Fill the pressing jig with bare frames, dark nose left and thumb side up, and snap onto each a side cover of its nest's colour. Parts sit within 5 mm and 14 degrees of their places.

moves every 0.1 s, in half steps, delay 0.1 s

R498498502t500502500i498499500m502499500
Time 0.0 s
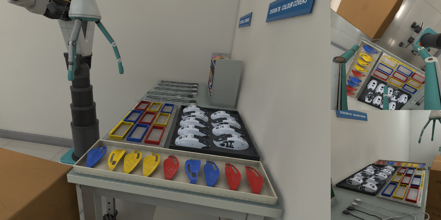C521 R443529408500600500516500599175t500404700i583548700m417548700e356463395

Rt500506500i497498499m503498499
Rt500524505i497498499m503498499
Rt500526506i495497500m505497500
Rt500526504i493496500m507496500
Rt500527502i492496501m508496501
Rt500527500i494497500m506497500
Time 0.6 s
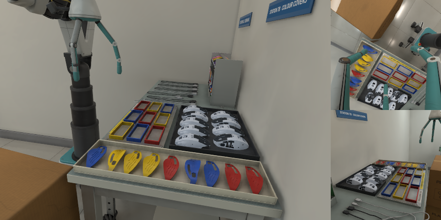C521 R443529408500600500516500599143t500437705i574543699m426543699e356463395

Rt500526499
Rt500526497
Rt500526495
Rt500525494
Rt500524492
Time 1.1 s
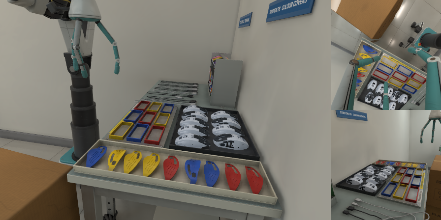C521 R443529408500600500516500599106t500483702i570540699m430540699e356463395

Rt500524491
Rt500523489
Rt500522488
Rt500521486
R499496504t500520485
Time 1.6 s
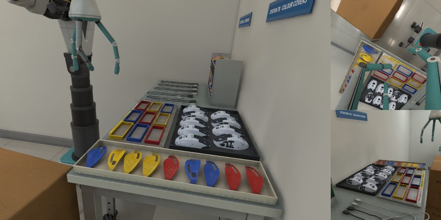C521 R443529408500600500516500599109t500522685i570540699m430540699e356463395

R497494507t500519484
Rt500517483
Rt500514484
Rt500508488
Rt500504494
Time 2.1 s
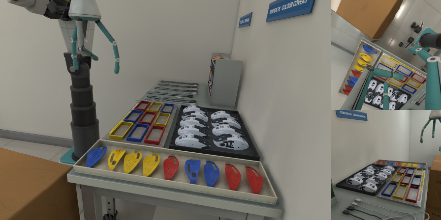C521 R443529409500600500516500599129t500551658i570540699m430540699e356463395

hold
hold
B506496500
B517489500
B530480500
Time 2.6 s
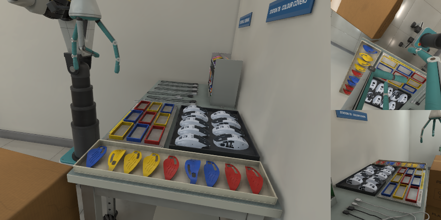C521 R445528408500600500516500599130t500553654i570540699m430540699e358463393

B541473500
B548469499
B552467499
B552467500
B549469500
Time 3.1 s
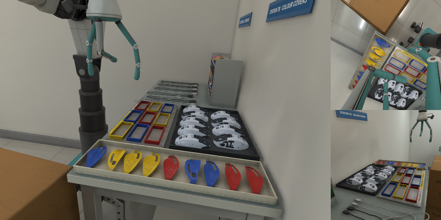C521 R467529386500600500516500599130t500553654i570540699m430540699e379463373

B543473500
B533479500
B522487500
hold
hold
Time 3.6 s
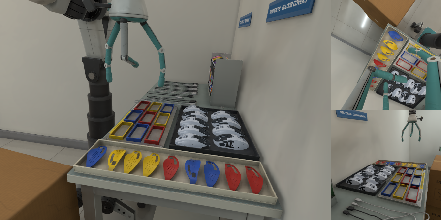C521 R481530374500600501516499599130t500553654i570540699m430540699e393463361

hold
hold
hold
hold
hold
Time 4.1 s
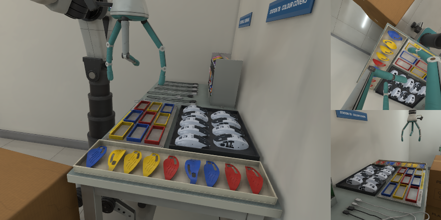C521 R480529376500600500516500599130t500553654i570540699m430540699e393463362

hold
hold
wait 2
R501500504
R505508503498500502500
R511518506499500504500
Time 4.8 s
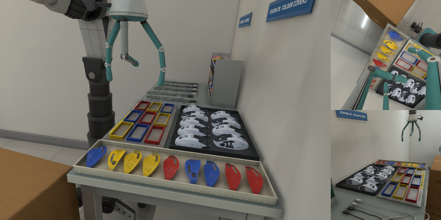C521 R480529375500600500516500599130t500553654i570540699m430540699e393463361

R520530509497500507500
R529542513495502507500e546536485
R536552518494502509500e564546484
R545560522492500512500
R552566527488500512500
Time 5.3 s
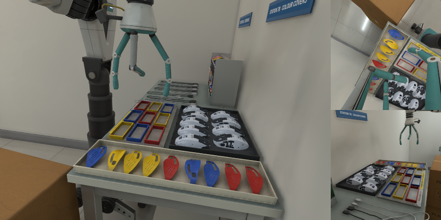C521 R486538377494600498517503598130t500553654i570540699m430540699e405471358

R559570532484498513500
R566568539480498512500e618554501
R573564544476496511500e623552508
R578558549473496509500e629544517
R579552553469496506500e633536527
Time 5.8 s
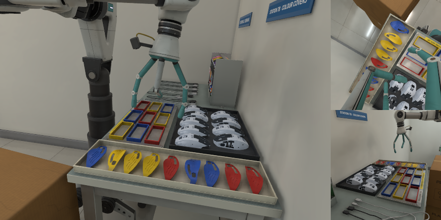C521 R499553383485598484514518597130t500553654i570540699m430540699e432483359

R579542557466494502500
R579532557465492498500
R577522557465492496500e619524549
R575514555466494494500e611514553
R571506554466494490500e601504553
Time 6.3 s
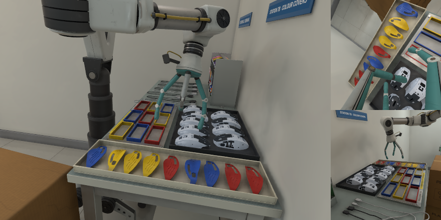C521 R517561393485590460510542590130t500553654i570540699m430540699e461489369

R562500550470494489500e587502551
R553496543474494489500e569500544
R543492535478494490500e554498537
R532494529484496491500e540498529
R520494521489496494500
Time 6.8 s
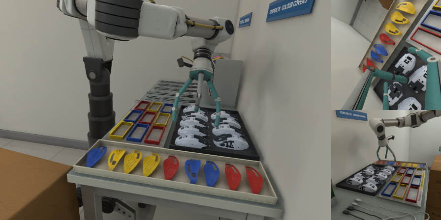C521 R530561401493581441510559580130t500553654i570540699m430540699e477490379

hold
hold
R498496502
hold
hold
R496518503e500498500
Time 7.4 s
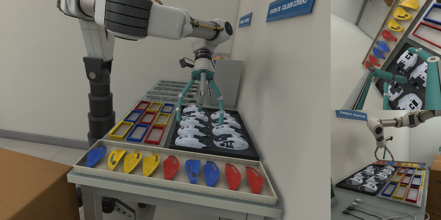C521 R532560403495579439510562578130t500553654i570540699m430540699e479489380

R494542501e502496502
R492564499500502498500e505494503
R490570500e505502505
R490564500e500510502
R492552501
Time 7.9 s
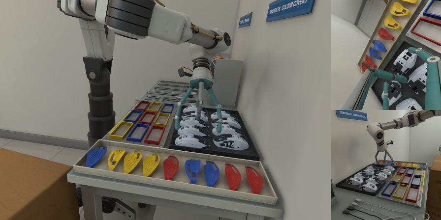C521 R531571402495579438511562578130t500553654i570540699m430540699e480489381

R494534501
R498520500
R510508500
R518500499
R509498502
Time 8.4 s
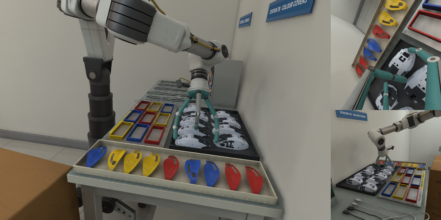C521 R531578402495579439511562578130t500553654i570540699m430540699e481491382

R489498504
R481508506
R484516503
R494518503
R498514502
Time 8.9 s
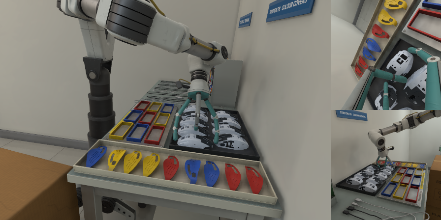C521 R530580402495579439511561578130t500553654i570540699m430540699e480493382

hold
hold
Ri500503500
Ri500505501
Ri500506501
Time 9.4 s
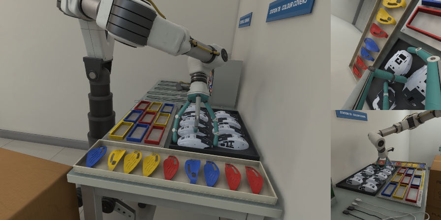C521 R530581402495579439511561578130t500553654i570539699m430540699e480493382

Ri500508501
R498502498500502498500i500509500
R497502496500504498500i501510498
Ri501511497
Ri502511496
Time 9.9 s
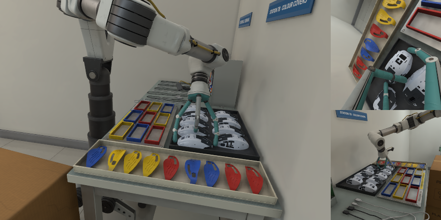C521 R530581402493579440512561579130t500553654i569540700m430540699e480493382

R498502502497502496500
R498502502i502509497
Ri502507499
Ri501505501
Ri502502502m515491501
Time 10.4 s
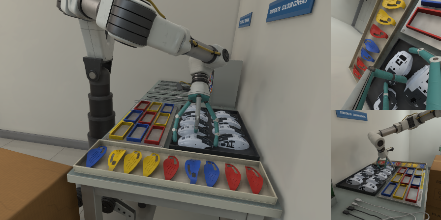C521 R530581402493579439513561578131t500553654i570542698m430540699e480493382

Ri488492501m520488502
Ri481488502m519489501
Rm523489500
Rm525492500
Ri483497502m525495501
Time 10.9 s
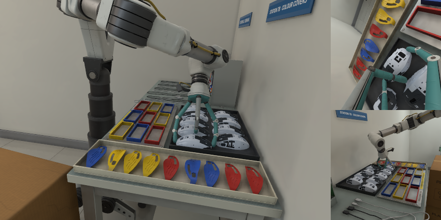C521 R530581402494579439513561578118t500553654i570534699m441527700e480494382

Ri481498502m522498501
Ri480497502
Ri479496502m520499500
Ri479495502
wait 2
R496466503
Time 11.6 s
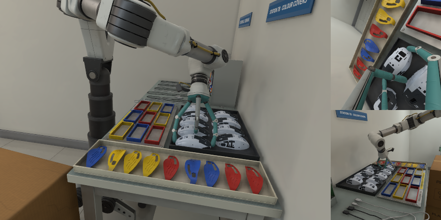C521 R530581402494579439514561578118t500553654i571535699m442528701e480494382

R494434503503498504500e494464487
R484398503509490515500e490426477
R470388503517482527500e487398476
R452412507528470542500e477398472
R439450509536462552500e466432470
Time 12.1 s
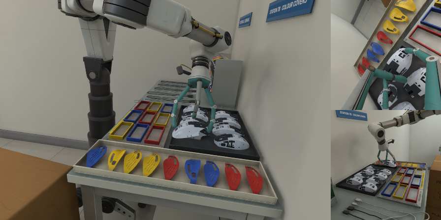C521 R526564402489583445498555583096t500553654i553531700m460527701e478478378

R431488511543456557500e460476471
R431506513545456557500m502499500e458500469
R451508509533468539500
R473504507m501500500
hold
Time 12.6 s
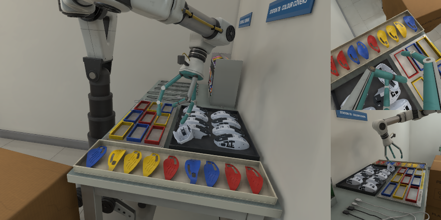C521 R513564405472589463460524588092t500553654i551530701m463526701e471475373

hold
hold
Ri516509499m479508499
Rm476510499
Ri515508499m477510498
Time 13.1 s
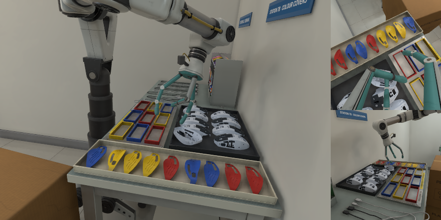C521 R512564405472589463460524588113t500553654i563537700m446532701e471475373

Ri507503499m485507499
Rm490505500
hold
hold
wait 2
R498480502
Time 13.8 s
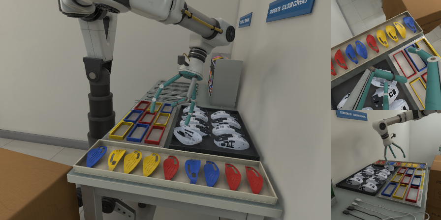C521 R512564405472589463460524588130t500553654i570540699m430540700e471475373

R498466502
R498456502
R496462503
R496474503
hold
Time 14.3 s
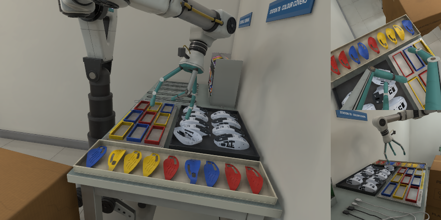C521 R512557405472589463460524588130t500553654i570540699m430540700e470473373

hold
hold
R500496502514484497500t500473525i497498500m502499499
R502494500527468493500t500428546i492495501m506496500
R504494497542450486500i489494500m510494500
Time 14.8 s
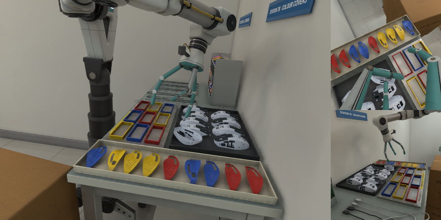C521 R513557406476591467453519586104t500521683i566538699m433539699e466472370

R501494496547438481500i489494500m511494500
R505494495550428475500t500491502i490494500m510494500
R505498495547424469500i489494500m510494500
R505508495542424464500i489494500m511494500
R504526497536428463500i490494500m511494500
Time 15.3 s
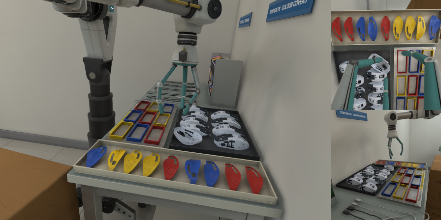C521 R516557406504600496417505556075t500482699i548528699m450529699e440475360

R504550497525446469500i490494500m511494500
R502564500514466479500i490494500m510494500
R500552502i490494500m510494500
Ri490494500m510494500
R498506502i490494500m510494500
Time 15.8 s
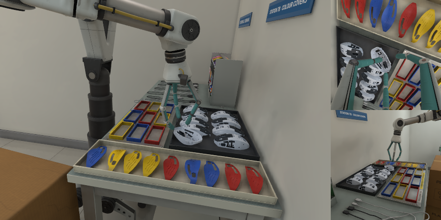C521 R518568407517598511407513534050t500482699i533519700m466519700e428478358

Ri490494500m510494500
R498498502500500500500i489494500m511494500
Ri490494500m511494500
Rt500503499i498499499m502499499
Rt500507498i494497498m506497498
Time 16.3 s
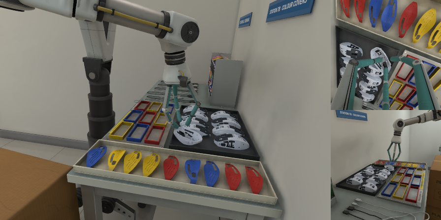C521 R518568406517598511407513534027t500482699i518510699m481511699e428478358

Rt500499500i499500500m501500500
Rt500501499i494497499m506497499
Rt500496501i501500501m499500501
Rt500501500i499499500m501499500
Rt500504499i495497498m505497498
Rt500498501i501500501m500500501
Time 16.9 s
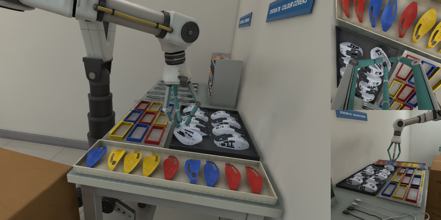C521 R518568406517598511407513534019t500485698i514508698m485509698e428478358

Ri502501501
hold
Rt500499500
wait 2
R503522508
R508546511500502500500e516506501
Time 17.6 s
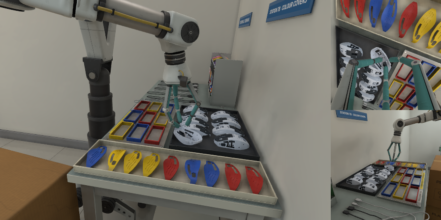C521 R518568407518598511407513534023t500482699i516509699m484509700e429478358

R510562512e527506503
R512558510e525508504
R508548511
R505542507
R503526506
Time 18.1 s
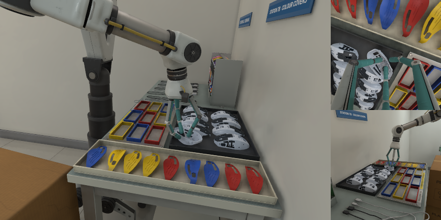C521 R520581408517598511407512535023t500482699i516509699m484509700e435480359

hold
hold
hold
Rt500503500i498499500m503498500
Rt500505500i496498500m505497500
hold
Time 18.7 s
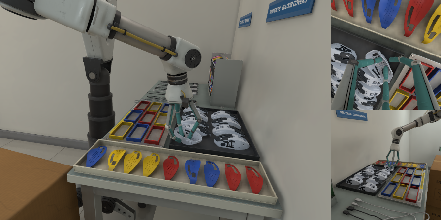C521 R521583409517598511407513535020t500483699i515508699m486508700e435481359

Rt500505500i496498500m505497500
Rt500505500i496498500m505497500
Rt500505500i496498500m505497500
Rt500505500i496498500m505497500
Rt500505500i496498500m505497500
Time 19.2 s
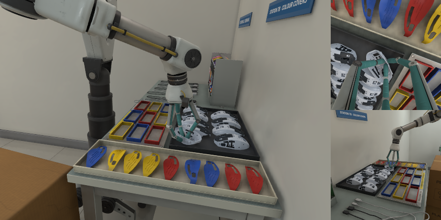C521 R521583409517598511407513535005t500491699i509505699m493504700e435481359

Rt500505500i501500500
Rt500502499i496498499m505498498
Rt500506497i490495496m510495495
Rt500509495i485492493m514491492
Rt500510496i486492494m514492493
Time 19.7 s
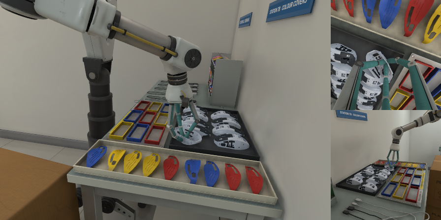C521 R521583409517598511407513535000t500495699i508504699m496503700e435481359

Rt500510496i486492494m515492493
hold
hold
hold
hold
R498466502
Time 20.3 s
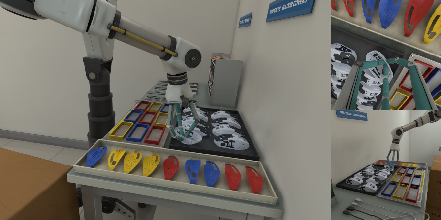C521 R520583409517598511407513535000t500495698i507504699m496502699e435481359

R498436502502504500500
R502414502513522504500
R504418499526542509500
R509444496537560514500
R509472494542568519500
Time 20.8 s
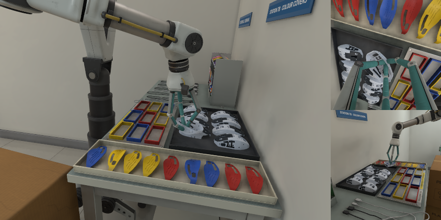C521 R521570409517597517413506549000t500495698i507504699m496502699e431478358

R509492496543572523500
R509498494543572525500
R509500496544572529500
R509500494543570533500
R509500496543568537500
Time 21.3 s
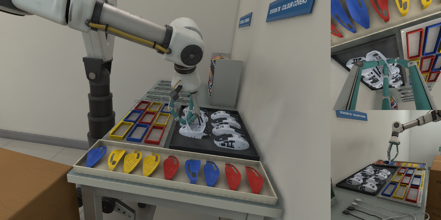C521 R523568409515591540453471583000t500495698i507504699m496502699e429481358

R511502496542566539500
R509502496542564541500e511512502
R509502496541562545500e517510503
R509500496541560547500
R510502498540558552500
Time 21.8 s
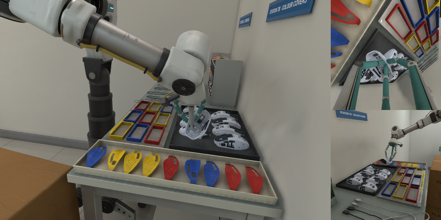C521 R526568409512579561510438578000t500495698i507504699m496502699e432483359

R508502497540556554500
R510502498539552558500
R510502498539550560500
R510502498540546562500
R508504499538544564500
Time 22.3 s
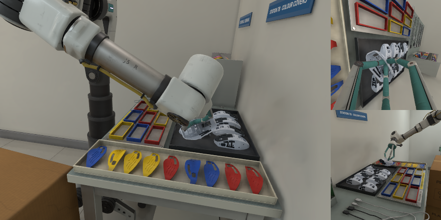C521 R528567409510562578564436543000t500495698i507504699m496502699e438488360

R508504499536540563500
R506510501527530550500
R504518501521520535500
R500514502511510518500
R498508502
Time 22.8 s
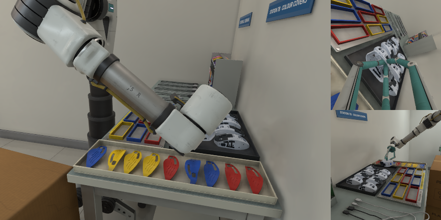C521 R530569409509547588591460512000t500495698i507504699m496502699e444494363

hold
hold
hold
R498516502497500496500
R497532505495500493500
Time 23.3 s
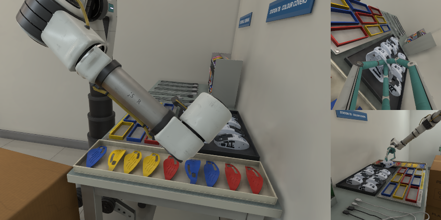C521 R530570409509546588592461511000t500495698i507504699m496502699e444494363

R495538505
R497528505
R498514502
hold
hold
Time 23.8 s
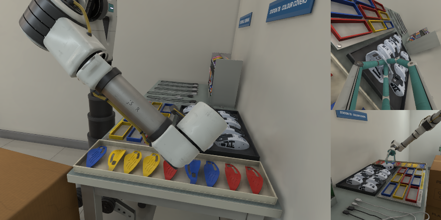C521 R530576409511547587591459511000t500495698i507504699m496503699e445496364

Rm514492494
Rt500505498i490495496m509495496
Rt500497500i498499499m499500499
Rt500492501i504503500m493504500
Rt500492501i504503500m492504500
Rt500493502i504503501
Rt500493501i502501500
Rt500493501
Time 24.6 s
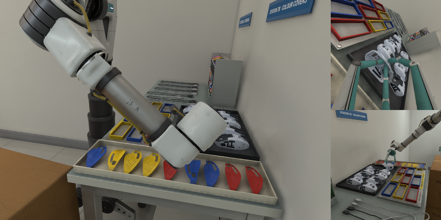C521 R530576409511547587591459511012t500490699i512507700m488507699e445496364

Rt500493502
hold
Rt500499501i496498499m504498499
Rt500497501i499500500m500501500
hold
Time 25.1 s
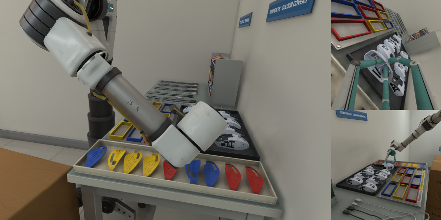C521 R530576409511547587591459511011t500489699i511506699m490506699e445496364

Ri502501501m498501501
R496502499t500495502
R494494487t500494502
R493484471
R490470459t500494502
R492456459e499482496
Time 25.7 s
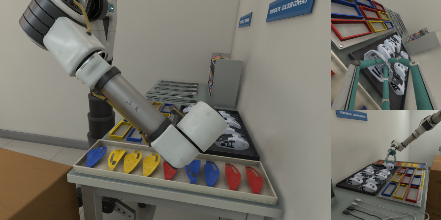C521 R529575406510548587591459511016t500484700i512507700m488507700e444496363

R495448470t500502499
R497446482t500503499
R497462492t500503499
R496478499
hold
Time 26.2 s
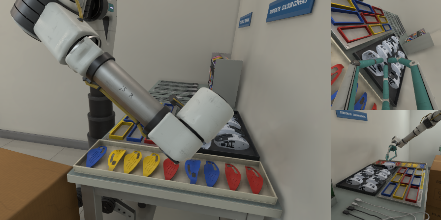C521 R529566400511548587591459511015t500485700i512507700m488507700e442491362

hold
hold
Rt500495500i505503500m496503500
R498496502t500492500i507504500m493504500
R498494502
hold
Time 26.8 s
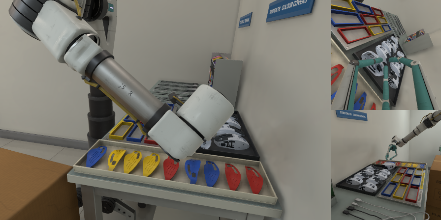C521 R528565400510548587591459511027t500479700i517510700m483510700e442491362

R499492504
hold
R498492502
R498488502
R496476503
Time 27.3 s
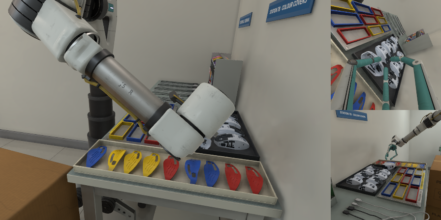C521 R529564400510548587591459511031t500478700i519511700m481511700e442491362

R496466503
R498470502
R498480502
hold
hold
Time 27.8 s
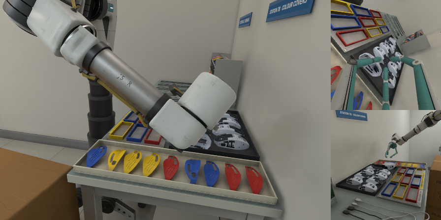C521 R529560400510548587591459511031t500478700i519511700m481511700e441489361

hold
Rt500507499i506503501m494503501
Rt500508498i507504502m493504502
Rt500508498i507504502m493504502
Rt500508497i507504501m493505501
Rt500508497i508504501m493505501
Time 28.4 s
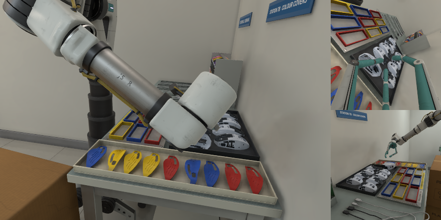C521 R528560400510548587591459511036t500487698i526515702m474515702e441489361

Rt500508497i508504501m492504501
Rt500508497i508504501m492504501
Rt500508497i507505501m492504501
Rt500508497i507505501m492505501
Rt500508496i508505500m492505500
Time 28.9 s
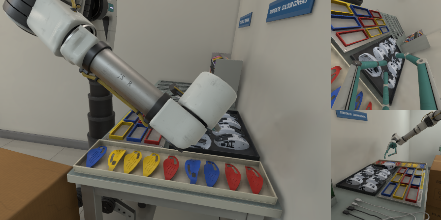C521 R528560400510548587591459511047t500500693i539522703m461522703e441489361

Rt500508496i508504500m492505500
Rt500508496i508504500m492505500
Rt500507496i508504500m492504500
R498496502t500507496i508505500m492504500
R498484502t500507495i508505499m492504499
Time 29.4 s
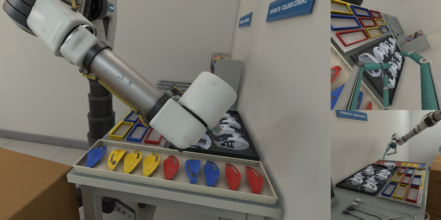C521 R529560400510548587591459511075t500513686i551529703m448530704e441489361

R498472502t500507495i508505499m492505499
R498472502t500507496i507504499m493504499
Rt500507496i507504499m494504499
Rt500507495i506504498m495503498
Rt500507495i505503498m496503498
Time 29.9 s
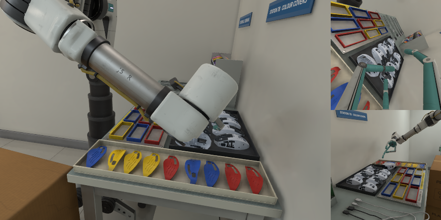C521 R529556400510548587591459511100t500525679i563536702m437536702e440488361

Rt500506495i505503498m495503498
Rt500506495i505502499m495503499
Rt500506495i503502499
Rt500506494
Rt500506495
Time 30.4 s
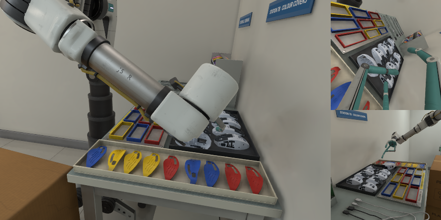C521 R529556400510548587591459511118t500536670i570540700m431540700e440488361

Rt500506494
Rt500506494
Rt500505494
Rt500504496
Rt500504497
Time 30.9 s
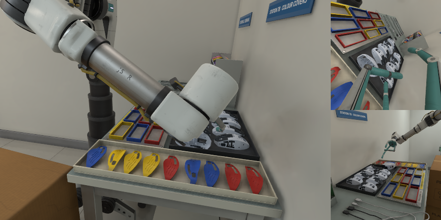C521 R529556400510548587591459511124t500545660i570540699m430540700e440488361

Rt500504498
Rt500504497
Rt500504497
Rt500504497
hold
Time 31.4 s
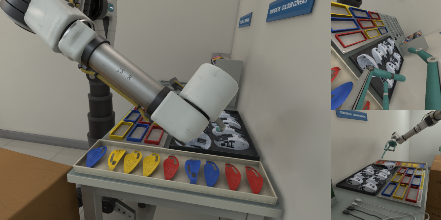C521 R529556400510548587591459511129t500551656i570540699m430540700e440488361

R497496505498498498500
R499494504484494493500
R499492506469488487500
R499488508450482481500
R500486512437474479500
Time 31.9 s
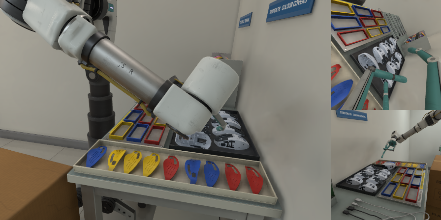C521 R529556400509556582588457520130t500553654i570540699m430540700e438484360

R503486514429468478500
R503486514425462481500
R503488514426460483500
R503490514426456487500e534458506
R503492514428454493500
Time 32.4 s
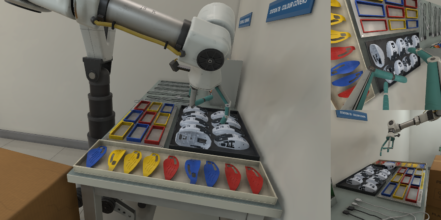C521 R529557400504590544571466562130t500553654i570541699m430540700e439475360

R504494513427454499500
R505494515427454503500
R503496516428452509500
R503498516429452513500
R503500514430454519500
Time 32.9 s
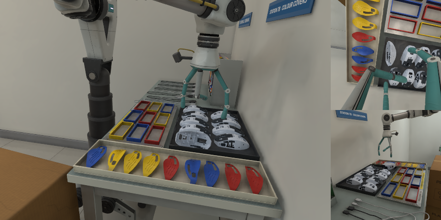C521 R529557399497600492543509590130t500553654i570541699m430540700e457466366

R503500514431454523500e618464570
R501502514432456529500
R501506516435460532500
R503514514439464533500
R502530510454474525500
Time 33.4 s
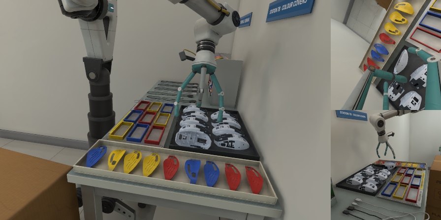C521 R529557399490581442506558581130t500553654i570541699m430540700e483461384

R499542506470484516500
R496536503
hold
hold
hold
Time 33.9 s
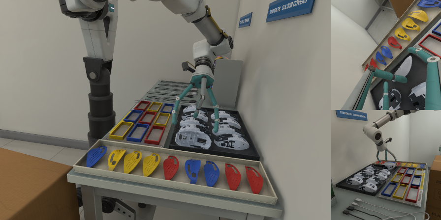C521 R530563398489569428492572569130t500553654i570541699m430540700e491465391

hold
R498520502
R498542500
R498556500
R498552502
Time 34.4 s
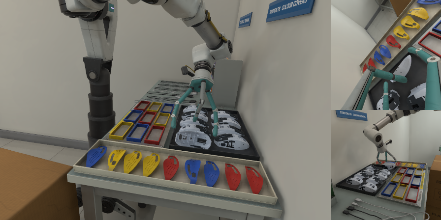C521 R530568398489569428492571570130t500553654i570541699m430540700e492469392

R498544502500500500500
R498534502e508518509
R498520502
hold
hold
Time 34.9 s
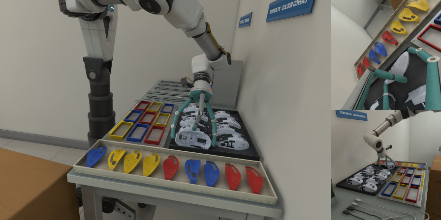C521 R530576398489569428492571570130t500553654i570541699m430540700e493473394

hold
hold
Ri493496501m505497500
Ri490494502m511494502
Ri490494502m511494502
Ri489494502m511494502
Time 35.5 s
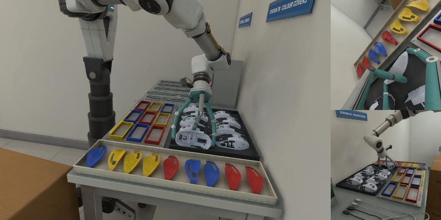C521 R530576398489569428492571570122t500553654i566536700m435536701e493473394

Rm511496501
Ri489498501m510498501
Ri490500501
Rm510499501
Ri490499501
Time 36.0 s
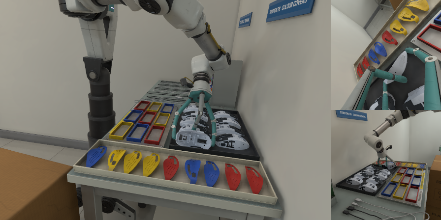C521 R530576398489569428492571570121t500553654i565535701m435535701e493473394

hold
hold
R498468502
R498440502506500499500
R500416500523502494500
R497418496547504489500
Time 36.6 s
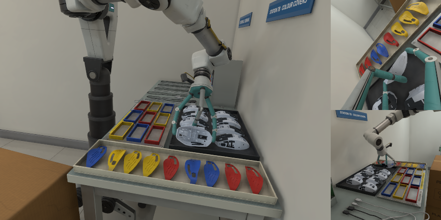C521 R530568398489572431493568573121t500553654i565535701m435535701e490468390

R496440491567506486500
R496466489576508484500
R496484487580508483500
R498492488581508485500
R496494489581508485500
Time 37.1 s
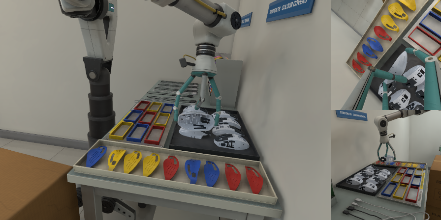C521 R530563399496598480503520598121t500553654i565535701m435535701e460467368

R498496488583510485500
R498498488583510487500
R497502486583510487500
R498516488583508489500
R498534488581508489500
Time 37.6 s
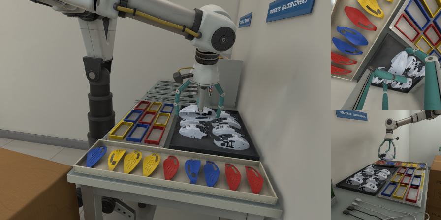C521 R530563400505591541509459591121t500553654i565535701m435535701e439477360

R499570492570508491500e496558503
R499600494553506492500
R500602500531504494500
R500582502515502495500
R499546504
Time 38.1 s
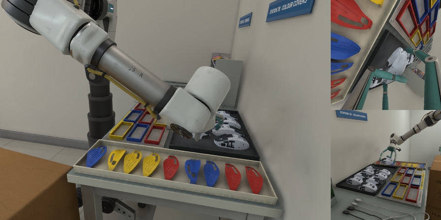C521 R530580400511570571509428569121t500553654i565535701m435535701e441489361

hold
R497502505500500500500
hold
hold
R498516502
R498536502
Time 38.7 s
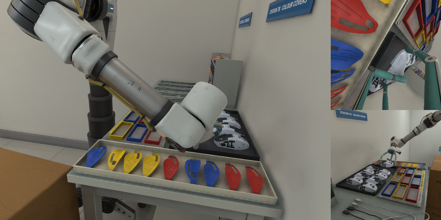C521 R530583401511569571509428569121t500553654i565535701m435535701e442491362

R498546502
R498540502
R498526500
R498516498
R498508498
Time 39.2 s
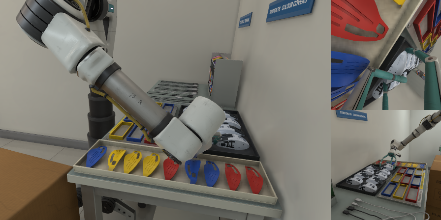C521 R530591401511569571509428569121t500553654i565535701m435535701e445495363

hold
hold
hold
Ri501501500m499501500
Ri505503500m495503500
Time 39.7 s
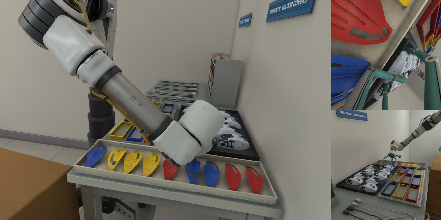C521 R530592400511569571509428569121t500554654i565535701m435535701e445495364

Ri506503500m494503500
Ri505503500m495503500
Ri502503499m498502499
Ri500502499m500502499
Ri499501499m501501499
hold
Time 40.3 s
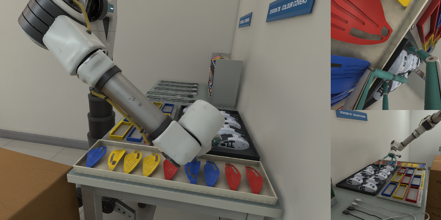C521 R530592400511569571509428569130t500554654i570540700m430540700e445495364

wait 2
R498462502m501501500
R498428502
R498406502
R496412503
R499442504
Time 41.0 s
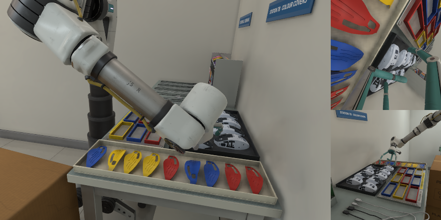C521 R530580400512570571509428569130t500554654i570540700m430541700e441490361

R498470502
hold
hold
hold
R498490502484500501500
R498482502466500504500e493464495
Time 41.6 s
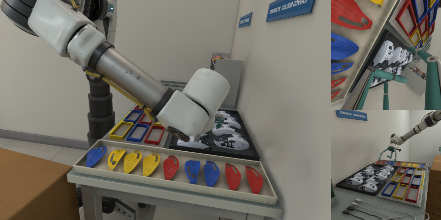C521 R530576400511570571509428569130t500554654i570540700m430541700e439488361

R499470506442500506500
R498466509428500509500
R500464512418498509500
R503464514416498509500
R503466518414500510500
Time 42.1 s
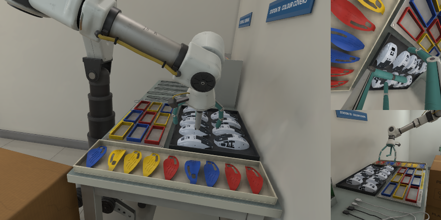C521 R529572399507594533512467594130t500553654i570540700m430541700e442476360

R504468520414500510500e599442533
R504470522414500510500
R505472526414500510500
R503478528416500509500
R503484530420500508500
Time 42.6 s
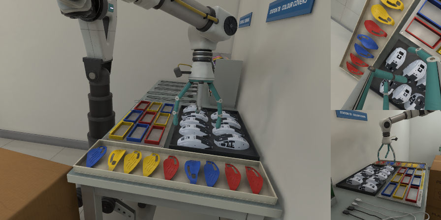C521 R530567399500595470511530595130t500553654i570540700m430541700e468465372

R502504524438500507500e618490590
R501522516460500505500
R499524508
R496514503494500501500
hold
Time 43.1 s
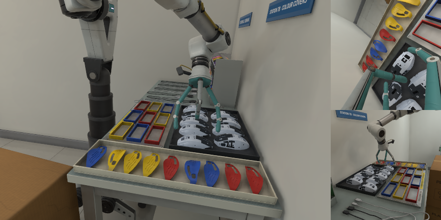C521 R531568401496579439509561578130t500554654i570540700m430541700e485465386

hold
hold
R498518502
R498538502500502498500
R498554502
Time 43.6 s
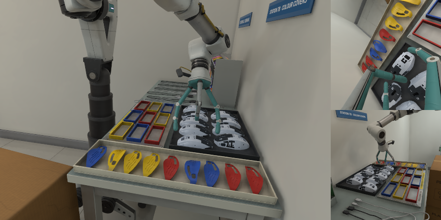C521 R530570400496579439509561578130t500554654i570540700m430541700e486466386

R499554504
R501546504
R498536502
R498520502
hold
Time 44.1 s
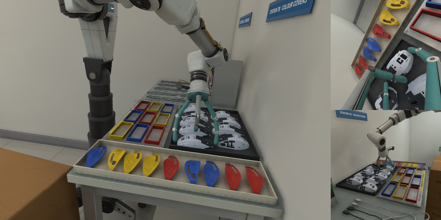C521 R530580401496579439510562578130t500554654i570540700m430541700e488472388

Ri500502500
R498500502i499504500
Ri499506500
Ri499505500m505496501
Ri496501500m510493502
Ri488496502m510494502
Rm511494502
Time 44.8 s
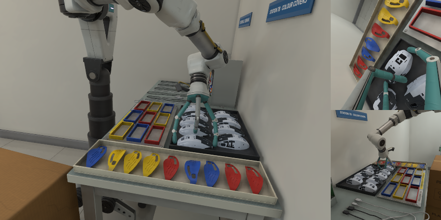C521 R530581401496579439510561578124t500554654i570538700m437536701e488472388

Rm511495501
Ri492499501m513497501
Rm512498501
Ri491499501m511499501
Rm510499501
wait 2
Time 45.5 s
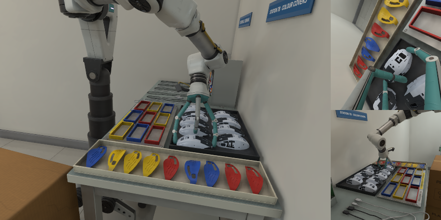C521 R530581401496579439510561578121t500554654i568536700m437533701e488472388

R498468500
R496434501500498502500
R484398503506492513500e469444473
R469390506515482528500e455436466
R451414509526472544500
R439452511536464552500
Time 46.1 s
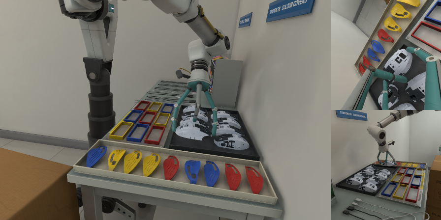C521 R527565401492582443499557582121t500554654i568536700m437534701e481462382

R431488513541458558500
R430506515545454557500
R426514518549452554500
R425518522552452551500
R421520525556452549500
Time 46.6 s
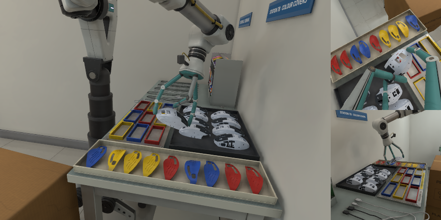C521 R511564405472589465454519587121t500554654i568536700m437534701e471465374

R420522527557454545500
R418524529560454542500
R416522532562454539500
R412522532565454535500
R409520535567456533500e462538481
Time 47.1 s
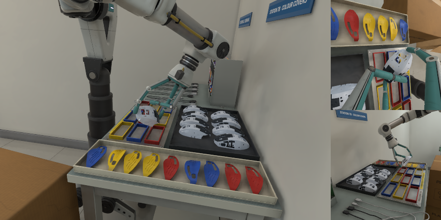C521 R492569413450586491429465561121t500554654i568536700m437534701e463473368

R407520537568458528500e460534481
R411518539567462524500
R428520531554470519500
R449524523539480513500
R474518513
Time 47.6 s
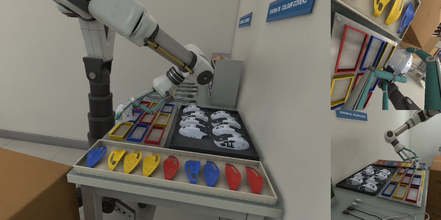C521 R473573421434574513427433515121t500554654i568536700m438534701e456480365

R489510508509496502500
hold
hold
hold
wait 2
R493520505504500499500
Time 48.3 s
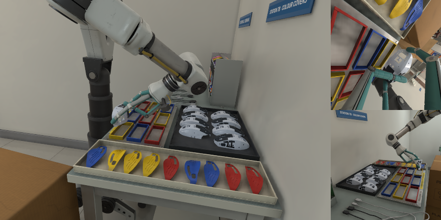C521 R471575423432572515428431509121t500554654i568536700m438534702e456481365

R488540510508498499500
R486550511508498499500
R491544508
R501528504
R508514501
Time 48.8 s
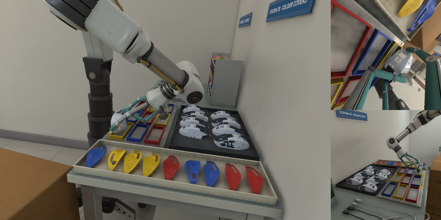C521 R469584424432572517428431505121t500554654i568536700m438534702e457486366

R516506499
R516504499
R512504500
hold
hold
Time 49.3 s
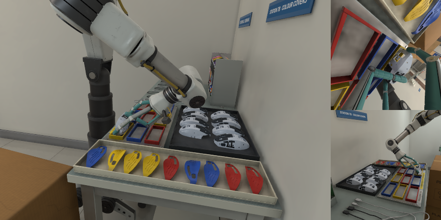C521 R472586424432572518428431505122t500553654i568537700m438534702e459486367

hold
Ri504502500m494503499
Rm492504499
Ri504502500m492504499
Ri503502500m494504499
Ri501501500m499502500
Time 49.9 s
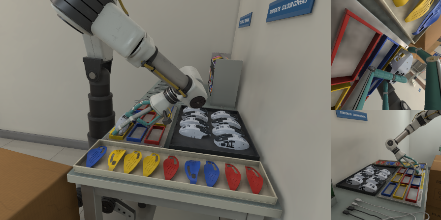C521 R472586423433572517428431505131t500554654i572540700m430539701e459486367

Ri499501500m501501500
hold
Rm501500499
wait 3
R498466502
R503432504496502499500
R528404507479512494500e495450493
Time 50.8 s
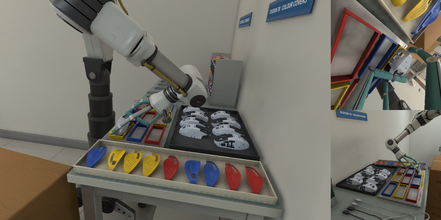C521 R472581423433572517428431506132t500554654i572541700m430540700e457485366

R553402511459522489500
R580424516440534484500
R593450522431542480500
R598468525429546476500
R598474527428548473500
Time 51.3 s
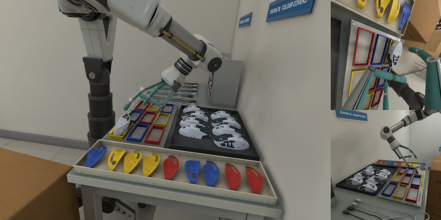C521 R489567425445583500427451548132t500553654i572541700m430540700e467473371

R595474529429550468500e582452558
R591472532432550464500e583446564
R588472535436550459500e575452568
R586472537437552455500e575456578
R584474539440552452500e572458582
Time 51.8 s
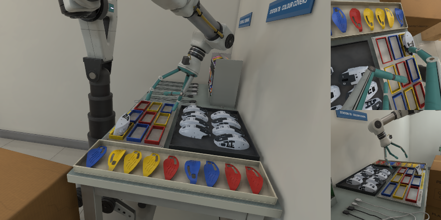C521 R511562430463589473448504585132t500553654i572541700m430540700e486463386

R583476542444552449500
R580478546447550445500
R576484549449550442500
R574504551453546442500
R568526549459542444500
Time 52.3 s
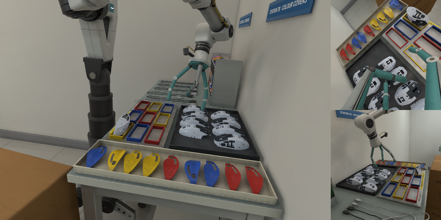C521 R530559438484584448493552585132t500553654i572541700m430540700e501457408

R547550534472528458500
R524558518485516474500
R507544507
R498522502
hold
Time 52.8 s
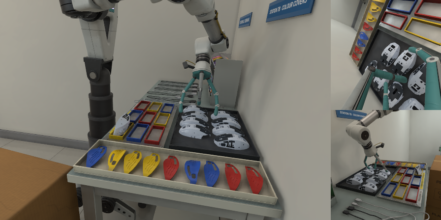C521 R537568442492579439515562577132t500554654i572541700m430540700e508463420

hold
hold
R498516500
R498534500
R496544501
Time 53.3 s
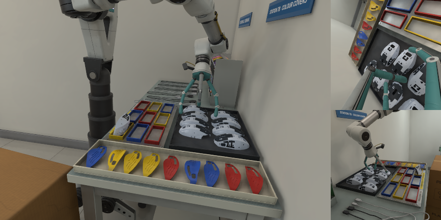C521 R537571441492579439515561577132t500554654i572541700m430540700e508464420

R496540503
R496528503
R498518502
R512508500
R520502498
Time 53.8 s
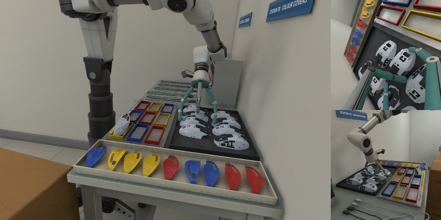C521 R537577441492579439515561577132t500554654i572541700m430540700e509469421

R506498501
R487498504
R479508506
R487516504
R494520503
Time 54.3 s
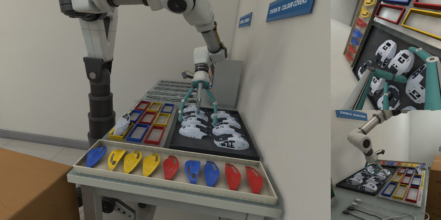C521 R537579441492579439515561578132t500554654i572541700m430540700e509470421

R498514502
hold
Ri500501499
Ri500503499
R500500500i501504499
Ri501505499
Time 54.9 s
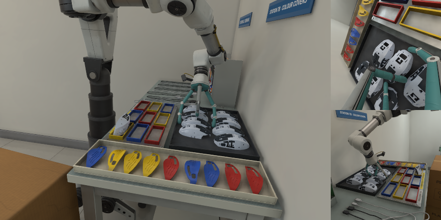C521 R537581441491579439515561578131t500554654i572540699m430540700e509471422

Ri501504500m506497501
Ri496500500m511494502
Ri489495502m511494502
Rm511494501
Rm511494501
Rm512496501
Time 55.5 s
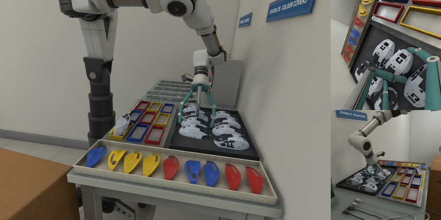C521 R537581441491579439515561578122t500554654i569538700m438534701e509471422

Rm510498501
Ri490498502m509500501
hold
hold
R498466502
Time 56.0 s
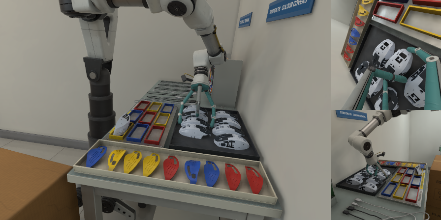C521 R537581441492579439515561578122t500554654i569537700m439533701e509471422

R494434503501498504500e491454485
R484398503509490515500
R466390502517482527500
R449416501528470544500
R437454501538462552500
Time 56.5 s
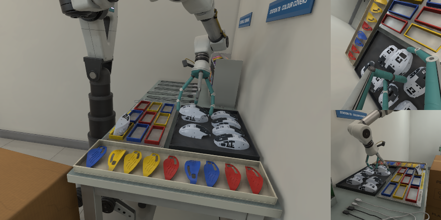C521 R532563442487583445499555583122t500554654i569537700m438533701e504459414

R429490503545456557500
R428506507549452556500
R425516510550452554500
R423518512554450549500
R421520514555452547500
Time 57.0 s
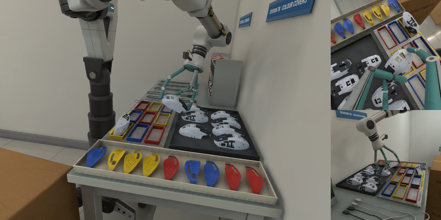C521 R515565444466589468453513587122t500554654i569537700m438533701e496465398

R418522517559450542500
R416524521562452539500
R415524524564452537500
R411522526567454534500
R408520529569454530500e451556454
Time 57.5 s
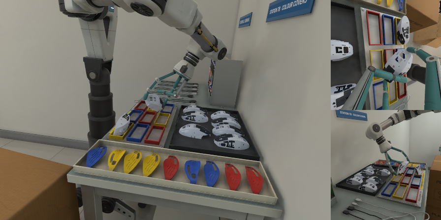C521 R496570450447584493429460558122t500554654i569537700m438533701e487477386

R408518531570456526500e449554456
R410518531567460522500e453554464
R427520525556470518500
R449524520539480513500
R472518511521488506500
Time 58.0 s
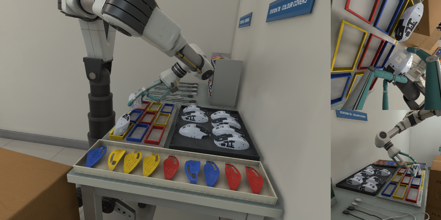C521 R478574457433573514428432513122t500554654i569537700m438533701e478488380

hold
hold
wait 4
R500498502
hold
hold
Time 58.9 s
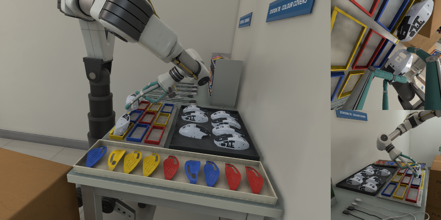C521 R476575457432572515428431508122t500554654i569537700m438533701e478490380

hold
R493522505506500499500
R490544510510500498500
R488554510
R491544508
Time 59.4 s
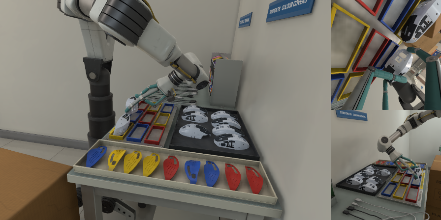C521 R475581458432572517428431505122t500553654i569537700m438533701e477493380

R501528504502500500500
R510514500
R516508499
R514506499
R510504500
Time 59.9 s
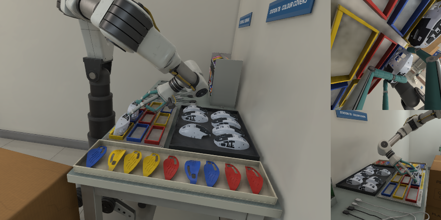C521 R477585459432571518428431505122t500554654i569538700m438534701e478496381

hold
hold
hold
Ri504502500m494503500
Rm493504499
R498498502i504502500m491505498
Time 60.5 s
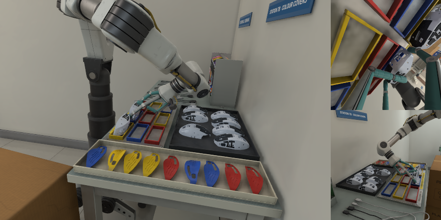C521 R478586458432571518428431505128t500554654i572540700m434537701e478496381

Ri501501500m493504499
Ri499501500m498502500
Rm501501500
hold
Ri500500499
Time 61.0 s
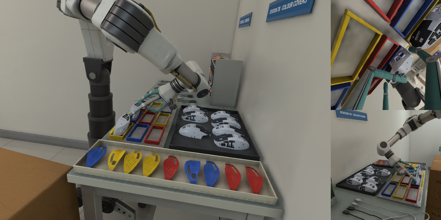C521 R478586458432571518428431505132t500554654i572541700m430540700e478496381

hold
hold
hold
R498466502
R505434503496502499500
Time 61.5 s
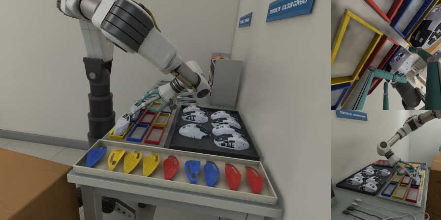C521 R478585458432571518428431505132t500553654i572541699m430540700e478496381

R528406509479512494500e514440497
R554404517459522489500e538426518
R579424522442532484500e560422542
R593450528433540480500
R599468531430544474500
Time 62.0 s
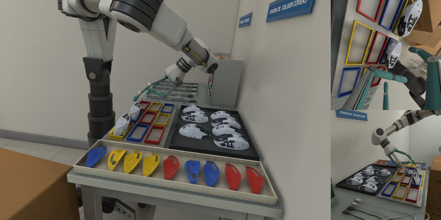C521 R491568460441581506426443536132t500554654i572541699m430541700e486481386

R599474533429548470500
R596474535433550466500
R592472538434550463500
R588472539438550459500
R587472543439552456500
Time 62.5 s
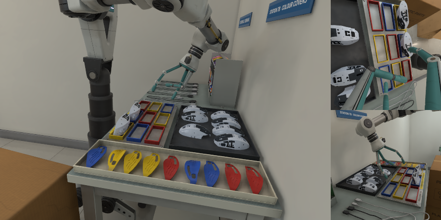C521 R513564466460590480440491580132t500553654i572541699m430541700e502468407

R586474545442552452500
R584476550446552449500
R581478552449550444500
R577486555451550442500
R573506556457546441500
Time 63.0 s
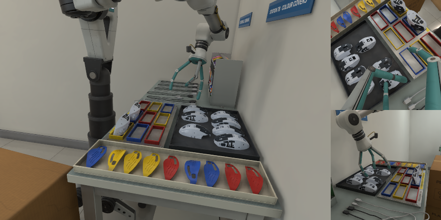C521 R533559474482587455481542589132t500553654i572541699m430541700e511458435

R566530551462542446500
R547550536474528460500
R524558520485516476500
R507542507
R500520502
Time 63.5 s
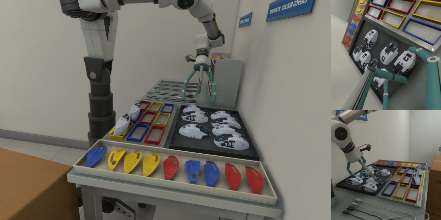C521 R544568481494580441513559579132t500554654i572541699m430541700e514464454

hold
hold
hold
R498518500
R496536501
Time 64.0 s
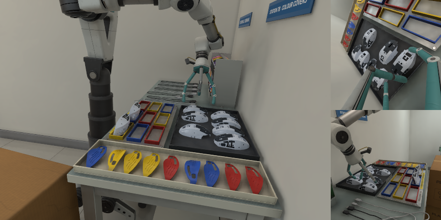C521 R544569481494581441513559580132t500554654i572541699m430541700e514465454

R496546501
R498540502e500522510
R498528502
R500518502
R510510500
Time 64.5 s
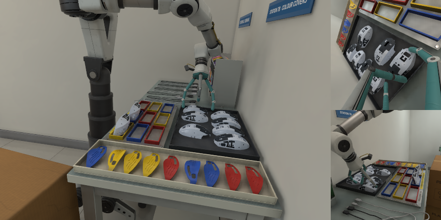C521 R544577480494581441513559580132t500553654i572541699m430541700e514470456

R520502498
R508498501
R487500504
R479508506
R485518505
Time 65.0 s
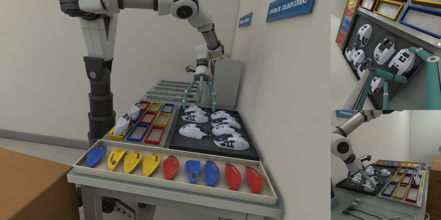C521 R544578480494581441513559580132t500554654i572541699m430541700e514470456

R494518503
R498514502
hold
R498502500
Ri499502501
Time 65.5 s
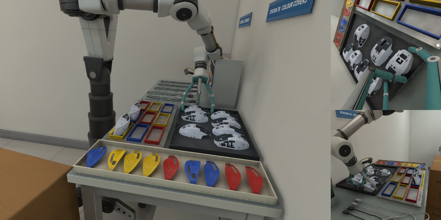C521 R543581481494581442513559580131t500554654i572540699m430541700e514472457

Ri499503501
Ri499504501
R498502500500500498500i499503500m504497500
Ri497500500m511494502
Ri489495502m511494502
Rm511494502
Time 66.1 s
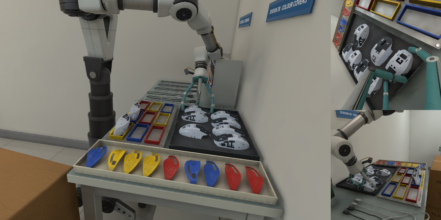C521 R543581481493581442513558580126t500553654i571540700m437536701e514472456

Rm511494501
hold
Rm510498501
Rm509500501
hold
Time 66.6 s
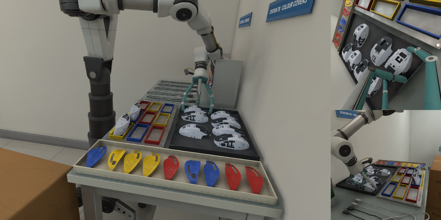C521 R544581481494581442513558580121t500554654i570537701m439532702e514472456

hold
R498468500
R496436501500498502500
R484400499506490513500
R467390500515480526500
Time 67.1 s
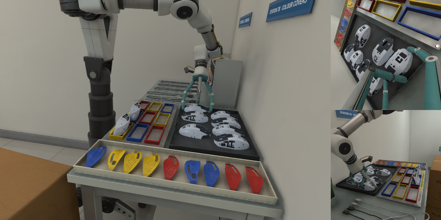C521 R543575480494581442512558581122t500554654i570537701m439533702e514466454

R451414497526470540500
R438450497536460550500
R428486497541454556500
R425506500545452557500
R423516504549452554500
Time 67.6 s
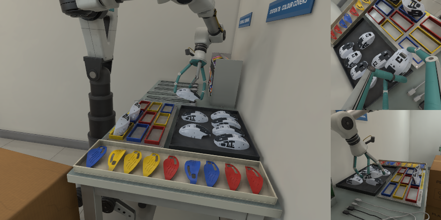C521 R531563481479588458473536589122t500554654i570537701m439533702e512462435

R422520508552452551500
R421520510553452547500
R417522513557452543500
R413522516558452540500
R411524516562452538500
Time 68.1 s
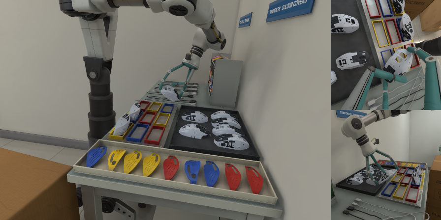C521 R512567484458589482437485576122t500554654i570537701m439533702e508475418

R408522519563452535500
R407522523567454531500
R407518525568456528500
R411518524565460525500
R427522522554470519500
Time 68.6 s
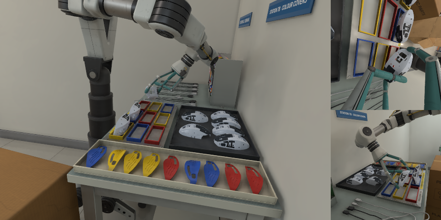C521 R491572490439579506426440532122t500554654i570537701m439533702e500492406

R448524516539480511500
R471518509521490506500
hold
hold
hold
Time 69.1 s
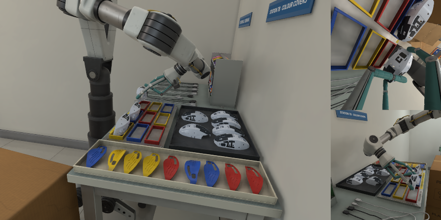C521 R482575492432572515428431508122t500554654i570537701m439533702e496500403

R494522509502500500500
R486542515506498499500
R484554513
R491544508
R501530504
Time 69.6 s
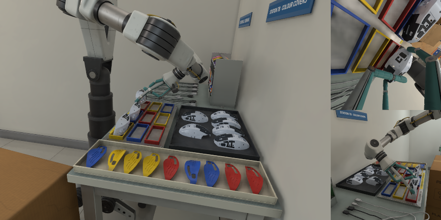C521 R480582494432571517428430505122t500553654i570537701m439533702e495505405

R510516500
R516508499
R518506499
hold
R504502501
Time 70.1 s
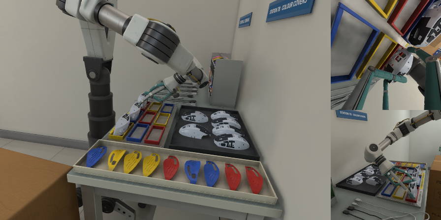C521 R483585494432571517428430505122t500554654i570538701m439534702e495506406

hold
hold
Ri504502500m494503500
Rm493504499
Ri504502500m491505499
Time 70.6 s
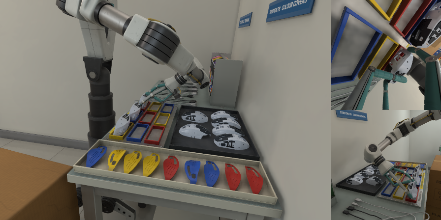C521 R483586494432572517428431505127t500554654i573540701m435536702e495506406

Ri503502500m493504499
Ri501502499m497502499
Rm500501499
Ri499501499
hold
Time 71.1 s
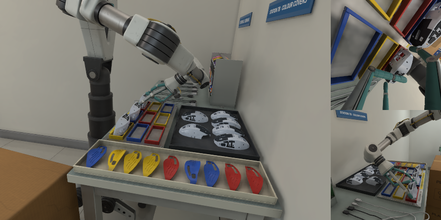C521 R483586494432572517428431505133t500553654i574542700m430540700e495506406

hold
R498494502
R500466500
R503432495496502499500e507458482
R521408472479510494500
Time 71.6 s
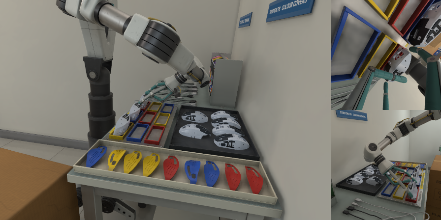C521 R484581493432572516428431506133t500554654i574542700m430540700e496503405

R543404445459522489500
R564426417442534484500
R573452401431542480500
R576470395427546477500
R578472394428548473500
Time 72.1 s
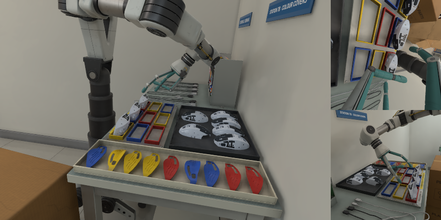C521 R497568475444583500428451549133t500553654i574542700m430540700e498483400

R577472397429548468500
R573472399430550464500
R570472404434550459500
R567472409437550455500e499428506
R565472411440550452500
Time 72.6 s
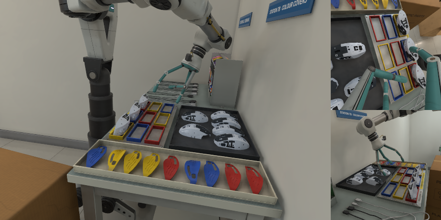C521 R515562451463589474448504586133t500553654i574542700m430540700e497466400

R563474413442552450500
R560478416446552447500
R559486420447550443500
R555504425451546442500
R549526432457542445500
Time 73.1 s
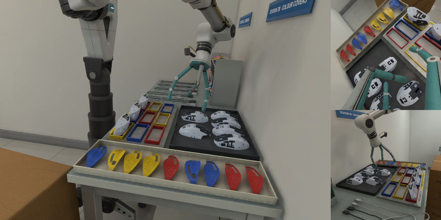C521 R530559430483584448495552585133t500553654i574542700m430540700e498457403

R534548453470528459500
R518558474484516477500
R505544493
R500520500499502496500
hold
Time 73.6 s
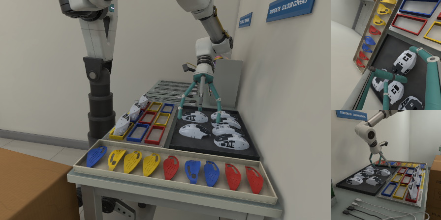C521 R535568423490579439516562577133t500554654i574542700m430540700e501461406

hold
hold
R496518503
R494536503
R492546501
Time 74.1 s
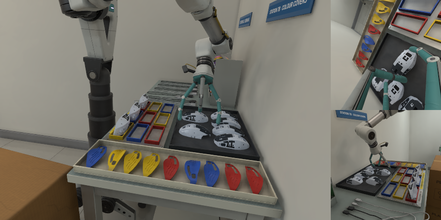C521 R535571423490579439517561577133t500554654i574542700m430540700e501463406

R494540501e501544494
R494528501e498542490
R496516503e499530494
R510506500
R518500499
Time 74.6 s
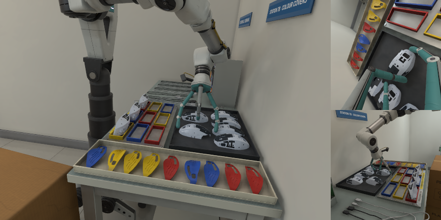C521 R535577423490579439517561577133t500554654i574542700m430540700e501469406

R506500501
R489500504
R481508506
R485516505
R494520503498500500500
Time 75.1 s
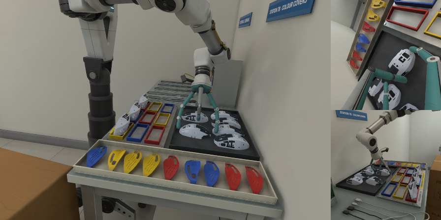C521 R534579423491579439517561577133t500554654i574542700m430540700e501470406

R500514502
R500506502
Ri499502500
Ri498503500
Ri498505500
Ri497506500
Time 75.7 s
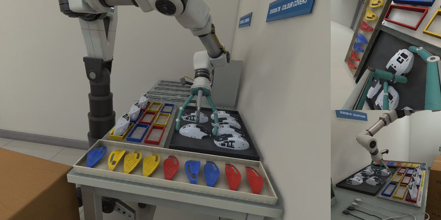C521 R534581423490579439516562577133t500554654i574541699m430540700e502472406

Ri498505500m504498500
Ri496500500m511494502
Ri489495503m511494502
Rm511494502
Ri491496502m511494501
Ri492498501
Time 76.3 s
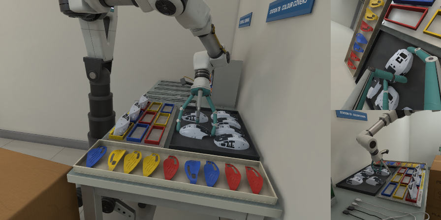C521 R534581423490579439516562577122t500554654i570538701m439533702e502472406

Ri492499501m510497501
Ri491499501m508500501
hold
hold
R498466502i491498502m509499501
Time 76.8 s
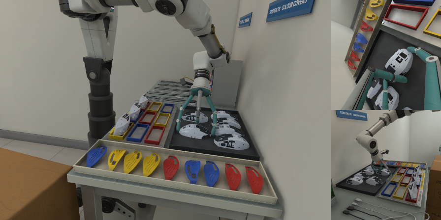C521 R534581423490579439516562577122t500554654i570537700m439533702e502472406

R496432501502498502500
R489398496510490512500
R475390488520480529500
R462416481530468543500
R453454476538460554500
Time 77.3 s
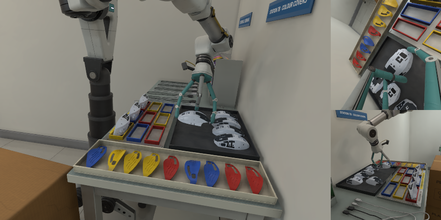C521 R531564422485583446500555584122t500554654i570538701m439533702e495462397

R447488477545454557500
R447506479549452556500e451518442
R444516482550452552500
R442520484554452549500
R439522487557452545500
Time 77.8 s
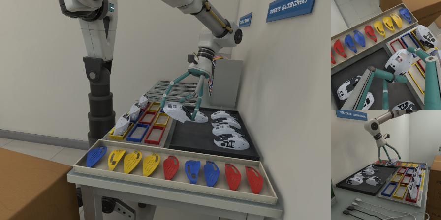C521 R517565418465588468454513588122t500554654i570538701m439533702e484465384

R437522489560450542500
R433522492562450539500
R432522496564450537500
R429520499567452533500
R427520501569454530500
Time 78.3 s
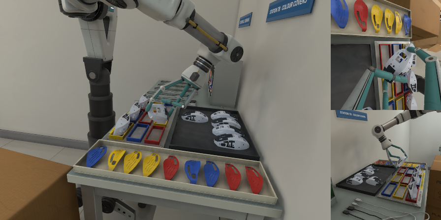C521 R502570418446584493430460558121t500554654i570538701m439533702e474474375

R425518503570456526500
R428518505569460522500
R442520505556470516500
R458522504541480511500
R476518504521488506500
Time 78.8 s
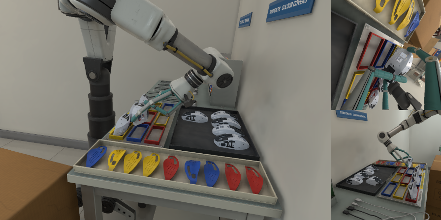C521 R488574420433573514428432513121t500554654i570537701m439533702e466483370

hold
hold
hold
hold
R493520507504498499500e502506502
R490542512508498499500e503518504
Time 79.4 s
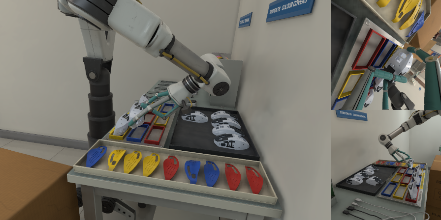C521 R486576420432572515429430508121t500554654i570537701m439533702e466484370

R488552512508498499500e505522505
R494544509
R501528504
R509514502
R514506499
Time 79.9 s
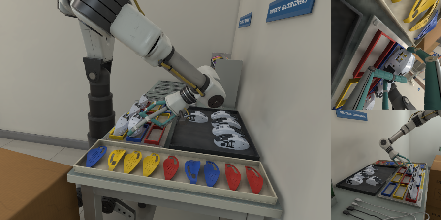C521 R486585421432571517428430504121t500553654i570538701m439533702e467488372

R514506499
R510504500
hold
hold
hold
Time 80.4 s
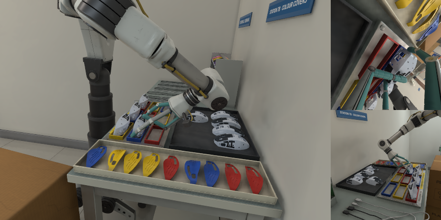C521 R488586421432571517428430505122t500554654i570538701m439534702e469488373

Ri504502500m495503500
Rm493504499
Ri504502500m492504499
Ri502502500m493504499
Ri500502499m497503499
Rm499502499
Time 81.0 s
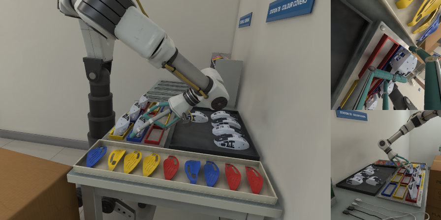C521 R488586421432571517428431505133t500554654i575541701m430539701e469488373

Rm500501499
hold
Rm500500499
hold
hold
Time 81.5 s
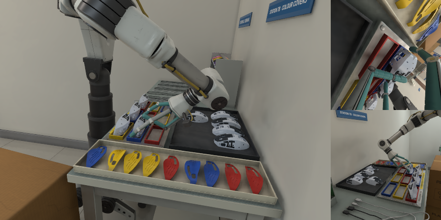C521 R488586421432571517428431505133t500553654i574542700m430540700e469488373

hold
hold
hold
R498468502
R501436506502498498500
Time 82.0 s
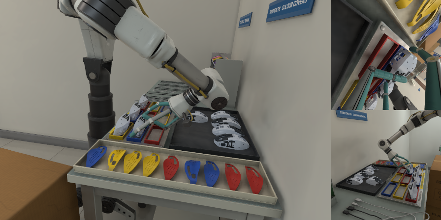C521 R488586421432571517428431505133t500553654i574542700m430540700e469488373

R520406523514492489500
R542400541528482477500
R564420563543472466500
R579446575549464456500
R584466582552460450500e514496508
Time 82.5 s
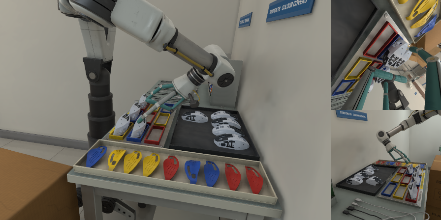C521 R496569429441577523419443484133t500554654i574542700m430540700e467482371

R586472584551458446500
R582472583549456444500
R578472581546456443500
R575474578542456440500
R571474577539456438500
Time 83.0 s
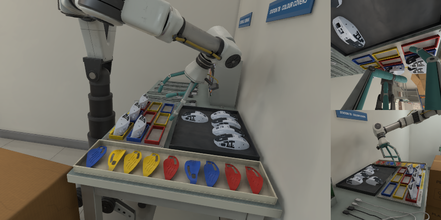C521 R516563447464586537418490443133t500553654i574542700m430540700e469483373

R569474575537456436500
R564476574533456435500
R564480572530456431500
R560486570526456432500e494522499
R557508565522460433500
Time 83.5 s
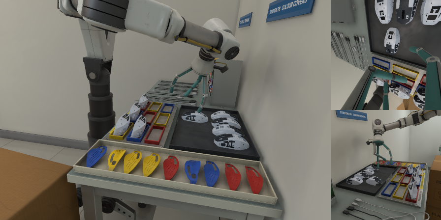C521 R533559464491585552450541424133t500553654i574542700m430540700e469487373

R549532556517464440500
R532552539512476457500
R516556521506486475500
R504540509
hold
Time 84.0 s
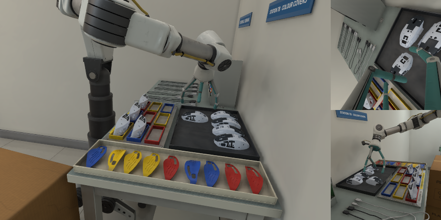C521 R543567474507579561484561422133t500553654i574542700m430540700e469495375

hold
hold
hold
R498518502502502500500
R496538503
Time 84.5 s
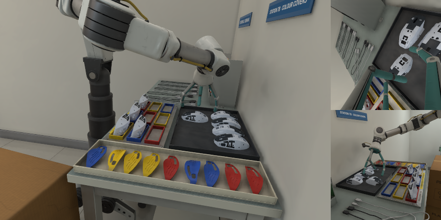C521 R543569474508579561485561422133t500553654i574542700m430540700e469496375

R494550503
R494546503
R496532503
R498520502
R510508500
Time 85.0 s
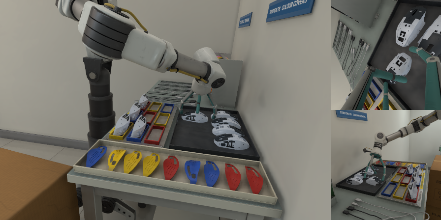C521 R542578474509579561484562423133t500554654i574542700m430540700e468500376

R518502499
R508498501
R489500504m500501500
R481506506
R485512505
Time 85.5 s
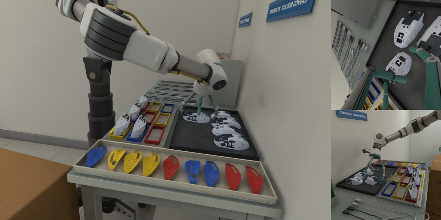C521 R543579474509579561484562423133t500554654i574542700m430541699e468501376

R494514503
R498510502
hold
Ri500503499
R498502502500500502500i500506499
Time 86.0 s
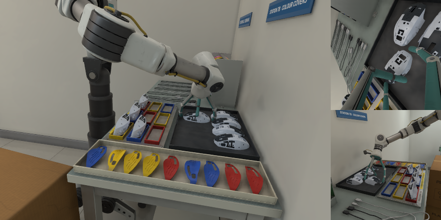C521 R542581474509579561484562423133t500554654i573541699m430541699e468502376

Ri500508499
R498502502i500509499
Ri501506500m506496501
Ri497501500m510494502
Ri489495502m510494502
Rm511494501
Rm511494501
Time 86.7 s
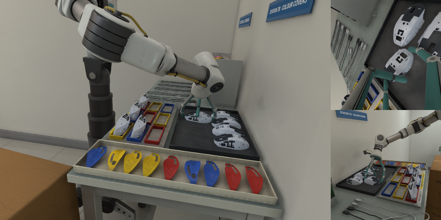C521 R543581474509579561484562423123t500554654i570538700m438534701e468502376

Ri492498502
Ri491498502m509498501
Rm507500501
Ri490499502m507501501
hold
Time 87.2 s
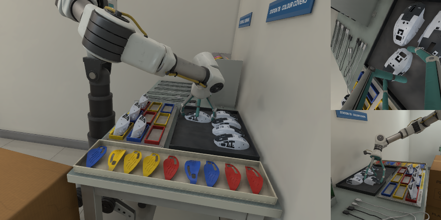C521 R542581474509579561484562423122t500554654i571537700m440533702e468502376

hold
R497466505m508498501e501480494
R494430503499502506500
R486394501496512521500
R471388495491522538500
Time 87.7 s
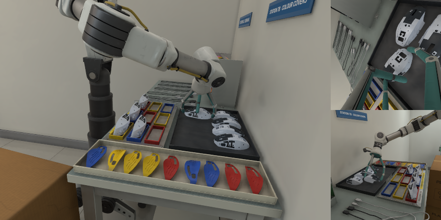C521 R541572474507579560480560423122t500554654i570538701m439533702e469496375

R458418491484534558500
R447460487478542569500
R441496486471546574500
R438512483467548573500
R434518482462550570500
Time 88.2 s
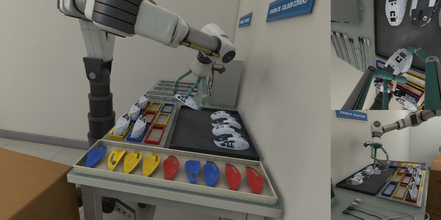C521 R529564470483586548435527429122t500554654i570538701m439533702e475487377

R431522480460550568500e530480521
R427524477455550565500
R424524475453550564500
R420524472448548562500
R415524471446548559500
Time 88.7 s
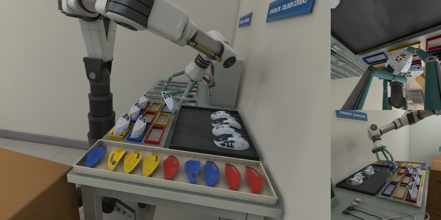C521 R511569463455584531414469460122t500554654i570538701m439533702e481483382

R413522469441544557500
R415522469440542552500
R428524474451532542500
R448526481463522529500
R470520491479512516500
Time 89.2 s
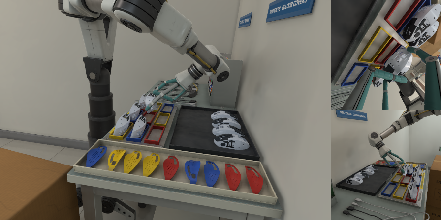C521 R494574456434573516426432504122t500554654i570538701m439533702e485485385

hold
hold
hold
R495520507506500499500
R492540512510500498500e496524501
R490550510510500498500e496526501
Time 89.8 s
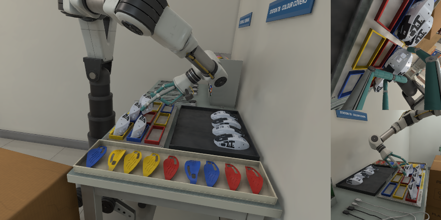C521 R492577456432571516429430507122t500553654i570538701m439533702e485488386

R493544507
R503528504
R511514502
R516506499
R516506499
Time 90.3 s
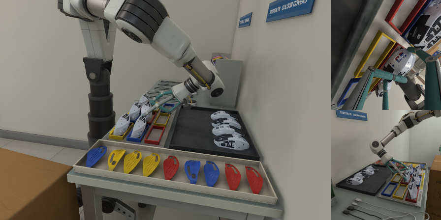C521 R492584456432571518428430505122t500554654i570538701m439533702e486491387

hold
hold
hold
Ri504502500m495503500
Rm493504499
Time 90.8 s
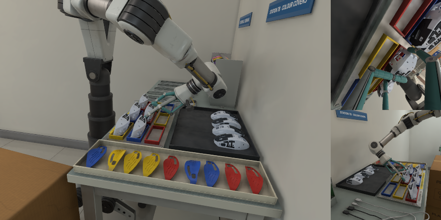C521 R494585456432571519428430505124t500554654i570539701m438534702e487491388

Ri504502500m492505499
Ri502502500m493504499
Ri501501499m497503499
Ri500501499m500501499
hold
hold
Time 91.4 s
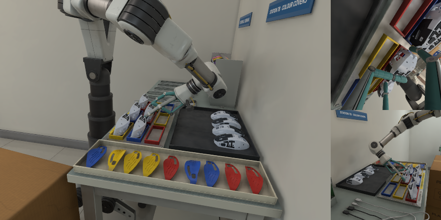C521 R494585456432571518428431505133t500553654i574542700m430540700e487491388

hold
R500466502
R505434503498502498500
R531406504480510493500
R560402505461520489500
R591422508444530484500
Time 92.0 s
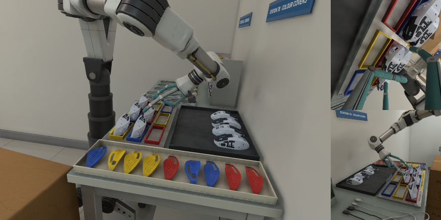C521 R499573456436575515426434515133t500554654i574542700m430540700e488483387

R608448511433538478500e561424568
R614468514430544472500e563432580
R617472515431548468500e563432590
R613474516435548465500
R611472518436550461500
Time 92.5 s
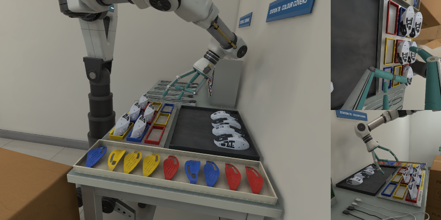C521 R524565457453588492430469565133t500553654i574542700m430540700e500467404

R608472521438550459500
R606472525441550454500
R603474528444550451500
R601476530448550447500
R598478533449550444500e528496609
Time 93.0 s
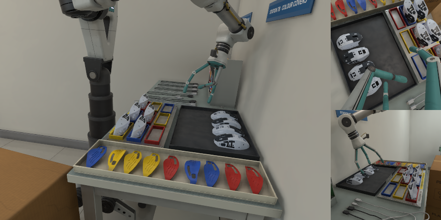C521 R550560460475590465460523589133t500553654i574542700m430540700e509458428

R594484536453550442500e524510607
R588508537459546440500
R579532534463540444500e519556604
R554552527474526460500e514570577
R527560515486514478500e506564544
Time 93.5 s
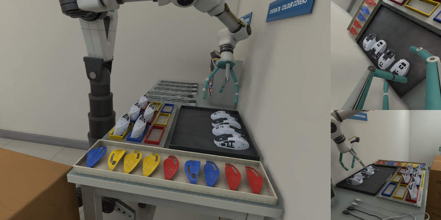C521 R570563466495582443505557582133t500554654i574542700m430540700e514465451

R509542504
R500520500499500496500
R498504500
hold
hold
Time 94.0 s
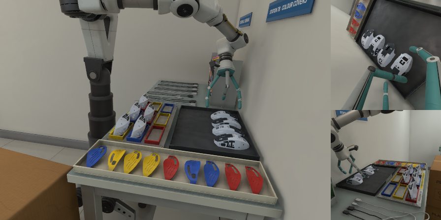C521 R571568466497581442509558581133t500553654i574542700m430540700e514469453

R498518502
R501538504
R501550504e502556510
R503546504498500498500
R500532502
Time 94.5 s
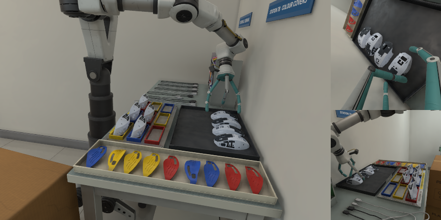C521 R572576466497581442509558581133t500554654i574542700m430540700e515476454

R496520503
R487506504
R476502504
R490498502
R508498501m500501500
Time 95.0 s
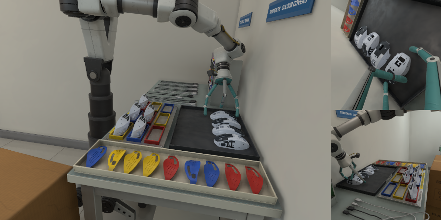C521 R569578466498581441509559580133t500554654i574542700m430540700e515477453

R516506499
R510512500
R502514502
R498510502500500500500
Ri499501500
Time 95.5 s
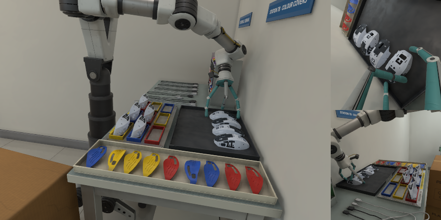C521 R572581466498581441509559580133t500554654i575541700m430540700e514480456

hold
Ri498505500
Ri497507500
Ri498508499
Ri499508499
R498502500i500508499
R498502498i501508499
R497502496500500498500
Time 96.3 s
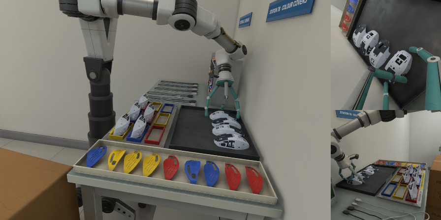C521 R572581466497581442509558581133t500554654i573543699m430540700e514481455

R499504496
hold
R498504498498498498500i500506500
hold
hold
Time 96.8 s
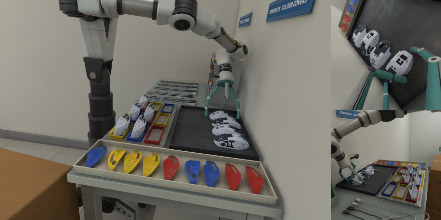C521 R572581465496582442508558581134t500554654i574545699m430540700e514481455

hold
Ri501505500m509494502
Rm510494502
Rm511494502
Rm510494501
Rm508495501
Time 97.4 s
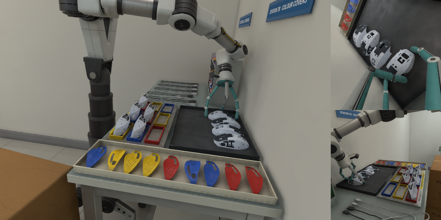C521 R572581465496582442507558581127t500554654i576545699m441534702e514481455

Rm506496500
Ri499504500m507497500
hold
Rm504500500
Ri497503500m503501500
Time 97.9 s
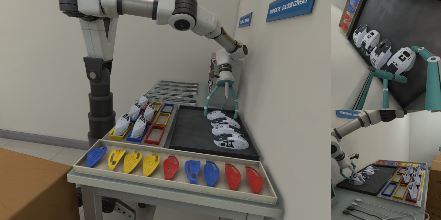C521 R572581465496582442507558581123t500554654i579545699m447529702e514481455

hold
Ri496503501m502501500
hold
hold
Ri496502501m502500500
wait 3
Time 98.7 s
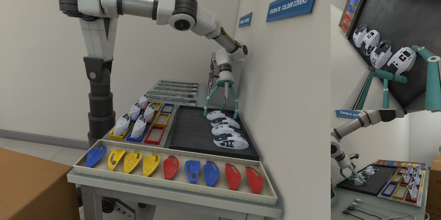C521 R572581465496581442507558581124t500554654i579545698m447530702e514481455

Ri497503500
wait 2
Ri492501501m494504500
Ri490500502m490506499
Rm490506499
Rm492504499
Rm496502500
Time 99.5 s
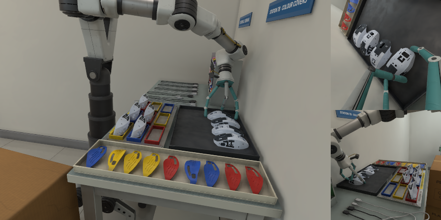C521 R572581465496581442507558581129t500554654i576543699m437537701e514481455

Ri493502501m497501501
Rm498501501
Ri493502501m498501500
Ri493502501
Ri494501501m499501500
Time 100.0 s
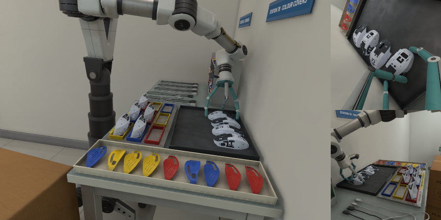C521 R572581465496581442507558581131t500554654i573542699m433539702e514481455

Ri493501501
Ri493501501
Ri493501501
Ri493501501
R498488500i493501501
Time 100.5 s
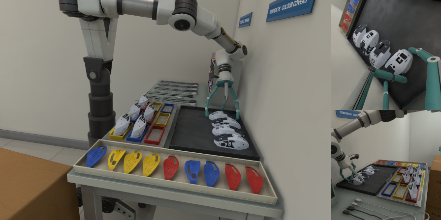C521 R572581465497581442507558581129t500554654i569541699m432540702e514481455

R498466500i493501501
R498440500
R498420502m499500499
R498420502m499500498
R498432502m498501498
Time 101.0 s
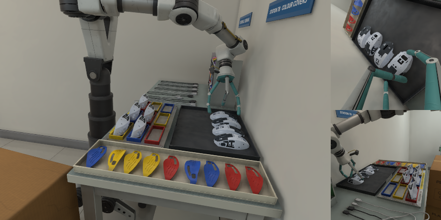C521 R572571465498581442508558581125t500554654i562542700m431540702e515472452

R498456502m499501499
hold
hold
R498496502
hold
hold
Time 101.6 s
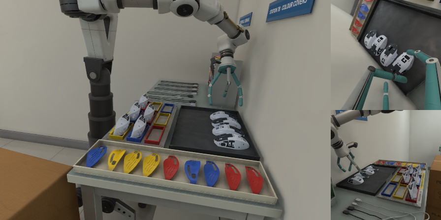C521 R572564465497581441508559581126t500554654i562542700m430540700e514469451

hold
R490502500500510500500
R484508499500518498500
R484518499500518498500
R488524500
R492518501
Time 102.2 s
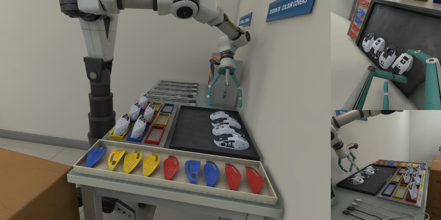C521 R569567465493581442516558580126t500554654i562542700m430540700e514471451

hold
hold
hold
Ri504499499m500500499
Ri507499499
hold
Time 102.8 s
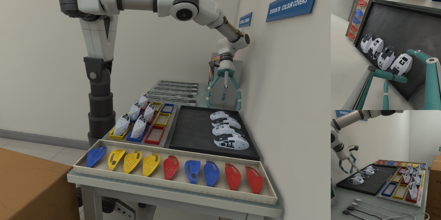C521 R569568465493581442516559580128t500553654i566541700m431540699e514472451

Ri504500500
hold
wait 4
R502520500
R506540499
R508552499
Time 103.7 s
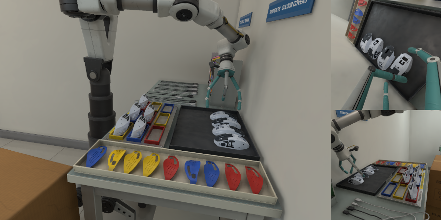C521 R570571464493581442516558580130t500554654i570541700m430540699e515475452

R508546501
R504532501
R498520502
R487508504
R477502506
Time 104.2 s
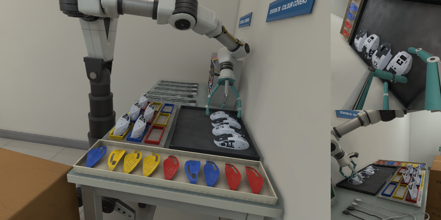C521 R570579464493581442516559580130t500554654i570541700m430540699e514480454

R488498502
R508498501
R516504497
R510512500
R502514502
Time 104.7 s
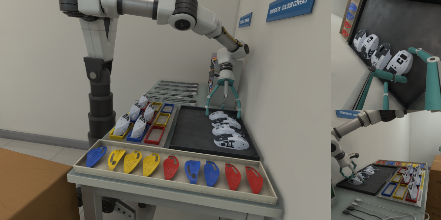C521 R571580464493581442516558580130t500554654i570541700m430540699e514481455

R498510502
hold
R496502501
Ri500502500
Ri500504500
Ri500505499
Ri500504500m507496501
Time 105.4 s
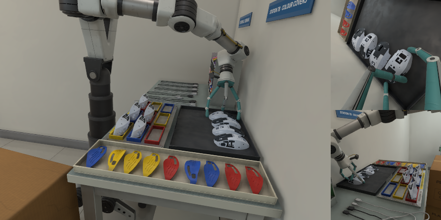C521 R571581464492581442515558580130t500554654i570539700m430540699e514482455

Ri496500500m511494502
Ri489495502m510494502
Rm511494501
Rm511495501
Ri492499501m512496501
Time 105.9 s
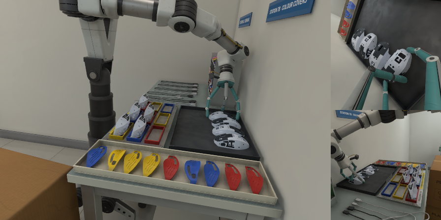C521 R571581464492581442515558580121t500554654i568536700m437533700e514482455

Rm511498501
Ri491500501
Rm510499501
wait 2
R498468500
R496434501500498502500
R482398503506490513500
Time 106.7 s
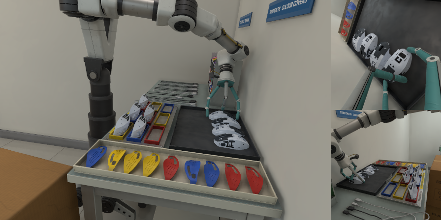C521 R571577464493581442515559580122t500554654i568537700m438533701e514479454

R461390509515480526500
R439414511528470542500
R421450514536460552500
R412486518543454557500
R408506521547452556500
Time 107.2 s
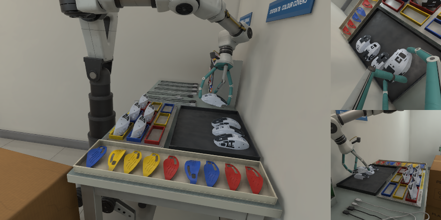C521 R557562467480588456480540589122t500554654i568537700m438533701e513468439

R405516524550452552500
R405518525552452550500
R402520530555450547500
R400522532557450545500
R397522535560450540500
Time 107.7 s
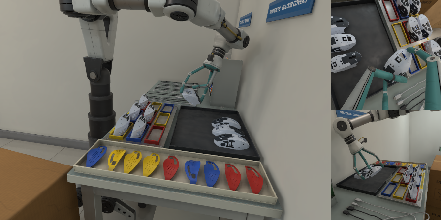C521 R535567474459589480440491580122t500554654i568537700m438533701e510477423

R395522537562452538500
R391522540565452535500
R390522542567454533500e469568451
R390518544568456528500
R394516544567460524500
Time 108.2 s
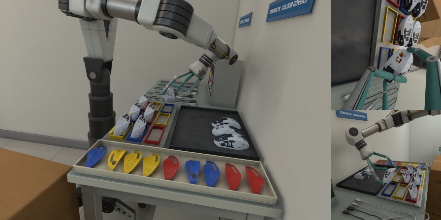C521 R511571484440580503427444538122t500554654i568537700m438533701e503490412

R413520536554470519500
R440524527539480511500
R468520516521490506500
hold
hold
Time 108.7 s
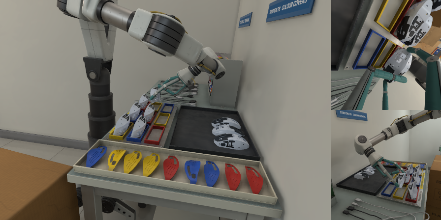C521 R498575490432572515429431508122t500553654i568537700m438533701e499501408

hold
R491520506502500500500
R485540509506500499500
R483552509
R491544506
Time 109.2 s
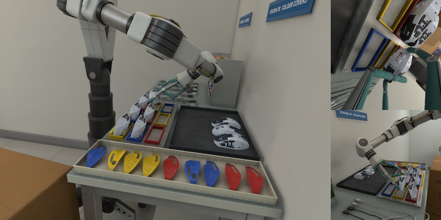C521 R496581491432571517428430507122t500553654i568537700m438533701e497504408

R500530502
R512516500
R518508499
R518506499
R512504500
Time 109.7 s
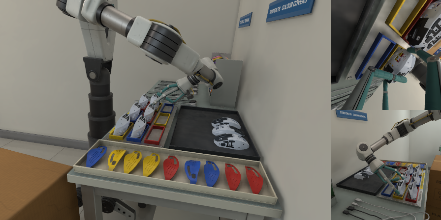C521 R499585491432571517429430506122t500554654i568538700m438534701e498506410

R504502501
hold
hold
Ri504502500m494503500
Rm493504499
Rm491505498
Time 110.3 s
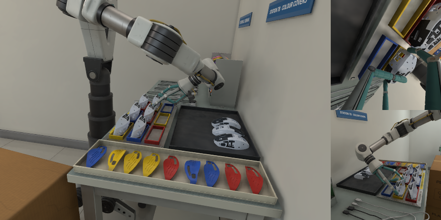C521 R499586491432571517428430506125t500553654i570539700m435536701e498506410

Ri501501500m494504499
Rm498502500
Rm501501500
hold
hold
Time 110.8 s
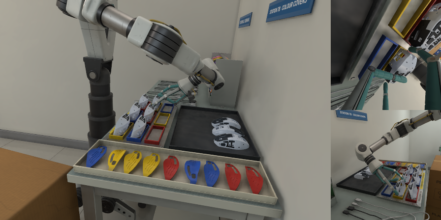C521 R499586491432572517428431506132t500554654i572541700m430540700e498506410

hold
R498494502
R500466502
R504432497504498497500
R526408477516488487500
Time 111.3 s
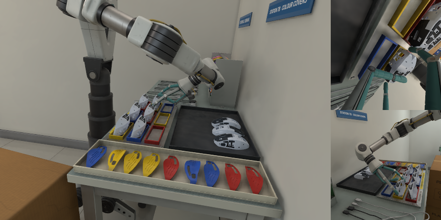C521 R499583491432572517428431506132t500553654i572541700m430540699e498504409

R551402454530478476500
R578424427545468465500
R592450412551462458500
R598468401554458451500
R597474399553454448500
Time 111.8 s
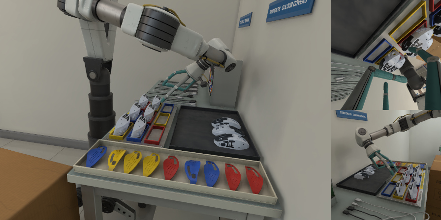C521 R514567478445579526417451474132t500554654i572541700m430540699e491495395

R595472397551452446500
R593474396546452443500
R588474392544452441500
R586474391541452438500e451492452
R581474390537450436500
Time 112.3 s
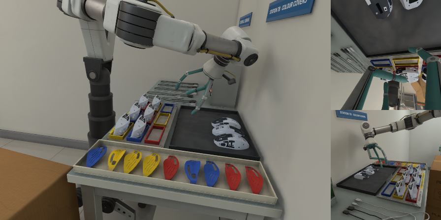C521 R537562456468585542423502436132t500554654i572541700m430540699e480494383

R579476388534450433500
R575478385530450431500
R572486383528452432500
R567504388524456433500
R559528402519462440500
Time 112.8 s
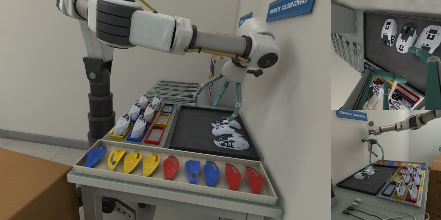C521 R556558431492583556465550421132t500554654i572541700m430540699e472495377

R540550432512474455500
R522556463506484475500
R506542491
R500520502
hold
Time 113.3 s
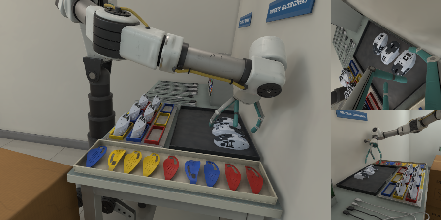C521 R563568420503579562491562422132t500554654i572541700m430540699e472501378

hold
hold
hold
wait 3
R498514502
R497534505500500498500
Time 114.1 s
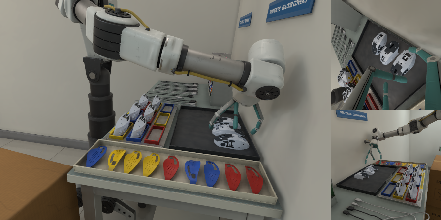C521 R563568420503579561491561422132t500554654i572541700m430540699e472501378

R497546505
R497542505
R498530502
R497518505
R487508504
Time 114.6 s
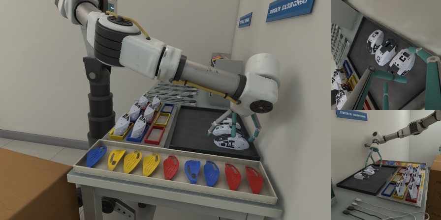C521 R563577420504579562492562422132t500554654i572541700m430540699e472505380

R476500504
R488496502
R506498501500498500500
R516508501
R513518502
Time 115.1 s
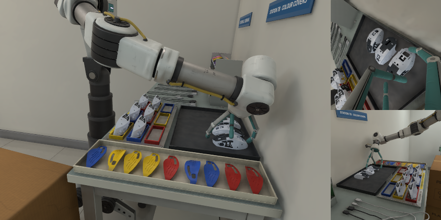C521 R563578420503579562492562422132t500554654i572541700m430540699e472505380

R502518502
R498512502i500501500
hold
hold
R496500503i501502500
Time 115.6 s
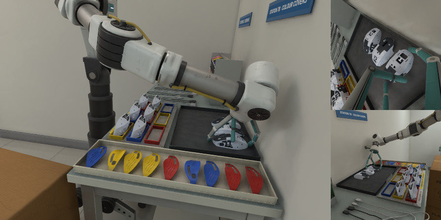C521 R564581420503579562492562422131t500554654i571541700m430540699e473507381

Ri502502499
Ri502503499
Rm506497501
Ri496499500m511494502
Ri489495502m511494502
Rm511494502
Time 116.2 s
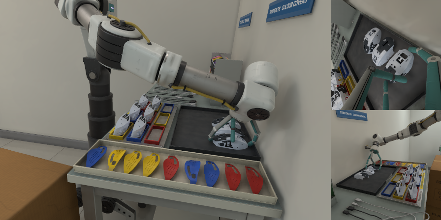C521 R563581420503579561492561421124t500554654i570539699m438535701e472507381

Rm511494501
Rm511496501
Rm510498501
Rm509500501
Ri491498502
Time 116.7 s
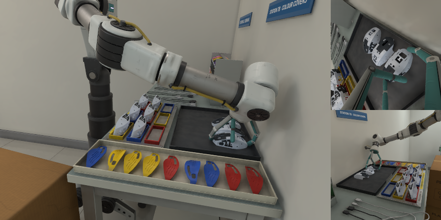C521 R563581420503579562492562422121t500554654i570537700m439532701e473507381

R498496502
hold
hold
R496466503
R494434503498502502500
R485398505494510513500
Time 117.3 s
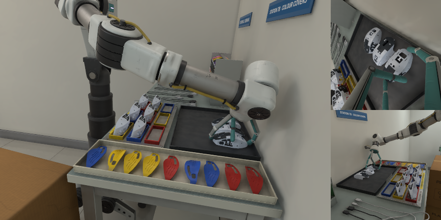C521 R563577420503579561492562422122t500553654i570537700m439533701e472505380

R471388507491520530500
R453412513484530548500
R441450513481538560500e509454494
R431486513475544565500e512466498
R429504511471548566500
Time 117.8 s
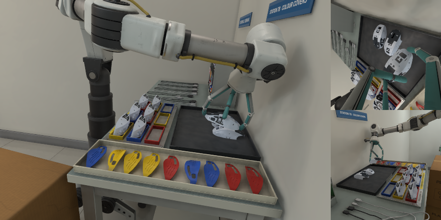C521 R553562421488584553456543421122t500554654i570537700m439533701e472494376

R426514507467548565500
R424518508463548564500
R420522505461548562500
R417522503458548559500
R414522499454548557500
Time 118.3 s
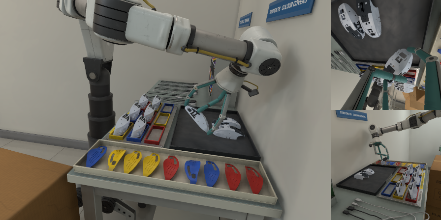C521 R535566421465585538420494440122t500554654i570537700m439533701e473492376

R413520500451546556500
R408520498449546552500
R406520497446544550500
R403518493444544547500
R407518493445540545500
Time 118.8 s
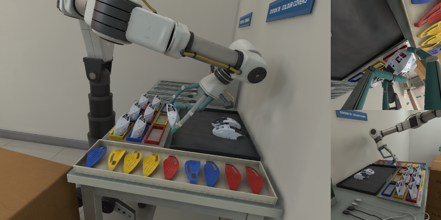C521 R513571419442579522418445482122t500554654i570537700m439533701e473492376

R426520493455532535500
R447524498468522524500
R471518499
R486508503493504505500
R496500503
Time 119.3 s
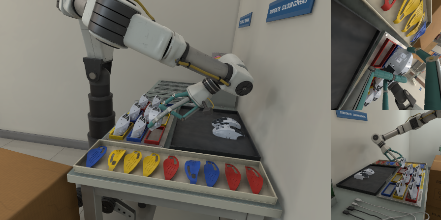C521 R502575417432572515428431508122t500554654i570537700m439533701e472494376

hold
hold
R493520507504496499500
R488542512506494499500e501516506
R486554513506494499500e501520508
R491546508
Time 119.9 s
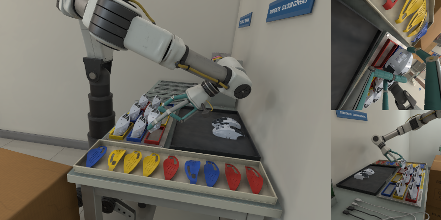C521 R501579419432572515428431505122t500553654i570537700m439533701e472496377

R501528504
R510514500
R516506499
R516504499
R510502500500500498500
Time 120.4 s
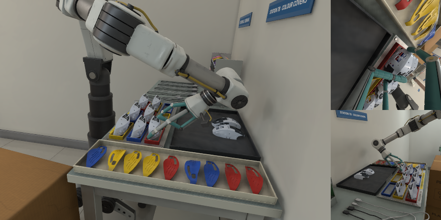C521 R502585419432572515428431504122t500553654i570538700m439534701e474498379

hold
hold
R498498502
hold
hold
hold
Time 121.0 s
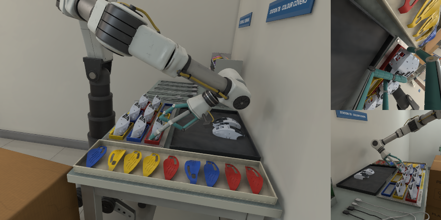C521 R503585419432572515428431504122t500554654i570538700m439534701e475498380

Ri504502500m494503500
Rm493504499
Ri504502500m491505499
Ri503502500m493505499
Ri501502499m497503499
Ri499502499m500501499
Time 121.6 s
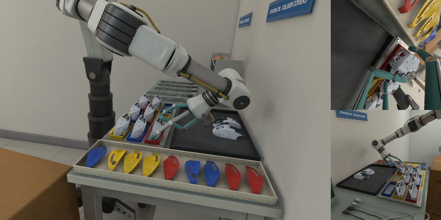C521 R503586419432572515428431504134t500554654i575541700m429540701e475498379

hold
hold
hold
R498464502
R505432503496502499500
R527404503479512494500
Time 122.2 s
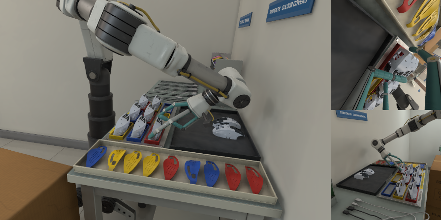C521 R504581418433572515427431505133t500554654i573542700m430540700e474496378

R550402505459524489500
R574424505440534484500
R587450507431542478500
R591468510428546474500
R589472510429548470500
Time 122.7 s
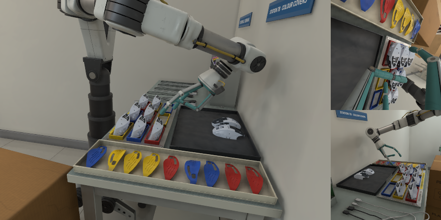C521 R520567418444583498427452548133t500553654i573542699m430540700e482485382

R586472513431550466500
R584472515432550462500
R583472519435550457500e548458550
R579474522439552454500
R578474524442552452500
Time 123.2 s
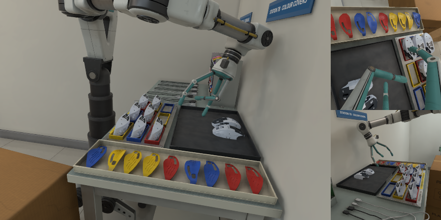C521 R540562419464589472447505584133t500553654i573542699m430540700e493477393

R574476527446552449500
R573478531447550445500
R569484534451550442500
R566504537454546439500
R559526534459542442500
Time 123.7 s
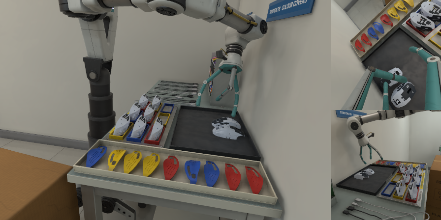C521 R557559424484584448493552585133t500553654i573542699m430540700e503472408

R541548525472530458500
R523558514485516476500
R507542505494506489500
R500522502
hold
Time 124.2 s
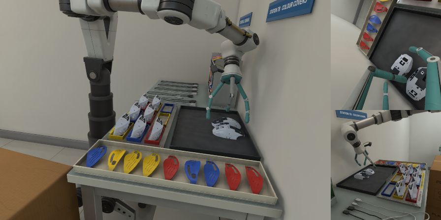C521 R564568426492579439515562577133t500554654i573542699m430540700e507478416

hold
hold
R498518500500498502500
R502538500
R502550500500496502500
R504546501
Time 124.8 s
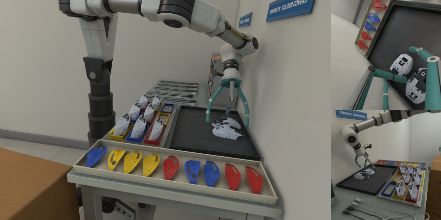C521 R564573426492579439514562578133t500554654i573542699m430540700e507481417

R502530502
R496518503
R487506504
R479500506
R491498504
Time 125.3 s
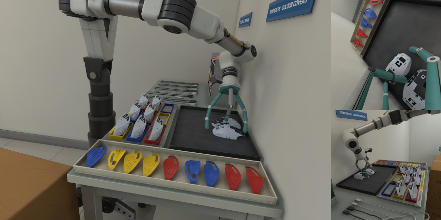C521 R563578426493579439513562578133t500554654i573542699m430540700e507484417

R508498501
R516506499
R510512500
R502514502
R498510502
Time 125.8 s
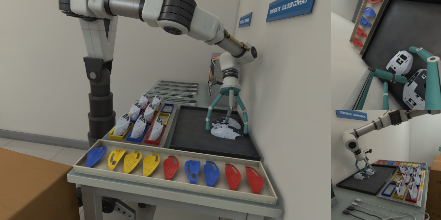C521 R565580426493579439513561578133t500554654i573542699m430540700e507485419

R496504503
Ri500501500
Ri501503500
Ri501504500
Ri502505500
Ri502506499
Rm503499500
Ri500503499m511494502
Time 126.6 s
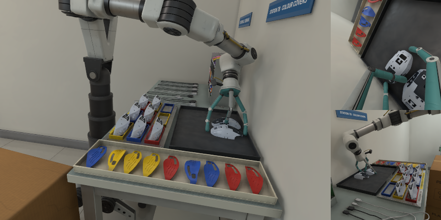C521 R565580426492579439513561578133t500553654i574542700m430540700e507485419

Ri493497501m511494502
Ri489495503m511494502
Rm510494501
Ri492497502m511495501
Ri493499501m511497501
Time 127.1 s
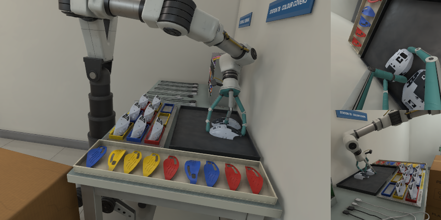C521 R565581426492579439513561578122t500554654i571539701m440532702e507485419

Rm510500501
Ri492499501m509500501
hold
hold
R498468502i491498502
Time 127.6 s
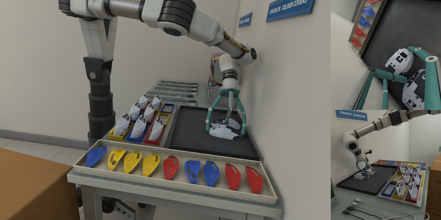C521 R565581426493579439513561578122t500553654i571539701m440532702e507485419

R496434503500498502500
R485398505508490513500
R471388507517482527500
R453414511528470544500
R442452515536462552500
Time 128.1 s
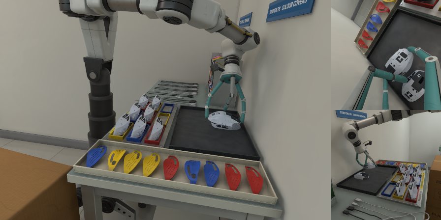C521 R560563427488583445497555583122t500554654i571539701m440533702e505475412

R434490518543456557500
R433506520547454556500
R429516525550452554500
R428518527554452551500
R426520530555452547500
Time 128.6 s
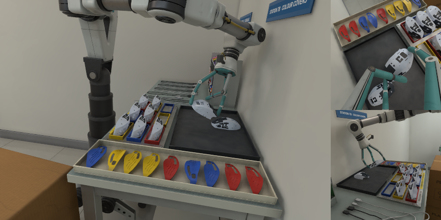C521 R545565433467589468452513586122t500554654i571539701m440533702e500479403

R425522532559452544500
R421522535560452540500
R417522537564454537500
R416522540565454535500
R414520542569456532500e469552473
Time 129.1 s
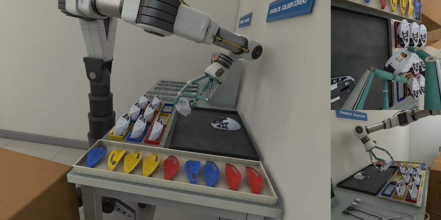C521 R526570442447585493428460557122t500554654i571539701m440532702e494489396

R413518546570458528500e467550474
R415516544567462524500
R432520537556470518500
R452524525539480513500
R474518515521490506500
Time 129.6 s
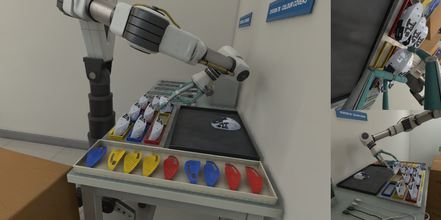C521 R509573451433573513428432512122t500554654i571539701m440532702e487499391

R487510508
hold
R496498503500500500500
hold
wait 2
R496520509506498499500
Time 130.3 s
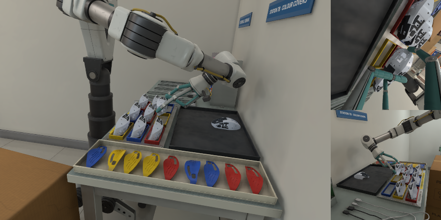C521 R508575452432572515429430508122t500554654i571539701m440532702e486501391

R493542516512496498500
R491554516512496498500
R494546509
R501528504
R508514501
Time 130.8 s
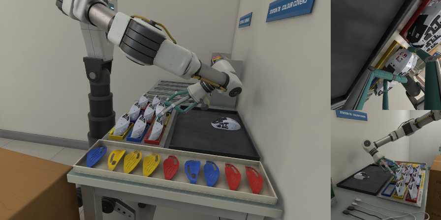C521 R507584454432571518428431503122t500554654i571539701m440532702e486505393

R516506499
R516506499
R510504500
hold
hold
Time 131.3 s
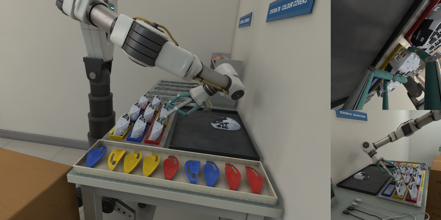C521 R509585454432571518428431503122t500554654i571539701m440533702e487506395

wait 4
R498500502
hold
hold
Ri504502500m493504499
Rm491505499
Ri504502500m489505498
Ri501501499m493504499
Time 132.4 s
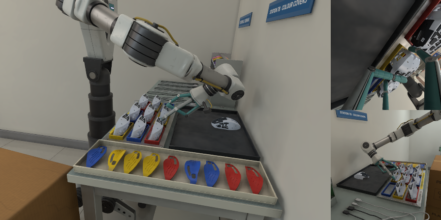C521 R510586454432571518428431503130t500553654i575541701m434537701e487506395

Ri499501499m497503499
Rm500502500
Rm501500499
hold
hold
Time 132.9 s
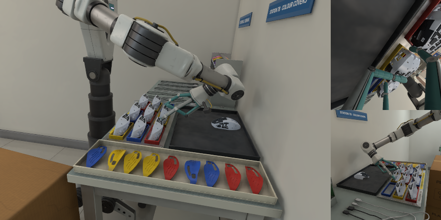C521 R510586454432571518428431503133t500554654i574542700m430540700e487506395

hold
R500466502
R504434501504498497500
R525406506516490489500
R546402508531480478500
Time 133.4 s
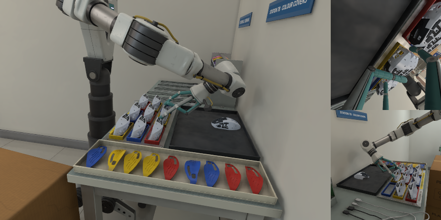C521 R510579454433572519427432501133t500554654i574542700m430540699e487502392

R572420513545468465500
R586446515551462456500
R592468514554458451500
R592474512553456448500
R589474510551454446500
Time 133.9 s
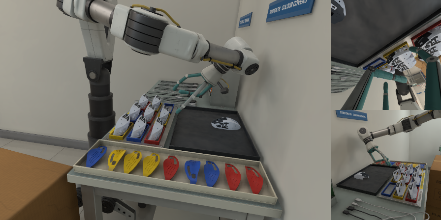C521 R528566457449580530416461462133t500554654i574542700m430540699e488498392

R585472509548452442500
R581472508544452441500
R578474506542452440500
R574476503538452438500
R571478501535454435500
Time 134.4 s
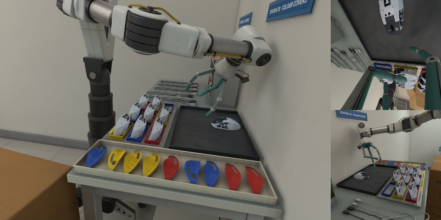C521 R548561459471585545432514429133t500553654i574542700m430540699e487498391

R569478500533454433500
R566484496530454431500
R562508495527456434500
R556532496521460439500
R538554497512472457500
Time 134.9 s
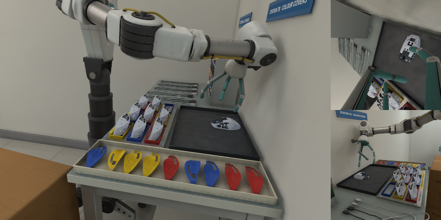C521 R565559459494581558477556420133t500553654i574542700m430540699e484504389

R520556500507486474500
R506540501502496489500
hold
hold
R496500503
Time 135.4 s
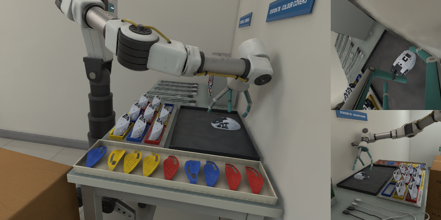C521 R569568459501579562493562422133t500554654i574542700m430540699e482508390

hold
hold
hold
R496516503500498498500
R494534503
R492544503499498496500
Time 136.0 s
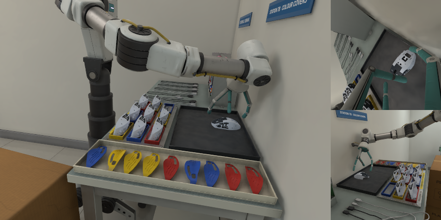C521 R569571459501579562494562422133t500554654i574542700m430540699e482509390

R492540503
R492528503
R494518503
R487506504
R478502504
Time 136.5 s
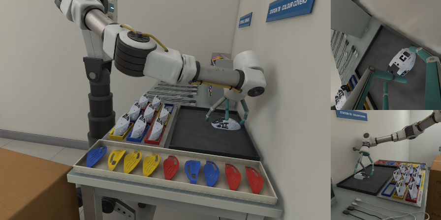C521 R568577459502579562495562421133t500554654i574542700m430540699e480512391

R488498502
R506498501
R516508501
R513516502
R502518502
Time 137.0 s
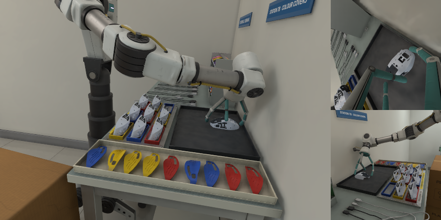C521 R568579459502579562495562421133t500554654i574542700m430540699e481513391

R498512502
R496506503
hold
Ri500502499
R498500502i499503499
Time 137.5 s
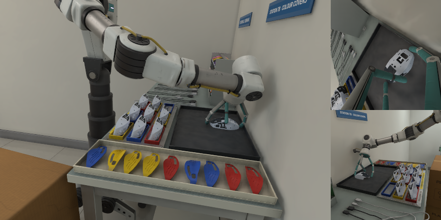C521 R568581459502579562496562421133t500554654i574541699m430540699e480514392

Ri498504499
Ri499503500m507497501
Ri496499500m511494502
Ri489495503m511494502
Ri489495502m511494501
Rm511494501
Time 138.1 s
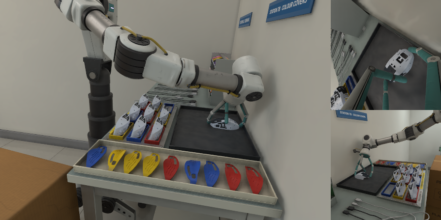C521 R568581459502579562495562421123t500554654i570539700m439534701e480514392

Rm511496501
Rm510498501
Ri491498502m508500501
Rm508501501
hold
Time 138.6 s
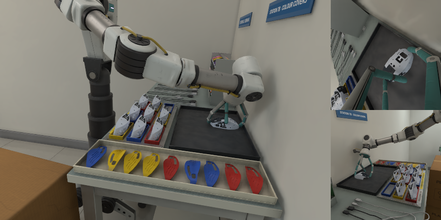C521 R568581459502579562495562421122t500554654i571538700m440533701e481514392

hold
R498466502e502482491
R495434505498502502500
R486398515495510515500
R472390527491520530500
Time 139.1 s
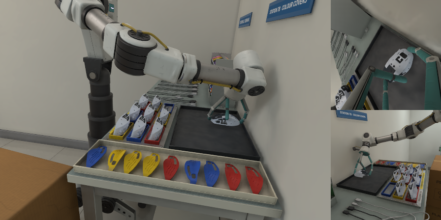C521 R568572460501579561492561421122t500554654i570538700m440534701e481509389

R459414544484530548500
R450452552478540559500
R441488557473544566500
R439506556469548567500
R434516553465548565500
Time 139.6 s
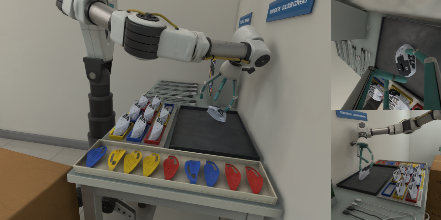C521 R556563469483585550449536422112t500554654i562537702m448533702e488501393

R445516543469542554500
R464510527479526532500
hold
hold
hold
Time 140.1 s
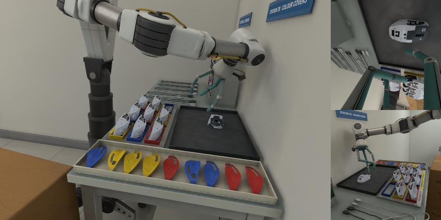C521 R548565474471586542429510430112t500554654i562536702m448533702e492500398

Ri506503498m494501498
Ri508504498m488504499
Rm489505499
Rm490505498
Rm493504499
Rm495503499
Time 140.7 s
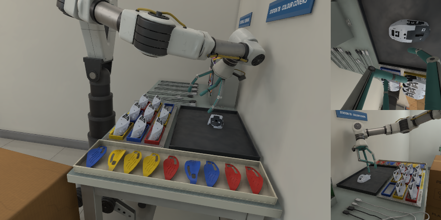C521 R548565474471586542429510430127t500554654i569540700m434538700e492500398

hold
hold
hold
R498482502
R498468502
R498468502
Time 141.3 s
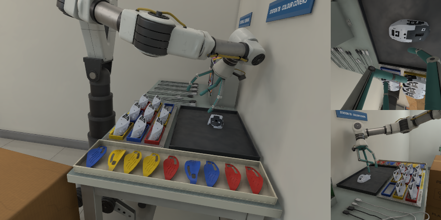C521 R548563474471586542429510430130t500554654i570540700m431540700e492499397

R496482503
hold
R498496502
hold
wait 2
R500498498500486490500
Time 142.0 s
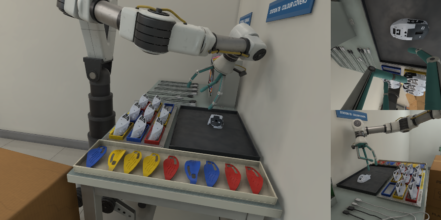C521 R548561474471586542429510430130t500554654i570540700m431540700e493498397

R499498496500470480500
R501496494502450469500
R501494492503438463500
R500494490503430461500
R500496488501426459500
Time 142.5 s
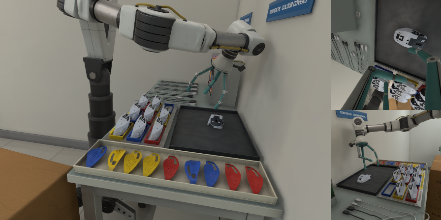C521 R549561471477591535461524411130t500554654i570540700m431540700e492496396

R500496490499424462500
R502496489497422464500
R502496489496422466500
R502496487494422467500
R500496490492420469500
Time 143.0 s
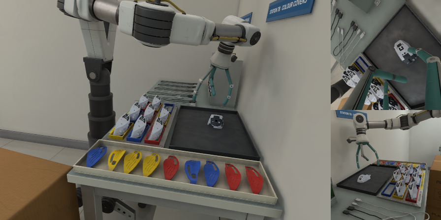C521 R550561468486597522524525406130t500554654i570540700m431540700e492493395

R502496489491420471500
R502498489489418476500
R500498490488418478500
R500498488486418478500
R500502490484420481500
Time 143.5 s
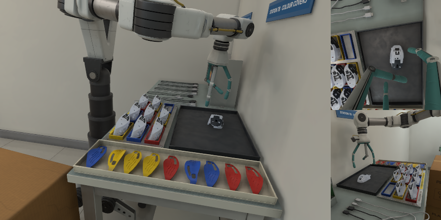C521 R552561464496600508577509437130t500554654i570540700m431540700e492489394

R500528490485424484500
R501556492486434488500
R501570496490454492500
R500566498493476495500
R498542500
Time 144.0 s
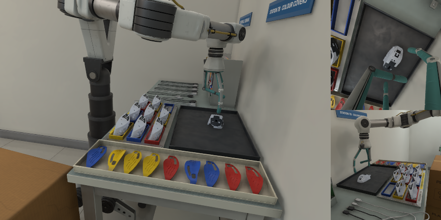C521 R553572461503600499597497476130t500554654i570540700m431540700e492491395

hold
R498504502
hold
hold
R498520502
R498540502500498500500
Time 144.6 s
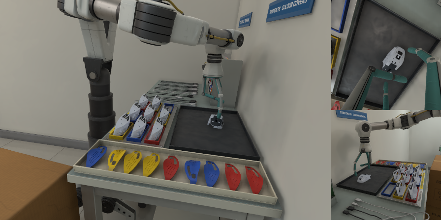C521 R553575461503600499597496476130t500554654i570540700m431540700e492493395

R498554500
R500552502
R498544502
R498536502
R498520502
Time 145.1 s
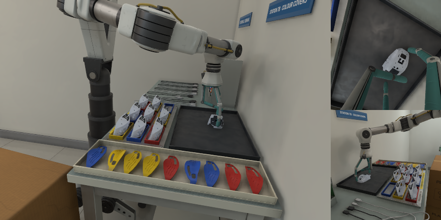C521 R553585461503600499597497477130t500554654i570540700m431540700e492498397

hold
hold
hold
Ri490494502m510494502
hold
Ri489494502m511494502
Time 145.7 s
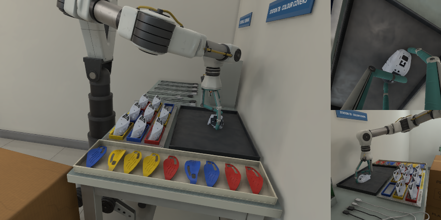C521 R553587461503600499597496477124t500554654i566538701m434537701e492498397

Ri489495502m511495502
Rm511497501
Ri489497501
Rm510499501
Ri489498501
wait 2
R498464502500502500500
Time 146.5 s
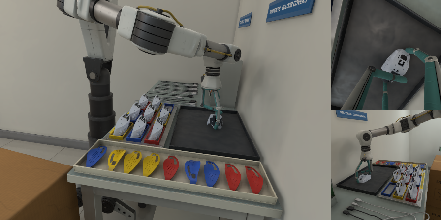C521 R553587461503600499597496477121t500554654i566535701m436534701e492498397

R497432505500508500500
R496416511500532500500
R489430518500558502500
R488456525500580502500e509484506
R487478527500588502500
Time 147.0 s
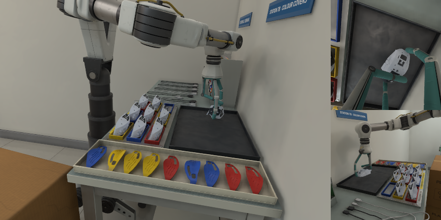C521 R552574463503600499587497451121t500554654i565535701m436534701e493493396

R487492529500592500500
R487498527500594500500
R487498527500594500500
R487498527500594500500
R487498529500592500500
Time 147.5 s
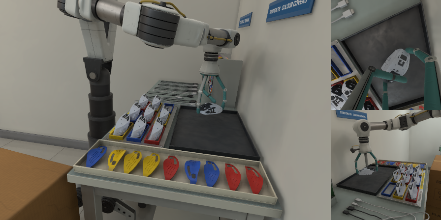C521 R549574469501600498535497406121t500554654i565535701m436534701e495495400

R489500526500588500500
R489512520498570500500
R493522516498550498500
R496522509
hold
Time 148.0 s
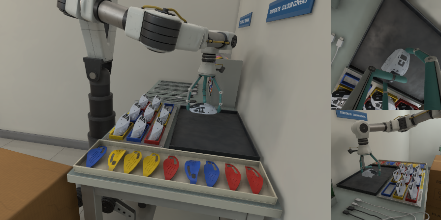C521 R547577473500600497487497401121t500553654i565535701m436534701e496498402

R498502502500502500500
hold
hold
R498520502
R498542500
R498554500
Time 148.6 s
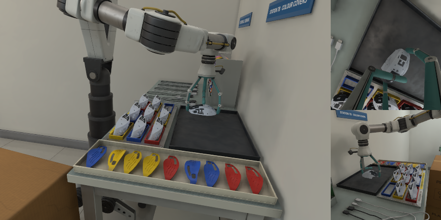C521 R547579473499600497486497401121t500554654i565535701m436534701e496500403

R498544502
R496526503
R498510502
hold
hold
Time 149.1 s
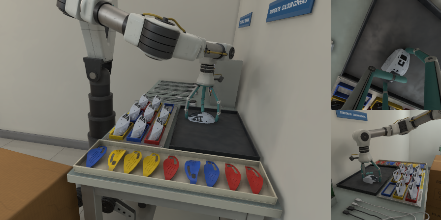C521 R547587473499600497486497401121t500554654i565535701m436534701e495503404

R498498502
Ri504502500m495503500
Ri505503500
Ri505503500m494503499
Ri503503499m495503499
Ri500502499m498502499
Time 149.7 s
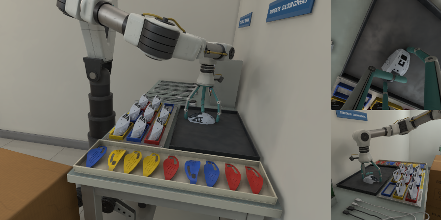C521 R547587473500600497486497401129t500554654i570538701m430538701e495503404

Rm501502499
Ri499501499
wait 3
R498478502
R498454502
R500430502
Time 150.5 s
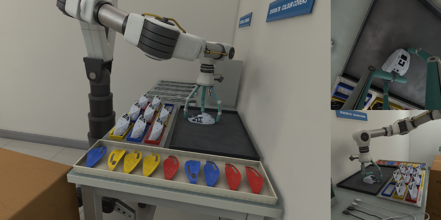C521 R547585473499600497486497401130t500554654i570540700m430540700e496501403

R498420502
R498428502
R498442502
R498466502
R498482502
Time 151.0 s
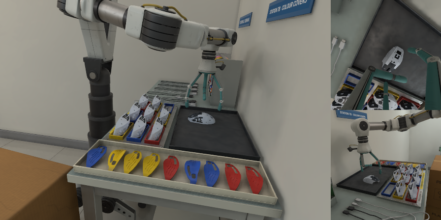C521 R547571473500600497486497401130t500554654i570540700m430540700e497495402

hold
hold
hold
R497494496516500499500
R497488492534500498500
R495482483558500495500
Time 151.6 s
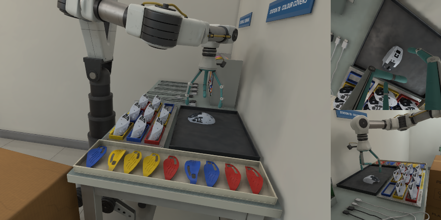C521 R547569473500600501486501401130t500553654i570540700m430540700e494496398

R496480478572500493500
R495480474578500492500
R497486474575500490500
R498502480559500491500
R500522488540500495500
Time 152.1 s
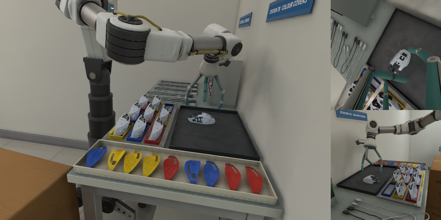C521 R547565471504586551488551415130t500553654i570540700m430540700e471508380

R501522496
hold
hold
R497500505
hold
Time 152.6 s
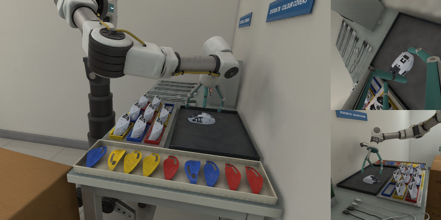C521 R547568470505579561489561422130t500554654i570540700m430540700e467511379

hold
hold
R496518503
R498538502502500500500
R498554502
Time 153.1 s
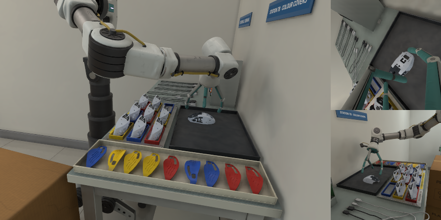C521 R547571470505579561489561422130t500554654i570540700m430540700e467512380

R498552502
R498546502
R498536502
R498522502
hold
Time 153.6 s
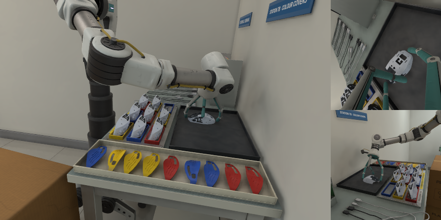C521 R547581471505578562489562422129t500554654i570539699m430540700e466517381

hold
Ri501503500
Ri500505500
Ri500504500m506497501
Ri496500500m511494502
Ri489495502m511494502
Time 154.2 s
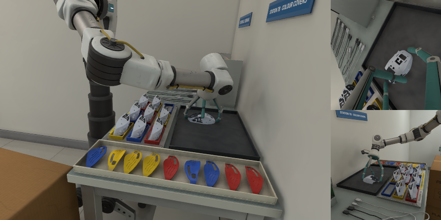C521 R547581471506578562489562422125t500554654i570539699m436537701e466517381

Rm511494501
Rm511495501
Ri492499501m512496501
Ri491500501m511498501
Rm510499501
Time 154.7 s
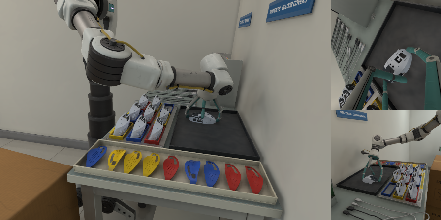C521 R547581471506578562489562422121t500554654i568536700m438533701e466517381

Ri490499501
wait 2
R498468502
R499436504499502504500
R494400511495508515500
R487390521491518530500
R481412530484528548500
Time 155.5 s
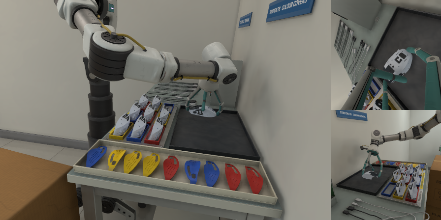C521 R546568472502580560481559422121t500554654i568537700m438533701e469511381

R476450537481538560500
R471486540475542565500
R469506540471546566500
R466514537467546565500
R466518535463546564500e556484553
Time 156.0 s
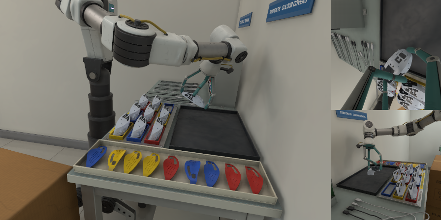C521 R539564479480586548436525428121t500554654i568537700m438533701e483505390

R461520533460546560500
R459522532458546559500
R454522529455546555500
R452522527453546553500
R450520525449546552500
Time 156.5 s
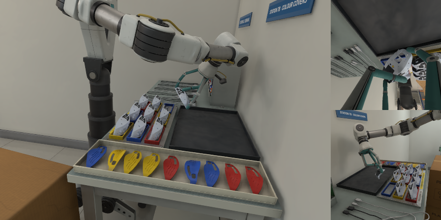C521 R528569484455584532415472455121t500554654i568537700m438533701e494504402

R447520524446544550500
R445518522444542547500
R445518520447538542500
R454522515455530535500
R467524510470520524500
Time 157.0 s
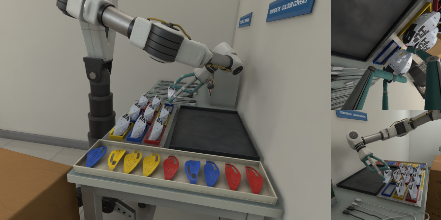C521 R516573487435574517425434500121t500554654i568537700m438533701e499506413

R483518507482510511500
R492508503
R496502503498502500500
hold
hold
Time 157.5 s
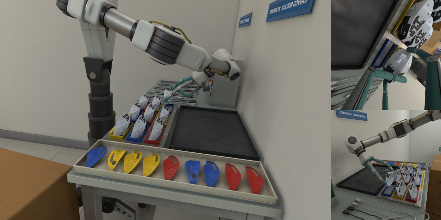C521 R514575487432572515428431509121t500554654i568537700m438533701e500508415

R491520508506500499500
R486540511510498498500
R485552509510498498500
R491544506
R500530502
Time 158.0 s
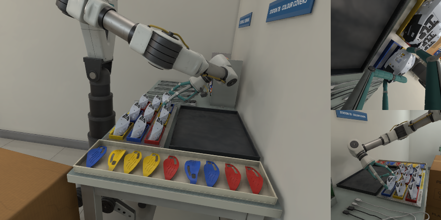C521 R512583489433572518428431504121t500553654i568537700m438533701e498512415

R511516502
R516506499
R516504499
R510504500
hold
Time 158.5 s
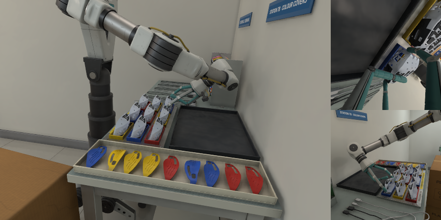C521 R515585488433572518428431504122t500554654i568537700m438534701e499513417

hold
hold
Ri504502500m494503500
Rm493504499
Ri504502500m491505499
Ri503502500m493504499
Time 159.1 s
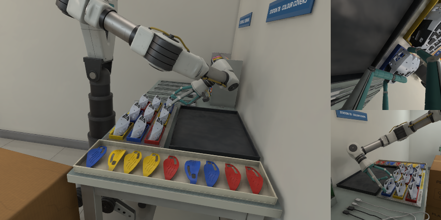C521 R515586488433572518428431504128t500554654i571539700m433537701e499513417

Ri501502500m498502499
Ri499501500m501501499
hold
hold
hold
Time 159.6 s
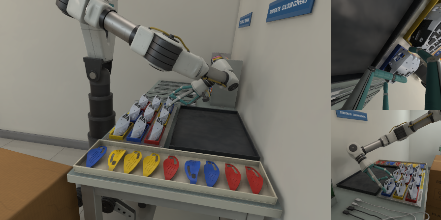C521 R515586488433572518428431504132t500554654i572541700m430540700e499513417

R498466500
R498434500
R500416502
R498424502
R498450502
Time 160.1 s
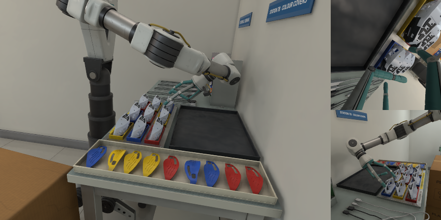C521 R515576488433572518427431504132t500554654i572541700m430540699e500508414

hold
hold
hold
hold
R509498474493506497500t500442540i495498500m505498500
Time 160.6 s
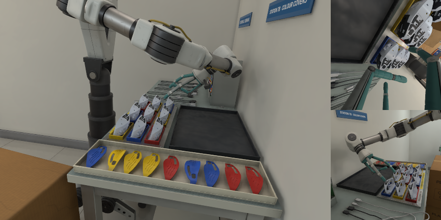C521 R515571488433572518428431504132t500554654i572541700m430540699e500507414

R519496440486512492500t500424545i491495500m510495500
R534494398479520487500i490494500m511494500
R542494376475524484500i490494500m511494500
R548494361472528483500i490494500m511494500
R549494359472530483500i490494500m511494500
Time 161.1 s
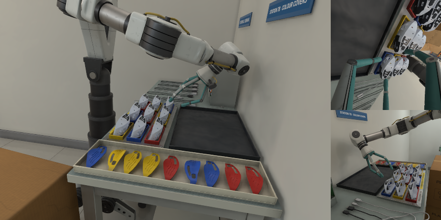C521 R523571467442580516424440524088t500478699i557533700m446532699e495500402

R549494357472530483500i490494500m511494500
R549494357472532481500i490494500m510494500
R549494357474532480500i490494500m510494500
R549494357476532480500i490494500m510494500
R547494357476532480500i490494500m510494500
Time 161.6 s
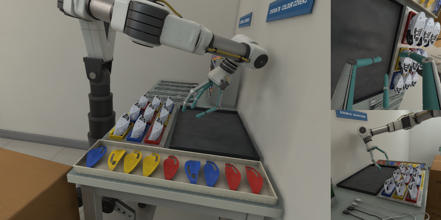C521 R535571435457589512427457553063t500478699i541523700m462522699e487492388

R547494359478534480500i489494500m510494500
R547494359480534479500i489494500m510494500
R549494359480534479500i489494500m510494500
R549494357482534477500i489494500m509495500
R547496357482536477500i495497500m504498500
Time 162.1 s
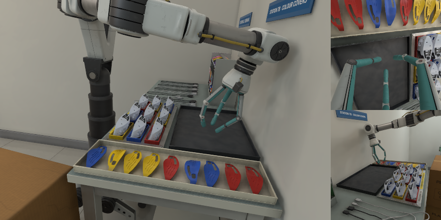C521 R547571403474596508438477575037t500478699i524514700m478513699e479487381

R547494357484536477500i495497500m503498500
R547494357486536478500t500504499i496498499m504497499
R550494361488536478500t500500501i498499500m501499500
R545498368490534477500t500499500
R534508398491528481500
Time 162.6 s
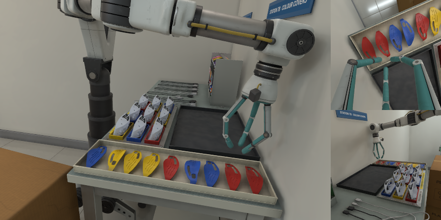C521 R559571372491600503459493591031t500478700i519511699m481511699e477486378

R522518431494518487500t500499500
R510516468495510493500
hold
hold
hold
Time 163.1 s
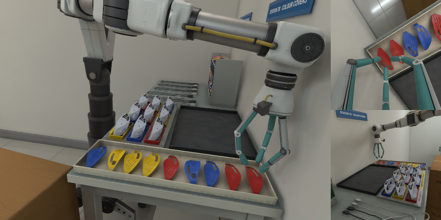C521 R563574362497600501467498594032t500477700i520511700m481511699e478487379

hold
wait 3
R497494505
hold
hold
hold
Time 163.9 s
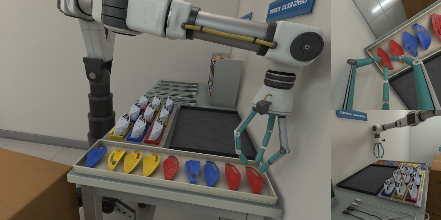C521 R563574362497600501467498594032t500477700i520511700m481511699e477487379

R498514502
R496530503
R496540503
R496534501
R496524501
R498516502
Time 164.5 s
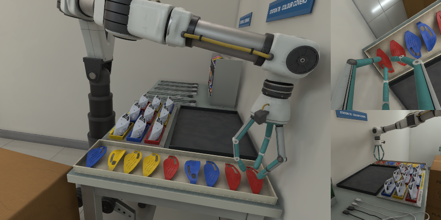C521 R563580362497600501467498594032t500477700i520511700m481511699e478490380

R502512502500498498500
R509508502499498496500
R512506500499500494500
R512504500499500494500
R508502501
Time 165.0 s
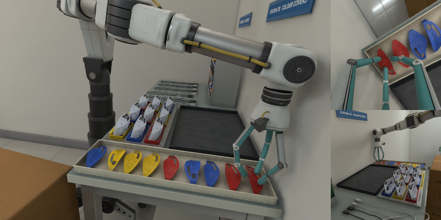C521 R565583362499600500467499594032t500477700i520511700m481510699e479492381

R504498501499500496500
R504488501
R504482501499500496500
hold
R501490504
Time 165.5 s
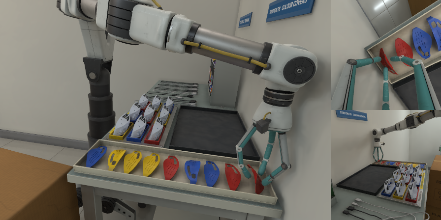C521 R567582361502600500467500594032t500477700i520511700m481511699e479491381

R498494502
hold
hold
Rt500502501i496498500m503499501
Rm504498501
Rt500503501i496498500m504498500
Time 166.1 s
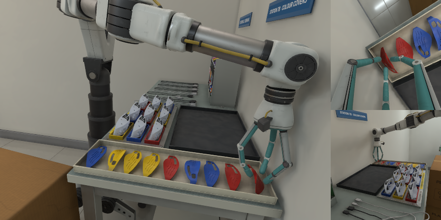C521 R567582361502600500466500594027t500479700i517510700m483510700e479491381

Rt500504500i497498500m505497499
Rt500505500m505497499
Rt500505499m505497499
Rt500505499m505497499
Rt500505499m505497499
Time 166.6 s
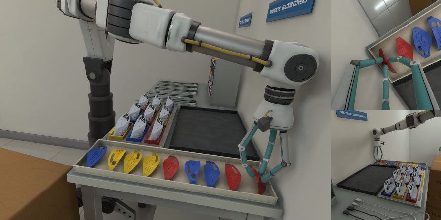C521 R567582361502600500466500594015t500486700i514508700m490506699e479491381

Rt500505500m505497500
Rt500505500m505497500
Rt500505499m504498499
Rt500505499
hold
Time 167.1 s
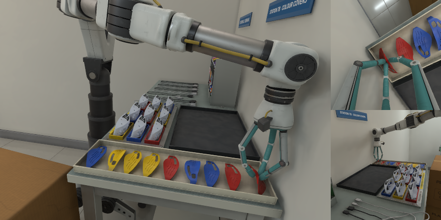C521 R567582361502600500466500594006t500493699i514508700m496503698e479491381

Rt500502500m500499501
Rt500504500m502498501
hold
Rt500503498i495497498m503497498
Rt500507496i489494496m508494495
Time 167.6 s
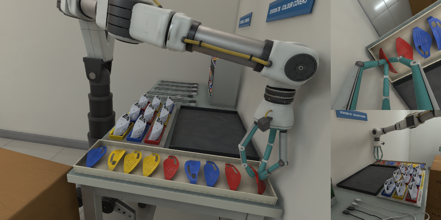C521 R567582361502600500466500594005t500495700i514508700m496504700e479491381

hold
Rm508494496
Rt500507498i490495497
Rm509494496
Ri490494496
Rt500508497
Ri489494496m510494496
R496492503
R497466505
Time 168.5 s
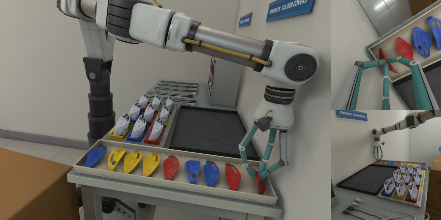C521 R567582361502600500466500594003t500495699i512507699m496503699e479491381

R493436507
R477404518500500498500e461450464
R452392535499500496500
R421410557501502492500
R398442576500502490500t500509497i488494496m511493495
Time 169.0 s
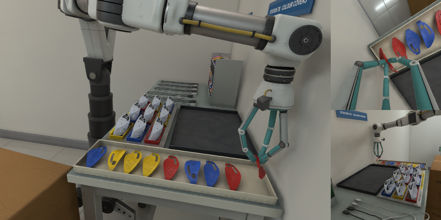C521 R563566365504600499466502594002t500495699i512506699m496503699e468481372

R384474586502500489500t500510496i487493495m512492494
R379488593502500489500
R377496596502500489500
R377498596502500489500
R377498594502500489500
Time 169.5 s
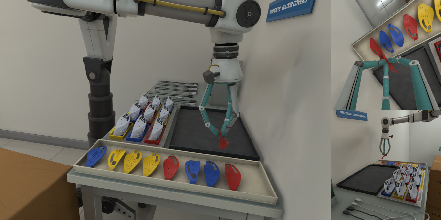C521 R539561383513599499467505594002t500496699i511506699m496503699e441479360

R377498594504500489500
R379498593504500489500
R377498594502500489500
R381498593502500489500
R388500588502500489500
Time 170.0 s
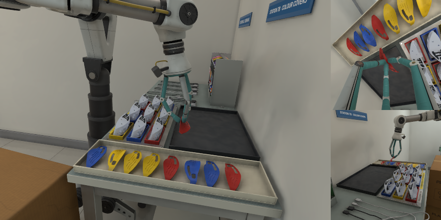C521 R513561402522597500468507595002t500496699i511506699m496503699e419478358

R411508569502500491500
R438516548
R468514526
hold
R497500505
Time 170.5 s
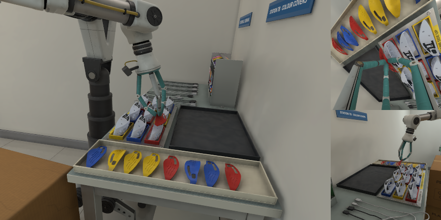C521 R498563414527596501469508595002t500496699i511506699m496503699e412477358

hold
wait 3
R498498502
R500500500
hold
hold
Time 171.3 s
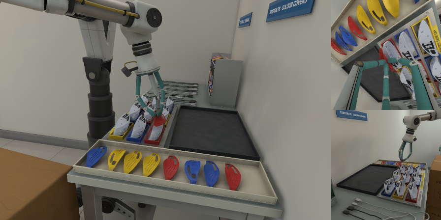C521 R498564414527596501469508595002t500496699i511506699m496503699e412477358

hold
R495512507500502502500
R494524509503504504500
R492528510
R493520507
R493512505
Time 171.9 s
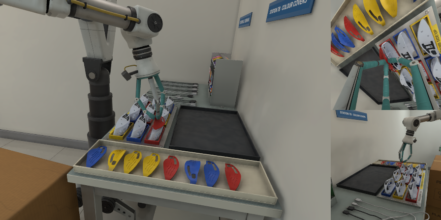C521 R497568415525597502470506595002t500496699i511506699m496503699e413478358

R495508505
R497506505
Rt500508497i489494496m510494496
Rt500509497i488493496m511493495
Rt500510496i487493495m512493494
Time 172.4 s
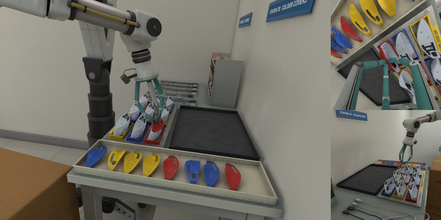C521 R496569415525597502470506595002t500495699i512506699m496502699e413478358

R498502502
Rm512493495
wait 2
R499500504t500504498i492496497m505497497
Rt500492500i501501500m494504500
R499498504t500484501i507505501m486508501
R498496502t500483501i508506501m486509502
R498494502m490506501
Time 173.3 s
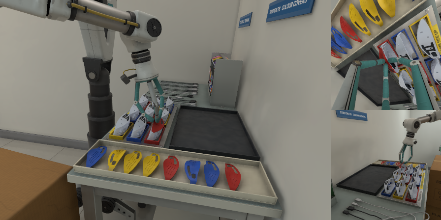C521 R496570415525597502470506595020t500483699i515509699m487508699e413478358

R498492502t500497500
R498492502
R500486502t500501500
R502462500500500502500
R510440490501500504500
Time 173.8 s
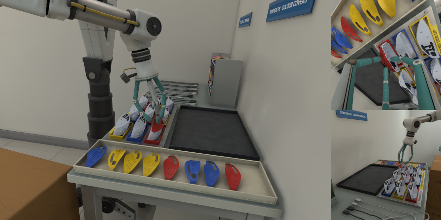C521 R496568415525597502470506595033t500477699i520512699m480512699e413477358

R537438459500500510500
R565452423499498514500
R589474398500498520500
R597488387500498522500e573500499
R599494384498498523500e588500504
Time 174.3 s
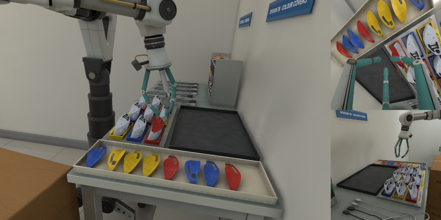C521 R507559402515599502469503595033t500477699i520512699m480512699e421478358

R599496384498498523500e595504509
R599498384498498523500e606508515
R595508387498498523500
R585534399497498519500
R570562418497498515500
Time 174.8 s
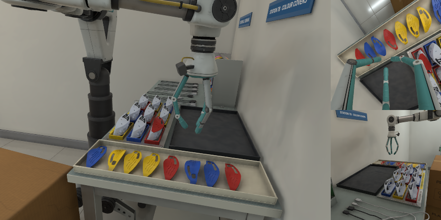C521 R528559376497600503467496594033t500477699i520512699m480512699e444479361

R543578447
R522572474496500503500
R504548491
hold
hold
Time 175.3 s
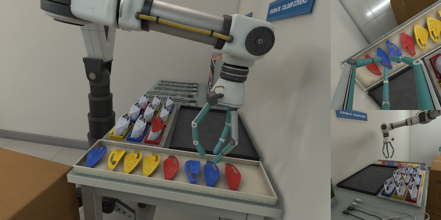C521 R535573367491600502467495594033t500477699i520512699m480512699e454483365

hold
hold
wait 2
R496496503
hold
hold
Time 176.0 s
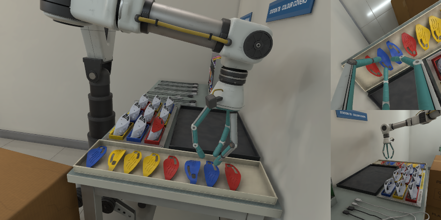C521 R535574367492600502467496594033t500477699i520512699m480512699e453483364

hold
R498512502
R496528503
R496538503
R496536503
R498526502
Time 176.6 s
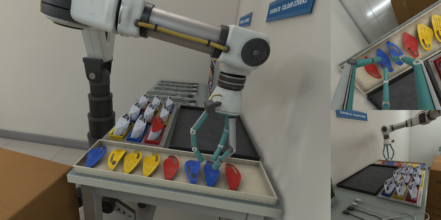C521 R535578367492600502467496594033t500477699i520512699m480512699e454486365

R498518502
R504512501
R510508500
R514506499500500498500
R512504500499500494500
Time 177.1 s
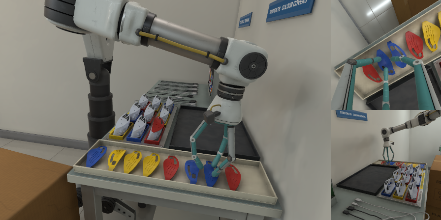C521 R536583366492600502467496594032t500477699i520512699m480512699e456487366

R506502501498500490500
R502498502496500491500
R502490502496500491500
R506482501499500492500
R504484501499500494500
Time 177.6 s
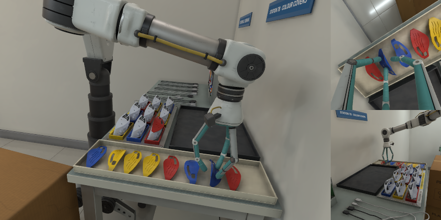C521 R539583366498600500467499594032t500477699i520512699m480511699e453487365

hold
hold
hold
Rt500502501i496498500m503498500
R498496502m503498500
Rt500502501i496498500m503498500
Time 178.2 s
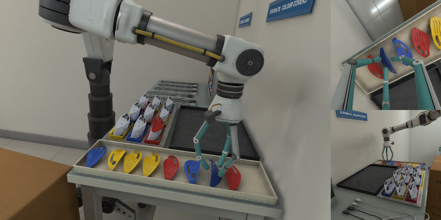C521 R539582366500600500467500594029t500479700i518511699m482511699e452486365

Rt500504500i496497500m504498500
Rt500504500
Rt500505500m504498500
Rt500505500m504498500
Rt500505499m504497500
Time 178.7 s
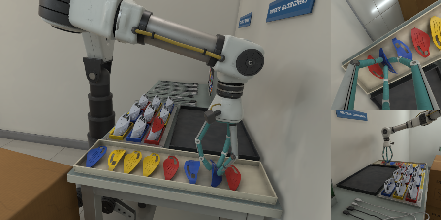C521 R539581366500600500467500594017t500485700i513507699m487508699e452486365

Rt500506499m505497499
Rt500506499m505497499
Rt500505499m505497499
Rt500505499m505497499
hold
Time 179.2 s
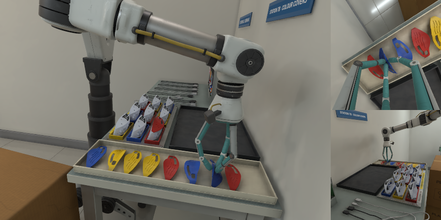C521 R539581366500600500467500594006t500493699i513507699m494503698e452486365

Rt500501500i498499500m500500501
Rt500503501i496498500m502498501
hold
Rt500501499i498499499m501499499
Rt500505497i493496497m506496497
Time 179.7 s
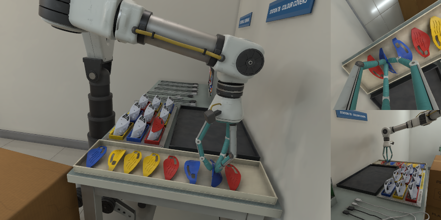C521 R539581366500600500467500594004t500494700i512507700m495503700e453486365

Rt500509495i488493494m512493494
Rt500510496i486492494m513492494
Rm513492494
hold
hold
R498464502
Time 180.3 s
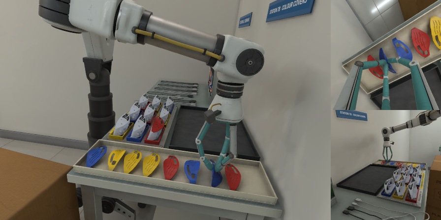C521 R539581366500600500467500594001t500496698i510506699m495503699e452486365

R496430509
R490396534500500498500
R480390567499502496500
R473414607501502494500
R465448632501502492500e474478491
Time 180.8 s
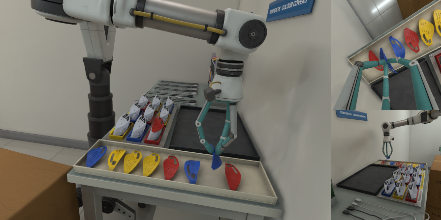C521 R538565372502600500467501594001t500496698i510506698m496503699e447481362

R458478650501500492500e480490493
R457490654500500490500e491496498
R455496657501500492500e504502501
R457498656501502492500
R457498656502502491500
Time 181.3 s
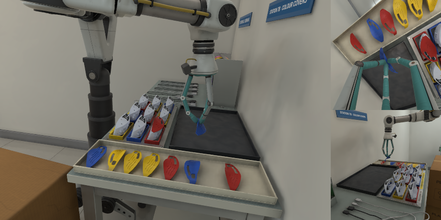C521 R530561404509600499468504595001t500496698i510506698m496503699e447479362

R457500656502502489500
R457498654502500489500
R457498656500500490500
R457498656501500492500e584510539
R457498656501502492500e597510551
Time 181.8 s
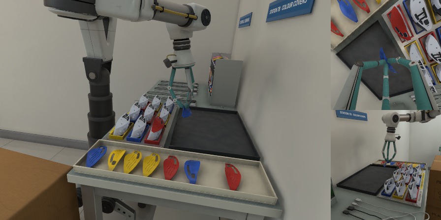C521 R521561438517599499469506595001t500496698i510506698m496503699e461482368

R457498654501502492500e605510562
R457498654502502491500e610516580
R457500654502500491500e615518597
R460500648502500491500
R465508618501500492500
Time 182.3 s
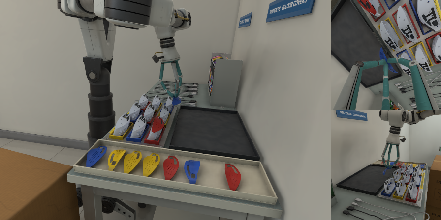C521 R513561471523597499470508595001t500496698i510506698m496503699e487485387

R474516582
R486514543
hold
hold
hold
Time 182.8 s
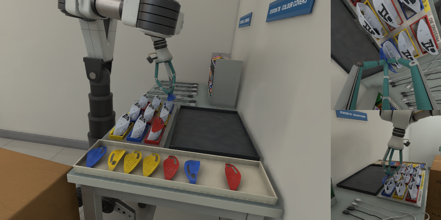C521 R509564485526597499471509595001t500496698i510506698m496503699e495488397

hold
hold
R500500502
hold
hold
hold
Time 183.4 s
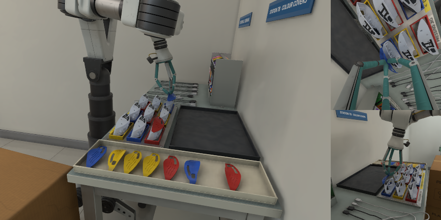C521 R509564485526597500471508595001t500496698i510506698m496503699e495488397

R493512505500494498500
R487526506499488496500
R485530507499488496500
R489522506
R493514505
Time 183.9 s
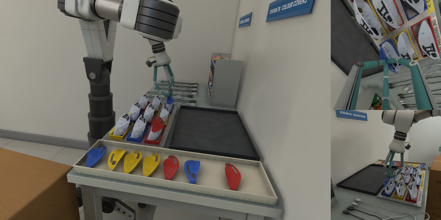C521 R508568485528596501465509593001t500496698i510506698m496503699e494491397

R497510505
R496506503
hold
R498504502
hold
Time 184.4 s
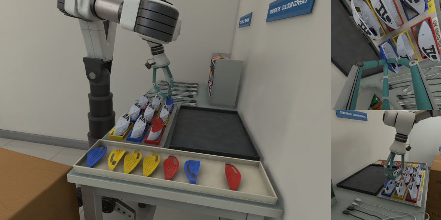C521 R507569485528596501465509593001t500495699i510505698m495502699e494492397

R499504504
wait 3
Rt500509497i489494496m512494495
R498502502t500500499i496498499m503499498
R498500502t500488500i505504500m491506500
R498498502t500484501i509506501m486509501
Rt500484501i510507501m486509501
R498494502t500493501i506504502
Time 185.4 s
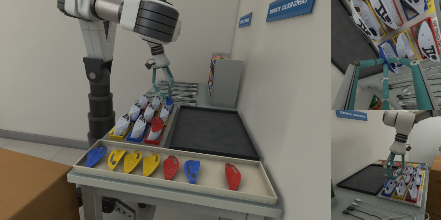C521 R507569486528596501465509593023t500481699i516509699m485508699e494492397

R498492502i502501501m498502500
R498486502t500501500
R500464498
R497442486500500502500e487462476
R492438447499500506500e456452437
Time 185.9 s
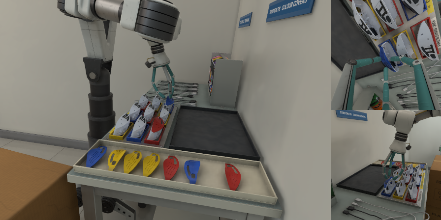C521 R507566485528596501465509593032t500477700i520511700m481512699e494489396

R487452405500500510500e412456398
R485474371500502512500e373468373
R484488357501502514500e348476369
R484494355501502514500e336482383
R484496355501502514500e332482403
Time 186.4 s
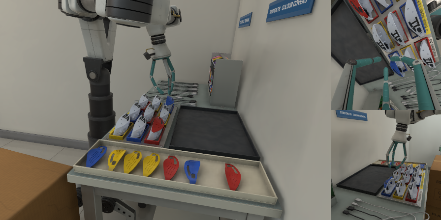C521 R505558462520598501465506594032t500477699i520511700m481512699e469482372

R484496357501502514500e335480422
R484498357499504514500
R484498357498504513500
R484498355498502513500
R484496355499502514500
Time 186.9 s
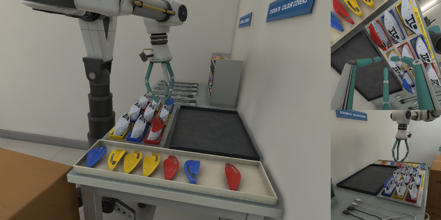C521 R501558430510599502467502594032t500477699i520511700m481512699e436478359

R484496355499502514500
R484498355499502514500
R484498355500502512500
R484500355498502513500
R484508359498502513500
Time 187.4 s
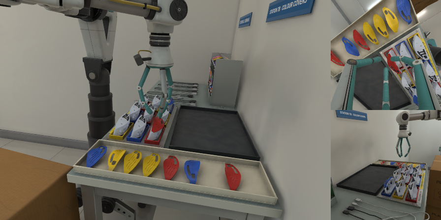C521 R497558397500600502468498595032t500477699i520511700m481512699e416477358

R486536377498502513500
R488564399498502511500
R492578436
R496570468498500502500
R497544492
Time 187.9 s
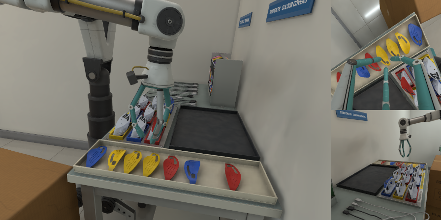C521 R494569374492600502470495595032t500477699i520511700m481512699e414478358

R498518500
hold
hold
hold
hold
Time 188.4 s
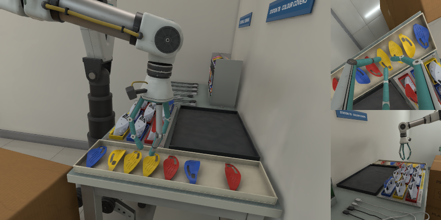C521 R494573373492600502470496595032t500477699i520511700m481512699e415478358

R498514502
R498530502
R496540503
R498536502500502500500
R498526502
R500518502
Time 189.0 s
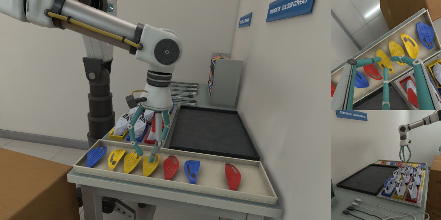C521 R494580373491600502470496595032t500477699i520511700m481512699e416479358

R504512501
R510508500
R512506500499500496500
R512504500499500492500
R508502501496500491500
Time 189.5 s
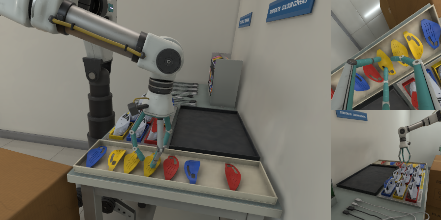C521 R496583373493600502470496595032t500477699i520511700m481511699e418480358

R504498501496500491500
R504490501496500491500
R504484501498500490500
R504484501
hold
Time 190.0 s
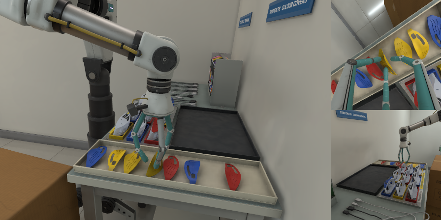C521 R498582373500600500470500595032t500477699i520511700m481511699e415479358

hold
hold
hold
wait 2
Rt500502501i495498500m503498501
hold
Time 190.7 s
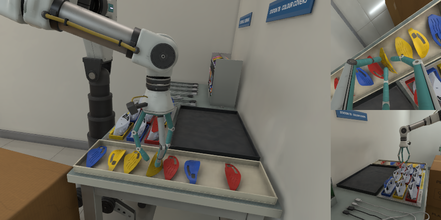C521 R498581373500600500470500595031t500478700i519511700m481511699e415479358

Rt500503501i495497500m504498501
Rt500504500m505497499
Rt500505500m505497499
Rt500505500i499499500m505497499
Rt500505500m505497500
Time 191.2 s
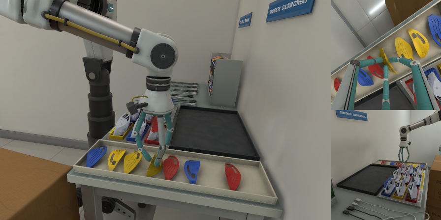C521 R498581373500600500470500595017t500485701i514508700m489507699e415479358

Rt500506499m505497500
Rt500506499m505497499
Rt500506499m505497499
Rt500506499
Rm502498499
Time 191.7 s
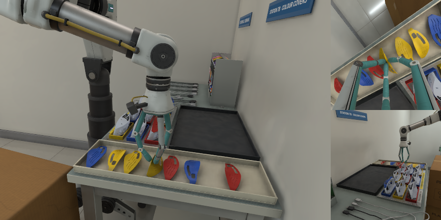C521 R498581373500600500470500595005t500494699i514508700m495503699e415479358

hold
Rt500502500i497498500m501499501
Rt500503500i495497500m502498501
Ri499499500
Rt500504498i494497497m504497497
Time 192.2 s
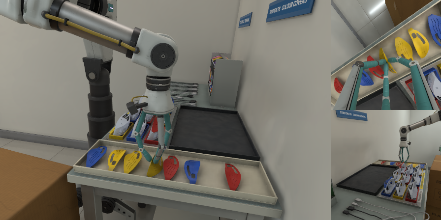C521 R498581373500600500470500595004t500494700i513507701m495503700e415479358

Rt500508496i489494495m509494495
Rt500511495i485492494m513492493
hold
hold
R499468504
R498434509
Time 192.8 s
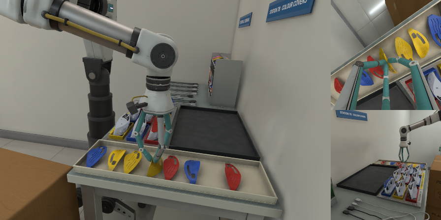C521 R498581373500600500470500595001t500496699i511506699m496503699e415479358

R499400531499500496500
R501392561499500494500
R504414599500498490500
R505446627500498488500
R506474645499498486500
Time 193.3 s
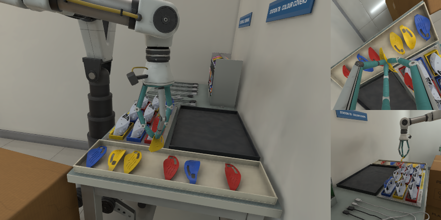C521 R499563384505600500470502595001t500496699i511506699m496503699e412476358

R506490653499500486500e546504498
R506496655501500486500e561504499
R506498655501500486500e578502502
R506498655501498486500e593512507
R506498655501498484500e608516515
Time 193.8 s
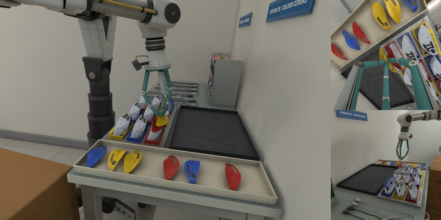C521 R501561416516599499470506595001t500496699i510506699m496503699e428478358

R505500652501500484500e622518524
R506502643501500486500
R505508615502500489500
R503514581502500491500
R500514543
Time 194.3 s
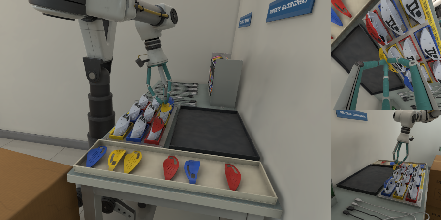C521 R504562446526597499470509595001t500496699i510506699m496503699e455482365

hold
hold
hold
hold
R493512505500496502500
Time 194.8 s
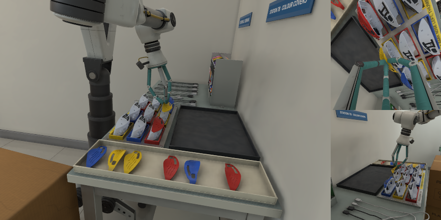C521 R504564449528596500470508595001t500496699i510506699m496503699e457484366

R489526508503492504500
R489530508
R491522506
R493512505
R495508505
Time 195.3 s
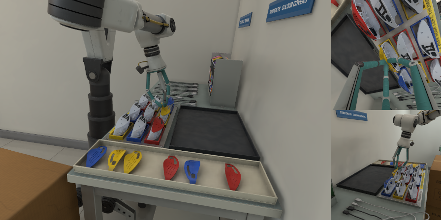C521 R502569450526596502467507594001t500496699i510506699m496503699e456486366

R496506503
R496506503500500502500
hold
hold
hold
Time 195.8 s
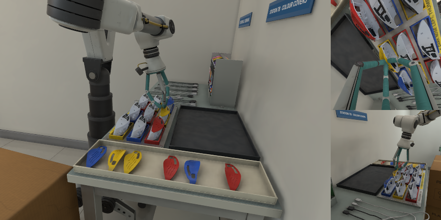C521 R502569450526597502467506594001t500495699i511505699m496502698e456486366

hold
R497502505t500510496i487493495m511493495
Rt500502498i493497497m504497497
R497500505t500490500i502502499m493504500
R498498502t500484501i508506501m486509501
R498496502t500483501i509507501m486509502
R498494502t500491501
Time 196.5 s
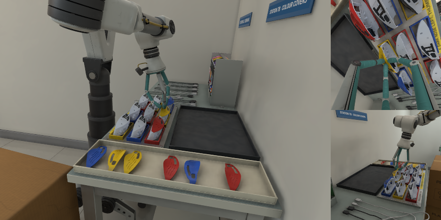C521 R502569451525597503467506594021t500482699i515509699m486508699e456486366

R498492502t500498500i503501500
R498486502
R500464500i500499500
R506442489498500500500e482466489
R526438455499500504500
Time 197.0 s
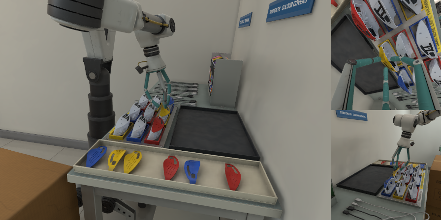C521 R502566450525597502467506594032t500477699i520511699m481511700e455484365

R548452418500500510500
R563472389501500514500
R571486377501500514500
R574494373499500514500
R574496373499498514500
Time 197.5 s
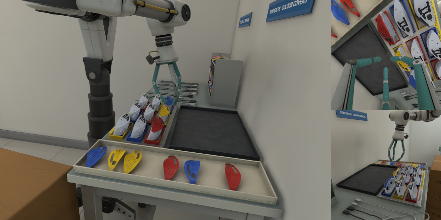C521 R513558430517598502466504594032t500477699i520511699m481511700e443479361

R572498373499498514500
R573498375498498513500e504496501
R573498375498500513500e521494506
R573496375498500513500
R572496373497500515500
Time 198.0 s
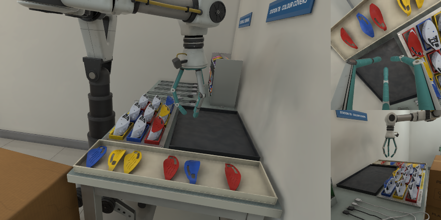C521 R529558402506600503465500594032t500477699i520511699m481511700e446478362

R572496373496500513500
R573500375496500513500
R571508377498500513500
R561536391498500511500
R549566412498500509500
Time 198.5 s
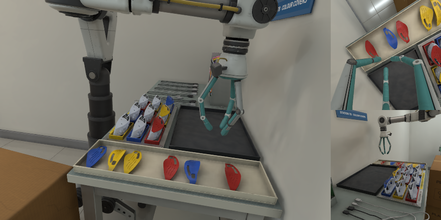C521 R544559374495600502465496594032t500477699i520511699m481511700e460480368

R531578446
R514570475496500503500
R503544493
hold
R498502502
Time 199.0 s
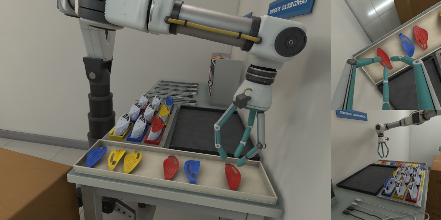C521 R549573364491600502465495594032t500477699i520511699m481511700e468485372

hold
hold
hold
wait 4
R496512503
R496528503
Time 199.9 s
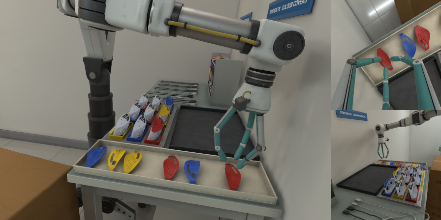C521 R549574364491600501465496594032t500477699i520511699m481511700e467485372

R496538503
R496536503
R496526503
R496518503500500498500
R502510502
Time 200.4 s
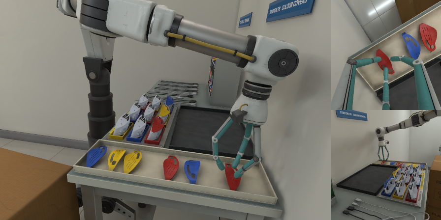C521 R549581364491600501465496594032t500477699i520511699m481511700e468489373

R510508500
R514504499499500496500
R513504502499500492500
R507500503498498490500
R502498502498500490500
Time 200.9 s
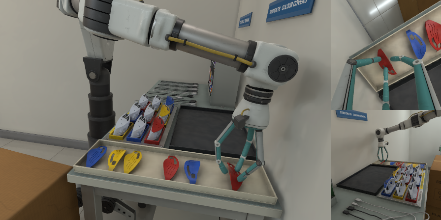C521 R552583364495600501465497594032t500477699i520511699m481511699e468489373

R504490501498500490500
R504484501499500492500
R504484501499500494500
hold
hold
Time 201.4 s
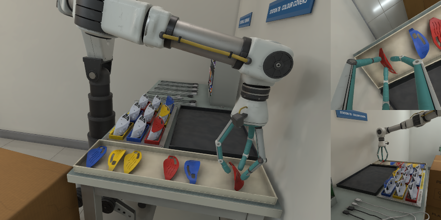C521 R553581364500600500465500594032t500477699i520511699m481511700e466489371

hold
R496496503
Rt500502501i496498501m503498501
Rm504498500
Rt500503501i496498500m504497500
Rt500504500i496498499m505497499
Rt500505500m505497499
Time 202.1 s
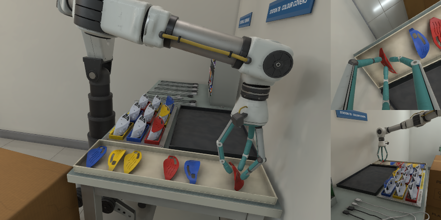C521 R553581364500600500465500594024t500480701i516509700m485509700e466489371

Rt500505500m505497500
Rt500505499m505497499
Rt500506499m505497499
Rt500506499m505497499
Rt500505499m505497499
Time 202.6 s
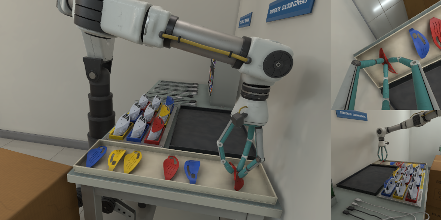C521 R553581364500600500465500594010t500489700i513508699m493504699e466489371

Rt500505499
Rt500504499
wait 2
Rt500503500i496498500m501498501
Rt500503501
Rt500504501i496498500m502498501
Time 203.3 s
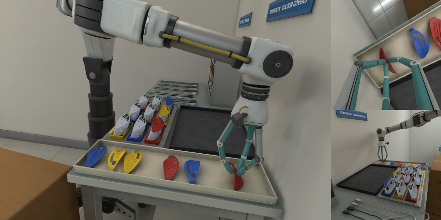C521 R553581364500600500465500594004t500494699i512507700m495503699e466489371

Rt500503498i496498498m503498498
Rt500506496i491495496m509495495
Rt500510495i486492494m513492493
Rt500506497i491495496m508495496
Rt500506498i492496497
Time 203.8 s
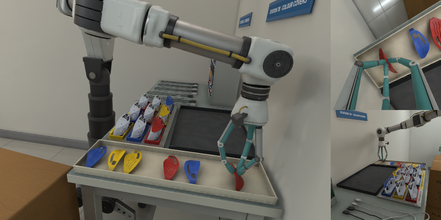C521 R553581364500600500465500594001t500495699i511506699m496503699e466489371

hold
hold
R498466502
R498430502
R498388502e492452489
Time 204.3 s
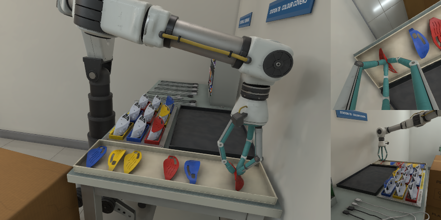C521 R553579364500600500465500594001t500495699i511506699m496503698e465487371

R496370503
R497378505
R499404504
R496444503
R498472502
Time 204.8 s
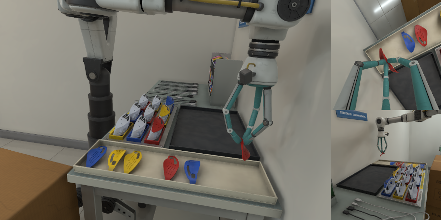C521 R553556364500600500465500594001t500495699i511506699m496503698e463477369

hold
hold
hold
B499500500
B491500500
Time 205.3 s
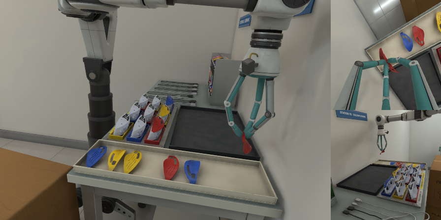C521 R553554364500600500465500594001t500495699i511506699m496503698e463477369

B477500500
B461500500
R491492504 B450500500
B445500500
B446500500
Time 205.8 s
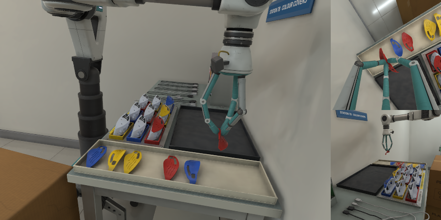C521 R533554367500600500465500594001t500495699i511506699m496503698e443477372

B453500499
B466500499
B482499500
hold
hold
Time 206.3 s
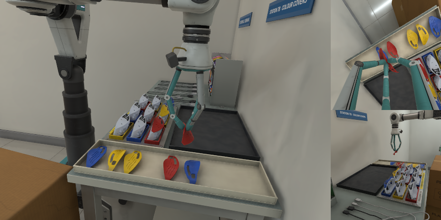C521 R518554369500600500465500594001t500495699i511506699m496503698e429477375

hold
hold
hold
hold
R486496533500500498500
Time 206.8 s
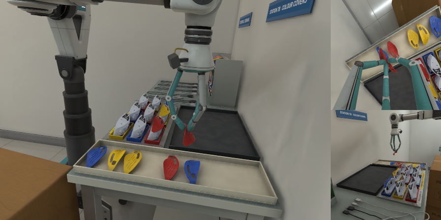C521 R519554369500600500465500594001t500495699i511506699m496503698e429477374

R473496566499502494500
R456496606500502490500
R448496627500502488500
R443498643500502488500
R442498649502502487500t500507497i491495496m509494496
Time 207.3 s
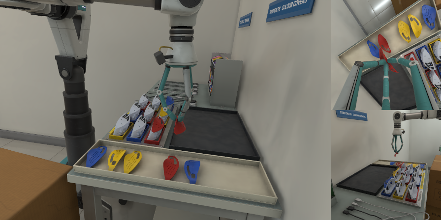C521 R511554390507600499466504594001t500495699i511506699m496503698e419477370

R440498649502502487500t500508497i489494496m511493496
R440498649502502487500t500509496i488494495m512492494
R440498649502502487500t500507497i490495496m510494495e496498499
R442498649502502487500t500506498i492496498m508495497e509496502
R442498649502502487500
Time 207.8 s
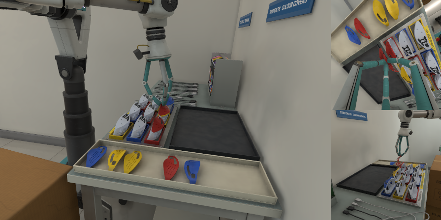C521 R499554422518598499469507595001t500495698i510505698m496503698e416477369

R441500647502502489500
R445512642502502489500i492496497
R448528627502502489500
R462548590
R477554551
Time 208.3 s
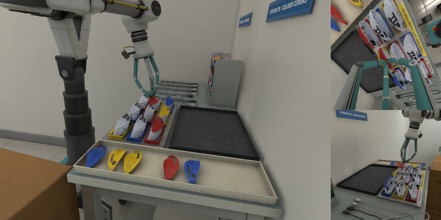C521 R489558450526597499471509595001t500495699i510505699m496503699e428480374

R491542520
R497520507500500500500
R498504502
hold
hold
R494512503504500499500e482500489
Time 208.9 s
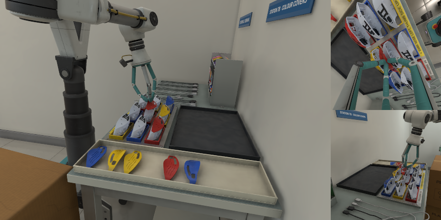C521 R488564452526597499471509595001t500495699i510505699m496503699e429483375

R489524506508500499500e473506487
R487528506508500499500
R489522506
R495514505
R496508503
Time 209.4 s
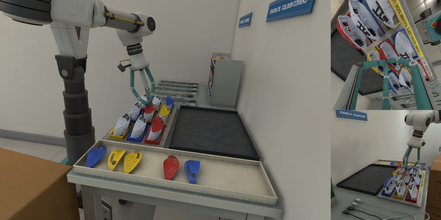C521 R486568453527596503471505596001t500495699i510505699m496503699e427485374

R496506503
Rt500507497i491496496m509494495
Rt500509497i489495496m511494495
Rt500510496i488494495m512493494
hold
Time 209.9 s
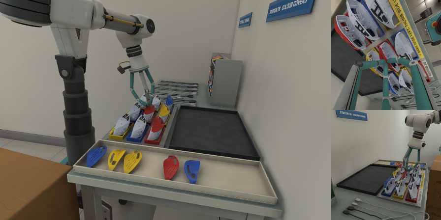C521 R486569453527596503471505596001t500495698i510505698m496502698e426485374

hold
Rt500507497i490496497m510495496
Rt500498499i498500499m500500499
R496500503t500487501i506505501m489507501
R496498503t500484501i509507501m485509501
R498496502t500485502i510507502m486508502
R498494502t500494501i505503501m493504501
R498492502t500499500m498501500
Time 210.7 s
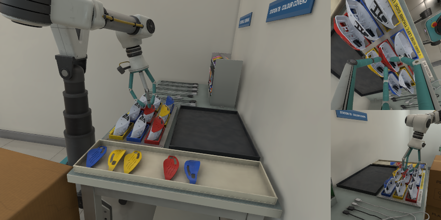C521 R486569453527596503471505596033t500476700i520512700m481511700e426485374

R498486502500498500500
R500460500500496500500
R505436493496488501500
R515436471490466502500
R528454450482440501500
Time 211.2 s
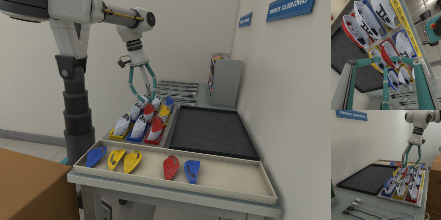C521 R487561452526597503464507593033t500477700i520512700m480511699e425481373

R536476432478422502500e460476479
R539490426478414502500e462482482
R539496426478412502500e467486486
R539498426478412502500
R539496426478412502500
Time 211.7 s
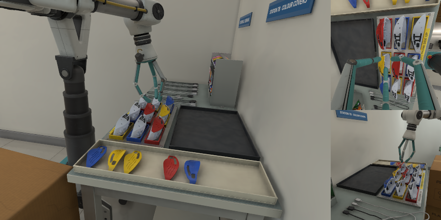C521 R495558436522597503417517553033t500477700i520512700m480511699e419478370

R539496426478412502500
R537496426480412502500
R538498428480412504500
R539498426480412504500
R540498428480412504500
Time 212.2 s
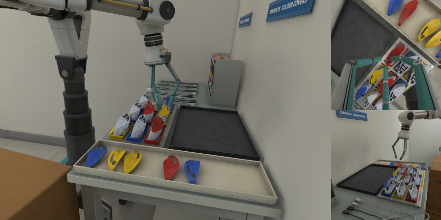C521 R503558419518598502402518488033t500477700i520512700m480511699e417477369

R540496428482412501500e500494500
R538496428484412503500e507496503
R539496426484410503500e511492504
R539498426484410503500e515500505
R539498426484410503500
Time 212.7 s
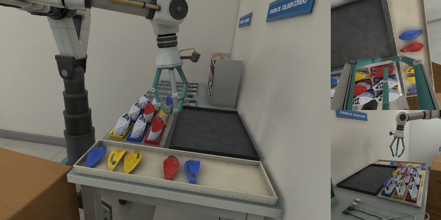C521 R512558402515599501431511428033t500477700i520512700m480511699e419476370

R537496426484410503500
R538494428487410504500
R540496428487410504500
R540498428487412504500
R538506428489412504500
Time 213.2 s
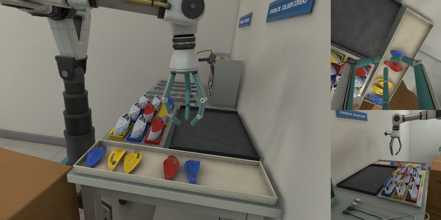C521 R521558385511599500491501400033t500477700i520512700m480511699e425477372

R533534433489418504500
R530564442491428504500
R519578462492452501500
R509572482496474501500
R501544496
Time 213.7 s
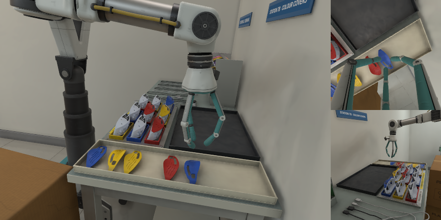C521 R527570374508600499536496407033t500477700i520512700m480511699e432483376

R498518500
hold
hold
hold
R498514500
R497530496
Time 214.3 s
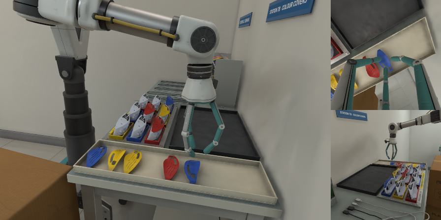C521 R527573374508600499537496407033t500477700i520512700m480511699e432484377

R495540497
R495536497
R496528499500502498500
R496518501
R491512504e500502500
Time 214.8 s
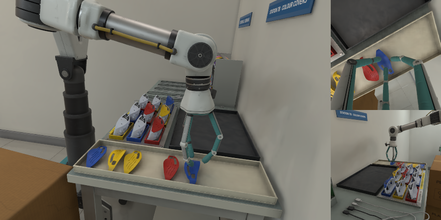C521 R527581372509600499537496407033t500477700i520512700m480511699e433487377

R487508504500500500500
R485506505501500504500
R485504505501500508500
R487502504502500510500
R491500504502500510500
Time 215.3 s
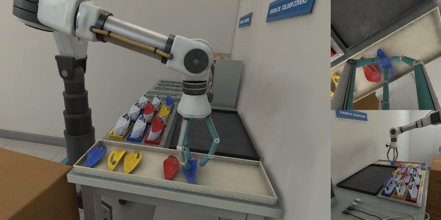C521 R524583373506600499537497407032t500477700i520512700m481511699e433487377

R492492503501500508500
R492484503499500508500
R492482503
hold
hold
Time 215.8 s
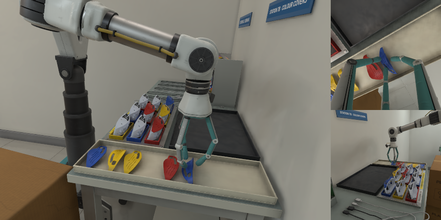C521 R522582373501600500537500407033t500477700i520512700m480511699e435486378

hold
hold
Rt500502501i496497500m504498501
hold
Rt500503501i496497500m504498500
Rt500504500i496498500m505497499
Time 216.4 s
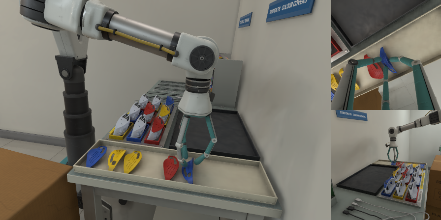C521 R522582373500600500537500407025t500479701i516509700m484509700e435486378

Rt500505500m506497499
Rt500505500
Rt500505500m505497500
Rt500506499m505497499
Rt500506499m505497499
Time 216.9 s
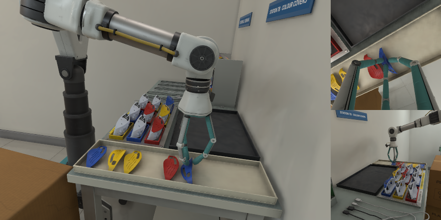C521 R522582373500600500537500407011t500488700i513508700m492504699e435486378

Rt500506499m505497499
Rt500506499
hold
hold
Rt500502500i497498500m501499501
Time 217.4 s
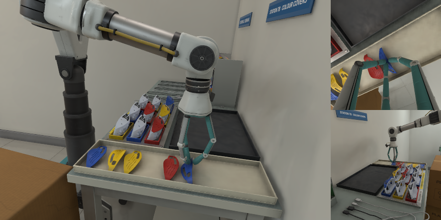C521 R522582373500600500537500407005t500494699i513508700m495503699e435486378

Rt500504500i495497500m502498501
Rt500501500i498499499m500499500
Rt500505498i494496497m505497497
Rt500509496i489493495m511494495
Rt500511495i486492494m513492494
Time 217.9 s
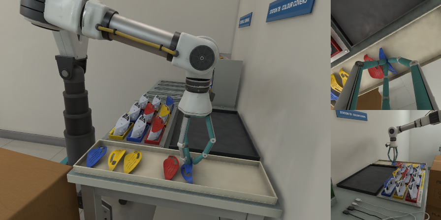C521 R522582373500600500537500407003t500495699i512506699m495503699e435486378

Rm513492494
Rt500510496i486492495m514492494
hold
hold
R498464502
R497430505500504500500t500510496
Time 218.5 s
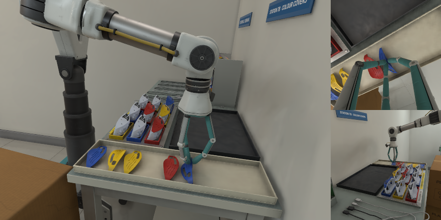C521 R522581373500600500537500407001t500496699i511506699m496503699e435486378

R492386510502516498500m513492494
R481370518502534498500
R471386530501556496500
R462422539501576496500
R457460544503586493500
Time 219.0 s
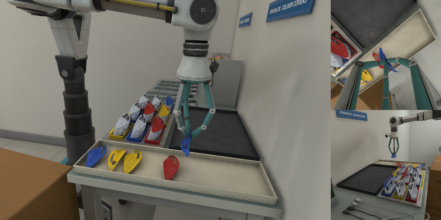C521 R518558377503600500508500400001t500496699i511506699m496503699e427477373

R457482544505590493500
R457494544505592493500
R458498546507592493500e454496482
R458498546509592492500
R458496546509592492500
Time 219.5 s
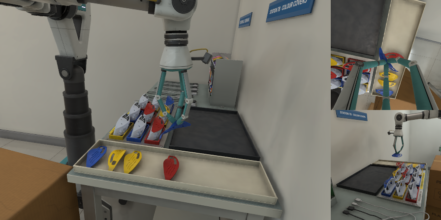C521 R510556387509600500444505417000t500496699i510505699m496503699e416475369

R458496546511592494500
R458498546511592494500
R457498544513592494500
R457498544513590494500
R457498544513590494500
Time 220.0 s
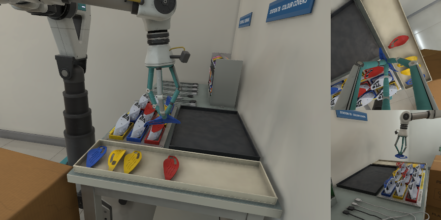C521 R501556396514599500405514473000t500496699i510505699m496503699e407476366

R458498546515590493500
R458498546515590493500
R457498544517590493500e464494492
R458498546517590493500e466498494
R458498546519590492500e462498493
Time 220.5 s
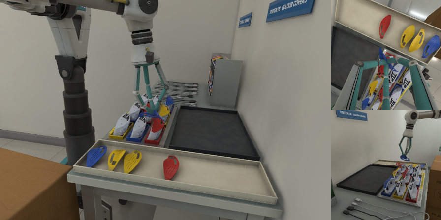C521 R493556405520598500410518540000t500496699i510505699m496503699e400476364

R458498546521590492500
R457498544521590492500
R459502544521588492500
R461510542521584494500
R469530532517562495500
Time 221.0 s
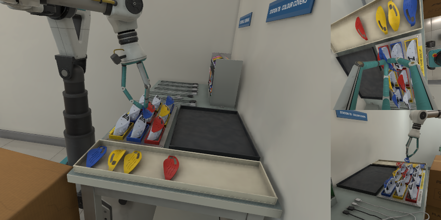C521 R484557415526597499455512589000t500496699i510505699m496503699e394476364

R481546520512538498500
R492540512506518499500
hold
hold
R496498503
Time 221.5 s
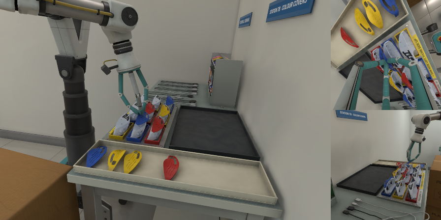C521 R482564417527596500472508596000t500496699i510505699m496503699e394478364

hold
hold
hold
R493510505504498499500
R489524508506498499500
R487528508506498499500
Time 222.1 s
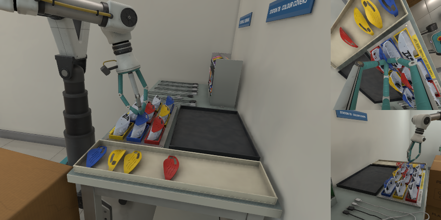C521 R481566417527596502471506596000t500496699i510505699m496503699e393478363

R491520506
R493512505
R494508503
R494506503
R496506503
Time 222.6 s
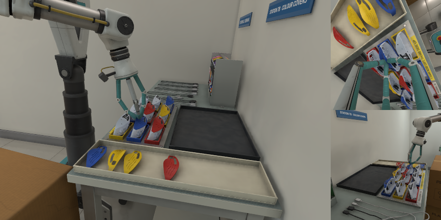C521 R480569418528596503471505596000t500496699i510505699m496503699e392479363

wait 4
Rt500507497i490496496m510494495
R496502503t500496499i499500498m499500498
R496500503t500485500i507505500m488507500
R498498502t500483501i510507501m485509501
R499494504t500486502i510507502
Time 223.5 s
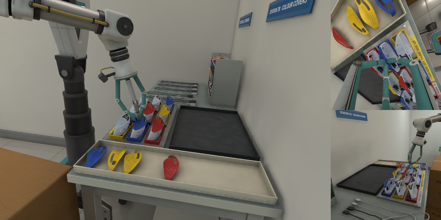C521 R480569418527596503471505596015t500485698i513507698m490506698e391479363

R499492504t500495501i504503501
R499492504
R498486502t500501500
R500466498
R500444490500500502500
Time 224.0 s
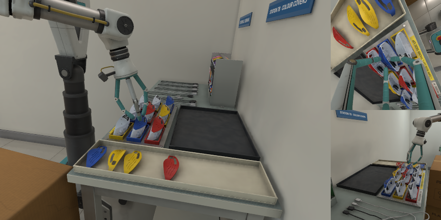C521 R480568418527596503471505596032t500477700i520512699m481511699e391479363

R502438455500498510500
R503448416498496521500
R507468383497496529500
R507486369496496533500e514494499
R508500366496494535500e529492501
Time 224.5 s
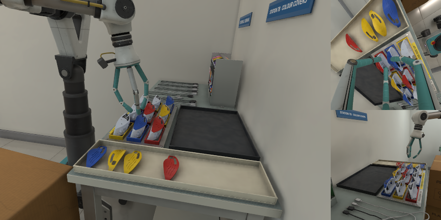C521 R480558403515599503469502595032t500478700i520512699m481511699e390477363

R507512369496494533500
R506540389497496529500
R503568414498498521500
R501578449498498513500
R500566476
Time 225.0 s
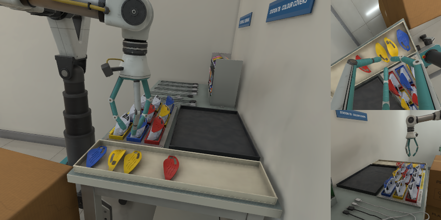C521 R480566378493600502466495594032t500478700i520512699m481511699e399478364

R499538494
R498516500498500500500
hold
hold
hold
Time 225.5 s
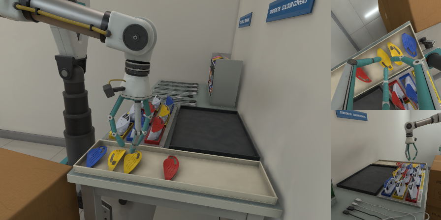C521 R480573375491600502465496594032t500478700i520512699m481511699e400479365

R497514505
R497530505
R496540503
R498536502
R496526503
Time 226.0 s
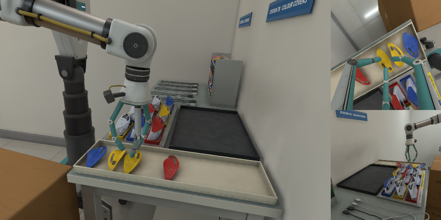C521 R480579376491600502465496594032t500478700i520512699m481511699e401481365

R498518502
R504510501
R510508500500502498500
R512506500499502496500
R512504500499500492500
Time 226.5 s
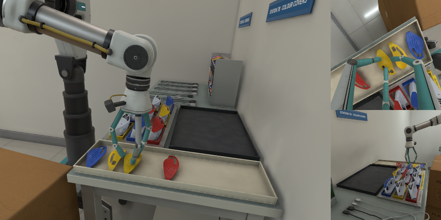C521 R481583375492600502466496594032t500478700i520512699m481511699e403482365

R508502501496500491500
R504498501496500491500m499500501
R504490501498500490500
R506484501499500492500
R504484501499500494500
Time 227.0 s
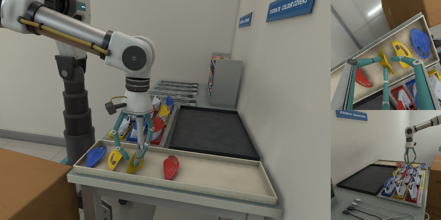C521 R484583375498600500466499594032t500478700i520512699m480511700e400482365

hold
hold
hold
Rt500502501i497498500m504498500
Rt500503501i497498501
Rt500503501i496498501m504498500
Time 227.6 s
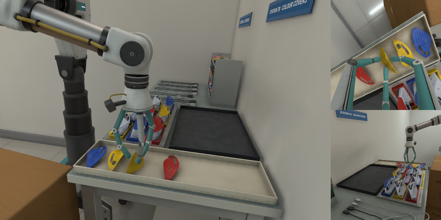C521 R484582375500600500466500594029t500479700i518511699m482510700e400482365

Rt500505500i496497500m505497500
Rt500506499m505497499
Rt500506499m505497499
Rt500506499i499500500m505497499
Rt500505500m505497500
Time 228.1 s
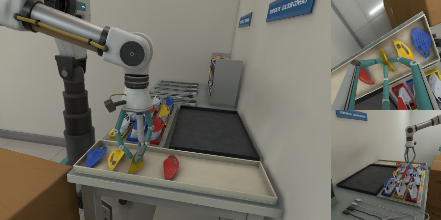C521 R484582375500600500466500594014t500487700i514508700m489506699e400482365

Rt500505500m505497500
Rt500506499m505497499
hold
hold
hold
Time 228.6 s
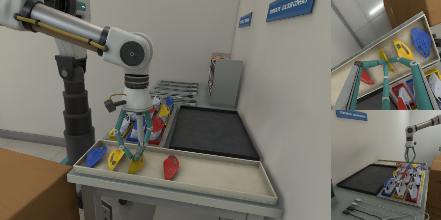C521 R484582375500600500466500594005t500494699i513508700m495503699e400482365

Rt500504500i495497500m502498501
hold
Rt500501500i498498499m500499500
Rt500505497i493496496m506496496
Rt500509495i488493494m511493494
Rt500511495i486492494m513492494
hold
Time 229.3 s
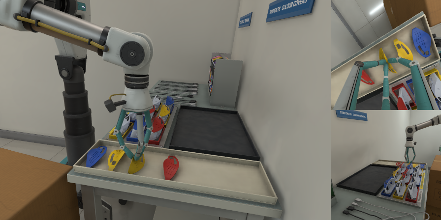C521 R484582375500600500466500594002t500496699i511506699m495503699e400482365

hold
R498468502
R498434509
R499398527500500498500
R501384553499500496500
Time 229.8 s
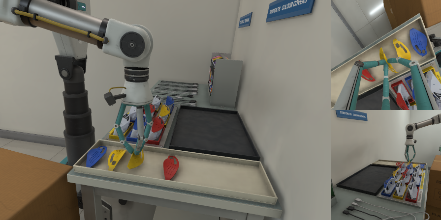C521 R484573376501600500466501594001t500496698i510506699m496503699e398480364

R504402589499502494500
R505430619501502492500e513486502
R507462641501502492500e527488503
R507482649501502492500
R508494653500502490500
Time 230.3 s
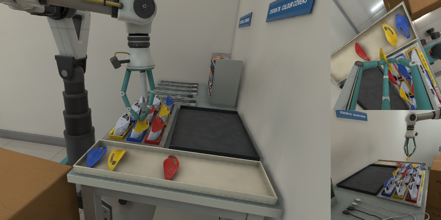C521 R486559400507600499467503594001t500496698i510506699m496503699e401476365

R508498653502500489500
R508500653502500489500
R508500653502502489500
R508500653500502490500e591504532
R508498653500502490500e599504541
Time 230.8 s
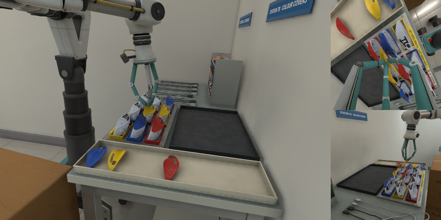C521 R489559433515599499469506595001t500496698i510506699m496503699e419478370

R508498653502502489500e605502552
R508498653502502489500e609506561
R507498651502502489500e611506573
R507498651502500489500e611506585
R507500649502500489500e607508594
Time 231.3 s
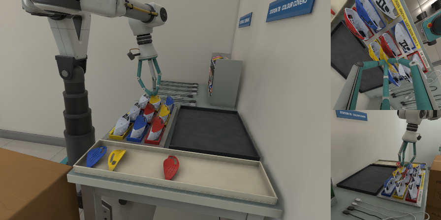C521 R492559466522598499470507595001t500496698i510506699m496503699e445478385

R507504641500502490500
R505518607501502492500
R502532567
R499530529
R498516509502500498500
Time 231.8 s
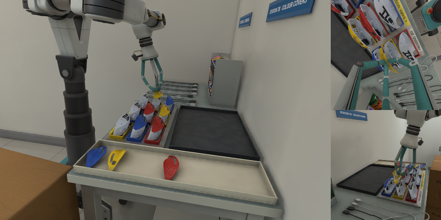C521 R493564487527596499472509595001t500496698i510506699m496503699e460482401

hold
hold
R498498502
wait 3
R498500502
hold
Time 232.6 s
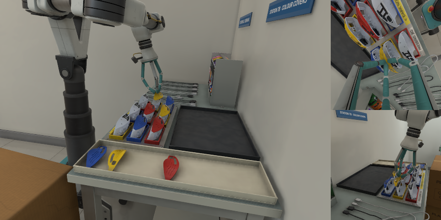C521 R493564487527596500472508596001t500496698i510506699m496503699e460483401

hold
hold
R495510505498494502500
R489522508501490504500
R489526506
R491520506
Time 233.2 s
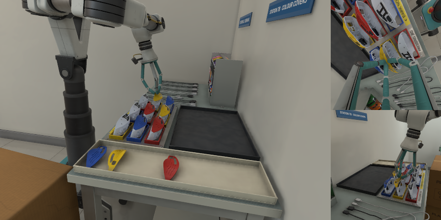C521 R492567488526597501468508594001t500496698i510506699m496503699e459485401

R494512503
R495508505
R496506503t500508497i490494496m510494495
R496506503t500509497i488493496m512493495
Rt500510496i487493495
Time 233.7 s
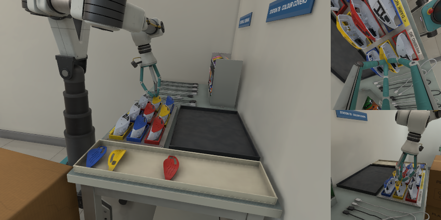C521 R492569488526597501467508594001t500495699i511506699m496502699e459486401

hold
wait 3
R496502503t500504498i492496497m507497496
R496500503t500493500i501501499m495503499
Rt500484501i508505501m487508501
R498498502t500483502i509506502m486509502
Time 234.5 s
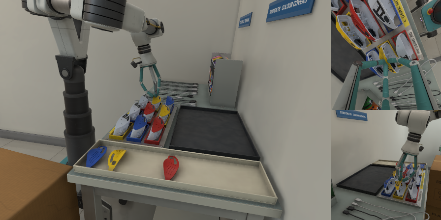C521 R491570488526597501467507594012t500487699i513507698m491505698e459486401

R498494502i508505502
R498492502t500497500i503502500
R498486502
R500462498
R503438483498500502500
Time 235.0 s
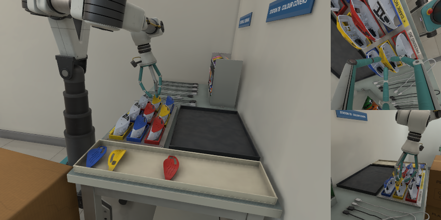C521 R491567488526597501467507594032t500477700i520512699m481511700e459485400

R508436444499500504500e460456448
R514454398499498508500
R520474364500498512500
R521488350501498514500
R523494349498498513500
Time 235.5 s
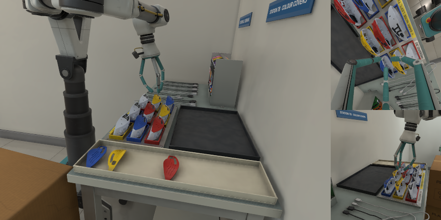C521 R495558467519598501466505594032t500477699i520512699m481511700e445479385

R524498351498498513500
R524498351498498513500e417492448
R523498349498500513500
R523496349498500513500
R523496349498498513500
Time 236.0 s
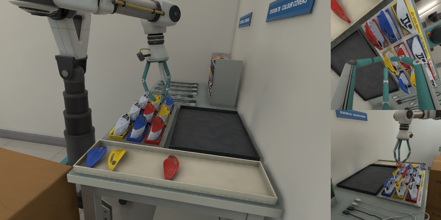C521 R499558433510600501465502594032t500477699i520512699m481511700e427477373

R523496349498498513500
R524496351498498513500
R522496352498498513500
R521496350498498513500e493498497
R521500350498498513500e504496501
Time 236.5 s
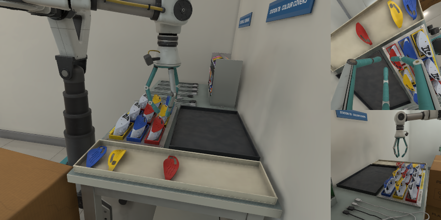C521 R504558400499600501463499593032t500477699i520512699m481511700e420478370

R524506353498498513500e520498509
R521534370498498511500
R517560391498500509500
R508578431
R504572465
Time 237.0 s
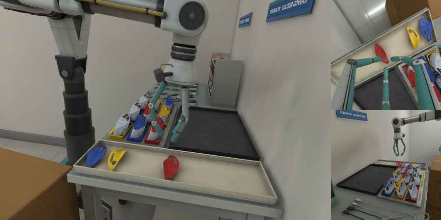C521 R508567372491600501463495593032t500477699i520512699m481511700e425480373

R501546492
hold
hold
hold
hold
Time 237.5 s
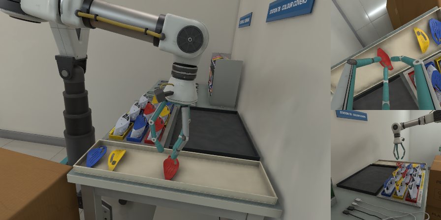C521 R508573371491600501463496593032t500477699i520512699m481511700e426483373

hold
hold
R498494502
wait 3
R496514503
R496532503
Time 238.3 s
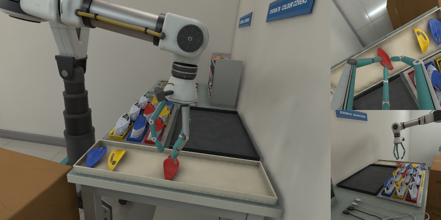C521 R508573371492600501463496593032t500477699i520512699m481511700e426483373

R494542501
R496536501502498500500
R496526503
R498516502
R505512503
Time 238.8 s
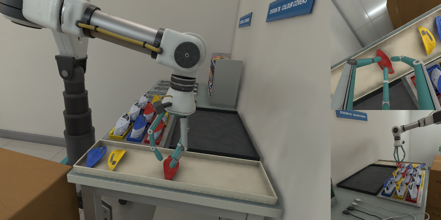C521 R508581371491600501462496592032t500477699i520512699m481511700e427486374

R511508502
R513506502499500496500
R513504502499500492500
R506502501498500490500
R504498501498500490500
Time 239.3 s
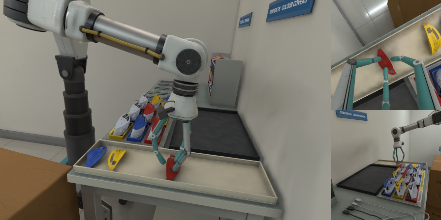C521 R510583371494600501462497592032t500477699i520512699m481511700e428487374

R504490501498500490500
R504484501499500492500
R502484502
hold
R500494502
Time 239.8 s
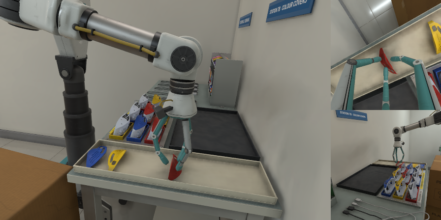C521 R512582370500600500462500593032t500477700i520512699m481511700e425486373

hold
hold
Rt500502501i497498501m503498501
Rm504498500
Rt500503501i496498500m505497500
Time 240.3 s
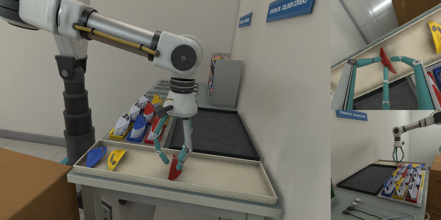C521 R512581370500600500462500593028t500479700i518510700m483510700e425486373

Rt500504500i496497499m505497499
Rt500505500m505497499
Rt500505500m505497499
Rt500505499m505497499
Rt500506499i499500500m505497499
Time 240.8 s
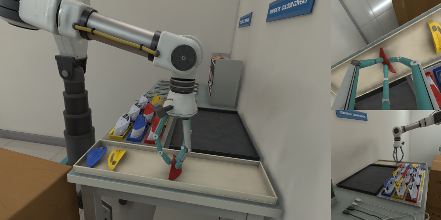C521 R512581370499600500462500592014t500486700i514508699m491505699e425486373

Rt500506499m505497499
Rt500505499m505497499
Rt500505499
Rt500504499
hold
Rt500501500i498499500m499500501
Rt500503500i496498500m501499501
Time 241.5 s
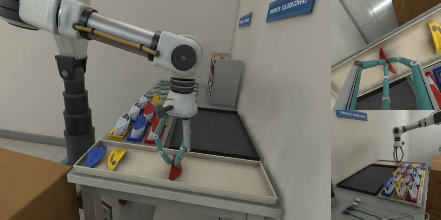C521 R512581370499600500462500592005t500494699i513508699m496503698e425486373

Rm502498501
Rt500501500i498499500m501499500
Rt500504498i493496497m506496497
Rt500509496i488493495m511493494
Rt500510496i486492494m513492494
Ri487493495
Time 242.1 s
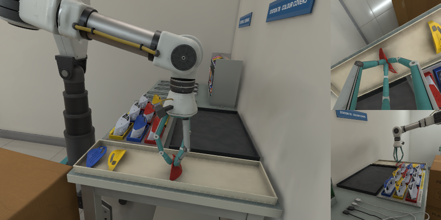C521 R512581370500600500462500593002t500495699i511506699m496503699e425486373

hold
Rm512493494
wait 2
R499466504
R498434509500500498500
R492394524
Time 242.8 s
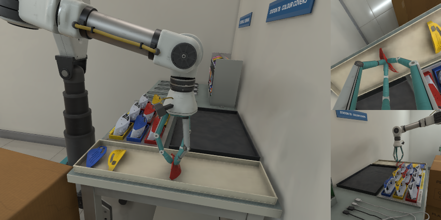C521 R512577371500600500462500593001t500495699i510505699m496503698e424484373

R484380546499502496500
R474390580499502496500e467458484
R465416610499502494500
R457450632501502494500
R455476642501504492500
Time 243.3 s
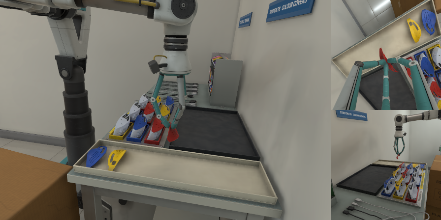C521 R507557388504600499463502593001t500495699i510505699m496503698e417477369

R454492647501504492500
R454498649501502492500
R454498649502502491500
R454496649502502491500e518500507
R452498649502504491500e531498513
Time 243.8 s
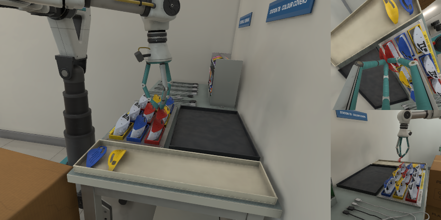C521 R498556419512599499466505594001t500495699i510505699m496503698e417477369

R454498651502502491500e546496520
R452500649502502491500
R454498649501502492500
R452498647501504492500
R454498649500504490500
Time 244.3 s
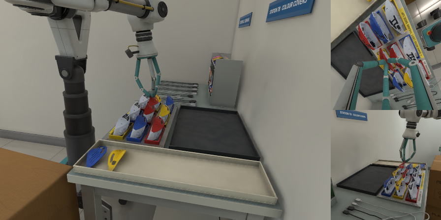C521 R488556451518598499468507594001t500495699i510505699m496503698e432477376

R454498649502502489500e598502570
R454500649502502491500
R455506644502502491500
R457516634502502491500
R469532597
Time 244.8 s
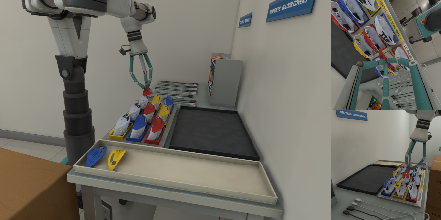C521 R480557483526597499470508595001t500495699i510505699m496503698e456479396

R480544557
R490536522
hold
R498504500500502498500
hold
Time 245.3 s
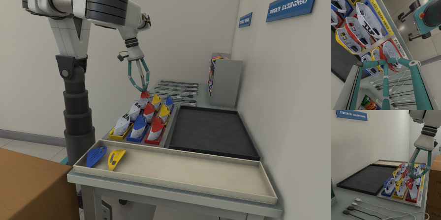C521 R477564490527596500471508595001t500495699i510505699m496503698e461484402

hold
R498498502
R496500503e497496494
R493512505504498499500e492500489
R489524508506496499500e487512484
R489526508506496499500
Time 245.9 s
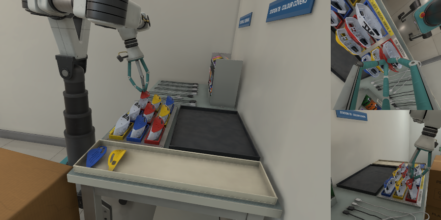C521 R477565490528596501471508595001t500495699i510505699m496503698e460485402

R491520506
R495514505
R494510503
R496506503
R496506503
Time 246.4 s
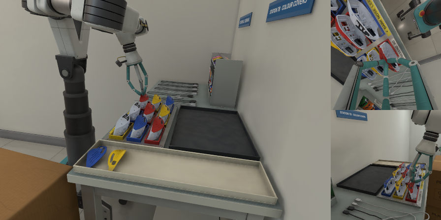C521 R476569491528596503470506595001t500495699i510505699m496502698e459487401

hold
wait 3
R496502503t500508497i490495496m510495496
R496500503t500499498i497499498m501500498
Rt500488500i506504500m489507500
R498498502t500484501i509506501m485509501
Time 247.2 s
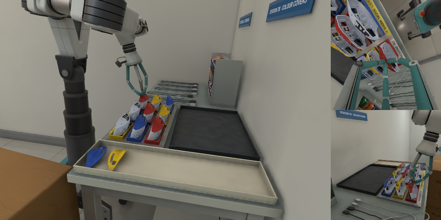C521 R475569491528596503470506595003t500493698i510505698m495502698e459487401

R498496502t500485502i510507502m486509502
R498494502t500494501i505504501m494504501
R498492502
R498486502
R500462498500498500500i500499500
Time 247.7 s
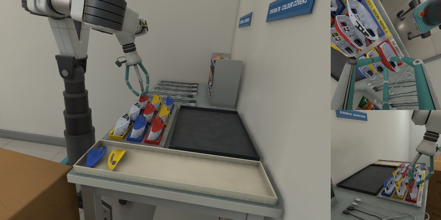C521 R475569491528596503470506595032t500477700i520512699m481511699e459487401

R498438490498490500500
R497436462490466500500
R495454430482442501500e440442428
R495476407476424502500
R495490397476416504500
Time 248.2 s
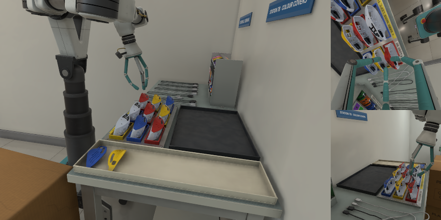C521 R475559483527596503449512585032t500477700i520511699m481511699e451477391

R496496399476414504500
R498498399476414504500
R496498399476414504500e392480430
R498496399478412504500
R496496399478412504500
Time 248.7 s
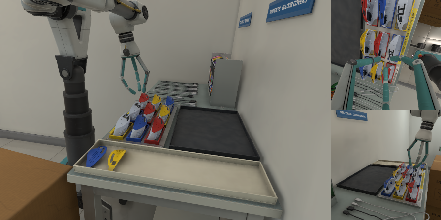C521 R474558460522597502409520535032t500477700i520511699m481511699e429472374

R496498399478412504500
R496498399480412504500
R498498399480412504500
R496496399482412503500
R496498399480412504500
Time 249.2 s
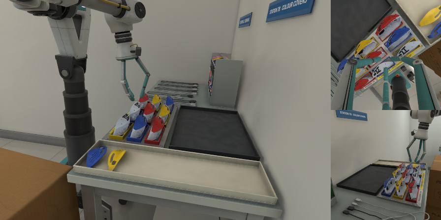C521 R474558437518598501407518469032t500477700i520511699m481511699e406473366

R496498399483412505500
R498498399483412505500
R498498399485412505500
R496498399485410505500
R495496397485410505500
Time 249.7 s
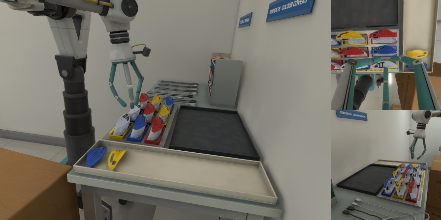C521 R473558414514599500445508417032t500477700i520511699m481511699e390474363

R496496399487410506500
R496498399487412506500
R496506401489412506500
R497534407489420504500
R495564420491430504500
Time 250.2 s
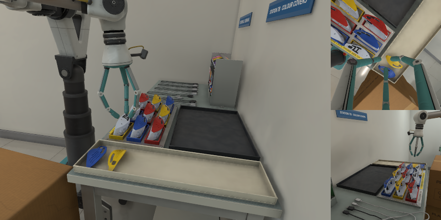C521 R472559392510600500508499400032t500477700i520511699m481511699e381475363

R497578448492452503500
R497572474
R499544494498490500500
R498520502
hold
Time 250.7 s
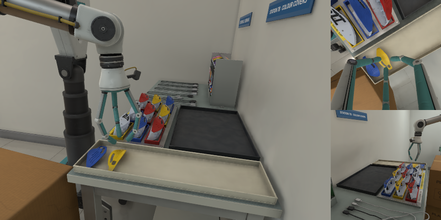C521 R472573382508600499535496406032t500477700i520511699m481511699e382477363

hold
hold
R499514504
R499530504500502500500
R499540504
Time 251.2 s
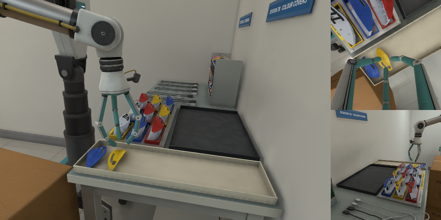C521 R472576383508600499535496406032t500477700i520511699m481511699e383477363

R498536502
R498526502
R497516505500500498500
R493512505
R487508506
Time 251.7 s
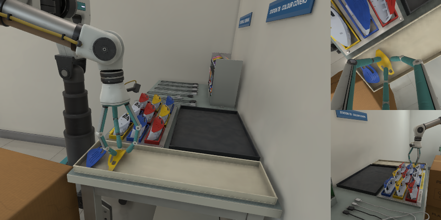C521 R472582383509600499534496406032t500477700i520511699m481511699e384478363

R485506505501500504500
R485504505501500508500
R489502504502500510500
R492498503502500510500
R492492503501500508500m499500501
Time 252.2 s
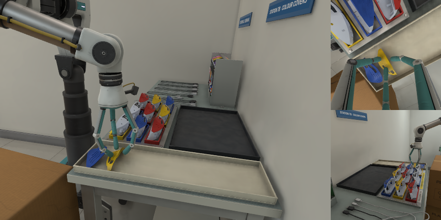C521 R469583383504600500535498406032t500477700i520511699m481511699e385478363

R492484503501500508500
R492484503
hold
hold
hold
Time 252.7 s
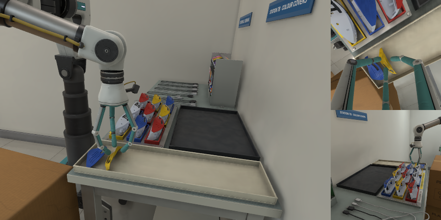C521 R467581383500600500535500406032t500477700i520511699m480511700e386478363

Rt500502501i496498500m504498500
Rt500503501m505498500
Rt500503501i496498501m505498500
Rt500505500i496498500m505497499
Rt500505499i497499500m505497499
Rt500506499m505497499
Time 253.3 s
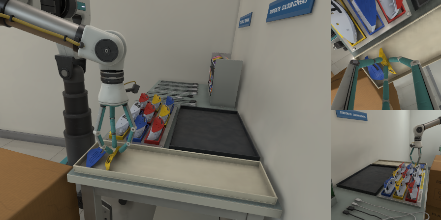C521 R467581383500600500535500406018t500484700i514508700m488507699e386478363

Rt500506500m505497500
Rt500505500m504497500
Rt500506499m505497499
Rt500507499m505497499
Rt500505499m504498499
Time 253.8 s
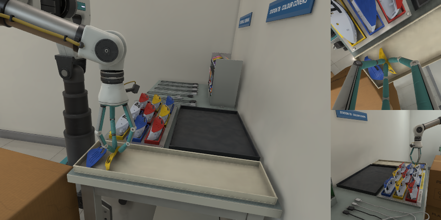C521 R467581383500600500535500406006t500493699i513508700m495503699e386478363

hold
hold
Rt500502500i498499500m500499501
Rt500503500i496497500m502498501
Ri495497500
Rt500503499i497498499m503498499
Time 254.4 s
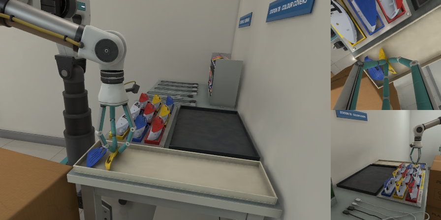C521 R467581383500600500535500406004t500495700i512507700m495504700e386478363

Rt500507497i492496496m508495496
Rt500511495i487493494m513492493
Rt500511495i486492494m514491493
Rt500511495
Rt500511496
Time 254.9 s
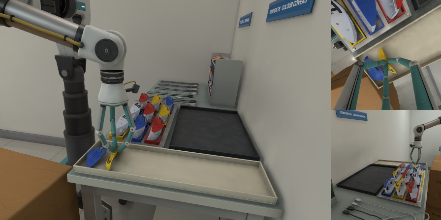C521 R467581383500600500535500406001t500496699i510506699m496503699e386478363

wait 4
R498500502
hold
hold
R498468502498502500500
R498434502498504500500
R499392508500520498500
R495378517501538496500
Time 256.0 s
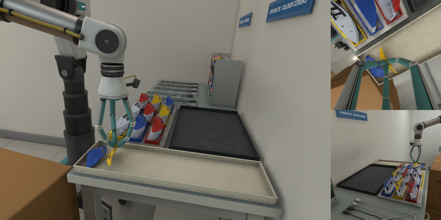C521 R468573383500600500531500405001t500497699i510506699m496503699e383477363

R497398527501560494500
R496436533501576494500
R495472538503586493500
R497488537505588493500
R495496538507590493500
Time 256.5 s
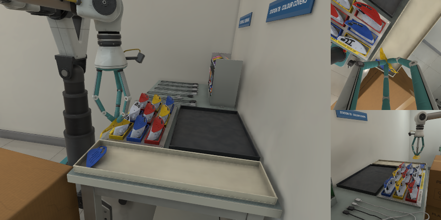C521 R467559390506600500477501403001t500497699i510506699m496503699e379476363

R495498540507590493500
R495498540507590493500
R497498537509588492500
R497498537509588492500
R495498538511590492500
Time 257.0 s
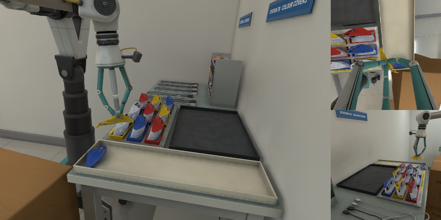C521 R467559397511599500422508438001t500497699i510506699m496503699e378476363

R497498537511590492500
R495498538513590492500
R495498538515588491500
R495498538515588491500
R497496537515588491500
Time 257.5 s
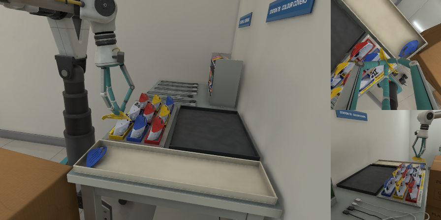C521 R467559405517598500402517501001t500497699i510506699m496503699e377476363

R497498537517590493500
R497498539519588492500
R495498540519588492500
R495498538521588490500
R495498538521588490500
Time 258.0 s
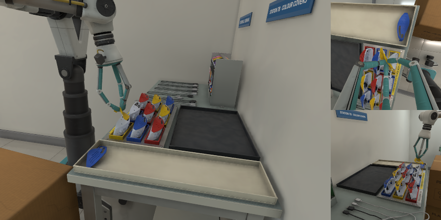C521 R467559413523597499425518563001t500497699i510506699m496503699e378476363

R495498538523586492500
R496502535521580492500
R497518529517562495500
R497532519511542496500
R498530511506522499500
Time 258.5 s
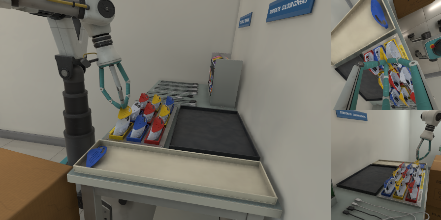C521 R466562419528596499469510595001t500497699i510506699m496503699e380477363

hold
hold
hold
Rt500507498i492495497m509494496
R496500503t500506498i493496498
R493512505500494500500m508494496
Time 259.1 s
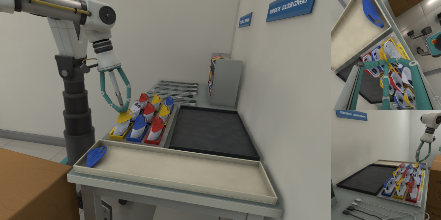C521 R466564419528596499473509596001t500496699i510506699m496503699e381477363

R487524508500490502500
R487526508
R491520508
R495512505
R495508505
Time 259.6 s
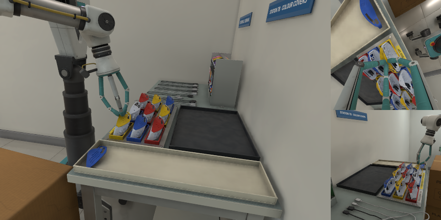C521 R465569420527596501469508595001t500496699i510506699m496503699e381478363

R497506505
R497506505
Ri492496497
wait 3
R496502503t500505498i494497498m507496497
Rt500496499i500501499m498501499
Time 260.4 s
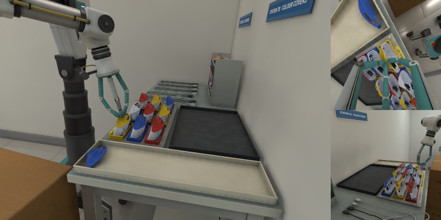C521 R464569421527596500469509595001t500495699i510505699m496503699e380478363

R496500503t500486500i507505500m489507500
R499498504t500483501i509506501m486509501
Rt500486501i508505501m488507501
R499492504t500495500
R498492502i501501500
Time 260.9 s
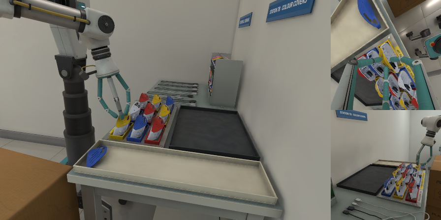C521 R464569421527596501469508595031t500477700i519511699m481511700e381478363

R498486502
R498466498
R496444491498498502500
R488440457500498512500
R481450420500496520500
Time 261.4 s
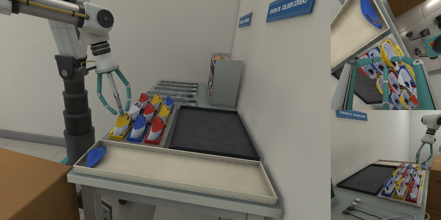C521 R464563419526596500468508594033t500477699i520512699m480511699e377476363

R474468389499496529500
R469484376500496533500
R468498372500496535500
R471514375500496535500
R474542393499496529500
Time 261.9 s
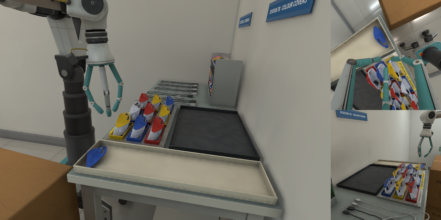C521 R457559395504600501464500593033t500477699i520512699m480511699e371474364

R479568416498496523500
R485576450
R492564477
R497538494
hold
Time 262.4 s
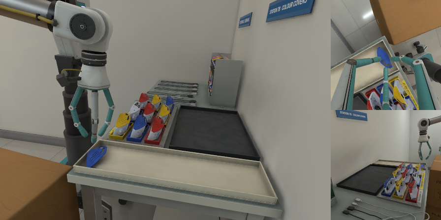C521 R453572380491600501463495593033t500477699i520512699m480511699e374476363

R498502502500500500500
hold
hold
R498514502
R498530502
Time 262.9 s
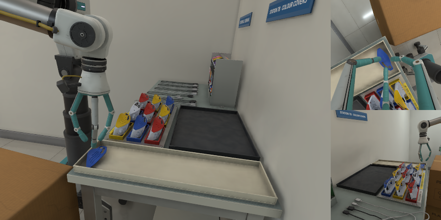C521 R453573380491600501463495593033t500477699i520512699m480511699e375477363

R496540503
R497536505
R497526505
R498518502
R504512501
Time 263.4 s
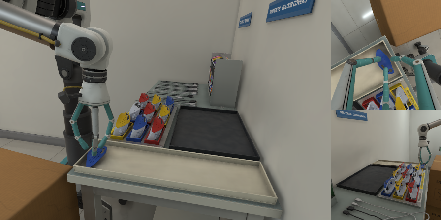C521 R452581380491600502463495593033t500477699i520512699m480511699e376478363

R510508500
R514506499499500496500
R512504500499500492500
R508502501498500490500
R504498501498500490500
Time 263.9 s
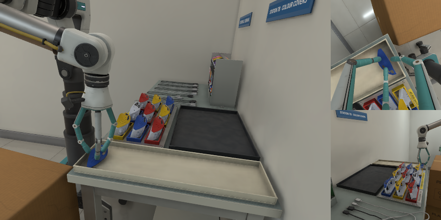C521 R455583380494600501463497593033t500477699i520512699m480511699e377478363

R505490503498500490500
R504484501499500492500
R504486501499500494500
hold
hold
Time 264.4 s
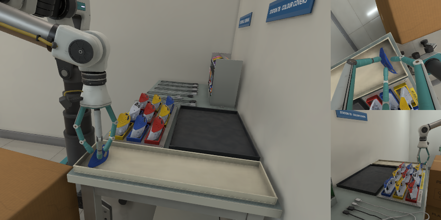C521 R457582379500600500462500593033t500477699i520512699m480511699e375477363

hold
hold
Rt500503501i497498501m503498501
hold
Ri496498500m504498500
Rt500504500i496497499m505497499
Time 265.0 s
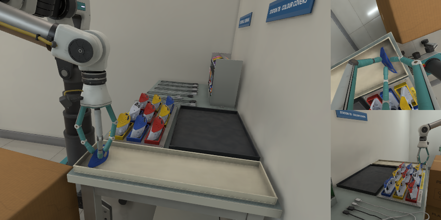C521 R457582379500600500462500593026t500480700i517510700m483509700e375477363

Rt500505500m505497499
Rt500505500m505497500
Rt500505499i499500500m505497499
Rt500506499m505497499
Rt500505499m505497499
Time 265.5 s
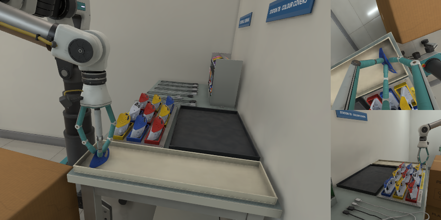C521 R457582379500600500462500593012t500488700i514508699m491505699e375477363

Rt500505499m505497499
Rt500505499m504498499
Rt500505499
Rt500503500
Rt500499501m497501501
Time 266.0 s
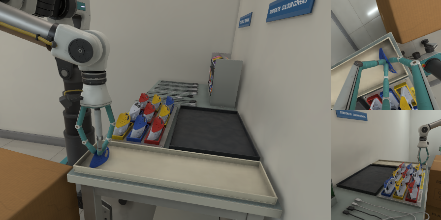C521 R457582379500600500462500593005t500494699i514508699m496503698e375477363

Rt500503500i496498500m501498501
Rt500504500
Ri501500500
Rt500503499i497498499m502498499
Rt500506497i491495497m507495497
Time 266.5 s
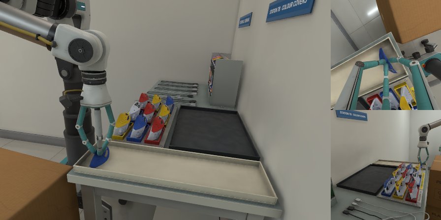C521 R457582379500600500462500593005t500495700i513508700m495504700e375477363

Rt500510495i486491495m512492494
Rt500511495i486491494m513492493
Rm513492494
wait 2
R499464504
R499428508
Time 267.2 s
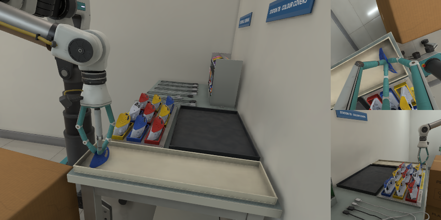C521 R457581380500600500462500593001t500496699i511506699m496503699e375477363

R503390528499500496500
R508376553499502494500i487493495
R515392591499502492500
R520420622500504490500
R525456646501504486500
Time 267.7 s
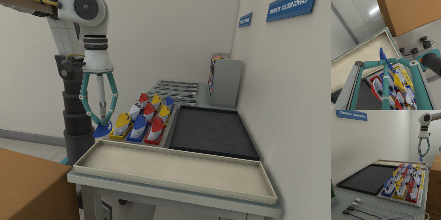C521 R459559393505600499464502593001t500496699i511506699m496503699e373475364

R526480656501504484500
R527494660501504484500e583514497
R527500662501504486500e604516501
R527498660501504484500e618514509
R525500660501504484500e633516518
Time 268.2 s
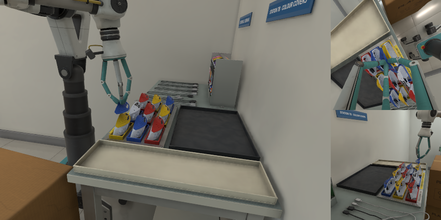C521 R467557426517599499467506594001t500496699i511506699m496503699e394478364

R524504656503504483500
R525512648503504485500
R518530609502504489500
R510546565503502493500
R501540528
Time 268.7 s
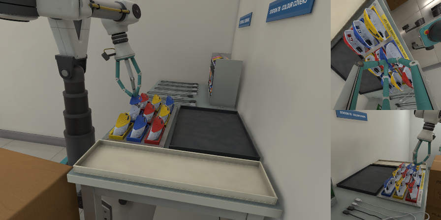C521 R472561454526597499470509595001t500496699i511506699m496503699e422485372

R498520509502500498500
R496504503
hold
hold
R492512503500496500500
R489524506500494500500
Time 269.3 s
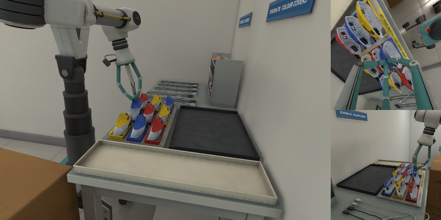C521 R472564455527596500470508595001t500496699i511506699m496503699e422486372

R487528506500494500500
R489520508
R493512505
R495508505
R496506503
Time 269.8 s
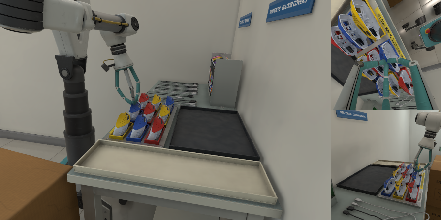C521 R470569456527596501467508594000t500496698i509505698m496503699e422489372

R496506503
hold
hold
R498506502500500500500
Ri489494496
R498504502t500500499i497498498m503498497
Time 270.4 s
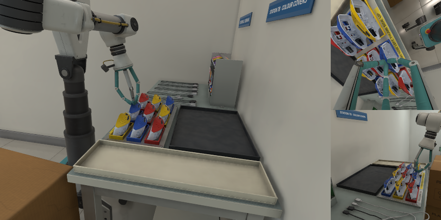C521 R470569456527596501467508594000t500496698i509505698m496503699e421489372

R498502502t500480501i512508501m485508500
R498500502t500471501i524515502m471517501
R498496502t500467501i525515502m470517502
Rt500481500m482510500
R498494502t500492500m494504500
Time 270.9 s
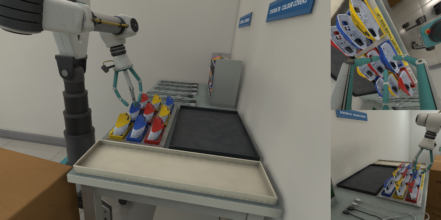C521 R470569456527596501467508594063t500462700i533519700m467519700e421489372

R498492502
R498486502
R498460502e493476493
R499426504e495464493
R501386504e497448494
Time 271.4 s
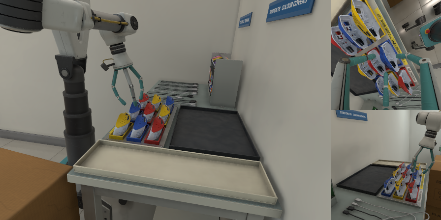C521 R470565455527596501467508594070t500458700i536521699m464521700e422486372

R499362504e497442496
R498368502e495444495
R496394503e496458499
R498436502e494472499
R499468504e493488497
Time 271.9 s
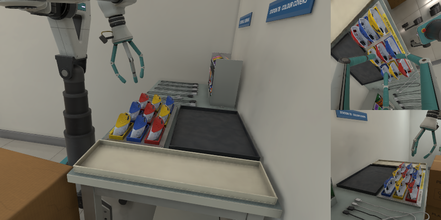C521 R470540455527596501467508594070t500458700i536521699m464521700e423475371

hold
hold
hold
hold
hold
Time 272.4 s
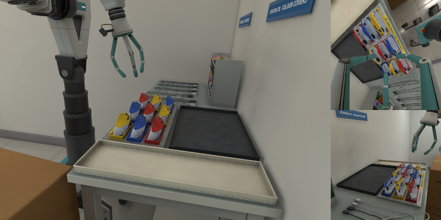C521 R470538456527596501467508594070t500458700i536521699m464521700e423475371

R498500502
hold
hold
hold
hold
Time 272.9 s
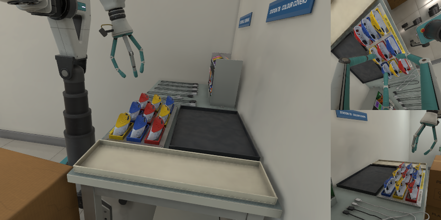C521 R470538456527596501467508594070t500458700i536521699m464521700e423475371

done
